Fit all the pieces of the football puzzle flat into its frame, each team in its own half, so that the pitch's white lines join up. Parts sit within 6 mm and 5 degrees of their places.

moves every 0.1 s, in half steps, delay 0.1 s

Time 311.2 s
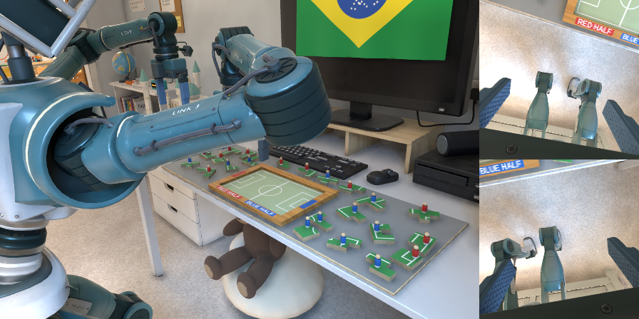C521 R493568424499600499568500427110e509525352 L446556499501600501568500426110e377512529

hold
B504500499
B514499497
B528497495
B542496492
B553495490
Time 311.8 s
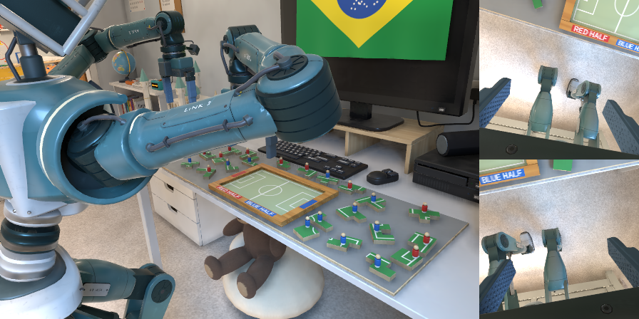C521 R499568427500600500567500426110e513525355 L452556503501600501567500426110e382512532

B559494488
B562494488
B561494488
B558494489
B550495490
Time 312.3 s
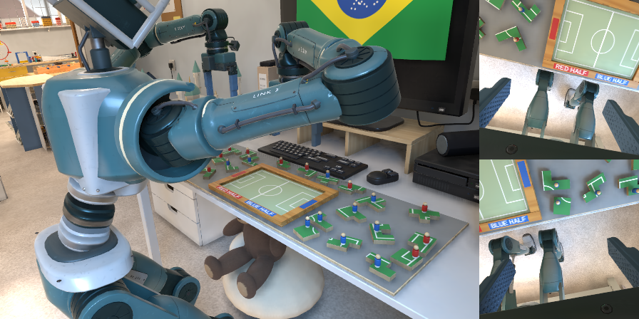C521 R525568442499600499564500423110e535525368 L482557519501600501564500423110e412512551

B539496492
B525498495
B511499498
hold
hold
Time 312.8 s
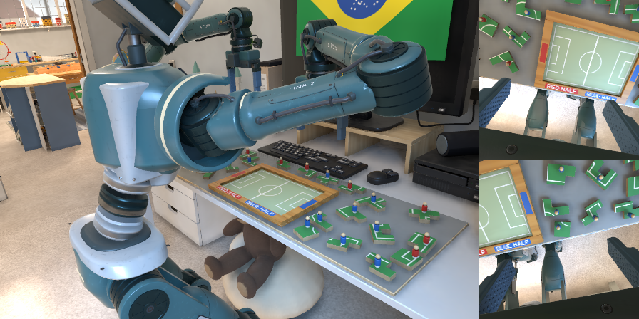C521 R538568448499600499563500422110e548525375 L496557526500600500562500422110e430512561

hold
hold
hold
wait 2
R500510500e500510500 L500510500e500510500
R500524500e500524500 L500524500e500524500
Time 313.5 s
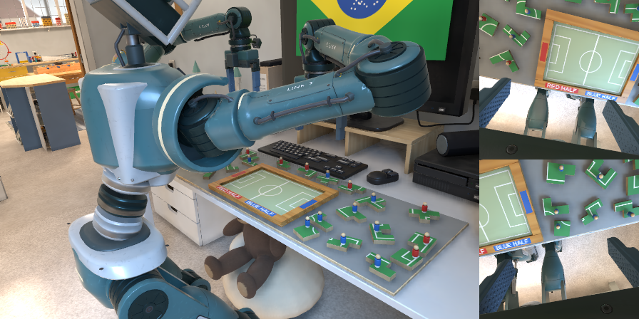C521 R537568448499600499563500422110e548525375 L495556526501600501562500422110e429512561

R500538500e500538500 L500538500e500538500
R500536500e500538500 L500536500e500538500
R500526500e500528500 L500526500e500528500
R500510500 L500510500
hold
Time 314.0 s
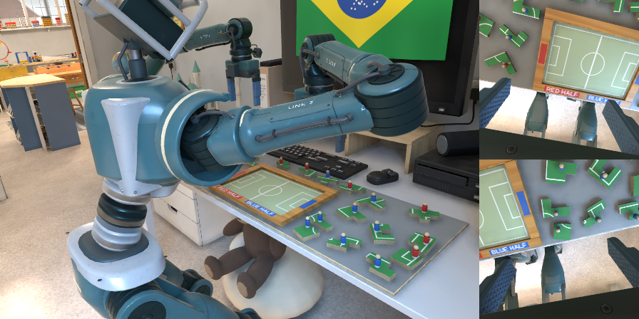C521 R537576448499600499563500422110e548533375 L495564526501600501562500422110e430520561

hold
hold
R500502500500500500460 L501508503500498500460
R500500500500500500460 L500516506500494500460
R501502503500502500460 L498530518500486500460
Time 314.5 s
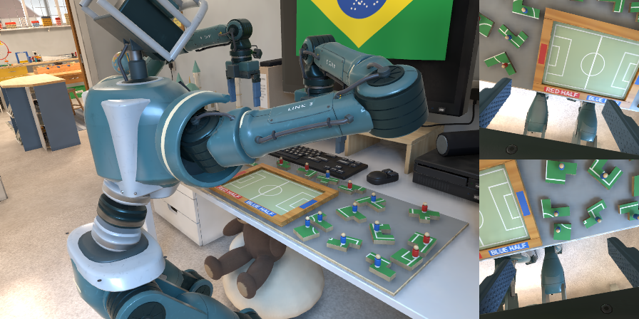C521 R537576448499600499563500422108e548533375 L496565526501600501563500422104e430520561

R501506503500502500460 L499542531500476500460
R503520503500502500460 L502556542500466500460
R503534503500504500460 L502566549500458500460
R503550505500504500460 L503576551500456500460
R503562505500504500461 L500582552500456500464e485530514
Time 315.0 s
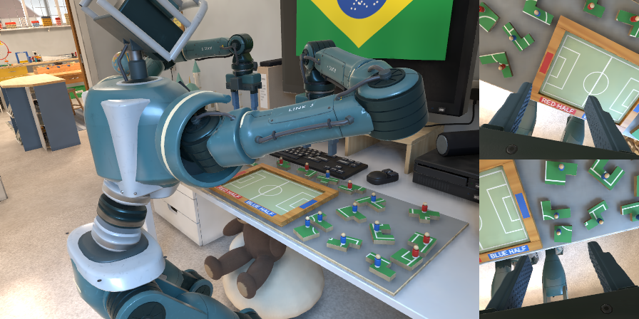C521 R538580448499600499561500421063e549534375 L496577534500600501579500439059e427526565

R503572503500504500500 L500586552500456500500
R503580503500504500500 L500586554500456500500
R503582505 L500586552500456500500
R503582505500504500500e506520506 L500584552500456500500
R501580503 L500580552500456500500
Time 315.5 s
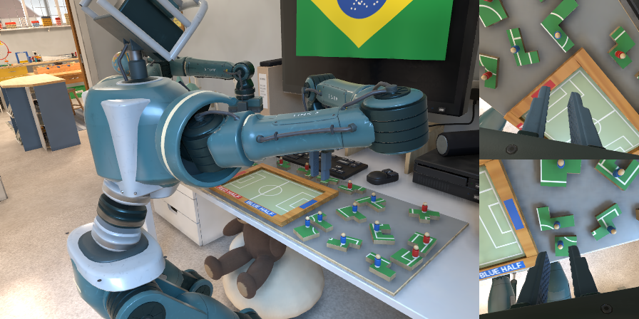C521 R538599449499600499558500419024e550541376 L496599548500600500597500475023e424536568

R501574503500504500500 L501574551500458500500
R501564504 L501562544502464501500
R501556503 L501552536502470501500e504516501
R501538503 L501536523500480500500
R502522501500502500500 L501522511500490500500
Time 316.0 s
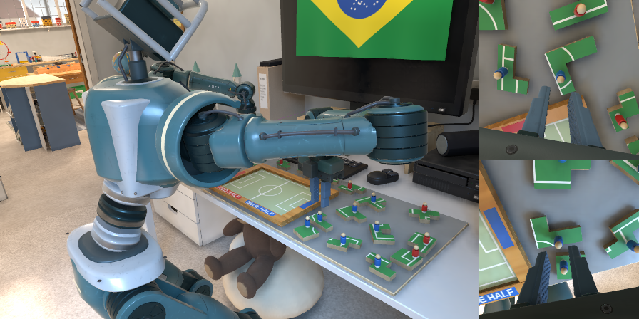C521 R539617450499600499556500417024e552547379 L496617561499600500599501510023e424544569

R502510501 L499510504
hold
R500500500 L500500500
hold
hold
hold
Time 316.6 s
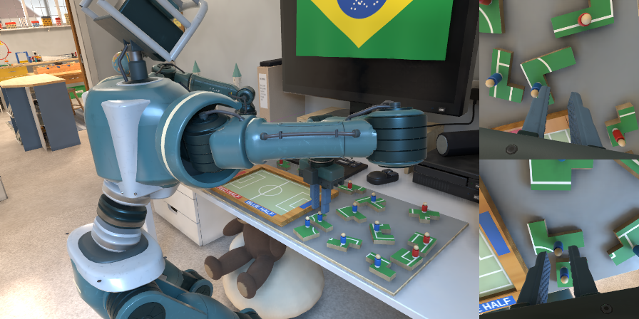C521 R539620450499600499555500417024e552548380 L496620562499600500599501514023e424545570

R500504500 L495500496501496498500
R500508500503500499500 L489500495501490498500
R500516500 L476500490500482500500
R500524500500500500500 L469500486500476500500
R500528500 L473500487500480500500
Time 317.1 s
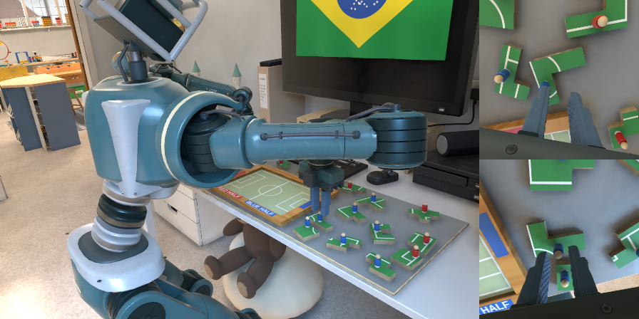C521 R539623450499600500555500417024e552549380 L492620560500600500597500526023e420544570

R500526500 L482502490500488500500
R500518500 L491508495500494500500
R500512500 L498516499
L499526502
R500502500 L500532500
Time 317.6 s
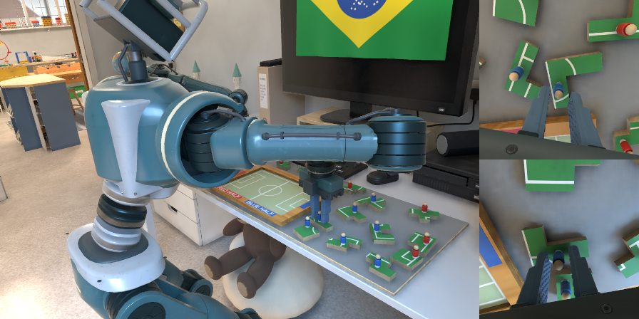C521 R539628450499600499556500417024e553551381 L489622559500600500595500532023e418545571

L500528500
L500522500
hold
hold
hold
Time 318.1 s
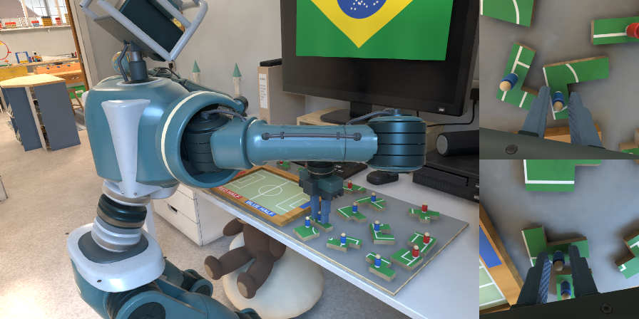C521 R539628450499600499555500417024e553551381 L489628559500600500595500531023e419548571

L500500500
hold
R500500500500500500477
hold
hold
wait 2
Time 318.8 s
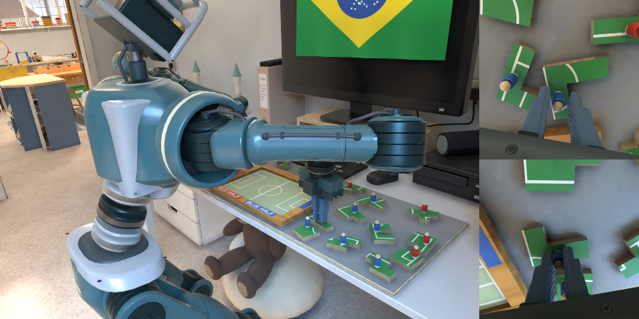C521 R539628450499600499556500417012e553551381 L489628559500600500595500531023e419548571

hold
R500494500
R500482500
R499464502e498482493
R499446502e497474497
R496440511
R491442529500498500500
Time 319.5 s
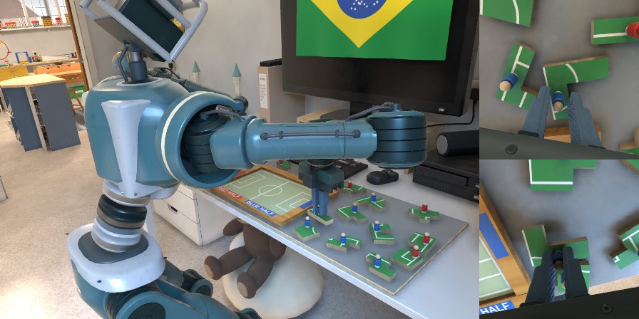C521 R539621451499600499555500417012e552548380 L489628559500600500595500531023e419548571

R480456557500494500500
R471474585500492500500
R464490610500490500500e515480626
R458498621500490500500
R458500623500490500500
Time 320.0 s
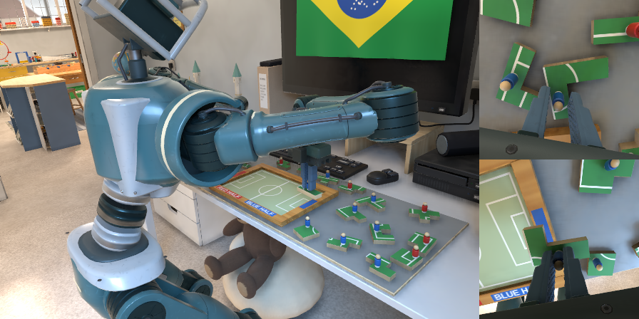C521 R534611468499600499560499420012e556542398 L489628559500600501595500531023e419548571

R458502623502490501500
R462510608502490501500
R471524585502492501500
R482532557
R491538529502498501500e491514529
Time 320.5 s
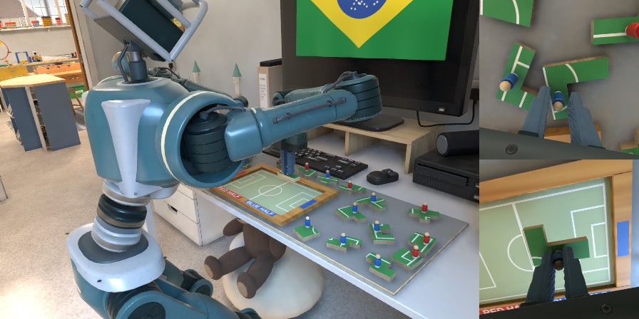C521 R524613497499600498566499425012e552544430 L489628559500600500595500531023e419548571

R497534510
R500526500
R500516500
R500508500
hold
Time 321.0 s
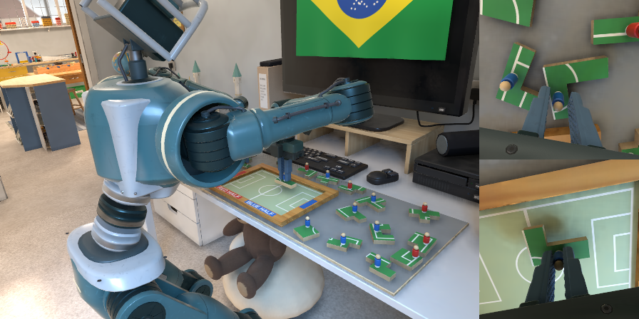C521 R523621500499600499567500426012e551547434 L489628559500600500595500531023e419548571

hold
hold
R504504501
R506508502499500497500
R504512501
R500512500
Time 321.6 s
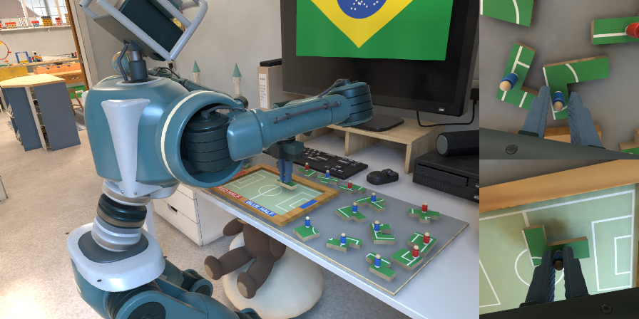C521 R523622501499600499567500426012e551548435 L489628559500600500595500531023e419548571

R501514498
R502514501
R502512501
R500508500
R498504499
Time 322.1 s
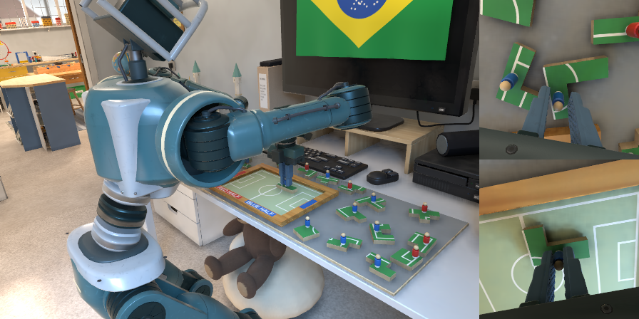C521 R524625501500600498567499426012e551549435 L489628559500600500595500531023e419548571

hold
hold
R500502500500498500512 L500500500502500501477
hold
hold
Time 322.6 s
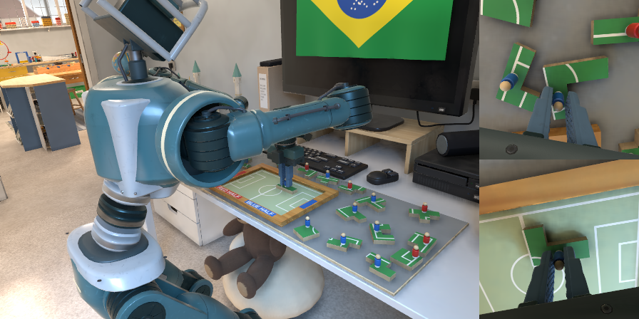C521 R524626501500600499568499426018e551550435 L489628559500600501595500531013e419548571

R500500500
R500494500 L500494500
R500484500 L500480500
R500470500 L500462500
R500460500 L501446498
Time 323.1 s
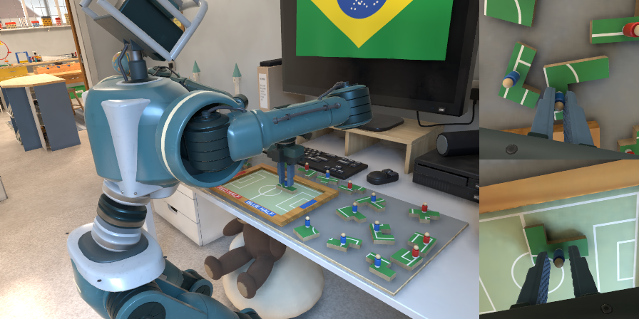C521 R524624501500600499568499426024e551549435 L489625559500600501595500531011e419547571

R504458493500502500500 L504440489500508500500
R508464480 L510442474500520500500e506470495
R519476453500506500500 L520454450500540500500e523472493
R531490420500508500500 L529472421499562502500
R543498390500512500500 L536488398499578502500
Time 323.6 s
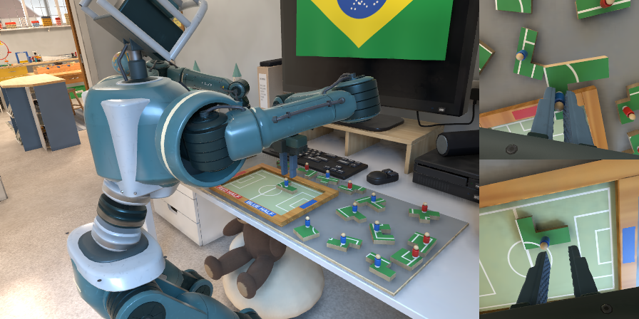C521 R526615494500600499565499424024e552544429 L492612551501600501599499511011e420540570

R550500373499514502500 L541498387497586501500
R550500367499514502500e506500351 L542500385498588499500
R552502361498514499500e491502346 L543500383498590499500e586496466
R551500363498514499500e477510346 L540500385500588500500e588496458
R553500362498514499500e458516345 L542500385498588499500e588500454
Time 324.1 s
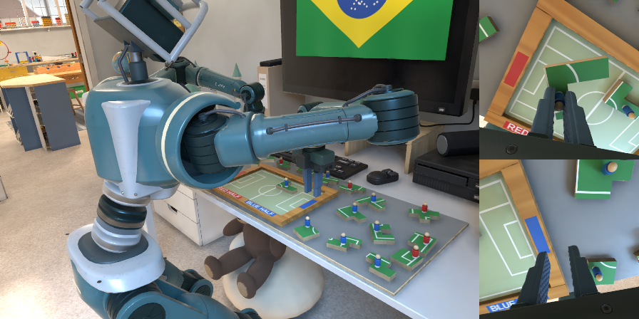C521 R538615460500600499556500417024e555544393 L502611522500600501578500437011e439540564

R553502364497514501500 L536502396498580499500
R553500364497514501500 L531502413498566499500
R553502362500514500500 L521510439500548500500
R553508362500514500500 L513522466500526500500
R550514373498512499500 L506532487500510500500
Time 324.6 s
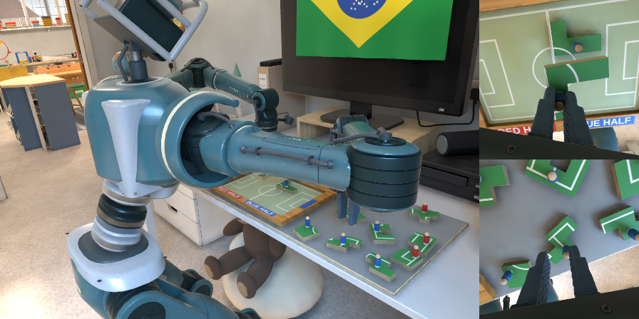C521 R551616425499600501545501411024e539551355 L510612499500600501530501404011e458541552

R542518392498510499500 L501538498
R531520422498508499500 L500534500
R519516453 L500526500
R510510480498502499500 L502516501
hold
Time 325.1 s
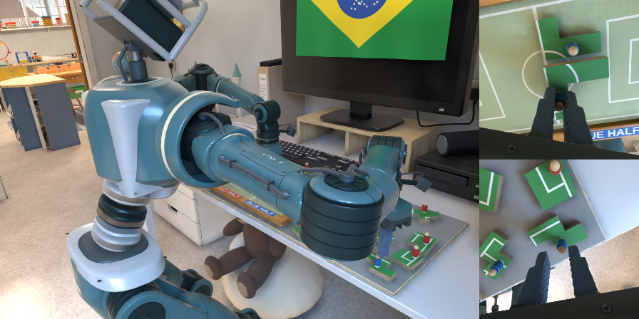C521 R558620404499600500539501408024e522557340 L510621499500600500527501404011e460546551

R501502498
hold
R500500500
R500502500 L497502501499500497500
R502506501 L497506501499502497500
R500512500 L497512501
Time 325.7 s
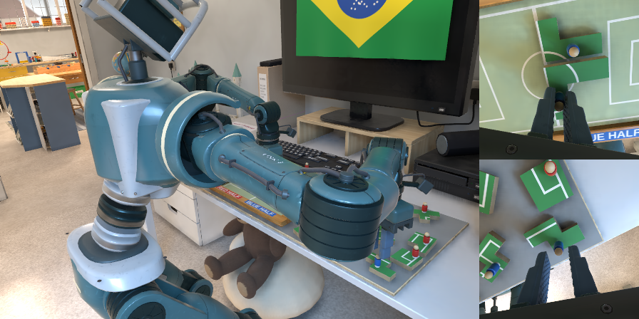C521 R559620403499600500538500408024e521557340 L510621499500600500527500404011e460546551

R500520500 L500512500
R500526500 L500514500
R500528500 L500514500
R500524500 L500514500
R500516500 L502510501501498498500
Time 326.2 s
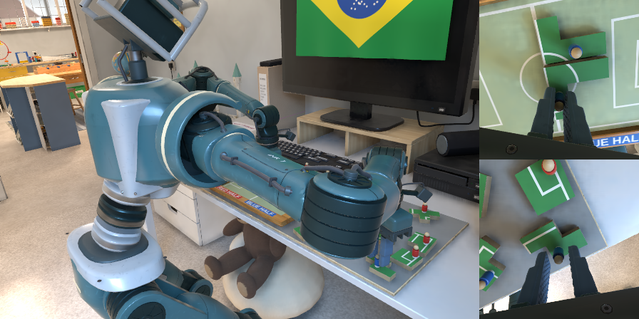C521 R559625403499600500538500408024e522556340 L510624499501600500527500404011e460548551

R500508500 L502506501
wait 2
R500500500 L500500500
hold
R500500500500500500477 L500500500500500500512
hold
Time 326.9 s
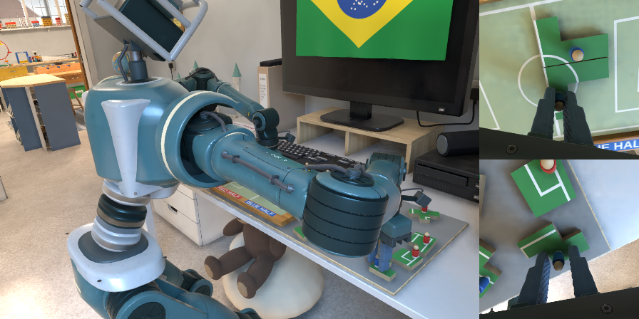C521 R559628403499600500538500408024e523556341 L510626499502600500527500404011e460549551

hold
hold
hold
hold
R500494500e497506501 L500494500
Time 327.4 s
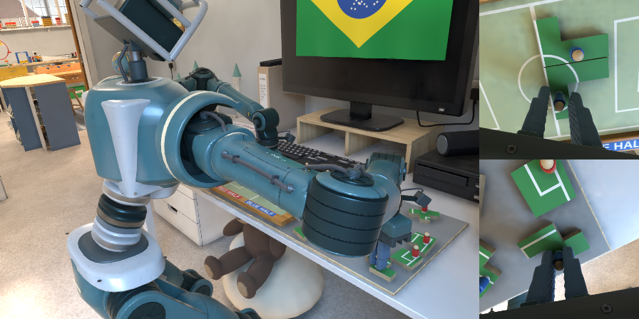C521 R559628403499600500538500408011e523556341 L510626499502600500527500404023e460549551

R500482500e495506496 L500484500
R500464500e493506496 L500472500
R499448502 L499460502
R496438513 L496458505
R490440532 L492464512500498500500
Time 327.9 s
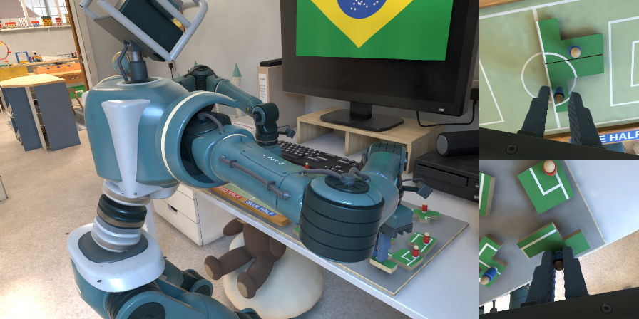C521 R559621403499600500538500408011e521557340 L510621499502600500528500404023e459546552

R481456561 L482478530499494502500e473480519
R470474595 L473490552499488502500
R463488620 L464498568500484500500
R457496633e591458604 L457502579500482500500
R455500639 L455502584500482500500
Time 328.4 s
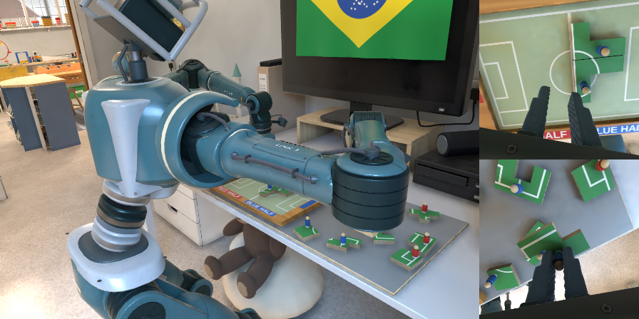C521 R552611426499600499538499408011e540550356 L504615511501600500536499407023e446542561

R454500641 L452500586501482503500
R454500641502498501500 L452500588501480503500
R454500641 L452500586500480500500
R456500641e532478654 L452500586500482500500e418496521
R456500643e515482655 L452500586500482500500
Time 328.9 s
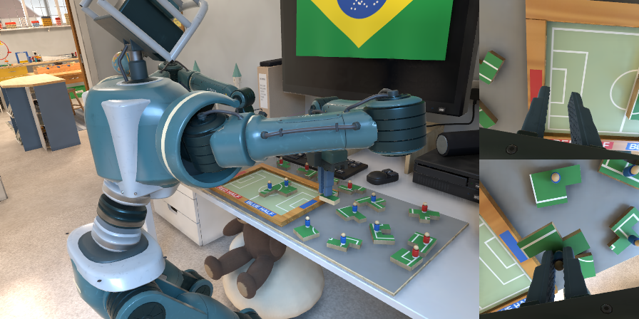C521 R542611458499600498539499408011e554544386 L493615531501600500550500414023e429543568

R456500641e499490652 L454500586500480500500
R455500639 L454500586501480503500
R461502626 L454500586501482503500
R470504604 L453500584500482500500
R479510573503498499500 L452504586500480500500
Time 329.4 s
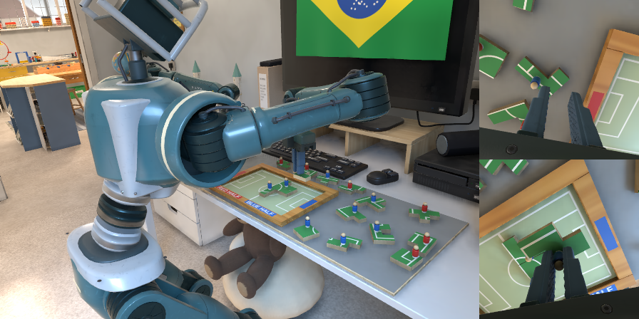C521 R531611494499600498539499408011e553542425 L481615554500600500564500423023e410543571

R489520543 L453508584502480501500
R498532518 L457514577501482503500
R503538505 L463518566502486501500
R502534501500500500500 L474518549500490500500
R503526499 L485516529500494500500
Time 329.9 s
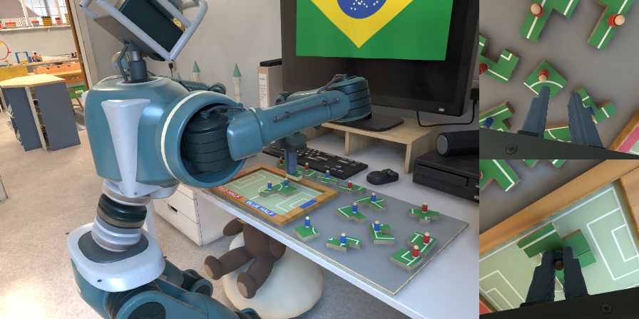C521 R528617504500600499540499408011e550546435 L470618575500600501576500435023e396547571

R502516501 L494510513
hold
hold
hold
hold
R500504500 L501504498
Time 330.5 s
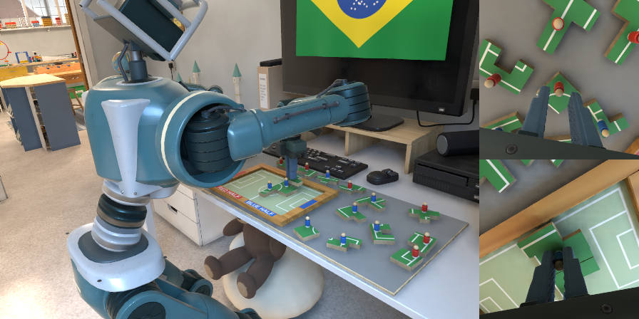C521 R528621504500600499540499408011e550548436 L468620579500600501577500437023e395548571

R500510500 L501508498e502496501
R500514500 L500518500e508498500
R500512500e499504502 L500524500
R500512500499502502500e499504502 L500526500
R500510500e499500504 L500524500
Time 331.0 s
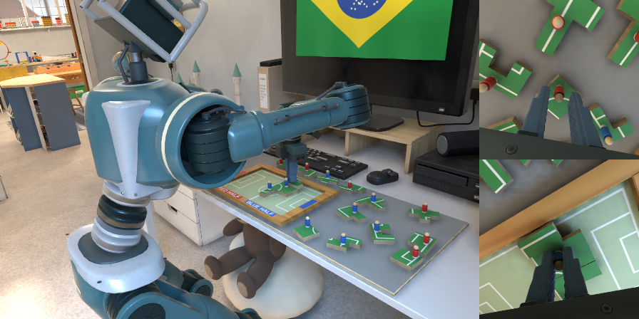C521 R528624504500600499540499408011e550549436 L468624578500600501577500437023e396548571

R498516499 L500522500
R499510502 L500514500
R500506500 L500506500
R500502500
hold
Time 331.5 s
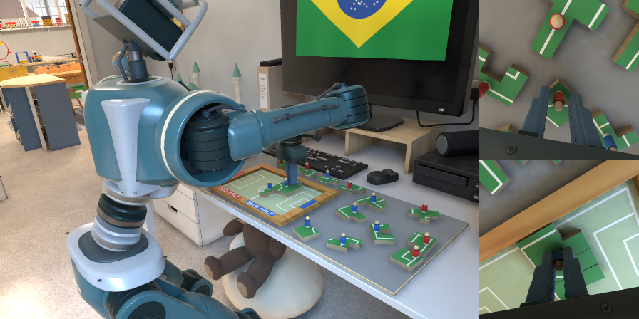C521 R528626504499600499539499408011e550550437 L468628578500600501577500437023e397549571

hold
R500502500500500500512 L500500500500500500477
hold
hold
hold
R500494500 L500492500
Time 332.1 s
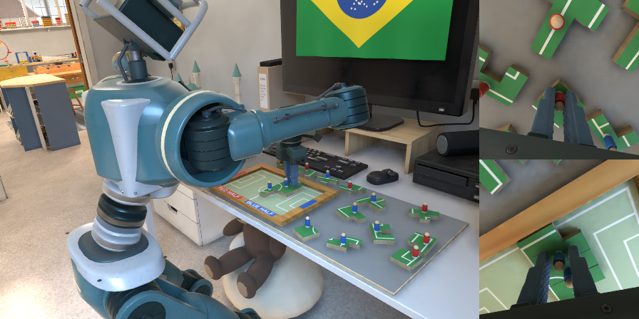C521 R528626504499600499539499408023e550550437 L468628578500600501577500437011e397549571

R500484500 L500480500
R500470500 L500464500
R500460500 L501448498
R500458494500504500500 L505438489500492500500
R500464485500510500500 L510440474500480500500
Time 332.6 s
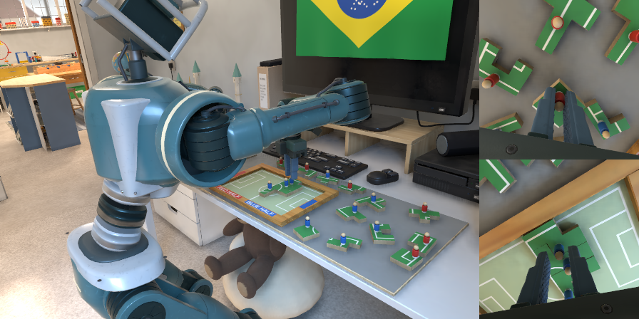C521 R528619504499600499539499408023e550547436 L468619578500600501578500437011e395547571

R501476469500520500500 L522454448500460500500
R504490447500530500500 L534474418500440500500
R504498426500542500500 L545488397500424500500
R505500416500548500500 L548496387500414500500
R505500411500552500500 L549500381498410499500
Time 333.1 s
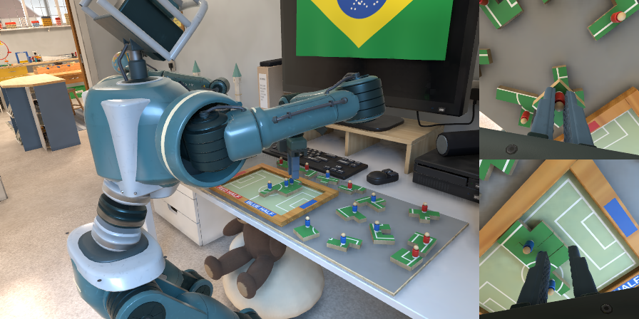C521 R529615492499600499514499401023e553543426 L476611559500600501598500481011e401543571

R505502409500554500500e511490418 L552500380498408499500e587480496
R503500409497554501500 L552500380498408499500e596476488
R503500409497554501500 L549500381501408498500
R505500409498554499500 L549500383501408498500
R505502409500554500500 L549500383498410499500
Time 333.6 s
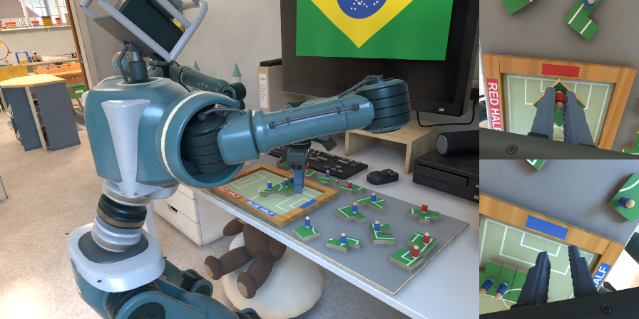C521 R529615468499600499466499406023e556542403 L488611528500600501581499559011e424538568

R504508413500552500500 L546500393498418499500
R503514417500548500500 L536504411499432497500
R503518430498540499500 L525512439499452497500
R503520451497528501500 L514522467498472499500
R502516473497518501500 L506530487e517510493
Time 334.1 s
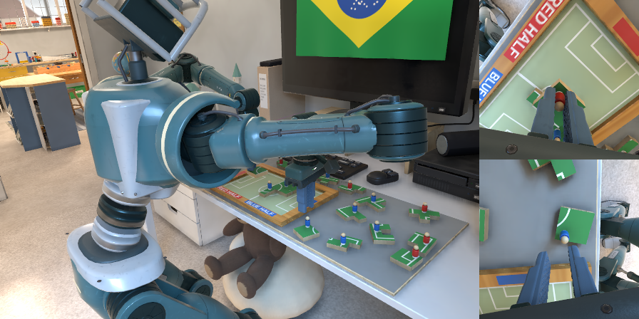C521 R530618447499600500430499428023e552545379 L498613505501600500534499594011e447537559

R500510487500508500500 L501536498500496500500e509510497
L500534500
L500526500
L500516500
hold
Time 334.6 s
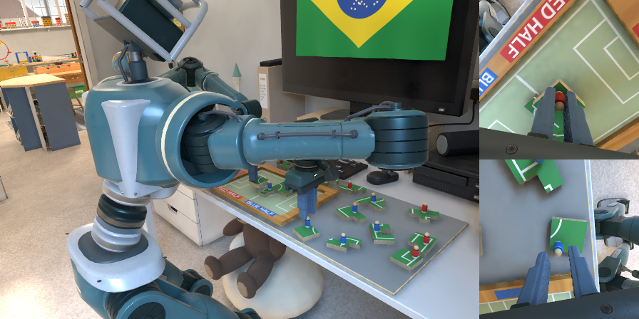C521 R530620445499600500426499432023e551547375 L498620504501600500531500595011e451540557

hold
hold
R502504501 L499506502
R502508501 L499512502
R500518500e503498505 L500514500500498500500
R500524500 L500514500
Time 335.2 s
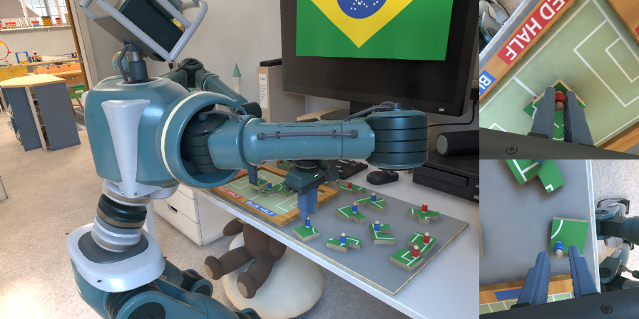C521 R530621445499600499426499432023e551547376 L498622504501600500531500595011e451541558

R500526500 L500514500
R500526500 L500514500
R500520500 L503512499500502500500
R500514500 L503510499
hold
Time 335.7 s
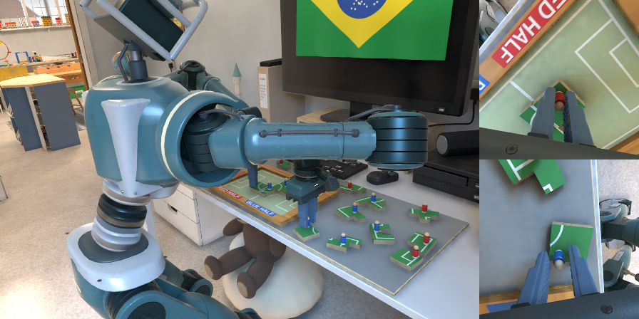C521 R530627445499600499426499432023e552549377 L498626504501600500531500595011e452543557

hold
hold
L500500500
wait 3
R500500500500500500477 L500500500500500500512
hold
hold
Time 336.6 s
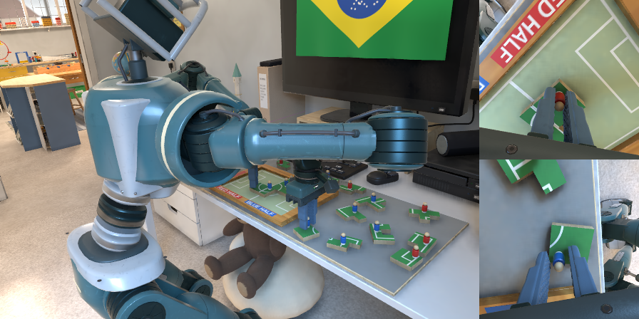C521 R530628445499600499426499432020e552549377 L498626504501600500531500595012e452543557

hold
R500496500 L500496500
R500484500 L500488500
R498466499 L498476499
R498448499 L498462499
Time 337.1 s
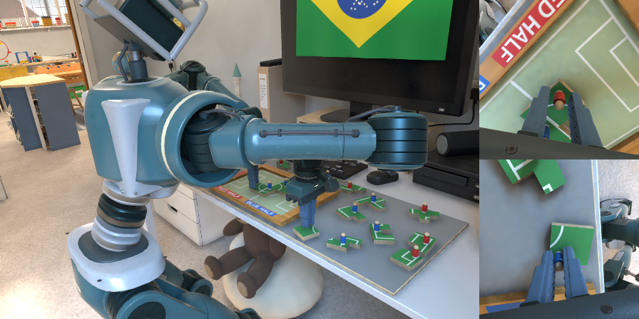C521 R530626445499600500426499432012e551548376 L498624504501600500531500595023e451542557

R496440505500494500500 L497456503
R493442517498480499500 L491462508
R485452535498460499500 L481476519500498500500
R475470555500434500500e518470570 L466488535
R467486572500416500500 L452496548500496500500
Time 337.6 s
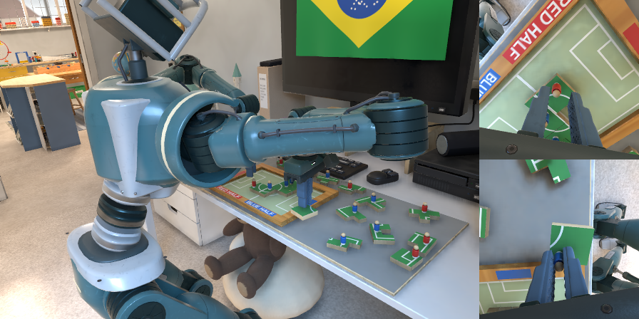C521 R528613448500600499437499422012e552543379 L496616506501600500531499595023e447538559

R461494580500404500500 L442500557
R459498586499398502500 L438502565500496500500
R459500586502396501500e502492609 L436500564499496502500e408500528
R458502588502396501500e494494607 L436500564499496502500e402500524
R459500584502398501500e488500601 L437500562500496500500e400506517
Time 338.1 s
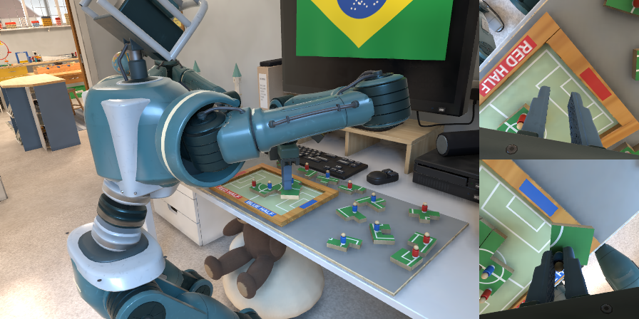C521 R519611469500600499518499402012e556539407 L481615521501600500528500596023e427538568

R461500578500406500500e485506590 L436502564500496500500e400510511
R467502565500420500500e483506574 L436504564502496501500
R476510549500440500500 L439510561501496503500
R487520527502464501500 L445518554499496502500
R496528513502484501500 L459520544
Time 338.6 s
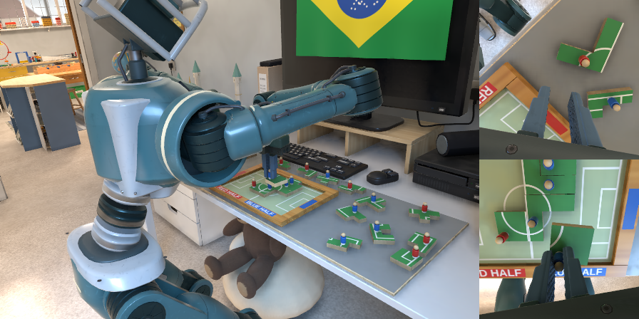C521 R510612488500600499583499444012e552541430 L464617539501600500524500597023e396542570

R499534504 L473518527
R500536500 L485514514
R501530498
R501518498 L499502502
R500508500
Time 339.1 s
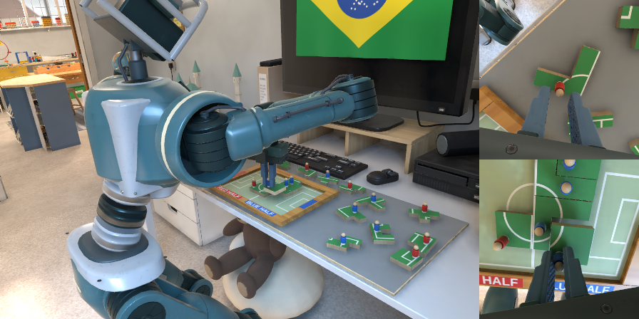C521 R509620489500600499585500448012e552545431 L459620544501600500523500597023e390545569

hold
hold
R502504501500502500500 L500504500
R501510503 L500508500
R499514502500502500500 L500516500
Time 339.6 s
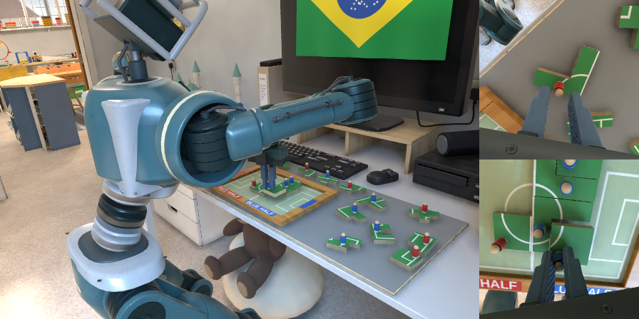C521 R510621489500600499585500447012e552546431 L459620544501600500523500597023e390545570

R499512502 L500522500
R499512502 L500526500
R499512502 L500526500
R500512500 L500520500
R500510500 L500514500
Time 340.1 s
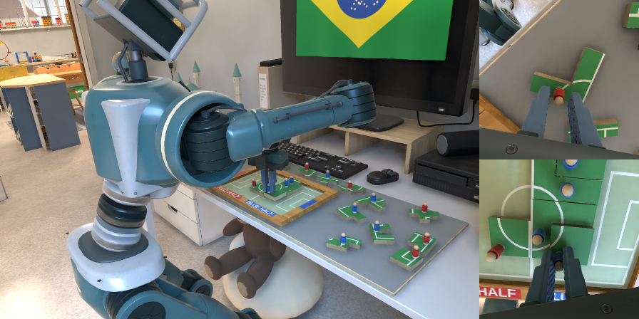C521 R510624490500600499584500446012e552548432 L459626544501600500523500597023e392547570

R500506500
L500502500
hold
hold
R500500500500498500512
hold
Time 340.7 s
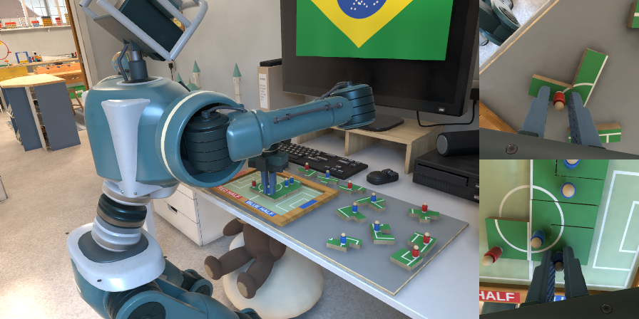C521 R510626490500600499584500446012e552548432 L459628544501600500523500597023e392547570

hold
hold
R500494500
R500484500
R502472501
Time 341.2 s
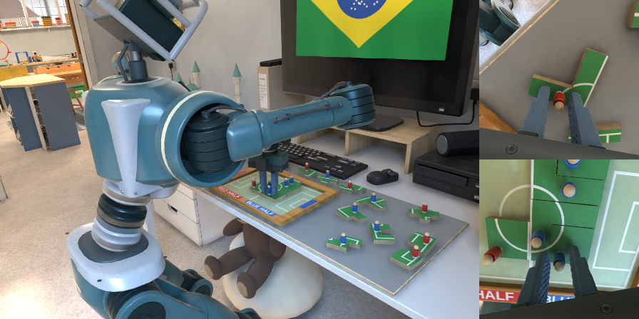C521 R510625490500600499585500447024e552548432 L459628544501600500523500597023e392547570

R500460500
R507458504500504500500
R518466510500512500500
R543478522500524500500
R572490537500540500500e502494494
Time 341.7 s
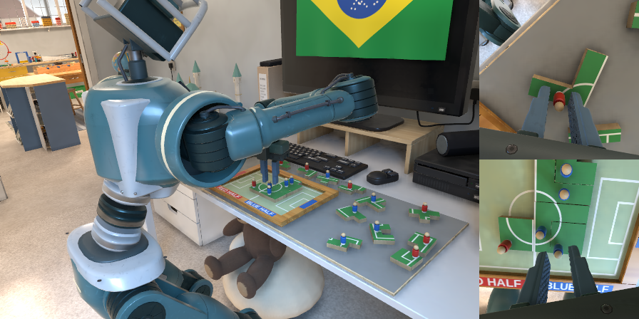C521 R511617491500600499583500444024e552544431 L459628544501600500523500597023e392547570

R598498549500554500500e500500500
R614502558500564500500e496506511
R621504563500568500500
R623506563501570498500
R612514558501564498500
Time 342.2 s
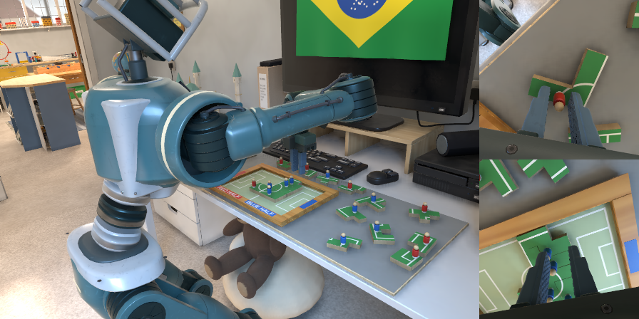C521 R537616503499600499547500412024e551545432 L459628544501600500523500597023e392547570

R596520549501554498500
R570520537500538500500
R542516521501522498500
R518512510501510498500
hold
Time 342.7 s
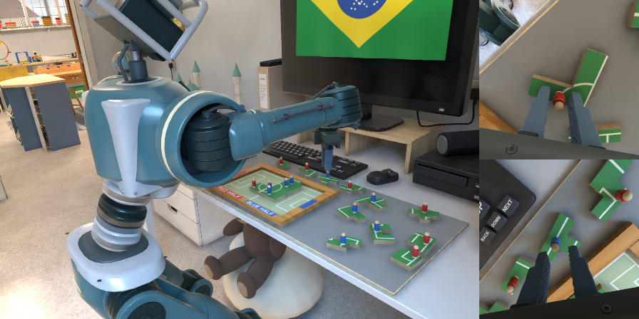C521 R558620514499600499507499400024e547551442 L459628544501600500523500597023e392547570

hold
hold
R499508502
R501516503502500501500
R502526501
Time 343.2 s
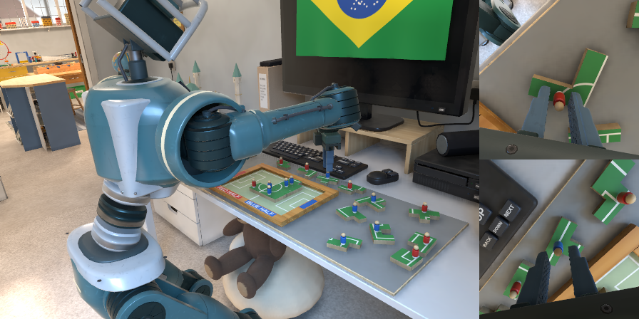C521 R559621514500600499505499400024e547551443 L459628544501600500523500597023e392547570

R500532500
R500530500
R499522502
R500512500
hold
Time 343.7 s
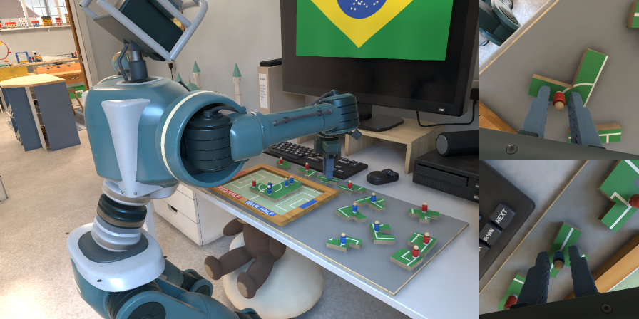C521 R559628514499600500505500400024e547555443 L459628544501600500523500597023e392547570

hold
hold
R500500500501500498477
hold
hold
hold
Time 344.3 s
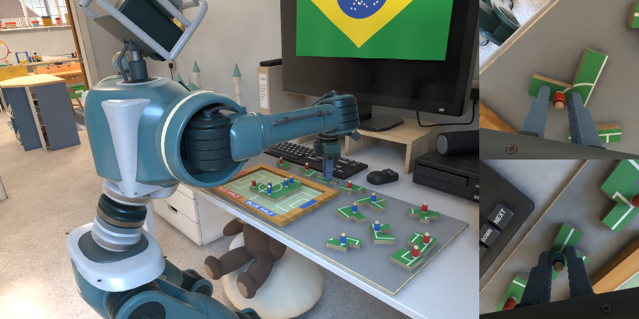C521 R559628514500600500505500400012e547555443 L459628544501600500523500597023e392547570

hold
hold
R500492500
R500480500
R500464500
R500448500
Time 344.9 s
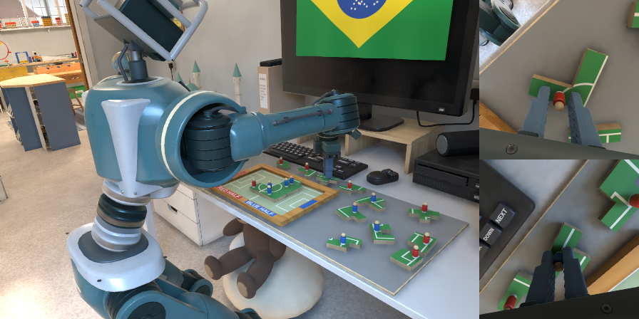C521 R559626514500600500505500400011e547554443 L459628544501600500523500597023e392547570

R494440494499492502500
R480442483499478502500
R460454467500460500500
R438474449498438499500e520468450
R422490434497422501500
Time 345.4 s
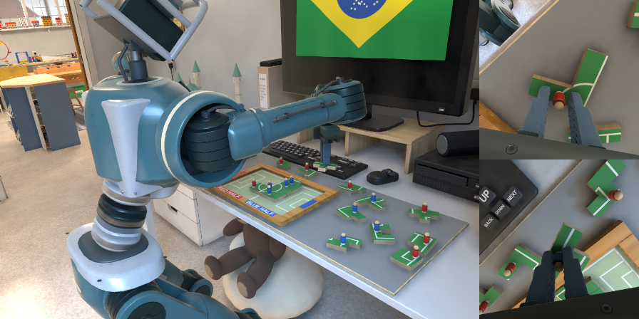C521 R555613511500600500521500402011e549547437 L459628544501600500523500597023e392547570

R414496425497412501500
R411500424499410502500 L500500500502500501500
R409500423499408502500
R417502430497416501500
R434504444497430501500
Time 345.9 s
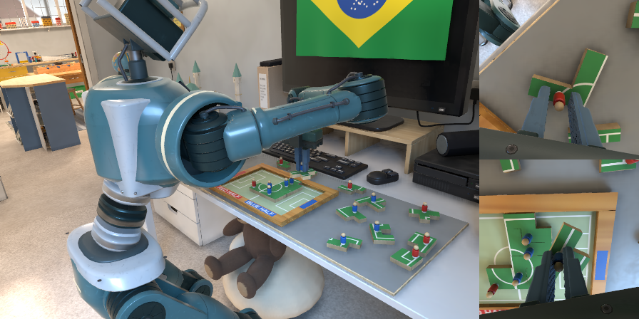C521 R533611493500600500583500444011e554543422 L459628544500600501523499597023e393547570

R452512460497450501500e502496488
R472522477499472502500e502504494 Le504494499
R488530490
R497538497500498500500
R500536500
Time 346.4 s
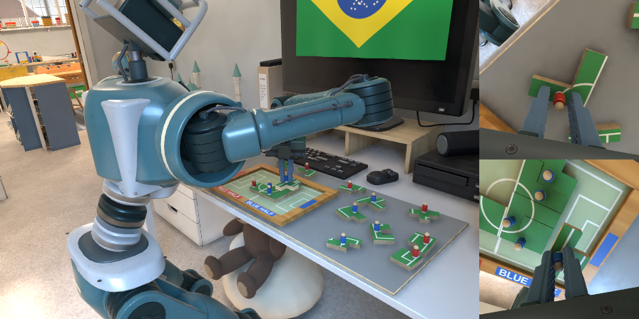C521 R522615484499600499598501479011e555544419 L459628544500600501523499597023e393546570

R500526500
R500516500
hold
hold
hold
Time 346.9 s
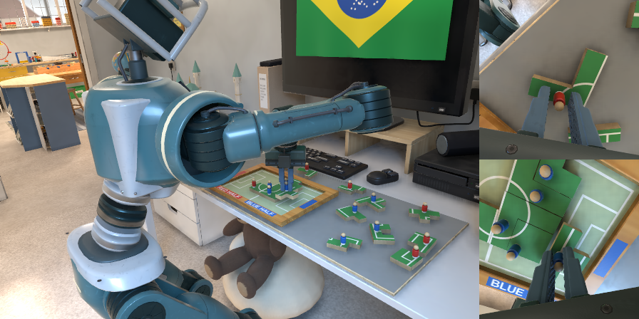C521 R522621483499600499598500479011e555547420 L459628544500600501523499597023e393546570

R502506501
R501512503
R499514502
R498512499
R498512499
R500514500
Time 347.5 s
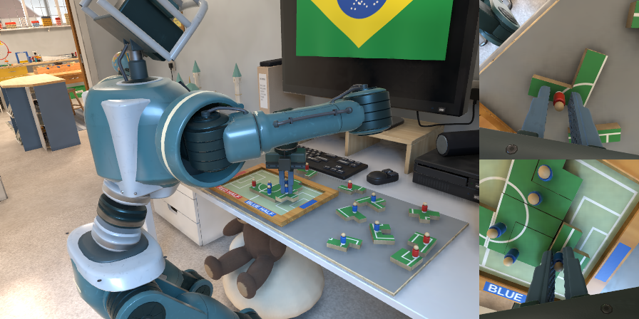C521 R522624484500600499598500479011e555548420 L459628544500600501523499597023e393546570

R499512502
R499510502
hold
hold
hold
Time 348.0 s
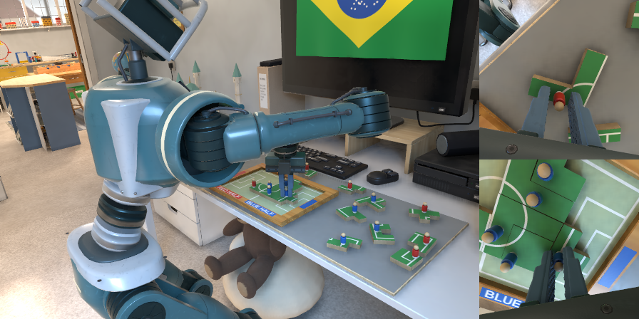C521 R522626484499600499598500479011e555550421 L459628544500600501523499597023e393546570

hold
R500502500499500502512 L500500500500500500477
hold
R500502500500500500500
hold
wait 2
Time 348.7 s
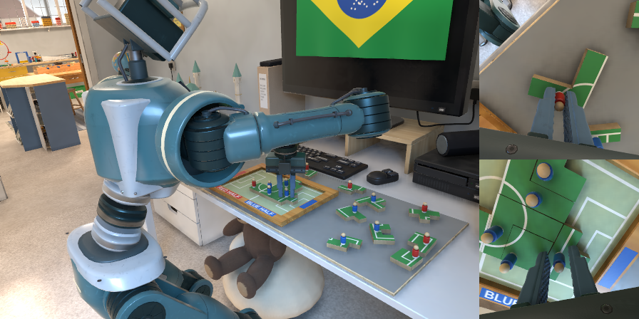C521 R522626484499600499598501479023e555550421 L459628544500600501523499597011e393547570

R500494500 L500494500
R500484500 L500480500
R500470500 L501462498
R500458500 L503446499
R502456494500502500500 L508442496500508500500
R506464487500504500500 L518442489500522500500
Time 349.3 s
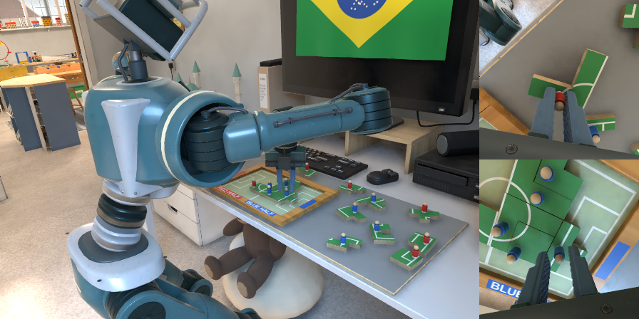C521 R522621484499600499598501479023e555547420 L459621544501600501523499597011e391545570

R513476471500510500500 L534454477500544500500
R522490450500516500500e506488445 L552474466499568502500e569468507
R531498434500522500500 L568490456499586502500
R534500423500526500500 L576496450500594500500
R537502415498528499500 L579500449499598497500
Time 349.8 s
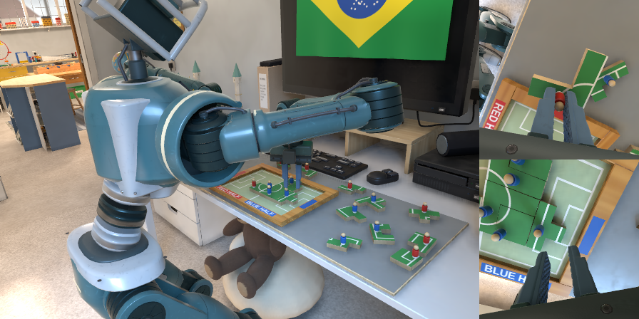C521 R526615474499600500595501469023e556544408 L469611537500600501565500576011e404538570

R537500415498528499500 L579500449499600497500e600492487
R538500418500528500500 L579500449500600500500e598492482
R539500416500528500500 L579500447500600500500e595498477
R537502415498528499500 L577500448501598498500e588506473
R537500415498530499500 L579500449499598497500e586504466
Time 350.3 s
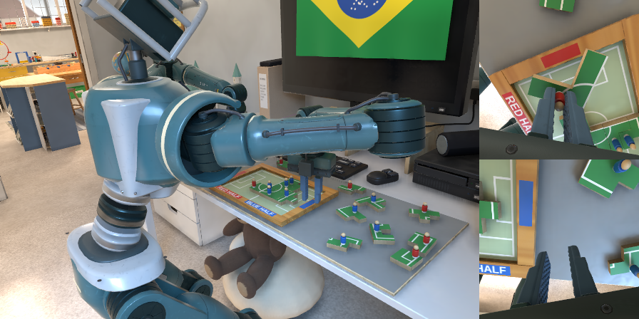C521 R535615452499600500584501446023e553546381 L490611524500600500600500497011e431536566

R536502417500528500500 L571500455499590497500e576506465
R536508417500528500500 L558502461501576498500e559514472
R532514424498526499500 L539510475501552498500e543512478
R528518437498522499500 L521522488500528500500e528514486
R520520456500514500500 L509532497500512500500
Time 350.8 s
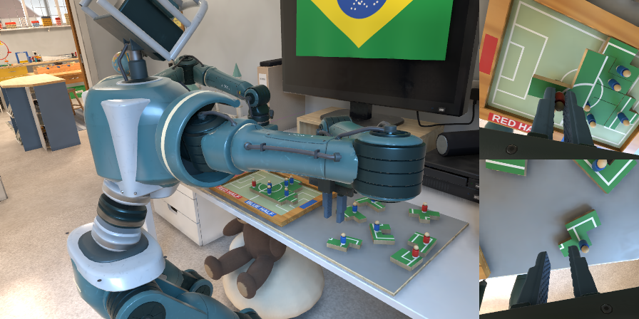C521 R544617431499600500567500426023e540551357 L506612513501600500573499431011e449539559

R512516476500508500500 L503536499
R505510491 L500534500
L500526500
R501500498 L500516500
L500508500
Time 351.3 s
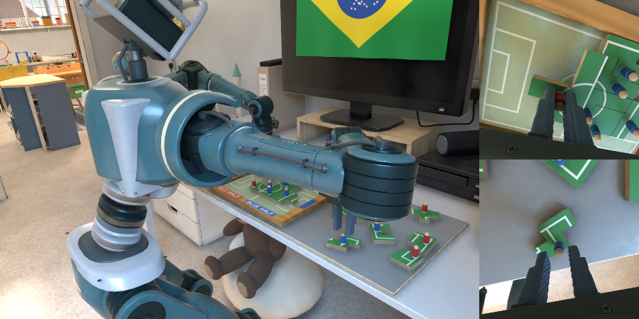C521 R547620425499600500562500421023e536553352 L507620512501600500569499428011e451543558

hold
hold
hold
R499504502 L500504500
R499508502 L500508500500498500500
R499516502 L500512500
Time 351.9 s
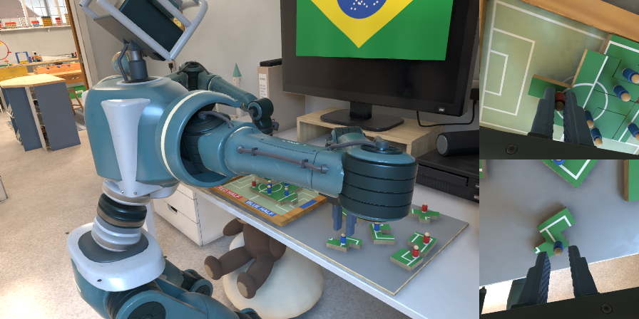C521 R547620424499600500562500421023e536553352 L507621512501600500569499428011e451544558

R500524500 L500512500
R500528500 L500514500
R500526500 L499514497500502500500
R500520500 L499512497
R500512500 L500510500
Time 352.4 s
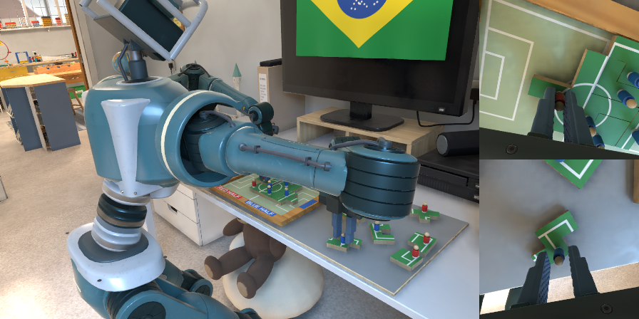C521 R547626425499600500562500421023e537553353 L507625512501600500569499428011e452546558

R500506500 L500506500
hold
hold
hold
R500500500500500500477 L500502500499500502512
hold
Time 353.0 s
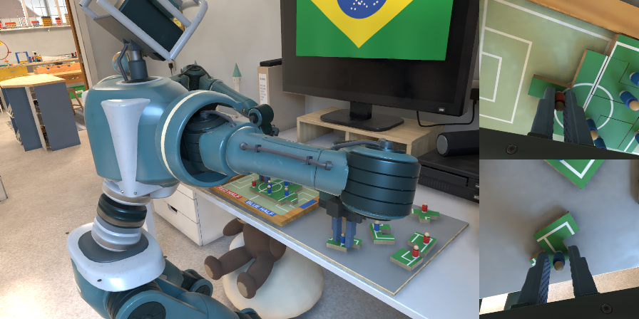C521 R547628425499600500562500421023e537553353 L507626512501600500569499428011e452546558

L500500500500500500500
hold
L500500500
hold
R500492500 L500494500
R500480500 L500484500
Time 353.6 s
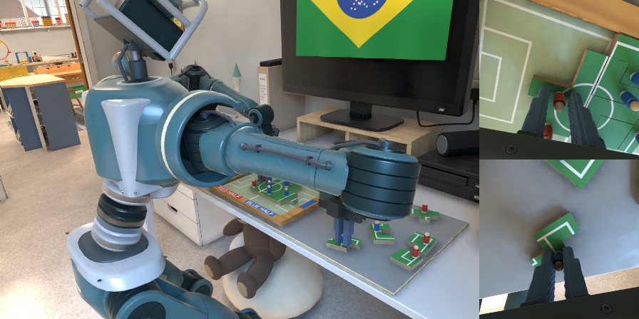C521 R547628425499600500562500421012e537553353 L507626512501600500569499428023e452547557

R499464502 L500470500
R499448502 L500460500
R495440509500510500500 L505458504
R488440519500524500500 L512464508
R473454540499546502500 L526476517500498500500
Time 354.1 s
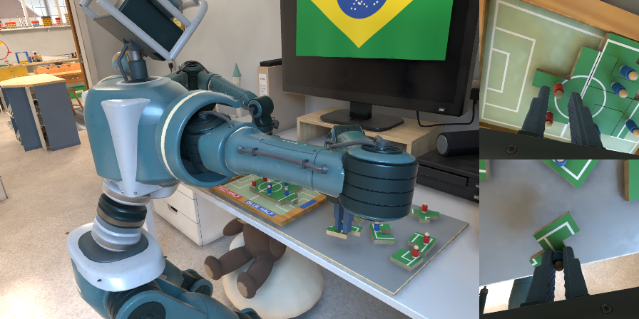C521 R546618425499600500560500420012e536552352 L507619512501600500569499428023e451543558

R458474562499570502500e544472560 L543490524
R448490578500588500500e556468584 L556500534500496500500
R445496583500596500500 L565502539500496500500
R443500583500598500500 L567500540500496500500
R442502585502602501500 L569500540500496500500
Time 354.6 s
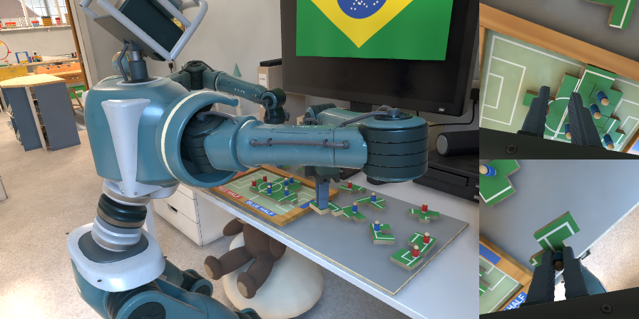C521 R536611441500600499501499400012e547546369 L519616519501600500571500429023e455543555

R441500589502602501500e535482618 L570502543500494500500
R440500590502604501500e525478623 L572506543503494499500
R442500585502600501500e512480617 L570510543503496499500
R451502571502586501500 L562518536503496499500
R464506554500564500500 L550520528
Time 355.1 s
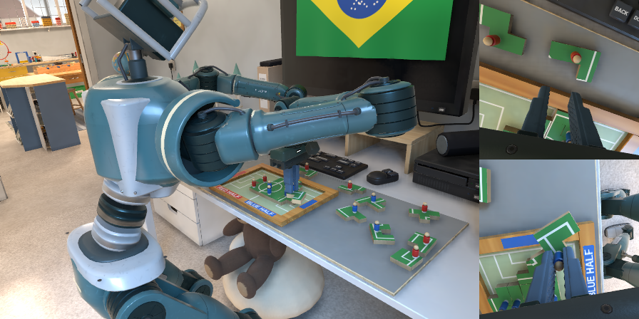C521 R521611464500600499422499438012e556541400 L538617530500600501574500433023e465548546

R480518531500538500500 L530518518501498498500
R489530515502518501500 L515512511
R496536505 L505506504
R500534500500502500500 L502502501
R501528498
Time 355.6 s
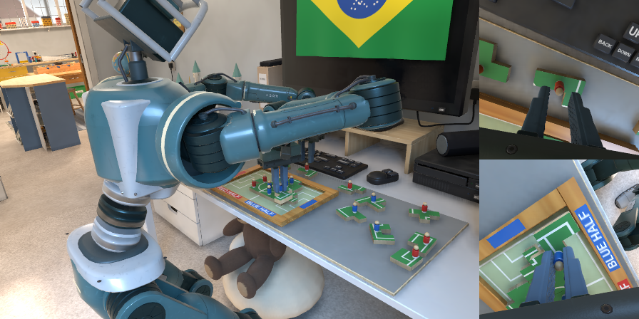C521 R516616472499600499406499466012e556543412 L545620534501600501575500434023e471553539

R500520500
R500510500
hold
hold
R500506500 L502504501
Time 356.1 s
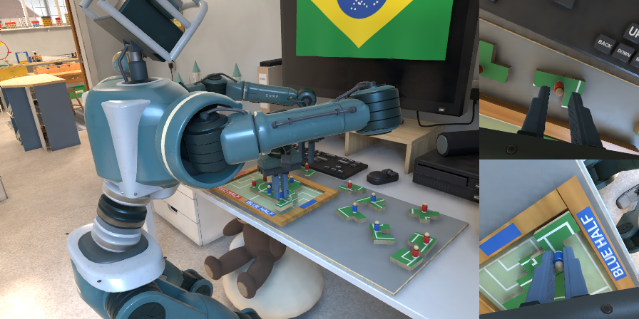C521 R516621472500600499406499466012e556546412 L545620534501600501575500434023e471553539

R502512501 L502508501
R502514501500498500500 L500516500
R500512500 L500524500
R498512499 L500528500
R500514500 L500526500
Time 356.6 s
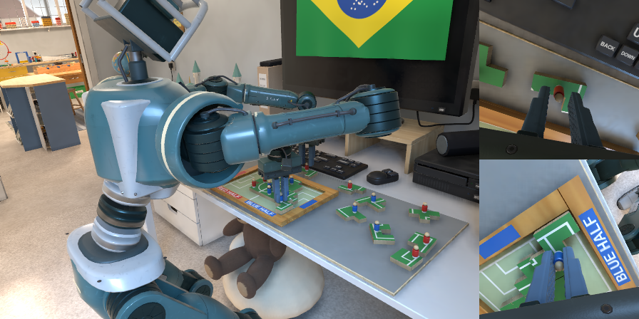C521 R516623472500600499406499466012e556547413 L545624535501600501575500434023e471555539

R500512500 L500520500
R500510500 L500514500
hold
hold
hold
R500502500500500500512 L500500500499500502477
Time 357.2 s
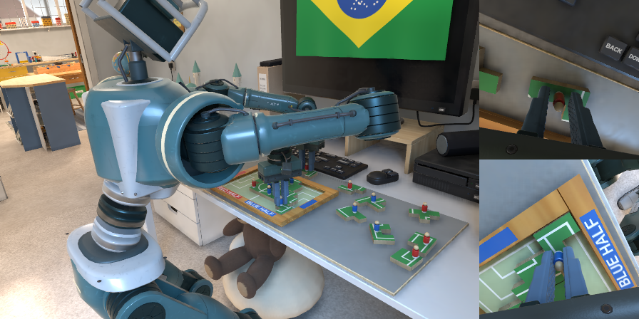C521 R516626472500600499406499466012e556549413 L545628535501600501575500434023e471557538

hold
L501500498500500500500
hold
hold
hold
R500494500 L500494500
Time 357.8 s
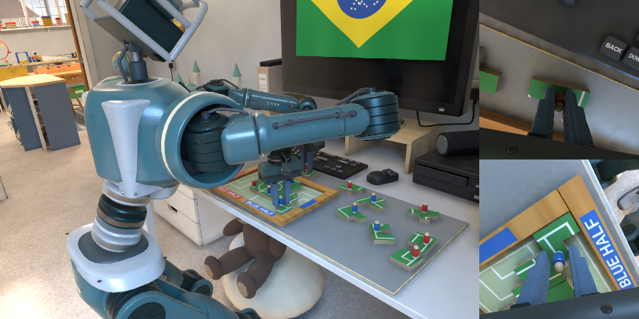C521 R516626472499600499406499466024e556549413 L546628534500600501575501434011e472557538

R500484500 L500480500
R500470500 L500462500
R500458500 L500448500
R506456500 L499440502
R515464500500498500500e501476484 L500440500
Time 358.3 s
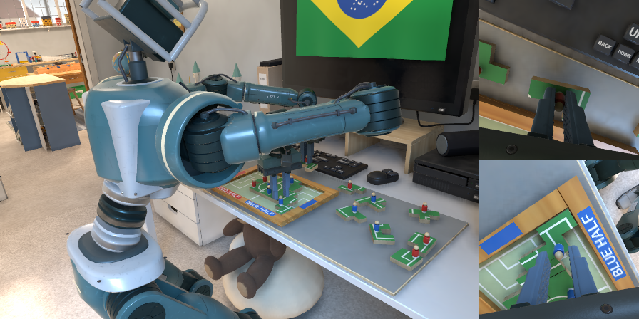C521 R516619472500600499406499465024e556546412 L546619535501600501575500434011e471554539

R532478499e501484475 L500454500
R554490500500496500500e501494469 L500474500
R573500500500494500500e501500463 L500492500
R586500499500492500500 L500496500
R590500499500494500500 L493498496500492500500
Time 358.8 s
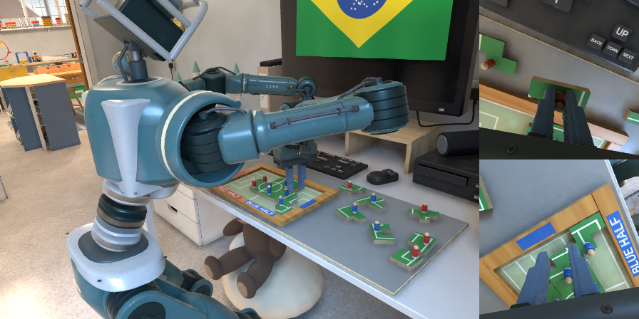C521 R529615472499600499408499462024e556543406 L546611535500600501575501434011e471548539

R592500499500494500500 L484500491500478500500
R590502499500492500500 L469500486500456500500e477480528
R592500499501492498500 L453500477500432500500
R593500497501494498500 L441498469500416500500
R592500499501494498500 L433500465500406500500
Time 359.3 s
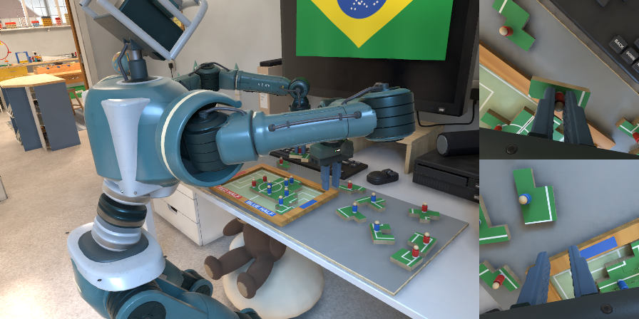C521 R553615471499600499410499456024e556544399 L538611531501600502594500466011e466545545

R592504499500492500500 L430500463498400499500
R590508501500492500500 L429500465498400499500
R580514500501494498500 L437500468497410501500e466472521
R567518500501494498500 L449502474499426502500
R548520500 L464510480499448502500
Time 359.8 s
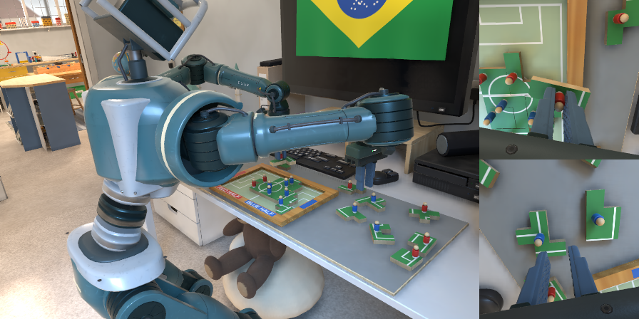C521 R576618471499600500413499451024e556547400 L520611522501600501588499547011e455538554

R527516502 L480522490500470500500
R510510501 L490532497
L498536499500496500500
L500534500
L500528500
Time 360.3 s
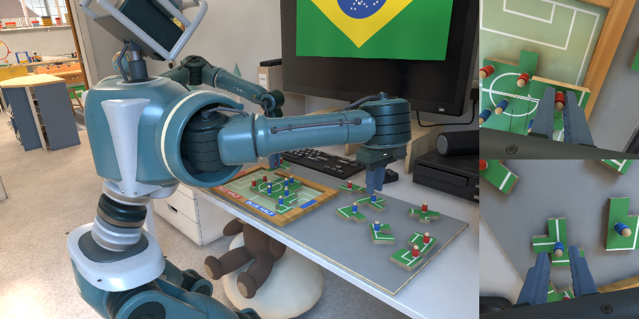C521 R581621471499600500414499450024e557549402 L516618520501600501577499564011e454539555

L500516500
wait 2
L500500500
hold
R500502500 L502502501
R500506500 L502508501
R500512500 L500512500
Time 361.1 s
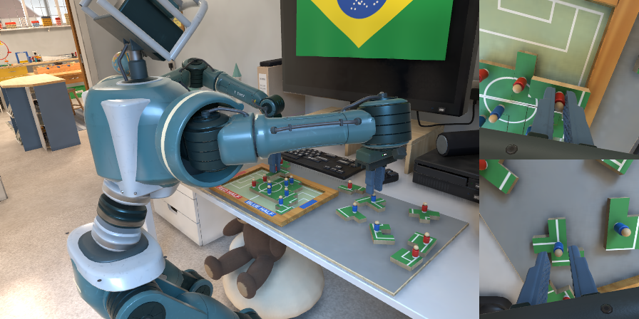C521 R581621471499600500414499450024e557549402 L516621520501600501577499564011e455541555

R500520500 L500512500
R500524500 L501512498
R500528500 L501514498
R500524500 L501514498
R500516500 L500512500
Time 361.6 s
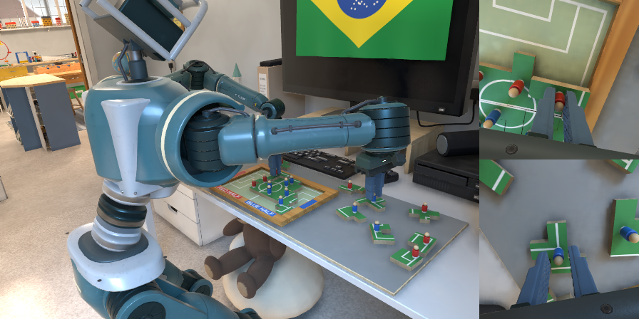C521 R581626471499600500414499450024e557552403 L517624520501600501577499564011e455543555

R500508500 L500508500
hold
hold
hold
R500500500498500499477 L500500500500500500512
hold
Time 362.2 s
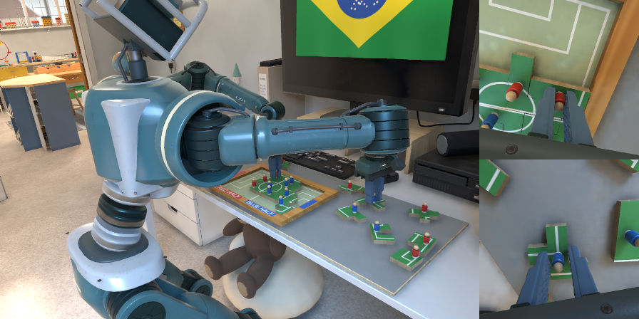C521 R581628470499600500414499450024e557553403 L517626520501600501577499563011e456544554

hold
hold
hold
hold
R500492500 L500494500
R500480500 L500484500
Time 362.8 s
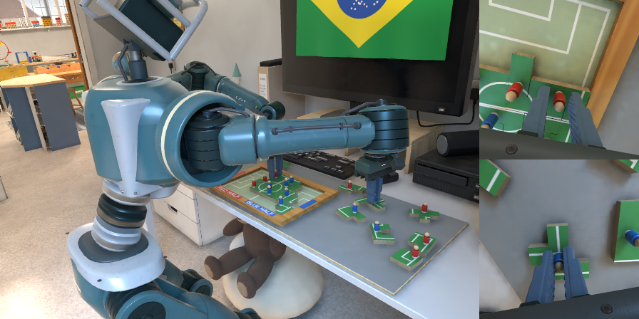C521 R581628470499600499414499450012e557553404 L517626520501600501577499563023e456544554

R499464502 L500472500
R499448502e498472493 L500460500
R492438506500508500500e497464495 L497458503
R476440511500520500500 L491464510500498500500
R452456525500538500500 L476478522500496500500
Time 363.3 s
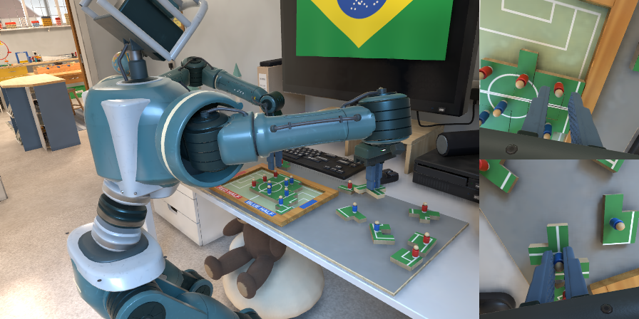C521 R579616471500600499412499453012e557547403 L516617520501600501577499563023e454540555

R425474540500558500500 L460490536500492500500
R404488552500574500500 L445498548500490500500
R392494557500584500500 L436500558500488500500e431490535
R388498557502588501500 L433500561500488500500e425490533
R390500556502588501500 L434500559499488502500e422492530
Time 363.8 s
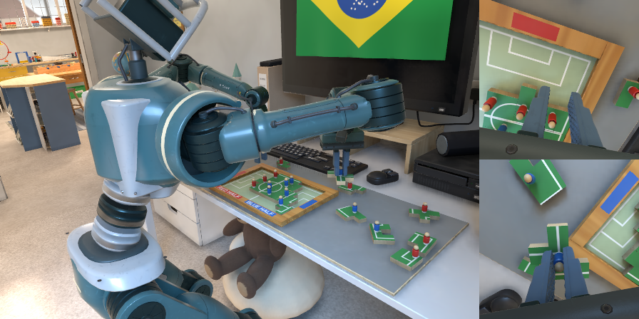C521 R557611483500600499401500511012e556543409 L504615531501600501572498570023e441537562

R400502551501580503500 L433500561499488502500
R417504543499568502500 L430500562499488502500
R442510530500548500500 L431504560500488500500
R467522517500526500500e494502527 L433508561500488500500
R487532507500512500500e498508514 L439514554500488500500
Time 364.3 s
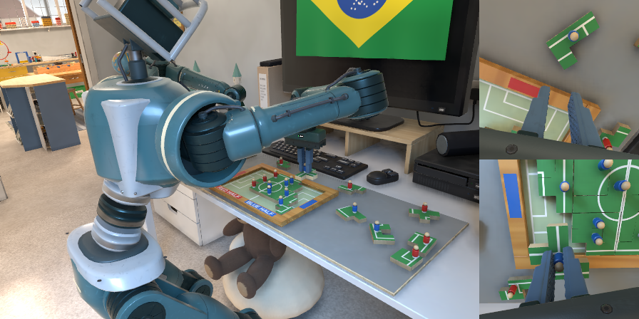C521 R537612494500600499423501564012e554541423 L486616547501600500564499577023e420537569

R497536501e500512506 L448518547501490503500
R500534500 L460520534501494503500
R502526501 L477516520500496500500
R502516501 L491510508500498500500
R501508498 L497504501
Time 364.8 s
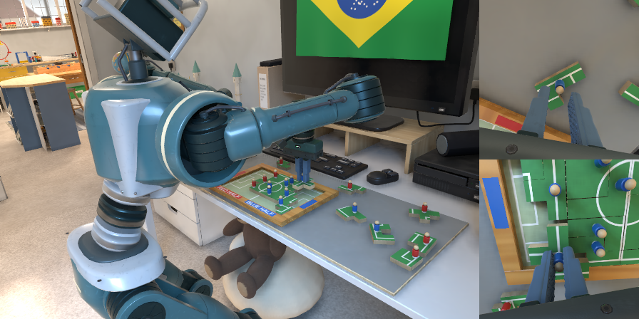C521 R536620495500600499425501566012e553543426 L476620557501600500558499581023e406540571

hold
hold
hold
R500504500 L500504500
R500510500501500503500 L499508502
R500514500 L499518502
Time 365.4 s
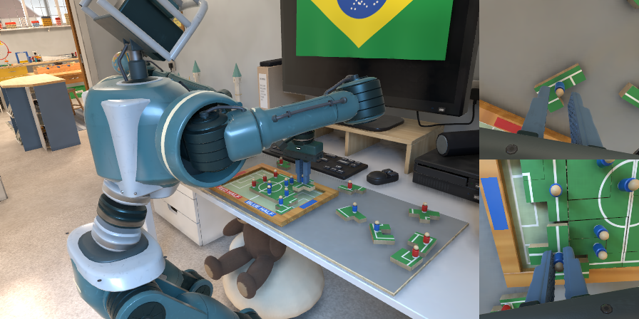C521 R536622495500600499425500566012e553544426 L475621557500600501558499581023e406541571

R500512500 L500524500
R499512502 L500526500
R499514502 L500526500
R499514502 L500520500
R500510500 L500514500
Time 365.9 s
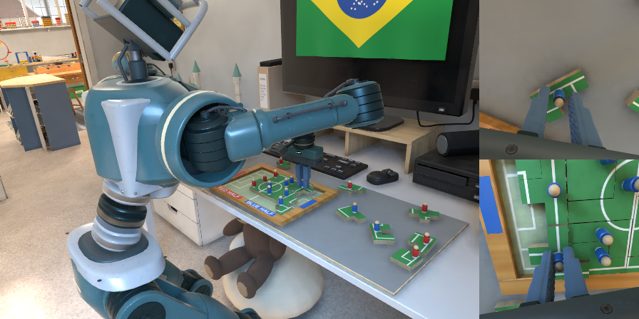C521 R536625495499600499425499566012e553546426 L475627557500600500558499581023e407543571

hold
hold
hold
R500502500500500500512 L500500500500500500477
hold
hold
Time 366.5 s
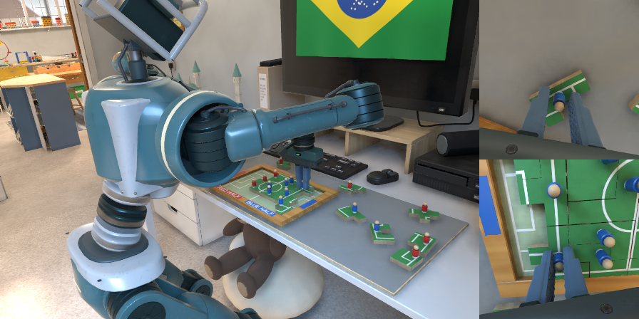C521 R536626495499600499425499566012e553547427 L475628557500600501558499581022e407544571

hold
hold
hold
R499494502 L500492500
R500482500 L500480500
R500470500 L500464500e492480498
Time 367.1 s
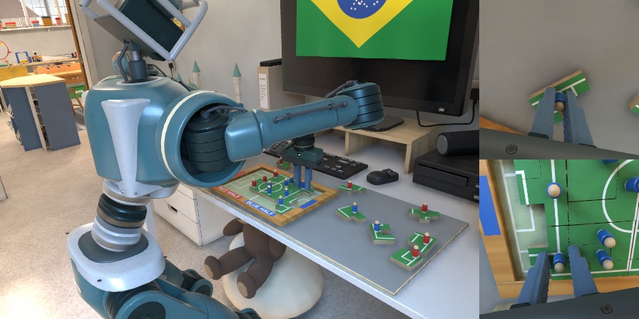C521 R536626495499600499425499566024e553547427 L475628557500600501558499581011e407544571

R500460500 L501448498
R505458497500498500500 L507438490500492500500
R513464492500496500500 L516440476500480500500
R528478484500492500500 L534454452500464500500
R548490473500486500500 L551474424500444500500e572472491
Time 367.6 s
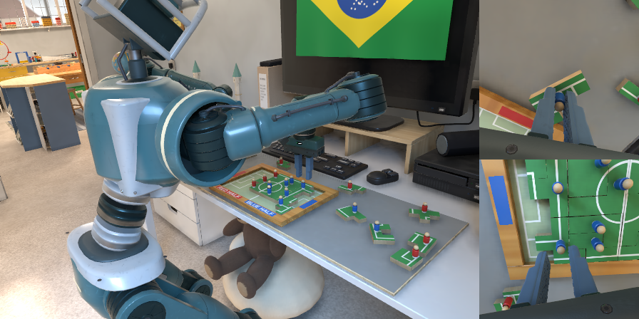C521 R537617494499600500424499565024e554542424 L477615555501600501553499585011e406538570

R568498463500482500500 L566488403500428500500e597470484
R577500455498480499500 L573496393498420499500e613476474
R579502453498478499500 L576500390498416499500e618480465
R583500455500478500500 L574500389498414499500
R584500453500478500500 L575500387500412500500
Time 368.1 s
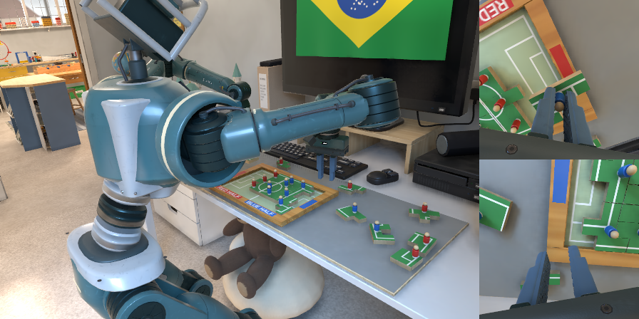C521 R553615485499600499415500552024e556543413 L493611530500600501493499600011e431531565

R584500453501476498500 L575500387500414500500
R583500455501476498500 L575500387498414499500
R581500454500478500500 L577498388499414497500
R581500454500478500500 L576500390501414498500e590494406
R584502453500476500500 L574500389500416500500e582496398
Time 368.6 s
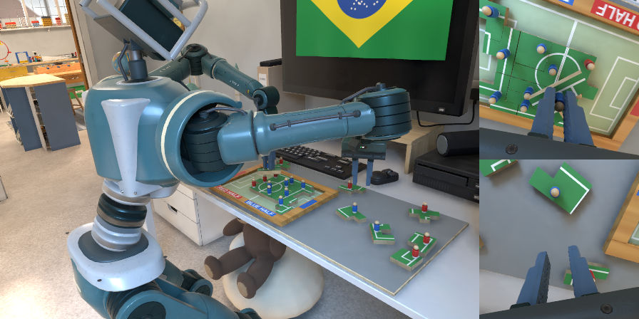C521 R575615472499600500406499534024e556545402 L513611501500600500425500566011e459529547

R584502453498476499500 L566500401500424500500
R582500452499478497500e500504492 L555502419499436497500
R581504454501478498500e501502498 L539510443499454497500
R578512457500478500500 L522522469501474498500
R566520464500480500500 L510532488500490500500
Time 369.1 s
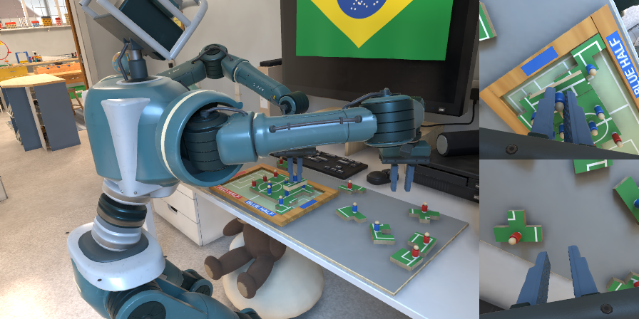C521 R596616460499600500401499514024e556547399 L528612477501600500401501511011e475530524

R549520471501486498500 L504536499
R531516482501492498500 L499532502
R515510492 L499526502
R504506499 L500516500
L500508500
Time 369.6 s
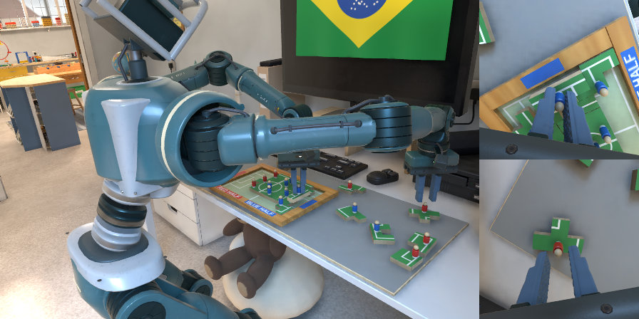C521 R608620453499600500400499503024e557551401 L529620476501600500400501507011e478535522

hold
hold
hold
R502502501 L499504502500498500500
R502508501 L499510502
R500516500 L499514502
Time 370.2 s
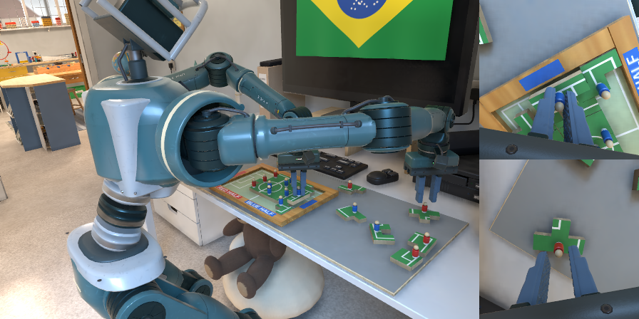C521 R608621453499600500400499503024e557551401 L529621476501600500400501506011e478535522

R500524500 L500514500
R500526500 L500514500
R500526500 L498514499
R500520500 L500512500
R500512500 L501510498
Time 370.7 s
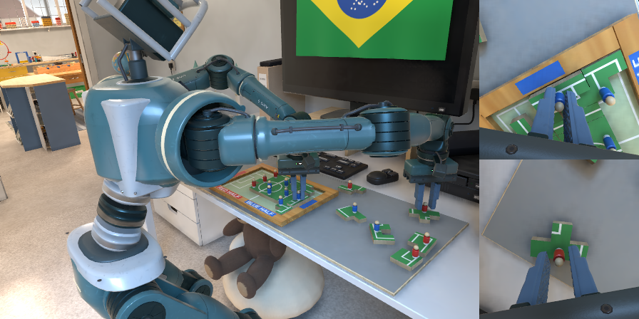C521 R608626453499600500400499503024e557554402 L529625476501600500400501506011e478537522

R500506500
hold
hold
hold
R500500500500500500477 L500500500500498500512
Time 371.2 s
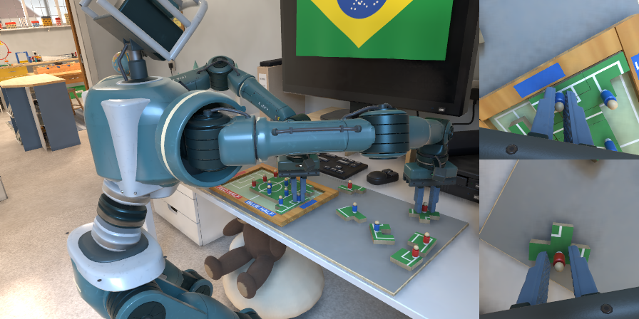C521 R608628453499600500400499503024e557554403 L529626476501600500400501506011e479538521

hold
hold
hold
R500492500 L500494500
R500480500 L500484500
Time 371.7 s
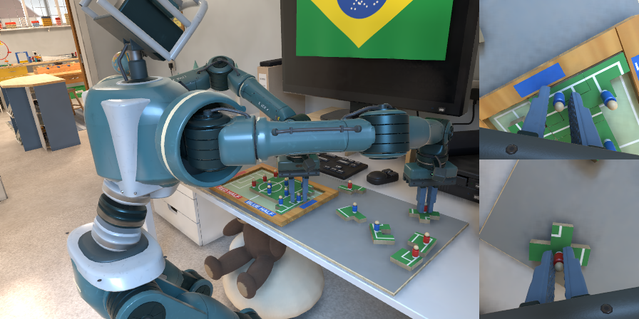C521 R608628453499600500400499503012e557554403 L529626476501600500400501505023e479538521

R500464500 L500472500
R499448502 L500460500
R489438507500506500500 L496458507
R473440519500516500500 L490466518500496500500
R449454536500530500500 L481478540500490500500
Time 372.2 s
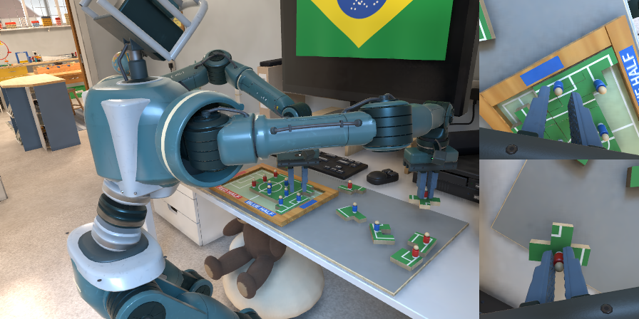C521 R606616454499600500400499506012e557550401 L529618477501600500400501505023e477534523

R421474557499548502500 L470490568500482500500
R400490572499562502500e499476516 L460498594500476500500
R389496581500568500500e499480525 L452500609500474500500
R385498581500572500500e498480539 L447500616500472500500
R384500583500574500500e497486549 L445500617499470502500
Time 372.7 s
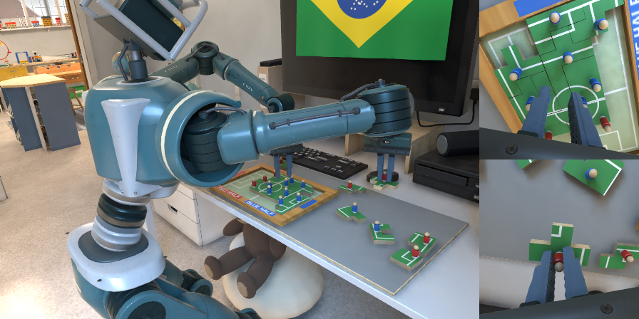C521 R583611471500600499415500552012e556544402 L519616498501600500401501486023e467528537

R383500585499574502500e494486559 L447500617499470502500
R383500585499574502500e491488570 L447500617502472501500
R382500583500574500500e486488579 L447500617502472501500
R382500583500574500500e480488586 L447500616500470500500
R384500583502574501500e472486590 L447500616499470502500
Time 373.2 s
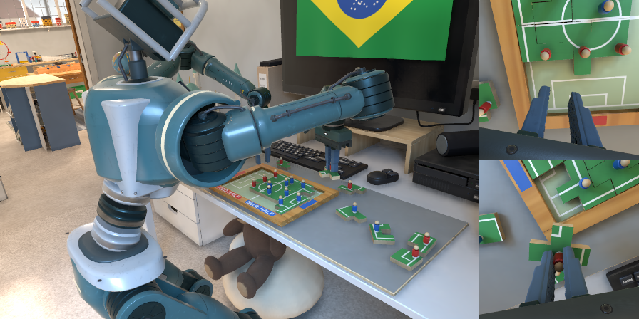C521 R553611493500600499465501594012e554540419 L505615529501600500408501460023e447525555

R384500583502572501500 L449500616499472502500e416526547
R384500583502572501500 L449500618502470501500e410542547
R387498582500572500500 L446502619502470501500e413540538
R398500573500566500500 L447500617502470501500e423532526
R414502561500556500500 L447498617500472500500e431534520
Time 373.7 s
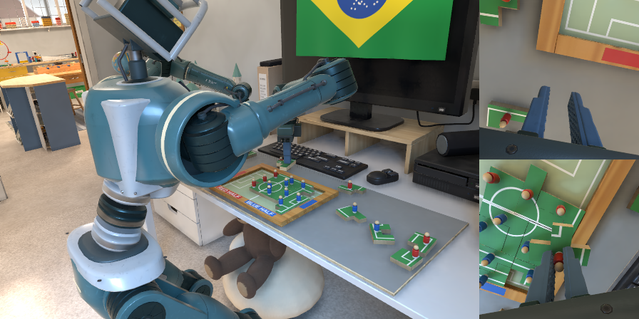C521 R524611515500600499528501596012e544537444 L492616560501600501422501437023e424532567

R441510542502538501500 L447502616500472500500e441528513
R468522523502522501500 L447508616502470501500e453526509
R489532509 L452514607501472503500e469520505
R497536501 L459520590500478500500e482520505
R499534502 L471520566500484500500e491510501
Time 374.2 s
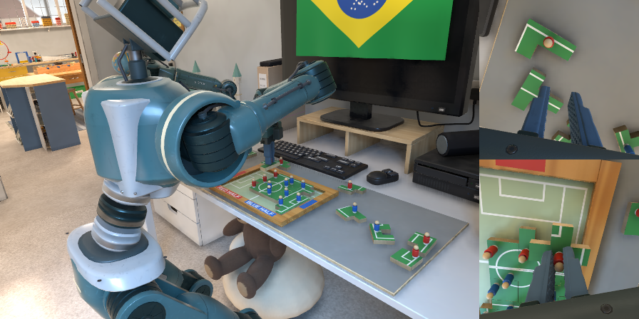C521 R513616523500600499550501586012e536539456 L479617589500600500440500420023e410539571

R500526500 L482516536502490501500e497508501
R500516500 L495508515
L498504506
R500502500
hold
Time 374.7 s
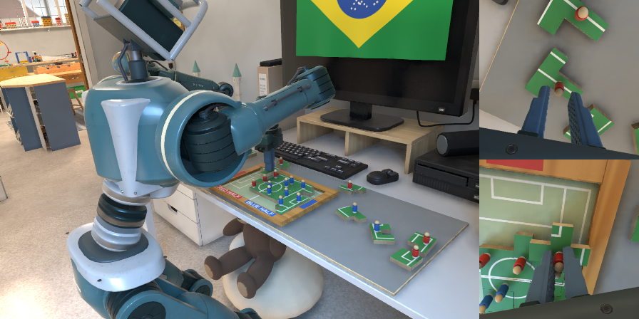C521 R513621523500600499550501586012e536542457 L476620597500600501445501416023e409541571

hold
R500504500500502500500 L503504499
R500510500 L503508499
R500514500500502500500 L500516500
R500514500 L500524500e501518503
R501512498 L500528500e503522503
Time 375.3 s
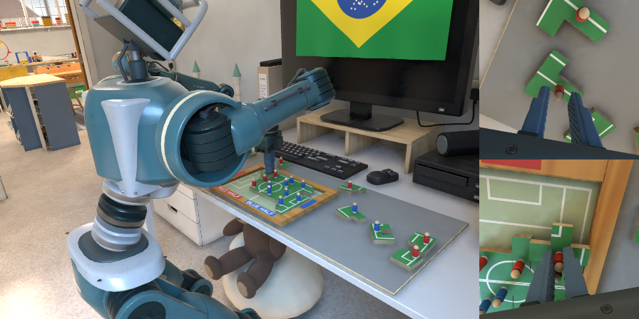C521 R513623523500600499551501586012e536543457 L476623597500600501445501416023e409542571

R501514498 L500526500e499520502
R503512499 L500518500
R502510501 L499512502
L499506502
hold
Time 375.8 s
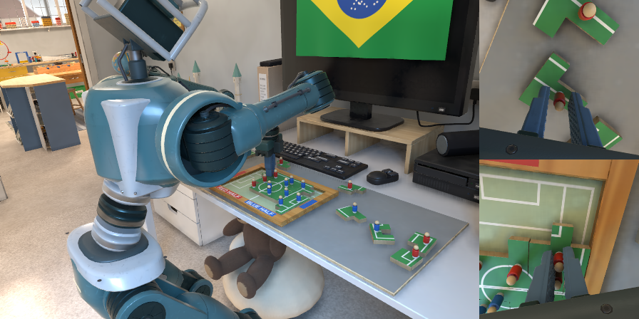C521 R513626523500600499551501586012e536545457 L476628597500600501445501416023e410546571

hold
R500500500500500500512 L500500500500500500477
hold
hold
hold
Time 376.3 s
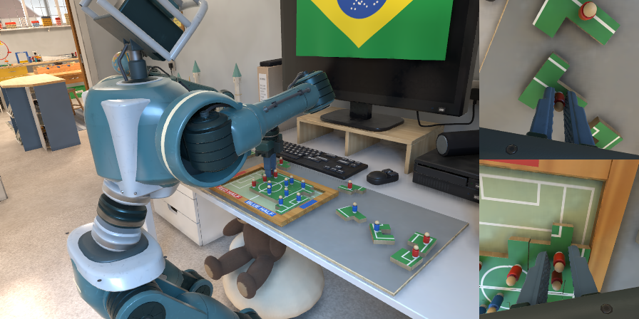C521 R513626523500600499551501586024e536545457 L476628597500600501445501416012e410546571

L500498500
R500490500 L500488500
R500478500 L500472500
R500464500 L501452498
R501456498 L501440496500504500500
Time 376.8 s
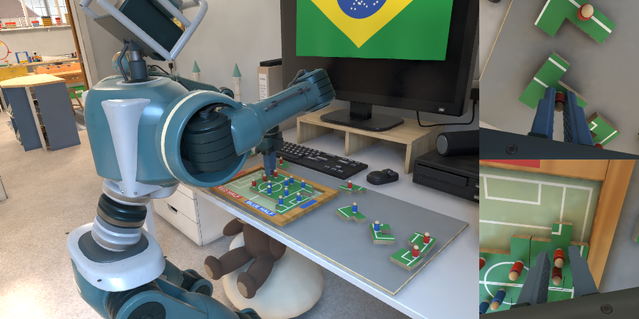C521 R513623523500600499551501586024e536543457 L476624597500600501445501416011e409545571

R505460491 L504440487500516500500
R512470481 L509446471500532500500
R527484460 L518464449500558500500
R541494442 L524480430500582500500
R550500426 L528494417499598502500
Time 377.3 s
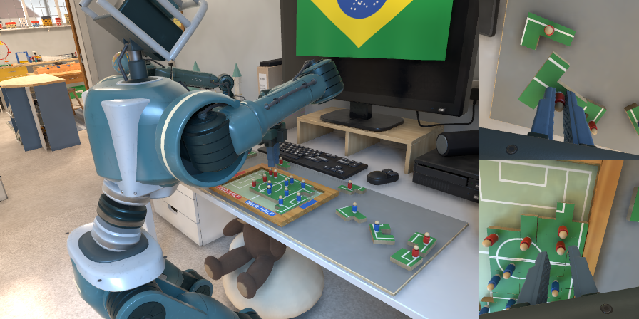C521 R517615517500600499551501586024e539538452 L478611589500600501422501437011e407540571

R555500417 L528498410499602502500e521490498
R556500415 L528500410500604500500e526490498
R558500415 L528500410498606499500e526492498
R556500415 L530500411498606499500
R558500413 L530500409498606499500
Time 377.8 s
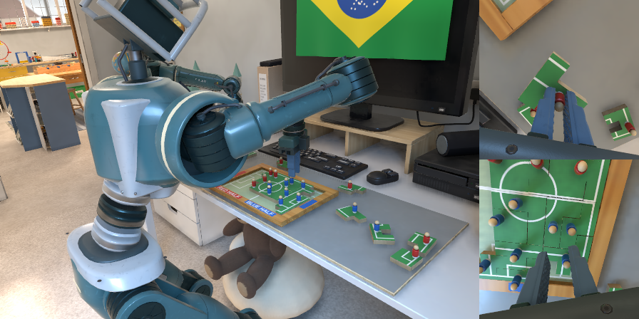C521 R531615495500600500551500586024e550535431 L486611565500600501403500526011e412538570

R556502413 L530500409500606500500
R556500415 L528500410500606500500
R558500415 L528500410500606500500e554494489
R558500415 L530500411498604499500e557492486
R558500415 L530500411498604499500e560496483
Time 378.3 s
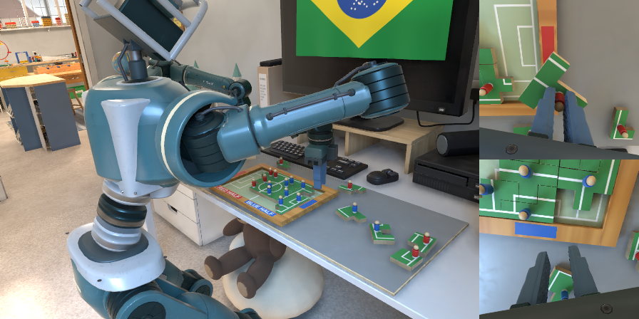C521 R545615473499600500551500586024e555535405 L493611541500600501467499594011e424538569

R556500415 L527500414500600500500e558500482
R556500415 L523502426500586500500e554500481
R556500415 L520504443500568500500
R557506417 L511516466498542499500
R555512419 L505526483498520499500
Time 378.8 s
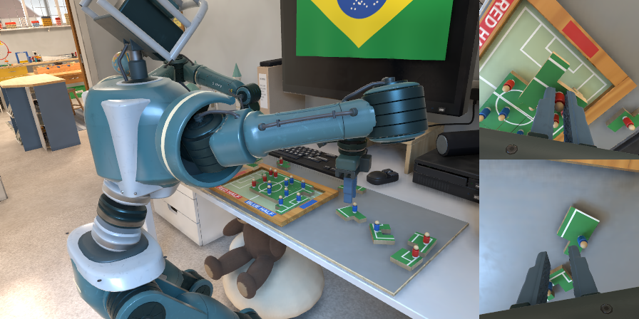C521 R560615450499600500551500586024e552539382 L499612522500600501541499591011e438537564

R547516429 L501534496500506500500
R539518441 L500536500
R526518462 L500532500
R514514481 L500522500
R506508494 L500512500
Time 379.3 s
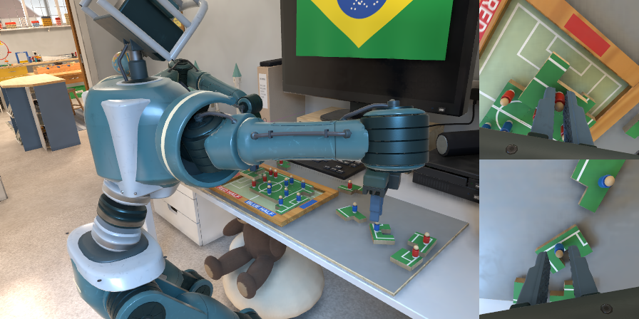C521 R570620435499600500551501586024e547545367 L499620521500600501546499589011e441542563

hold
hold
hold
R500504500 L500504500
R500508500499500502500 L502510501
R500516500 L502514501
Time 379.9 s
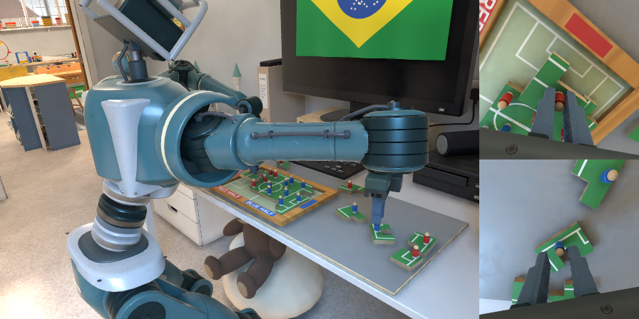C521 R570621435499600500551501586024e547545367 L499621521501600500546499589011e441543563

R499522502 L500514500
R498528499 L500514500
R498526499 L500514500
R500520500 L502512501
R502512501 L500510500
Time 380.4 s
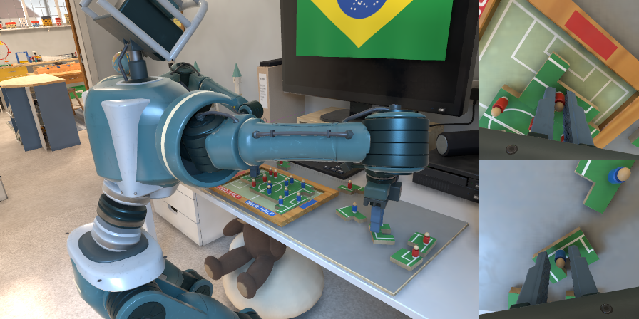C521 R570627435498600499551502586024e548546369 L500625521500600500546499589011e442545563

R502506501
hold
hold
R500500500500500500477 L500500500500500500512
hold
hold
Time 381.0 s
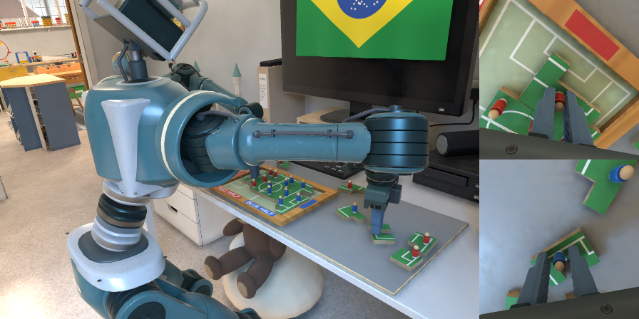C521 R570628435498600499551501586020e548547369 L500626521501600500546499589013e442545563

hold
R498498499
R498488499 L500490500
R500472500 L500478500
R502454501 L500464500
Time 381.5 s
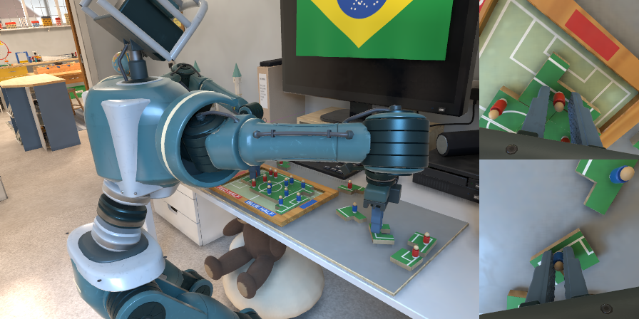C521 R570627435498600499551501586012e548546369 L500625521501600500546499589023e442545563

R499442502500496500500 L502458501
R495440511500484500500 L506460506500498500500
R487446523500470500500 L512470514
R479464542500446500500 L526484531500494500500
R471482554500426500500 L538496545500492500500
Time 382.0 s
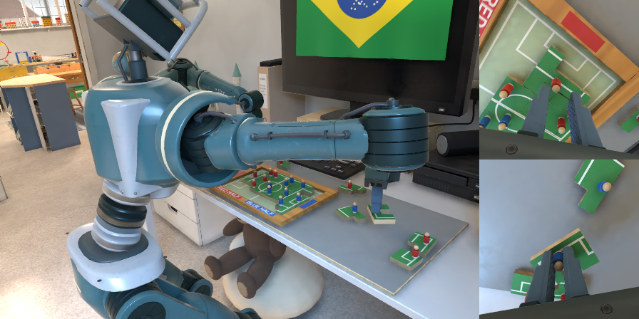C521 R569613437499600500542501591012e547544368 L501616523501600501545499589023e441541563

R465494565500412500500 L547502557500490500500
R462498568500406500500e521484561 L549502564500490500500e517504493
R461500572500402500500e520480565 L553500567500490500500
R462500570500404500500 L553502567500490500500
R461500572502402501500 L551508564500490500500
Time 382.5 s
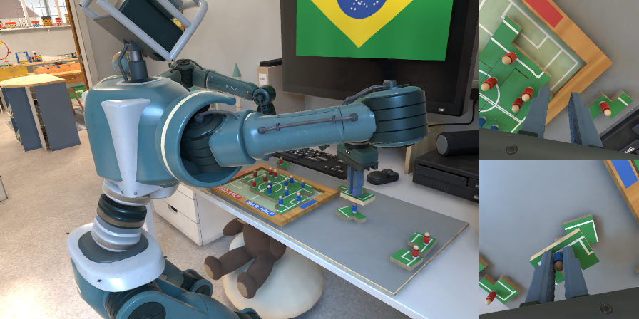C521 R560611454499600499466501594012e552540382 L513616537500600501537499593023e444542562

R462500570502402501500 L549516559501490498500
R462500570500404500500 L538520545503492499500
R462500570500404500500e506496575 L528520532502494501500
R462500570500404500500e502494574 L515514519
R465500567502408501500e500500569 L506508508
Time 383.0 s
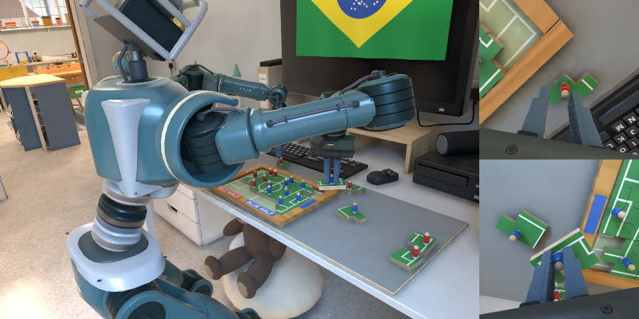C521 R550611472500600499406500533012e555539401 L524619551500600501530499595023e451547558

R468502557502420501500e498506560 L502504501501500498500
R476504543500438500500e497504543
R485516527500460500500
R493526515500480500500
R499534504
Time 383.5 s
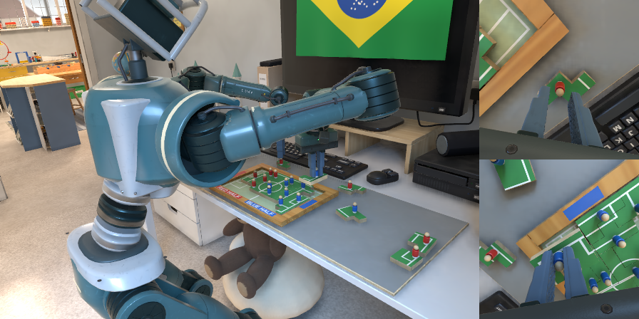C521 R543612485500600499404499471012e555539415 L525621552500600501529499596023e452548558

R500536500
R500530500
R500522500
R500512500
hold
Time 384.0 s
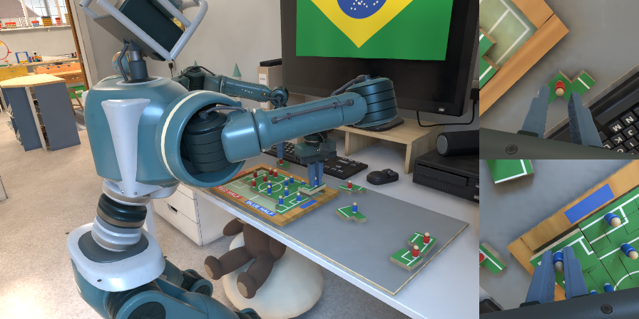C521 R543620486500600499405499468012e555543416 L525620552500600501529499596023e452548558

hold
hold
R500504500 L499504502
R500510500 L497508501
R500514500 L497516501
R500514500502498501500 L500524500
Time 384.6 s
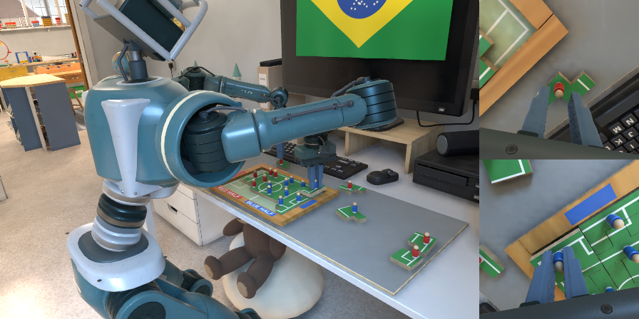C521 R543622486500600499405499468012e555544417 L525621552500600501529499596023e452548558

R500514500 L500528500
R500512500 L500526500
R500510500 L500520500
R500510500 L500512500
L500506500
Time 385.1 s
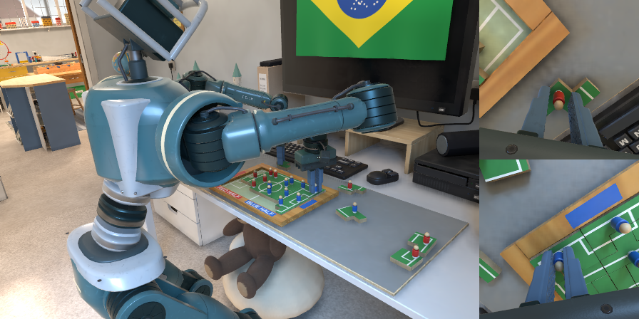C521 R543625486500600500405499467012e556546417 L525628552500600501529499596023e452552558

hold
hold
hold
R500502500500500500512 L500500500500500500477
hold
hold
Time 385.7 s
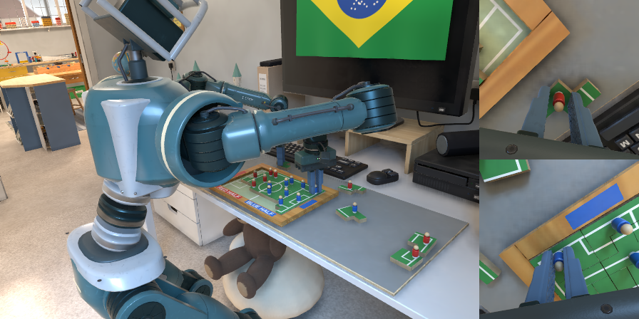C521 R543626486500600499405499467016e556546417 L525628552500600501529499596022e452552558

hold
hold
hold
R500494500 L500492500
R500482500 L500480500
R500470500 L499462497
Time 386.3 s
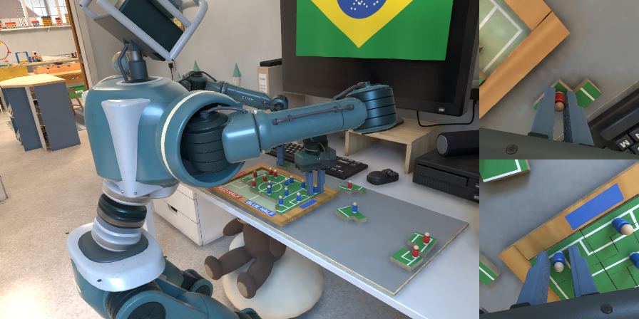C521 R543626486500600499405499468024e556546417 L525628552500600501529499596011e452552558

R500460500 L499446497
R504458501 L493440489
R511464504500502500500 L481442475
R527478506 L463454451500502500500
R546490512500504500500 L444472424500504500500e466464515
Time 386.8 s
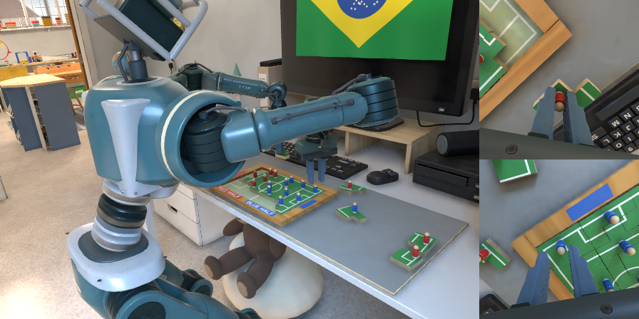C521 R544617486500600500405499468024e555542415 L523615549501600501529499596011e449545559

R560500516500506500500 L428488402499504502500
R570502518500506500500 L419496391499504502500
R576506519500506500500 L414500385497504501500
R574512519500506500500e497510524 L416502386497504501500
R560520516500506500500 L423502397499504502500
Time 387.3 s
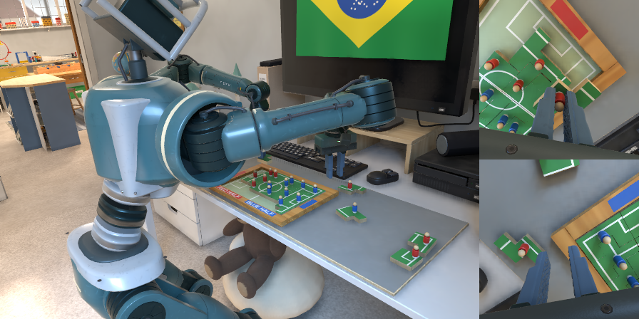C521 R560616490499600500404499473024e555544418 L504611525501600501533499594011e441538562

R546520512 L436504415500504500500
R529518507501504498500 L456512440
R513510504 L475522465
R504504501 L490532484
L497538497e509514499
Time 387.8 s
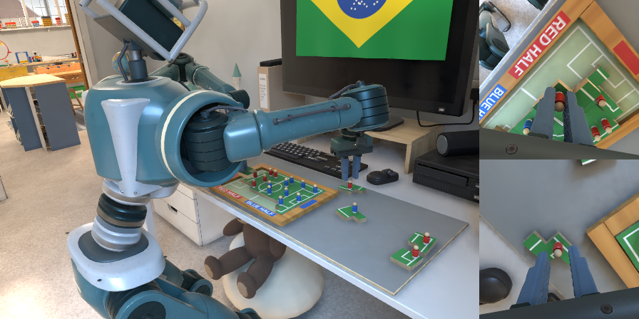C521 R571620493499600499403499476024e555547423 L490613506501600501535499594011e443537561

L500534500
R500500500 L500526500
L500516500
hold
hold
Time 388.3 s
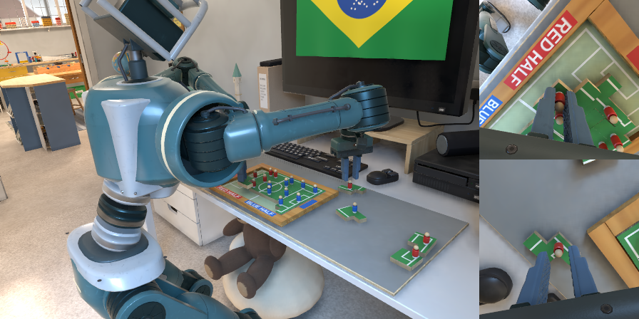C521 R571620493499600500403499476024e555547422 L489621505501600500535499594011e445540561

hold
R500504500 L500506500
R500508500 L502512501500502500500
R500518500 L502514501
R500524500 L500512500
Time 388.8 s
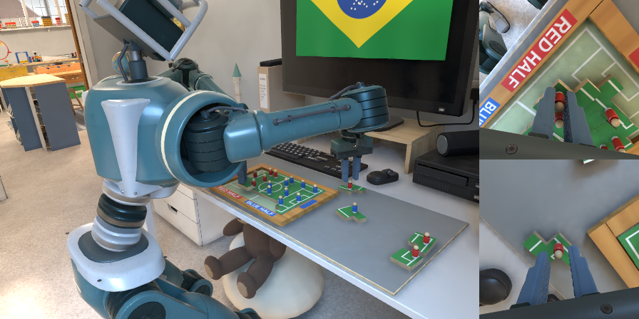C521 R571621493499600500403499476024e555548423 L489622505501600500536499593011e446541561

R500528500499500502500 L500514500
R502526501 L502514501
R500520500 L502512501
R500512500 L501510498
R500506500
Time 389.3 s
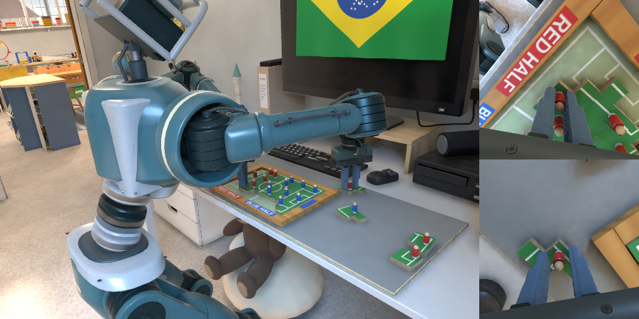C521 R571628493499600499403498476024e554551424 L490626505501600500536499593011e446543561

L500502500
R500500500
hold
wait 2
R500500500500500500477 L500502500500500500512
hold
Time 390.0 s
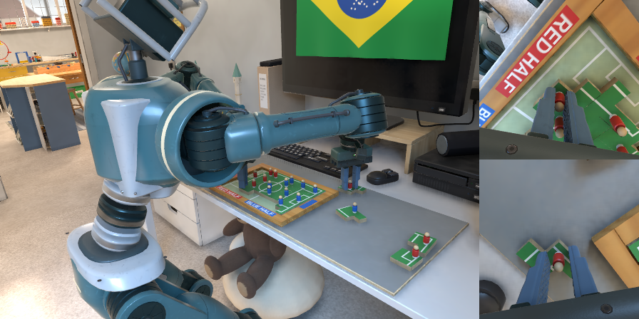C521 R571628493499600499403498476024e554551424 L490626505501600500536499593012e447543561

L500500500
hold
hold
hold
R500494500 L500494500
R500482500 L500484500
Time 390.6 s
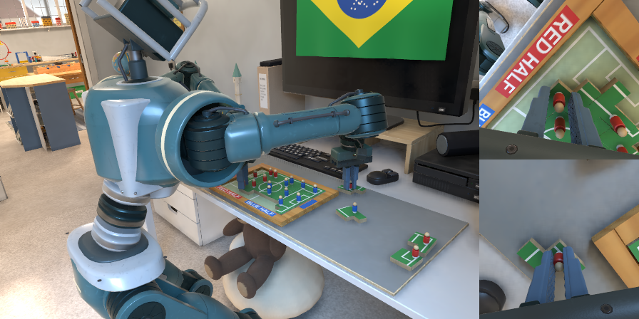C521 R571628493499600499403499476012e554551424 L490626505501600500536499593023e447543561

R500464500 L500470500
R500448500 L500460500
R500440500 L500458506
R499440502 L502464515499502502500
R488456505500506500500 L503476532500504500500
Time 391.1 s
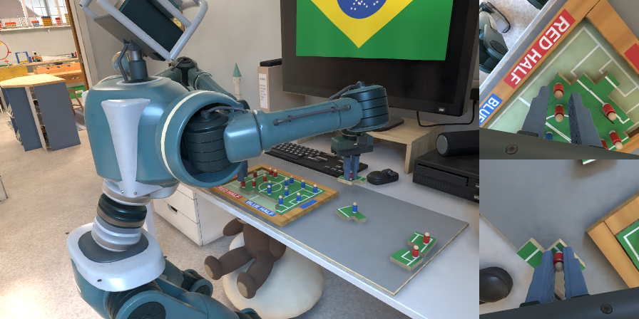C521 R571618493499600499403499476012e555547422 L490619506501600500536499593023e444539561

R472474508500514500500 L504490556500506500500
R447488517498528499500 L504498575500508500500e454498519
R418496527498544499500e491480522 L504500587500508500500
R395500534500556500500e488478532 L504500594500508500500
R384500537500562500500e484478539 L504502595500508500500
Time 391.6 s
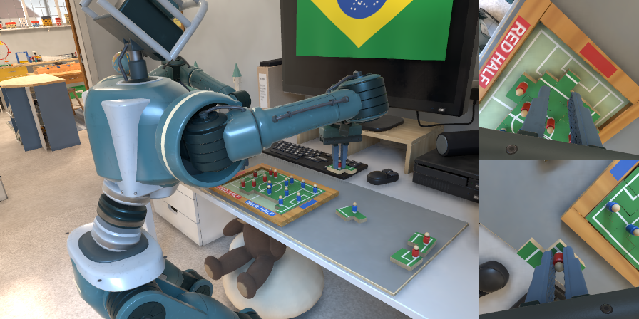C521 R560611496499600499400499496012e553542424 L491615521501600500541500591023e434538566

R379500538500566500500 L504502594500510500500
R377500537500566500500 L504500594500510500500
R377500539502566501500 L504498594502508501500
R377500539501566503500 L506500594502508501500
R377498539499568502500 L506500594500510500500
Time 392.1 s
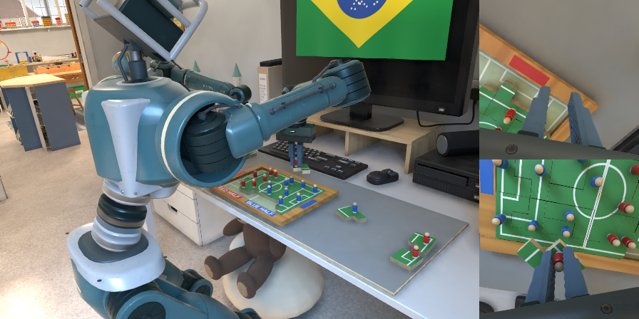C521 R529611507500600499414500551012e548537437 L492615546500600500548500588023e423541569

R377498537500568500500 L504500595500510500500
R377498537500566500500 L504502594502508501500
R379500538502564501500 L504506594502508501500e502506501
R393502536502560501500 L506512588501508498500e506506500
R411502529500550500500 L503518578501508498500
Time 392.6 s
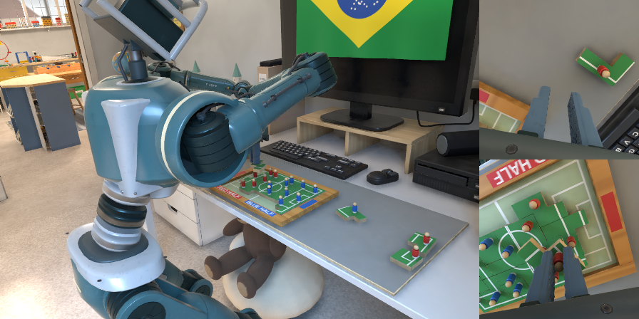C521 R498611517500600499457500590012e534534456 L494616570500600500555500583023e421543570

R437510520499536502500e455496536 L503520558502506501500
R465522510501520503500e475502521 L504516535502504501500
R486532504502508501500e490512512 L503512516
R497536501 L500506506
R500534500
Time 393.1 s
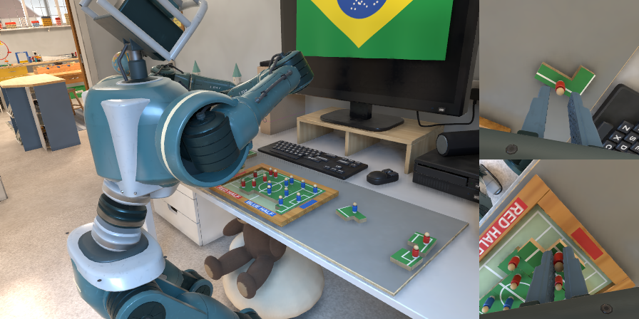C521 R483615522500600500484500599012e524534465 L495620584500600501559500581023e423546570

R500526500
R500516500
hold
hold
hold
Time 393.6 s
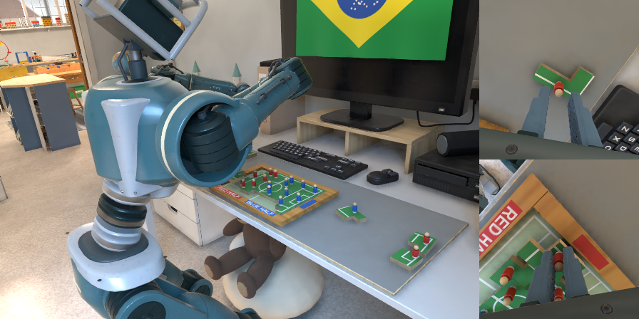C521 R483621522500600500484500599012e524537466 L494620584500600501559499581023e423546570

R500504500 L501504498
R500510500 L501508498
R500514500 L500518500
R500514500 L500524500
R500514500 L500528500
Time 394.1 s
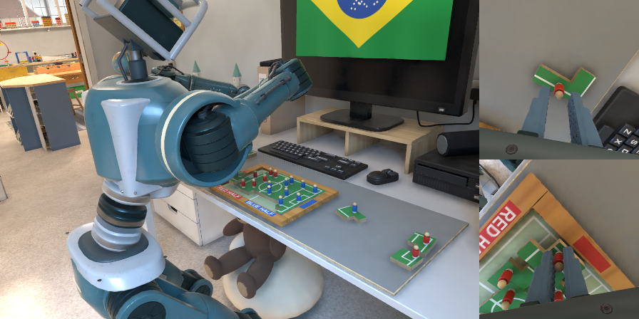C521 R483623522500600500484500599012e524538467 L495623584500600501559499581023e423547570

R500514500 L500526500
R501512503 L500520500
R500510500 L500514500
R500506500
hold
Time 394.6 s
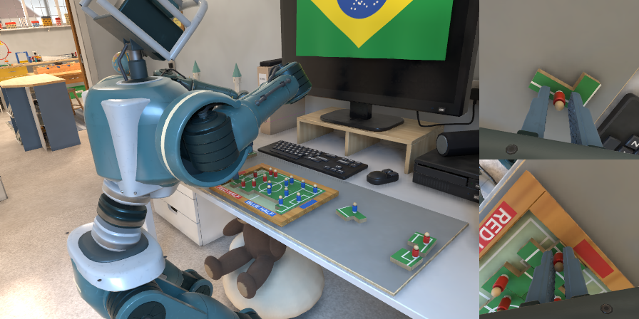C521 R483626522500600500484500599011e523540467 L495628584500600501559499581023e424550570

hold
R500502500500498500512 L500500500500500500477
hold
hold
R498500499
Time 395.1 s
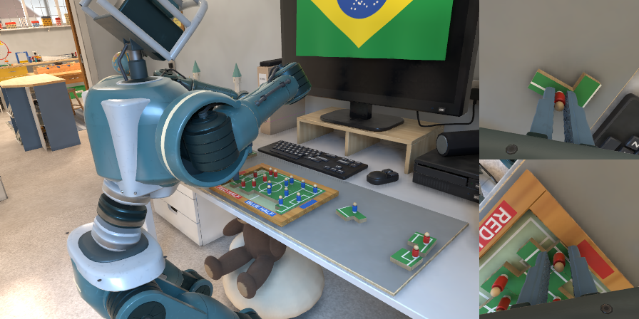C521 R483626522500600499483501599023e523540467 L495628584500600501559499581012e424550570

R498494499 L500492500
R500484500 L500480500
R500470500 L500462500
R500458500 L500448500
R505456497 L500440500
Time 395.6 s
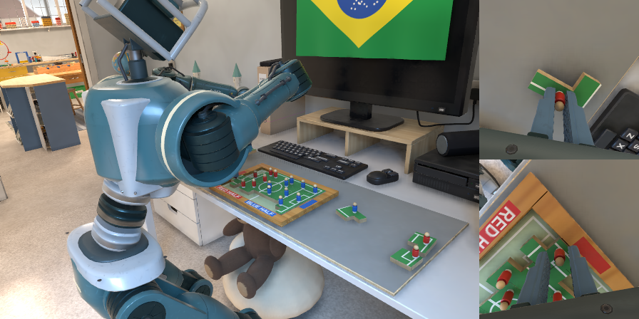C521 R483622522500600500483500599023e524539467 L495623584500600501559499581011e423548570

R514464490 L500442500
R528476477500496500500 L500454500
R547490464500490500500 L501474498
R565498453500488500500 L500488487500506500500
R574500445500486500500 L497498468500516500500
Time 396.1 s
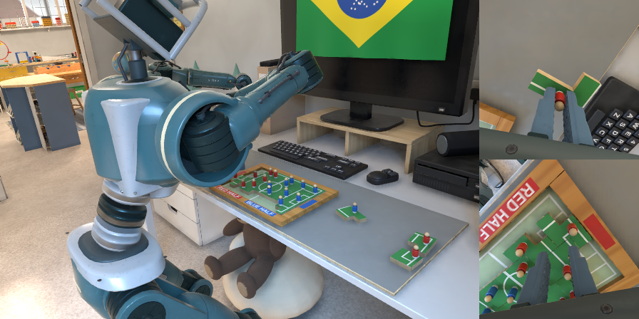C521 R490615516500600500479500598023e529533461 L495611583500600501559499581011e422543570

R579500441500486500500 L496500438500532500500
R580500437498486499500 L496500406500548500500
R580500437498486499500 L493498381500560500500e494484498
R580500439498486499500 L492498365500568500500
R580502439498484499500 L492500357497570501500
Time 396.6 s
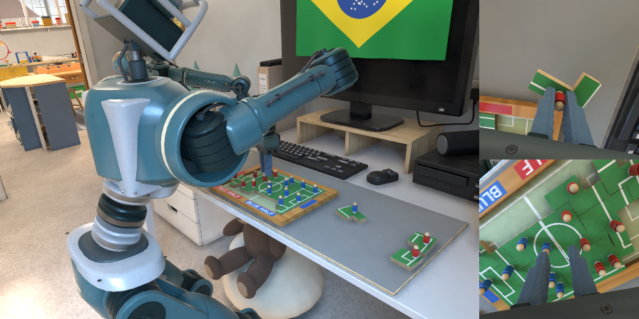C521 R511615500500600500466500594023e544531443 L493611561501600501585499552011e419541570

R579500441500484500500 L494500358497570501500
R580500439500486500500 L491502359497572501500
R582500439500486500500e524500417 L492502357500572500500
R580500439498486499500 L493500360500570500500
R580500439498486499500 L491500359497570501500e581488469
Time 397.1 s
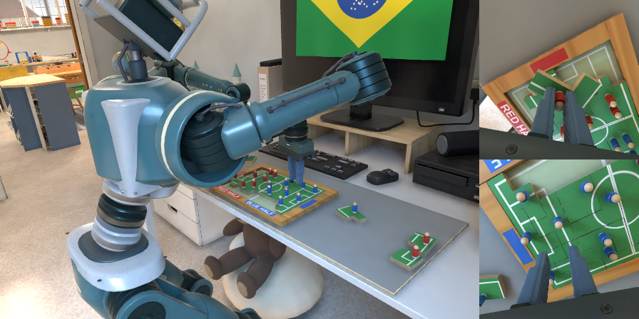C521 R531615484499600500454500589023e552532421 L491611524501600501600499490011e429539568

R580502439498486499500 L492500372497564501500
R580500439500486500500 L495502396500552500500
R580502439500486500500 L495510427500536500500
R580508439500486500500 L498522460498520499500
R574514445498486499500 L500532485498508499500
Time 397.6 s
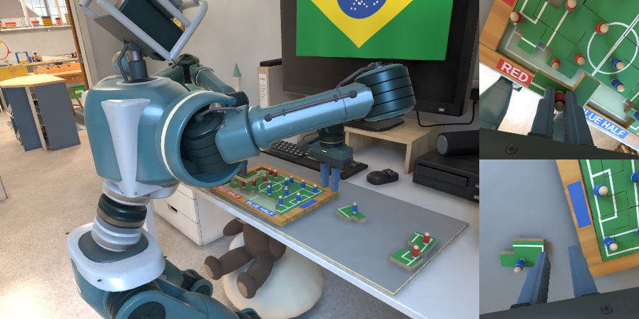C521 R552616468499600500443499582023e555535400 L489612497501600501585500447011e448538559

R562518454498488499500e497510461 L501538496
R544520466501492498500 L500534500
R527516481501496498500 L500526500
R511510491 L500516500
hold
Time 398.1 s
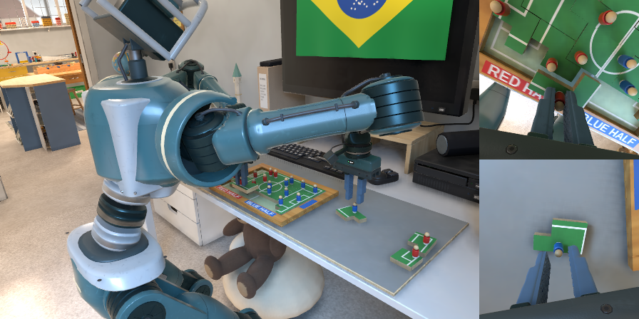C521 R564620459499600500437500577023e554539390 L489621496501600500583499445011e451542558

hold
hold
R499504502 L500506500
R501508503 L500512500500502500500
R502518501 L500514500
R500524500 L500512500
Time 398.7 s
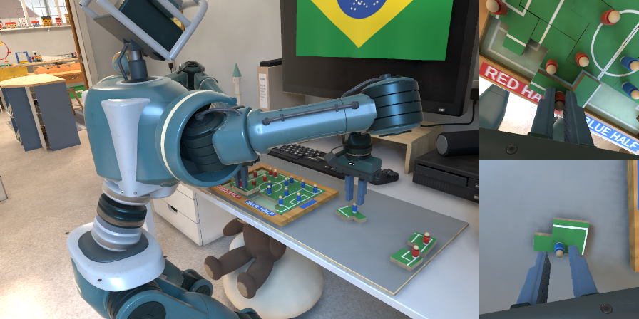C521 R564621459499600500437500577023e554539390 L489622496501600500583499445011e451544558

R499528497 L500514500
R500526500 L500514500
R500520500 L498512499
R500514500 L498510499500498500500
L500506500
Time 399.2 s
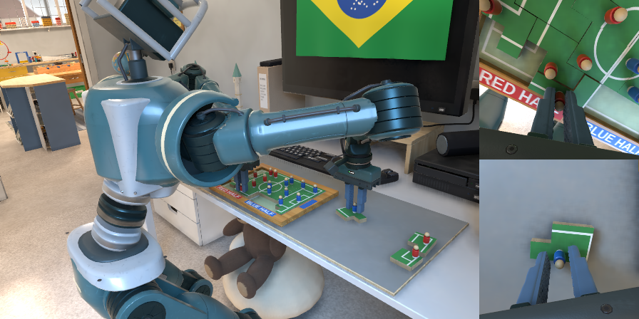C521 R564627459499600499437500577023e555542392 L489626496501600500583499444011e452546558

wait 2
L500500500
hold
R500500500
hold
R500500500500498500477 L500500500500500500512
hold
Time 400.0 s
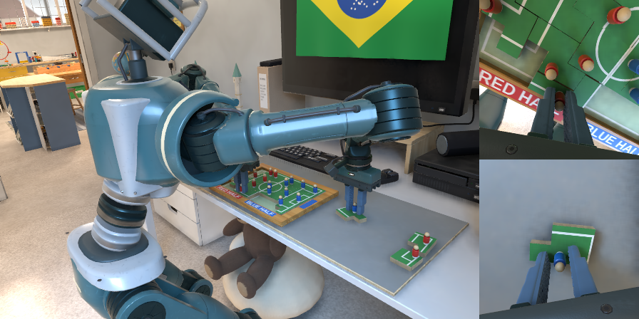C521 R564628459499600500437500577023e555542392 L488626496501600500583499445012e452546558

hold
hold
R500496500 L500496500
R500484500 L500488500
R500466500 L500476500
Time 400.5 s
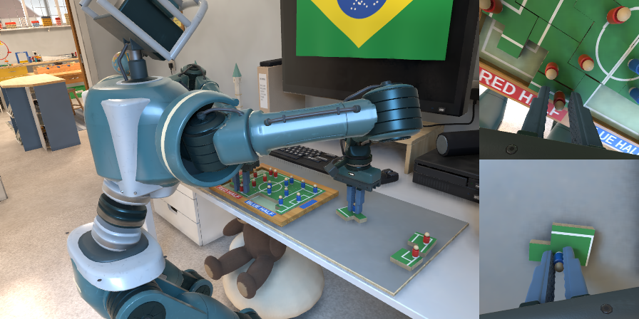C521 R564628459499600499436500577012e555542392 L488626496501600500583499445023e452546558

R498450499 L499462502
R492440504 L498456506
R477440512500498500500 L493462517
R454450519497494501500 L484474539
R427470532498488499500 L469488572
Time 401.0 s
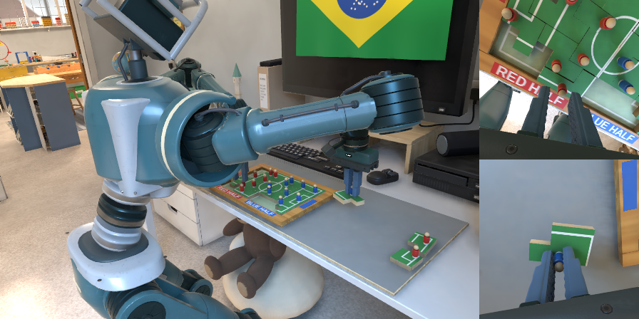C521 R561614460499600500435500576012e554538389 L487617499501600500583499445023e449541559

R403484543500484500500e502478549 L458496600
R389496547500482500500e501478563 L451502619
R384498550499482502500e500478573 L446500628
R383500552501482503500e495482582 L445500630
R384500550501484503500 L445500630e374508507
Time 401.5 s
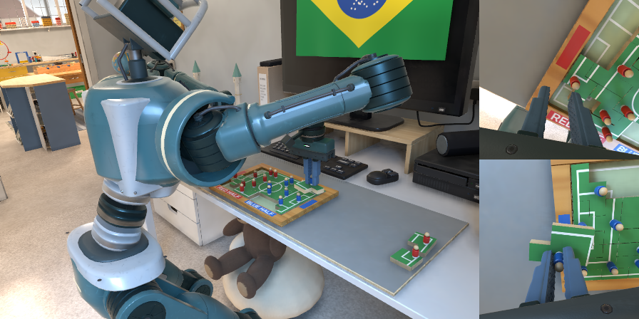C521 R535611472500600499425501566012e554532402 L476615527501600500583499445023e420541570

R384500550502482501500 L444500633e382510497
R392500546500484500500 L444500633
R410502539500486500500 L444500633
R435508528499490502500 L445502630
R464520516501494503500 L448506628
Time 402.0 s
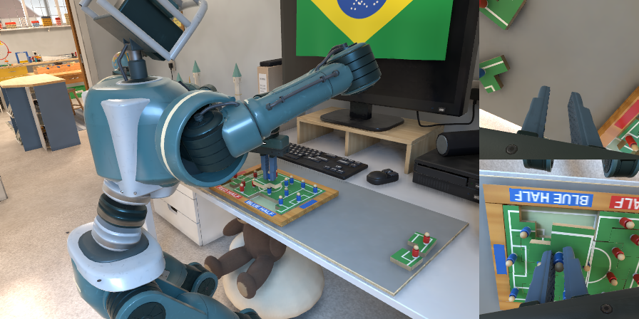C521 R508611484500600499416501555012e550528427 L462616562501600500583499445023e390545569

R485530508 L449512624
R497536503 L456518608
R500534500 L468518582e492502498
R500528500 L481516548e500498500
R500518500 L492512525
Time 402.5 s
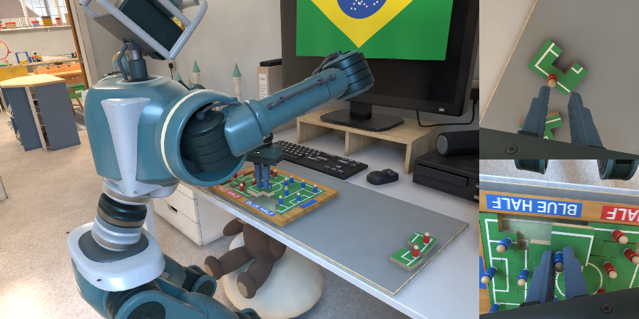C521 R505619485499600499415500553012e549533433 L451619589500600500583500445023e380549567

hold
R500502500
hold
L500500500
R500502500
R502506501500498500500 L500504500
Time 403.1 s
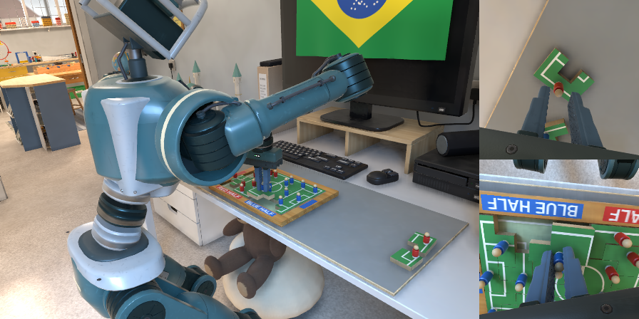C521 R505621485499600499415500553012e549534434 L450620590500600501583500445023e380549567

R502512501 L500510500
R500512500 L500520500
R499512502 L500526500
R499514502500498500500 L500528500
R499514502 L500524500
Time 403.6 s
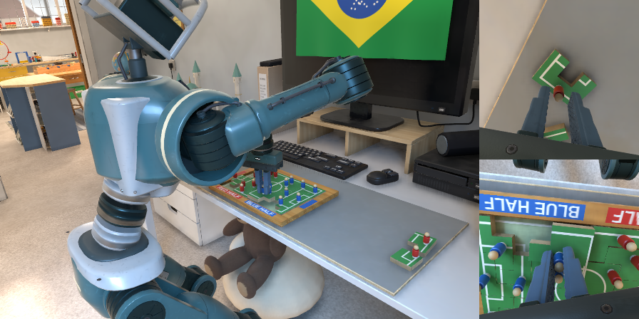C521 R505623485499600499415500553012e549535435 L450624590500600501583500445023e381549567

R500512500500498500500 L501518498
R500508500 L500510500
hold
hold
R500500500500500500512 L500500500500500500477
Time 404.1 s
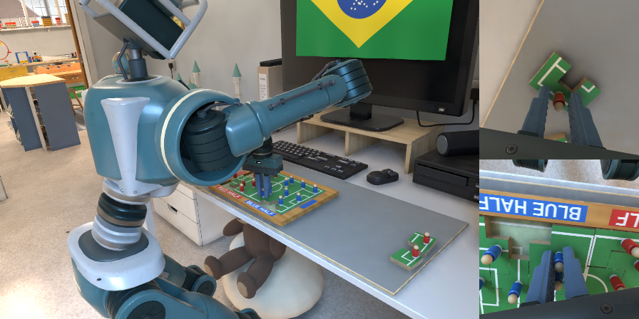C521 R505626486499600499414500552012e549537436 L450628590500600501583500445023e382550567

hold
hold
hold
hold
R500492500 L500490500
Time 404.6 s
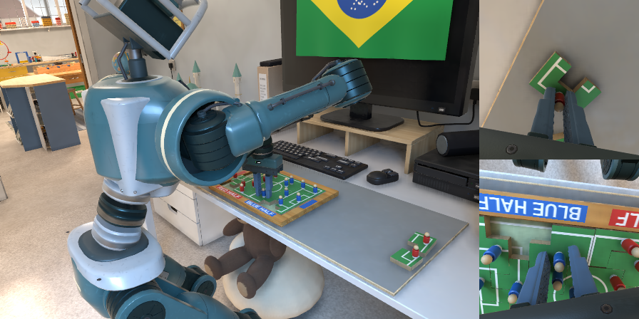C521 R505626486499600499414500552024e549537436 L450628590500600501583500445011e382550567

R500480500 L500476500
R500466500 L503456499
R500458500 L501442496
R509460492500494500500 L505438483
R519468481500488500500 L511442466499498502500
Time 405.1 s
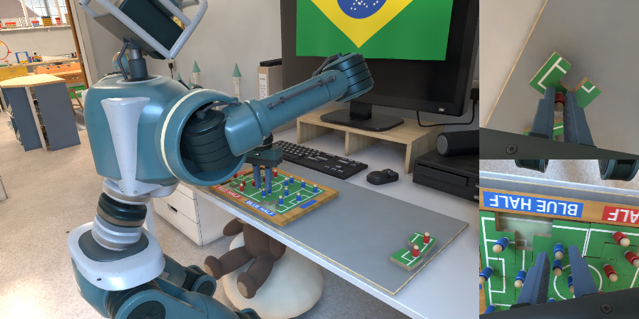C521 R505619486499600499414500551024e549534434 L450618590501600501583500445011e380549567

R540482460500474500500 L525460434499496502500
R563492440500460500500 L535480406500496500500e513488504
R581500422500448500500 L543492383500494500500e527484508
R591502411500442500500e516508369 L543496375500492500500e540482512
R594500408498440499500 L544500373498492499500e558482514
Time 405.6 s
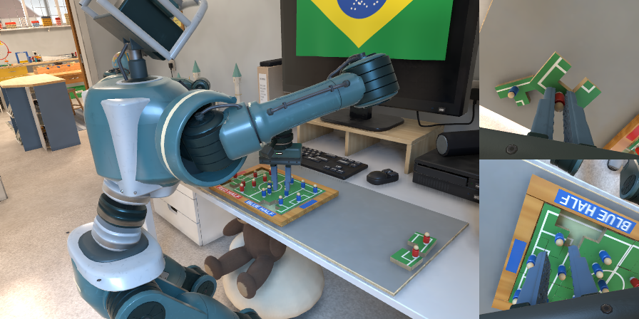C521 R519615471499600500402499521024e554532414 L458611568500600501586501449011e382546567

R594500406498438499500 L544502371498494499500e571480516
R596500406498438499500 L545502369498494499500e590480513
R596500408500438500500 L547500370498492499500e601478511
R596500408500438500500e465550378 L546500372498492499500e616478503
R597502404499438497500e458550393 L545500376498494499500e623482494
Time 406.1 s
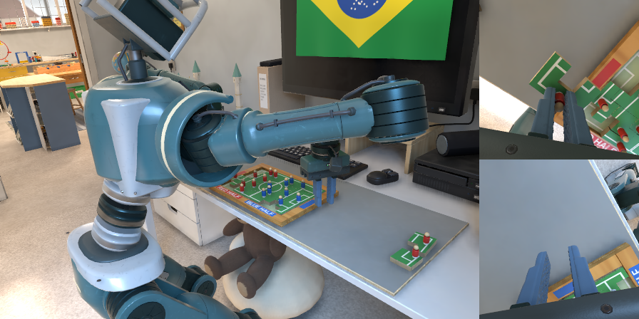C521 R543615447498600500406498466024e551538379 L469611534500600501589500454011e403540571

R597502402499438497500 L539502388498494499500e615486486
R596500408498438499500 L532504411
R596504408498438499500 L520514441498496499500
R595508410500438500500 L511524472
R584514417500444500500 L505534491
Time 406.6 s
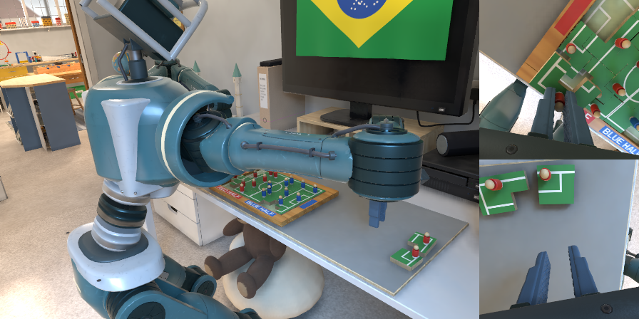C521 R568616422498600500438499422024e539548356 L477613511500600500591500458011e430538567

R569518432499454497500 L503538499
R548520454499468497500 L500532500
R526514477498482499500 L500524500
R511508493 L500512500
hold
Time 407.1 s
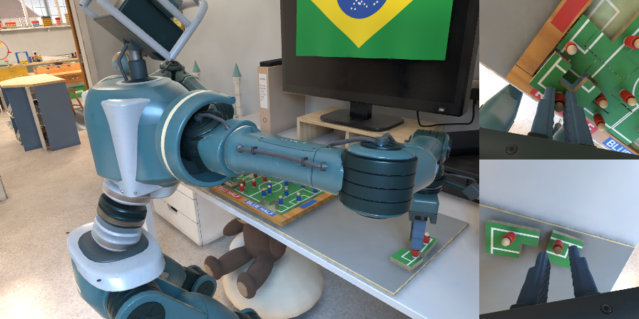C521 R581620409498600500464499407024e536551352 L477621510500600500591500458011e433542567

R502500501501500498500
L500500500
R500500500
R500502500 L500504500
R500506500 L500510500
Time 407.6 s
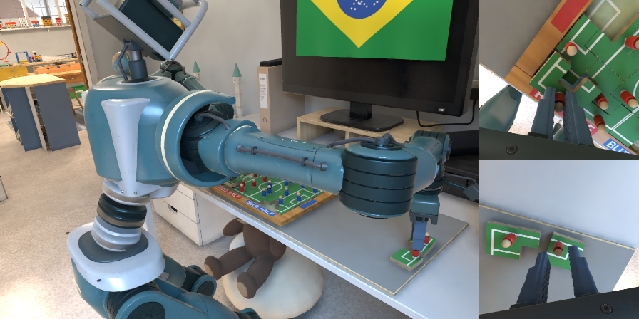C521 R581621409499600500464499407024e536551352 L477621510500600500591500458011e433543567

R500514500 L502514501501498498500
R500522500 L502514501
R500526500 L500512500
R500528500 L500512500
R500522500 L500512500
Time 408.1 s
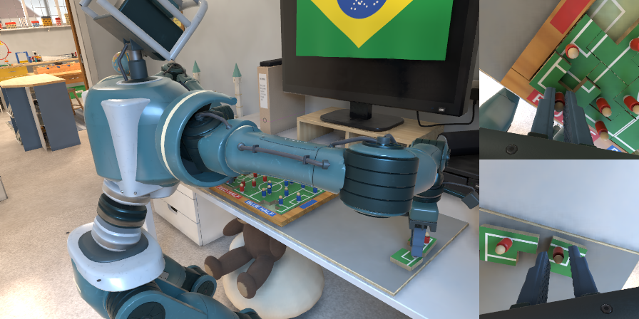C521 R581625409499600500464499407024e536552352 L477624510501600500591499459011e433545567

R500514500 L500510500
R500506500 L498506499
hold
hold
R500500500 L500502500
R500500500500500500477 L500502500500500500512
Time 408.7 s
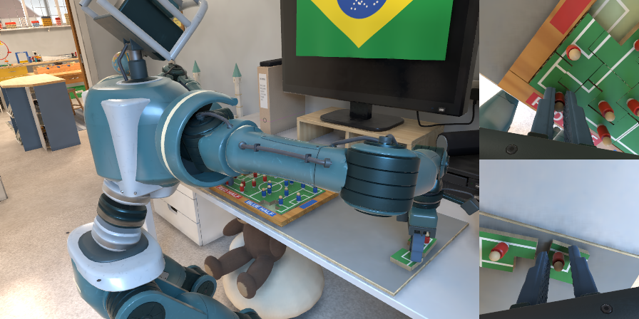C521 R581628409499600500464499407024e537552353 L477626510501600500591499459011e434546567

hold
hold
hold
L500498500
R500490500 L500490500
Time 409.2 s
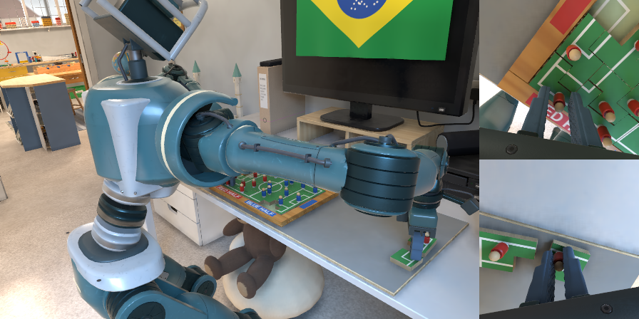C521 R581628409499600500464499407011e537552353 L477626510501600500591499459023e434546567

R500476500 L500480500
R499458502 L500468500e494476500
R499444504500502500500 L499458502e492470498
R489440515500510500500 L496460507
R476444530500524500500 L491468516
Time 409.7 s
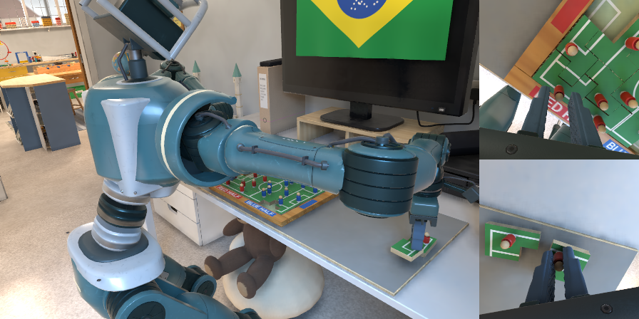C521 R581620409499600500464500407011e536551352 L477620510501600500591499459023e432542567

R456460560500544500500 L479482533
R435478587499562502500 L466492550
R421492605499574502500 L456500566
R415498612502582501500 L452500575
R412500615502586501500 L449500576499500502500
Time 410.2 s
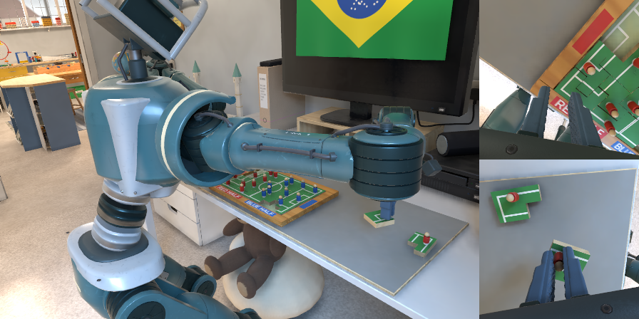C521 R568611426499600499428499430011e541548358 L471615521501600500591499459023e417541570

R412500615502588501500e548468596 L447500576e394510496
R411500617502588501500e545466612 L447502578e397512489
R413500618502588501500e537468623 L448500578e398518483
R411500617502588501500 L448500578e407522477
R413500618502588501500 L447500578e412522473
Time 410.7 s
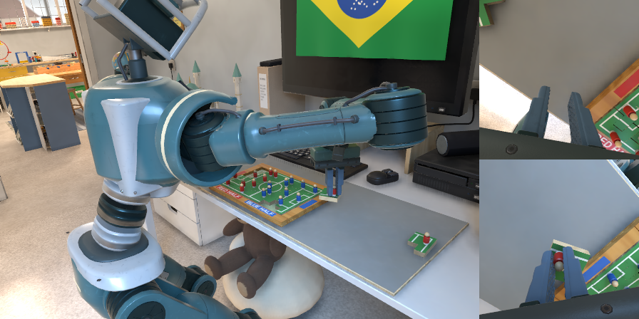C521 R546611456500600499400500500011e553540384 L457615541501600500591499459023e389545569

R414500616502588501500 L447500578
R413498618502588501500 L448502578
R414500616499586502500 L451508577
R411500617501588503500e463492639 L452514573
R413500618502588501500e447490636 L459518558
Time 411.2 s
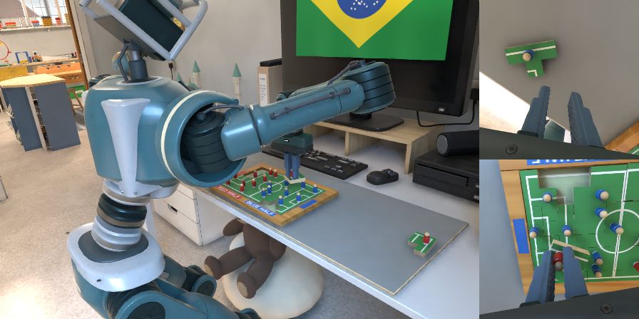C521 R524611487499600499429500571011e553536422 L444616561501600500591499459023e369551562

R414498616503586499500 L471520539
R414498616500586500500 L485516522
R417500612500584500500 L495510511
R427502599502574501500 L499504504502500501500
R444504579503560499500
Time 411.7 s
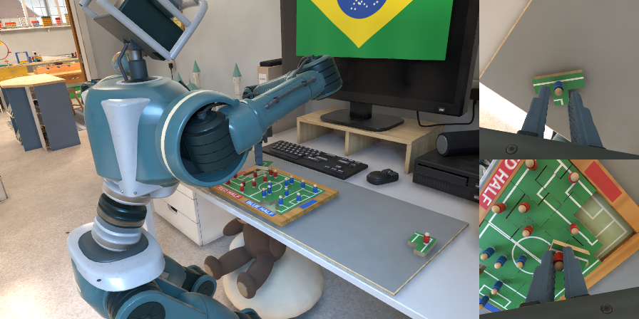C521 R502611517499600498499502600011e536536455 L438620571500600500591500459023e364553559

R465512552502540501500
R483524528502520501500
R497532510502508501500
R501536503
R502532501
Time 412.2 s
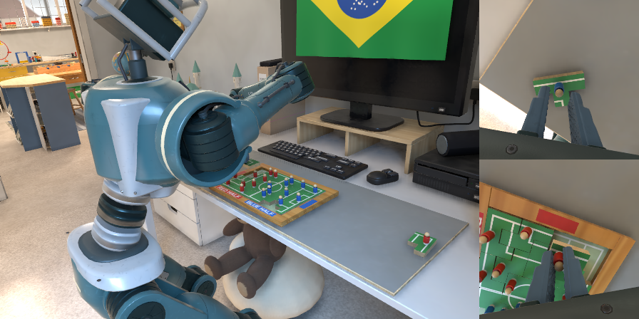C521 R493615530499600499530501595011e525540466 L438620571500600501591500459023e364553559

R500524500
R502512501
R500506500
hold
hold
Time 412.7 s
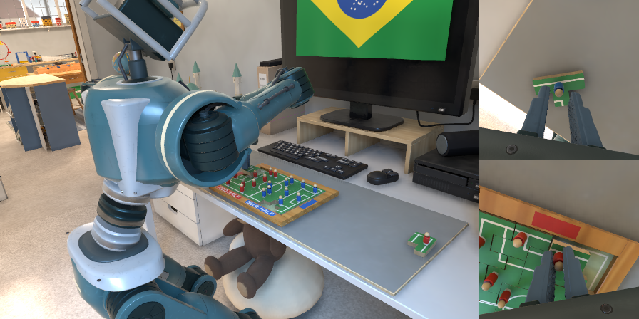C521 R493621530499600500531501595011e525543467 L438620571500600501591500459023e364553559

R501504498 L500504500
R501510498501498498500 L500508500
R500514500 L500516500
R499514502 L500524500
R500512500 L500528500
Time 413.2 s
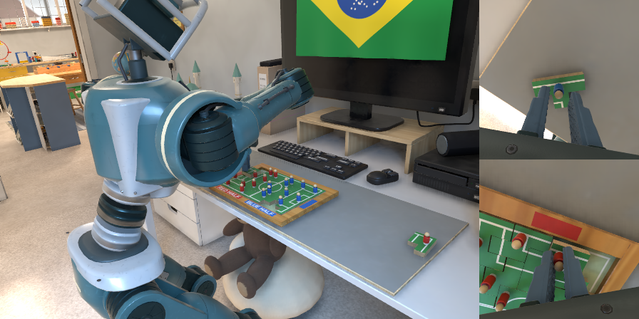C521 R493623530500600500530500595011e525544467 L438622571500600501591500459023e364553559

R501512498 L500526500
R499512497 L500518500
R498510499 L500512500
R500506500 L500506500
hold
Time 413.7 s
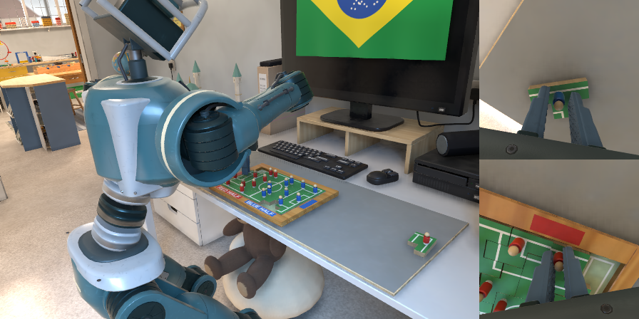C521 R493626529500600500530500595011e525545467 L438628571500600501591500459023e366553560

hold
hold
R500502500500500500512 L500500500500500500477
hold
hold
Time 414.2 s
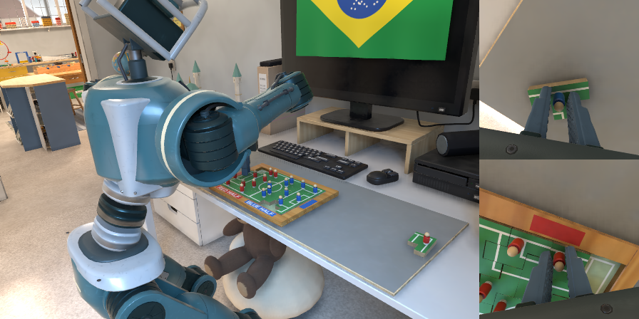C521 R493626529500600500530500595021e525545467 L438628571500600501591500459015e366553560

hold
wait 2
R500494500 L500492500
R500484500 L500480500
R500470500 L500464500
R500458500 L500448500
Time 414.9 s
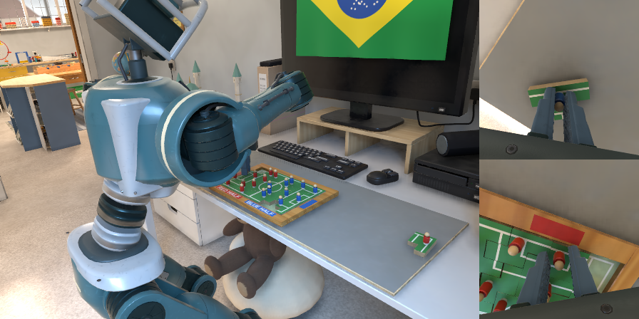C521 R493624529500600500530500595023e525544467 L438625571500600501591500459011e365553559

R506458494500498500500 L509440490500494500500
R515464484500492500500 L521440473500482500500
R535478463500480500500 L539454449500466500500
R557490438500466500500 L558474420498448499500
R578498417498454499500 L573490399498434499500e582462540
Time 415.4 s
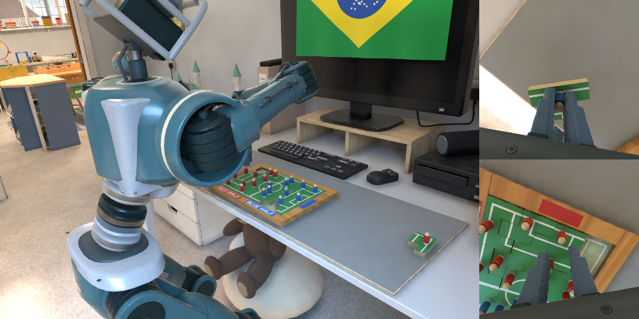C521 R496616526500600500523500597023e529539463 L442612566501600501596500471011e366552560

R590500406498448499500 L580496391498426499500
R596500400498444499500 L582498389500422500500
R597500396499442502500 L584502384498422499500
R598502392497442501500e555496377 L587502382498420499500e660462516
R598502394498442499500e543498375 L587500381498420499500e666466499
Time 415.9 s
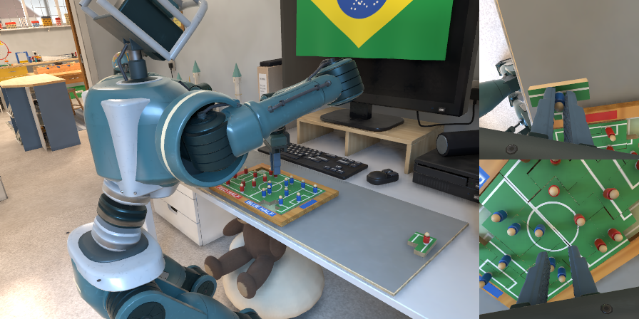C521 R518615501499600500477500597023e548537437 L462611538500600501594500535011e396542570

R597500396498442499500e531502373 L587500382499420497500e665472482
R600500393500440500500e521508371 L587500381499418497500e662480462
R600500393500440500500 L587500381499418497500
R600500395498442499500 L587500381498420499500
R600500395498442499500 L587500382498420499500
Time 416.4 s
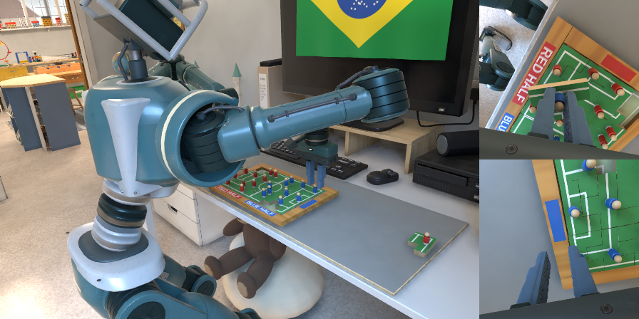C521 R544615473499600500431499572023e555538403 L484611507500600500547500588011e439535563

R600500395498440499500 L589500383499420497500
R598500394500440500500e475514404 L581500393499428497500e600498407
R598500394501440498500 L568502410499440497500
R600502395501440498500 L549508436498456499500
R600506395498440499500 L530520463498472499500
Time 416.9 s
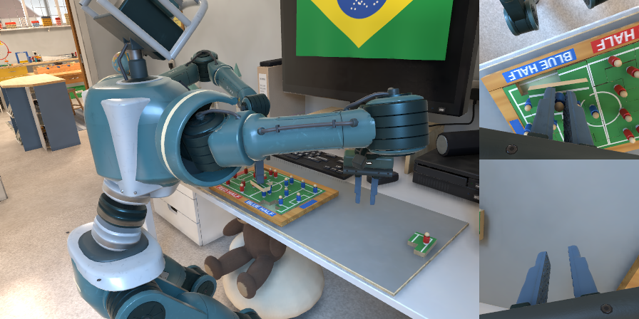C521 R569616445499600500404499527023e550543375 L504611478500600500485500599011e467535541

R591512403498444499500 L514530488
R578518417498452499500 L505536497501496498500
R559520439499464497500 L502536501
R534516465499478497500 L502528501
R515510484500490500500 L500518500
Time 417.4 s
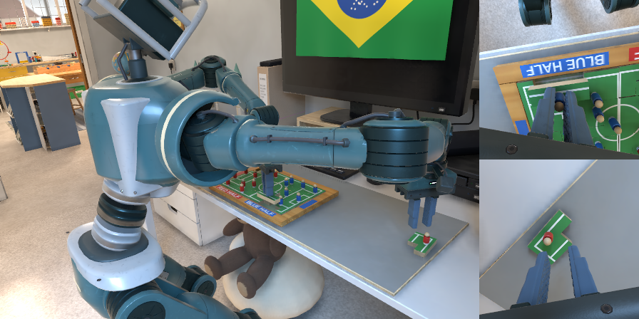C521 R590619422498600500402498483023e546548365 L508619473501600500472500596011e472539535

R506506495500496500500
R503502499
hold
L499500502
R500502500 L499502502
R500504500 L501508503
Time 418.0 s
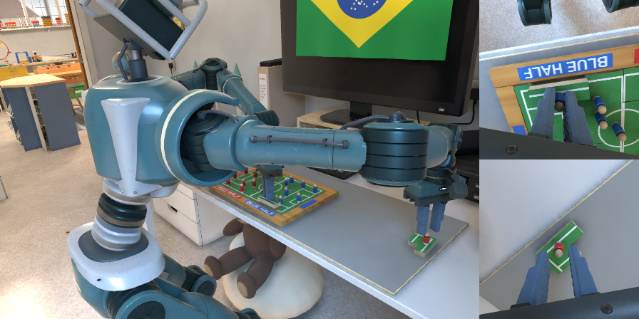C521 R592621420499600500402499478023e546548365 L508621473501600500472500596011e472540535

R500512500 L502512501
R501520503 L500512500
R500526500e504498508 L500512500
R500526500 L500514500
R500522500 L500516500
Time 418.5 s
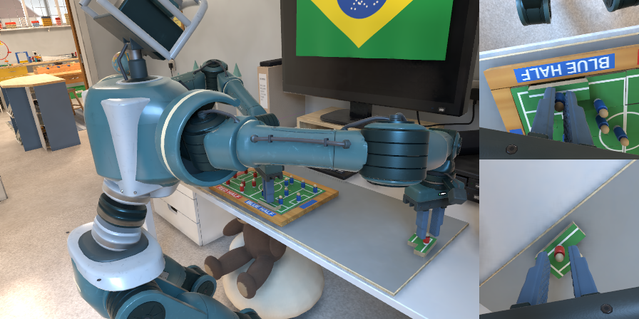C521 R592624420499600500402499478023e546548366 L508623474501600500472500596011e473541535

R499518502 L500516500499500502500
R500510500 L500508500
R500504500
hold
hold
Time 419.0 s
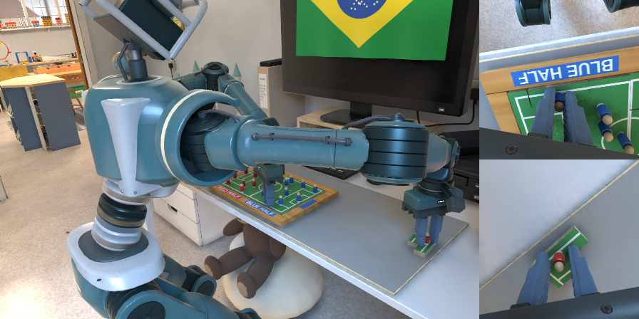C521 R592628420499600500402499478023e547549367 L508626474500600500472500596011e473543535

R500500500500500500477 L500502500500500500512
hold
hold
hold
R500498500 L500498500
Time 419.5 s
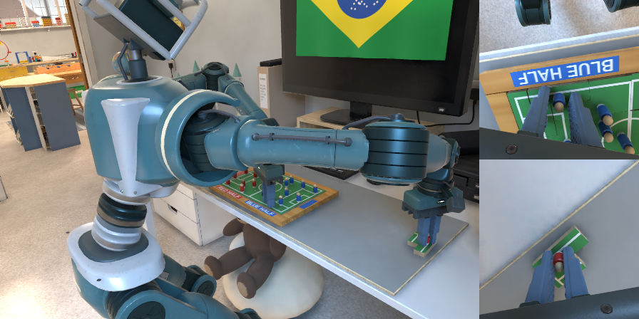C521 R592628420499600500402499478012e547549367 L508626474500600500472500596023e473543535

R500488500 L500486500
R500474500 L500470500
R500456500 L500448500
R499442504 L500430500
R488438517500494500500 L494418506
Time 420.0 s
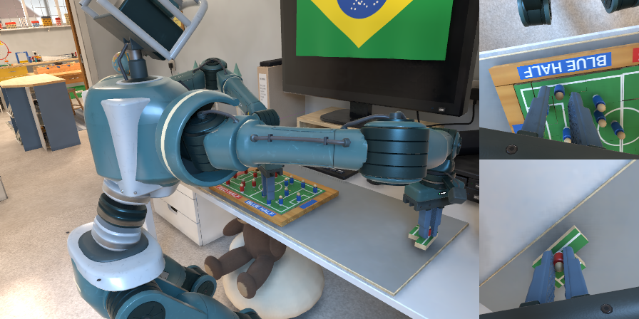C521 R592621420499600500402499478012e546548365 L508619474500600500472500596023e472540535

R475446532500488500500 L485416514500500500540
R456462560500478500500 L472424531500500500540
R440480586500468500500e518480537 L458438548500500500540
R426492603499462502500e525480554 L445460562500500500540
R420498609499460502500e527480567 L439482569499500502540
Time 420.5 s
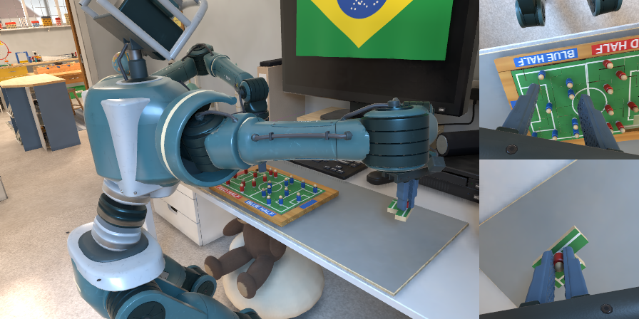C521 R582611434499600500408499460012e547544368 L501599481501600500472501596051e463529543

R418502611500458500500e527482575 L436496570501500503540e425492558
R419500613502458501500e524482585 L434500572502500501540e420496557
R419498611502458501500 L434500570500500500536e414500555
R419500613502458501500 L436500572
R418502611500458500500 L436500570
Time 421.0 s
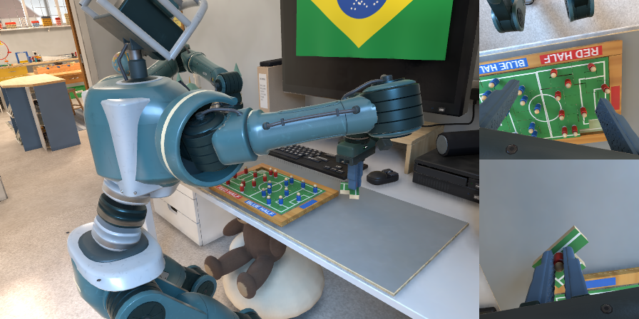C521 R562611463499600499430499429012e554539389 L484598500501600499472501596096e443528559

R419500611500460500500 L436500570
R419500611502460501500 L436500570
R419498613502458501500e484498619 L436502572
R417500612502458501500e473496619 L434502572
R419498611500458500500 L434500570502500501500
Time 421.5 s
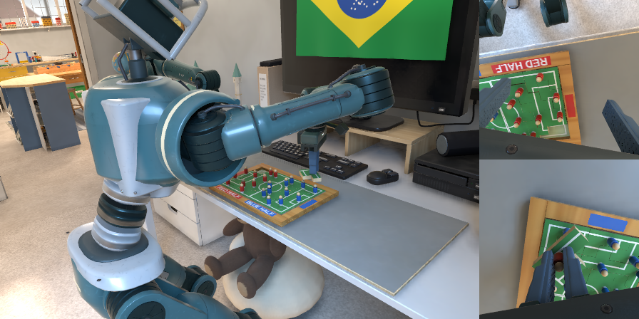C521 R541611493500600499461499408012e554538419 L468598519501600499472501596110e415532569

R419500611500458500500 L436498570e382524495
R419500611502460501500 L436500570
R420500609502460501500 L440500565
R423500606502460501500 L447500557
R433500594503464499500 L464500541
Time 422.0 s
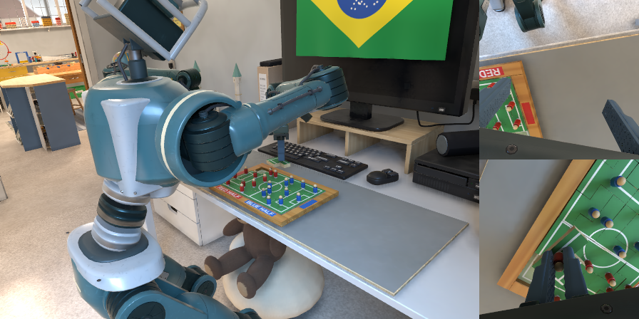C521 R520611522499600499497499400012e542541449 L451598536501600500472501596110e384541567

R448504574503472499500 L480500525
R469514547502484501500 L490500512
R487526523500492500500
R498534508
R500538500
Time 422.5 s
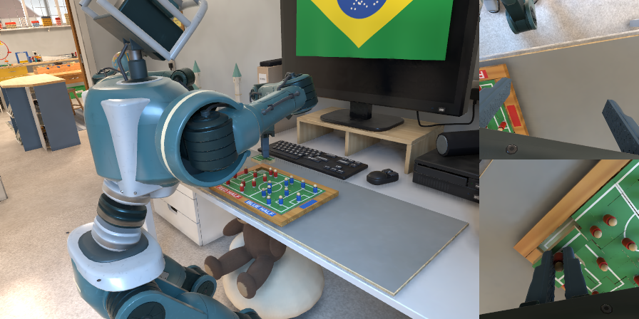C521 R510615536500600499515499401012e528547465 L447598541501600500472500596110e375545564

R500532500
R503522499
R502512501
hold
R500500500
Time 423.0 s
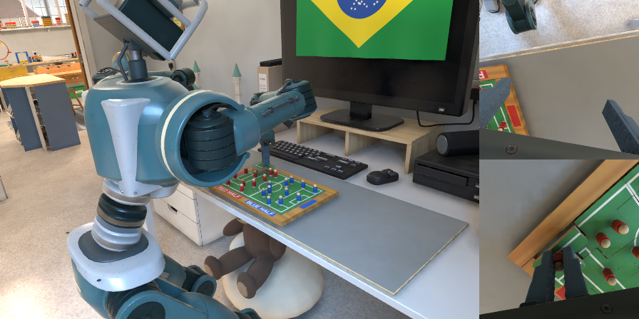C521 R510621536500600499515499401012e527550466 L447598541501600500472500596110e375545564

hold
R500500500
R500504500
R500510500
R500512500
R500512500
R500514500
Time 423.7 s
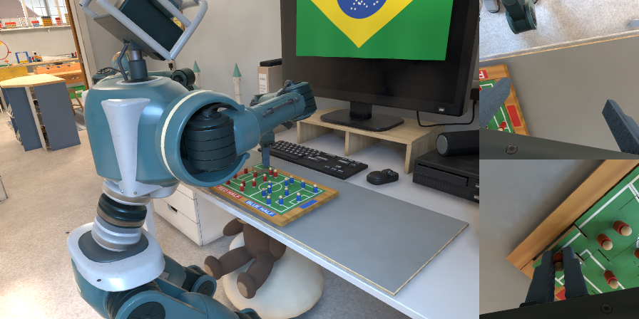C521 R510623536500600499515499401012e527551466 L447598541501600500472500596110e375545564

R500514500
R500512500
R500510500
hold
hold
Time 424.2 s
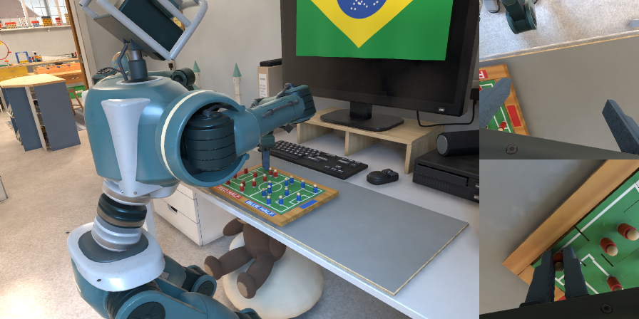C521 R510626536500600499515499401012e527553466 L447598541501600500472500596110e375545564

R500500500500502500500
hold
hold
R500500500500500500512
hold
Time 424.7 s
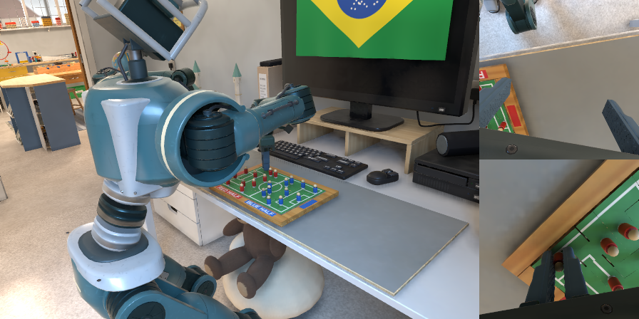C521 R510626536500600499514499401012e527553466 L447598541501600500472500596110e375545564

hold
hold
hold
R500488500
R500472500
R502448501
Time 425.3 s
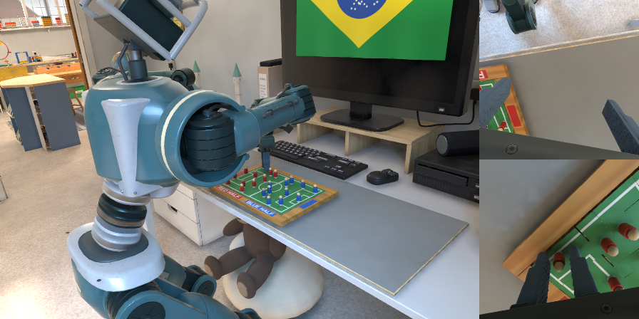C521 R510625536500600499514499401024e527553466 L447598541501600500472500596110e375545564

R503430499
R505418489
R512416476500500500540
R530424451500500500540e543446450
R545436424500500500540e557446430
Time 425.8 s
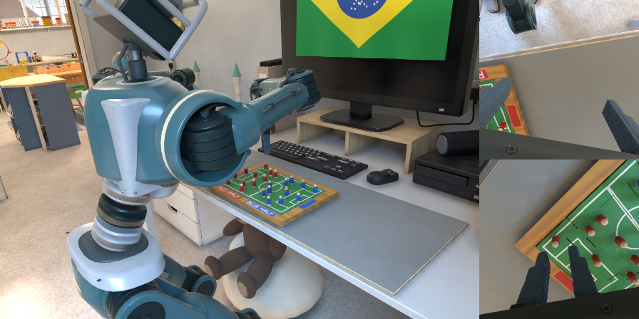C521 R512607534500600499514499401026e530543463 L447598541501600500472500596110e375545564

R558460401498500499540
R562482389497500501540
R565496386499500502540
R567500385499500502540
R567502385498500499539
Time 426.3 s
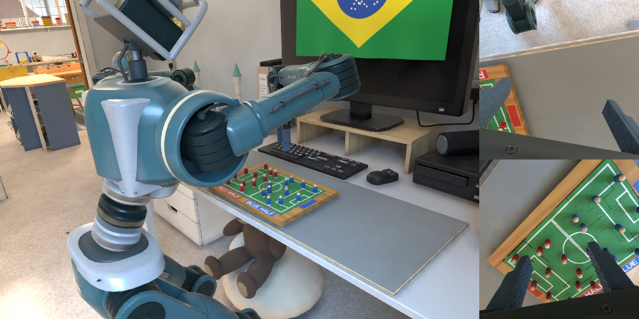C521 R527598506500600500515500401076e550534432 L447598541501600500472500596110e375545564

R565502384
R565502384e523502379
R565502384497500501500e513504376
R567502385e504510380
R565502386
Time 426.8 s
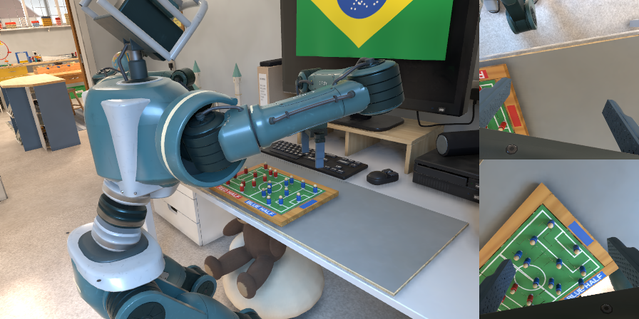C521 R542598479500600500515500401110e555535406 L447598541501600500472500596110e375545564

R556504400
R546502418
R531500447
R517500474
R507500490
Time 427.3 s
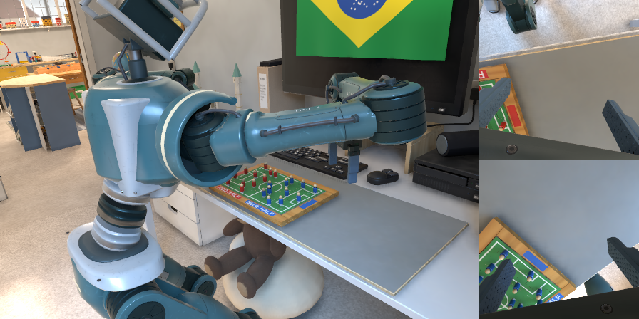C521 R554598456499600500515500401110e552539382 L447598541501600500472500596110e375545564

hold
R500500500
hold
hold
hold
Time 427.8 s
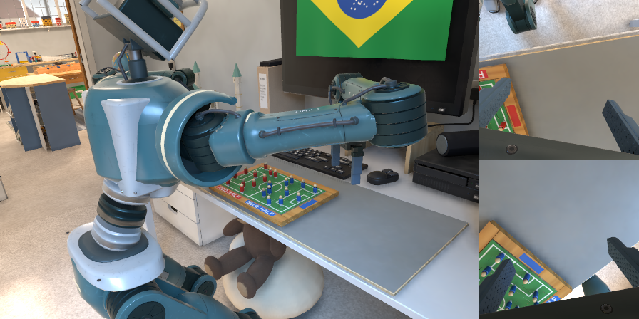C521 R555598455499600499515499401110e552540381 L447598541501600500472500596110e375545564

hold
hold
hold
hold
hold
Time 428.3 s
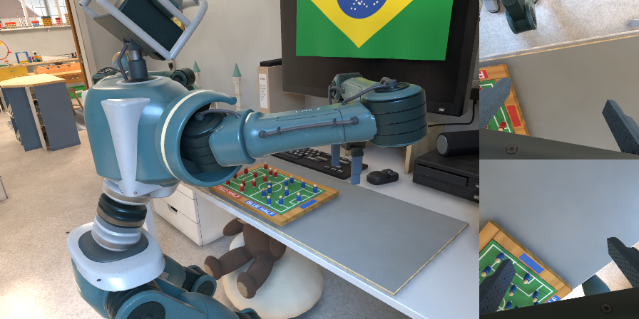C521 R555598455499600499515499401110e552540381 L447598541501600500472500596110e375545564

done
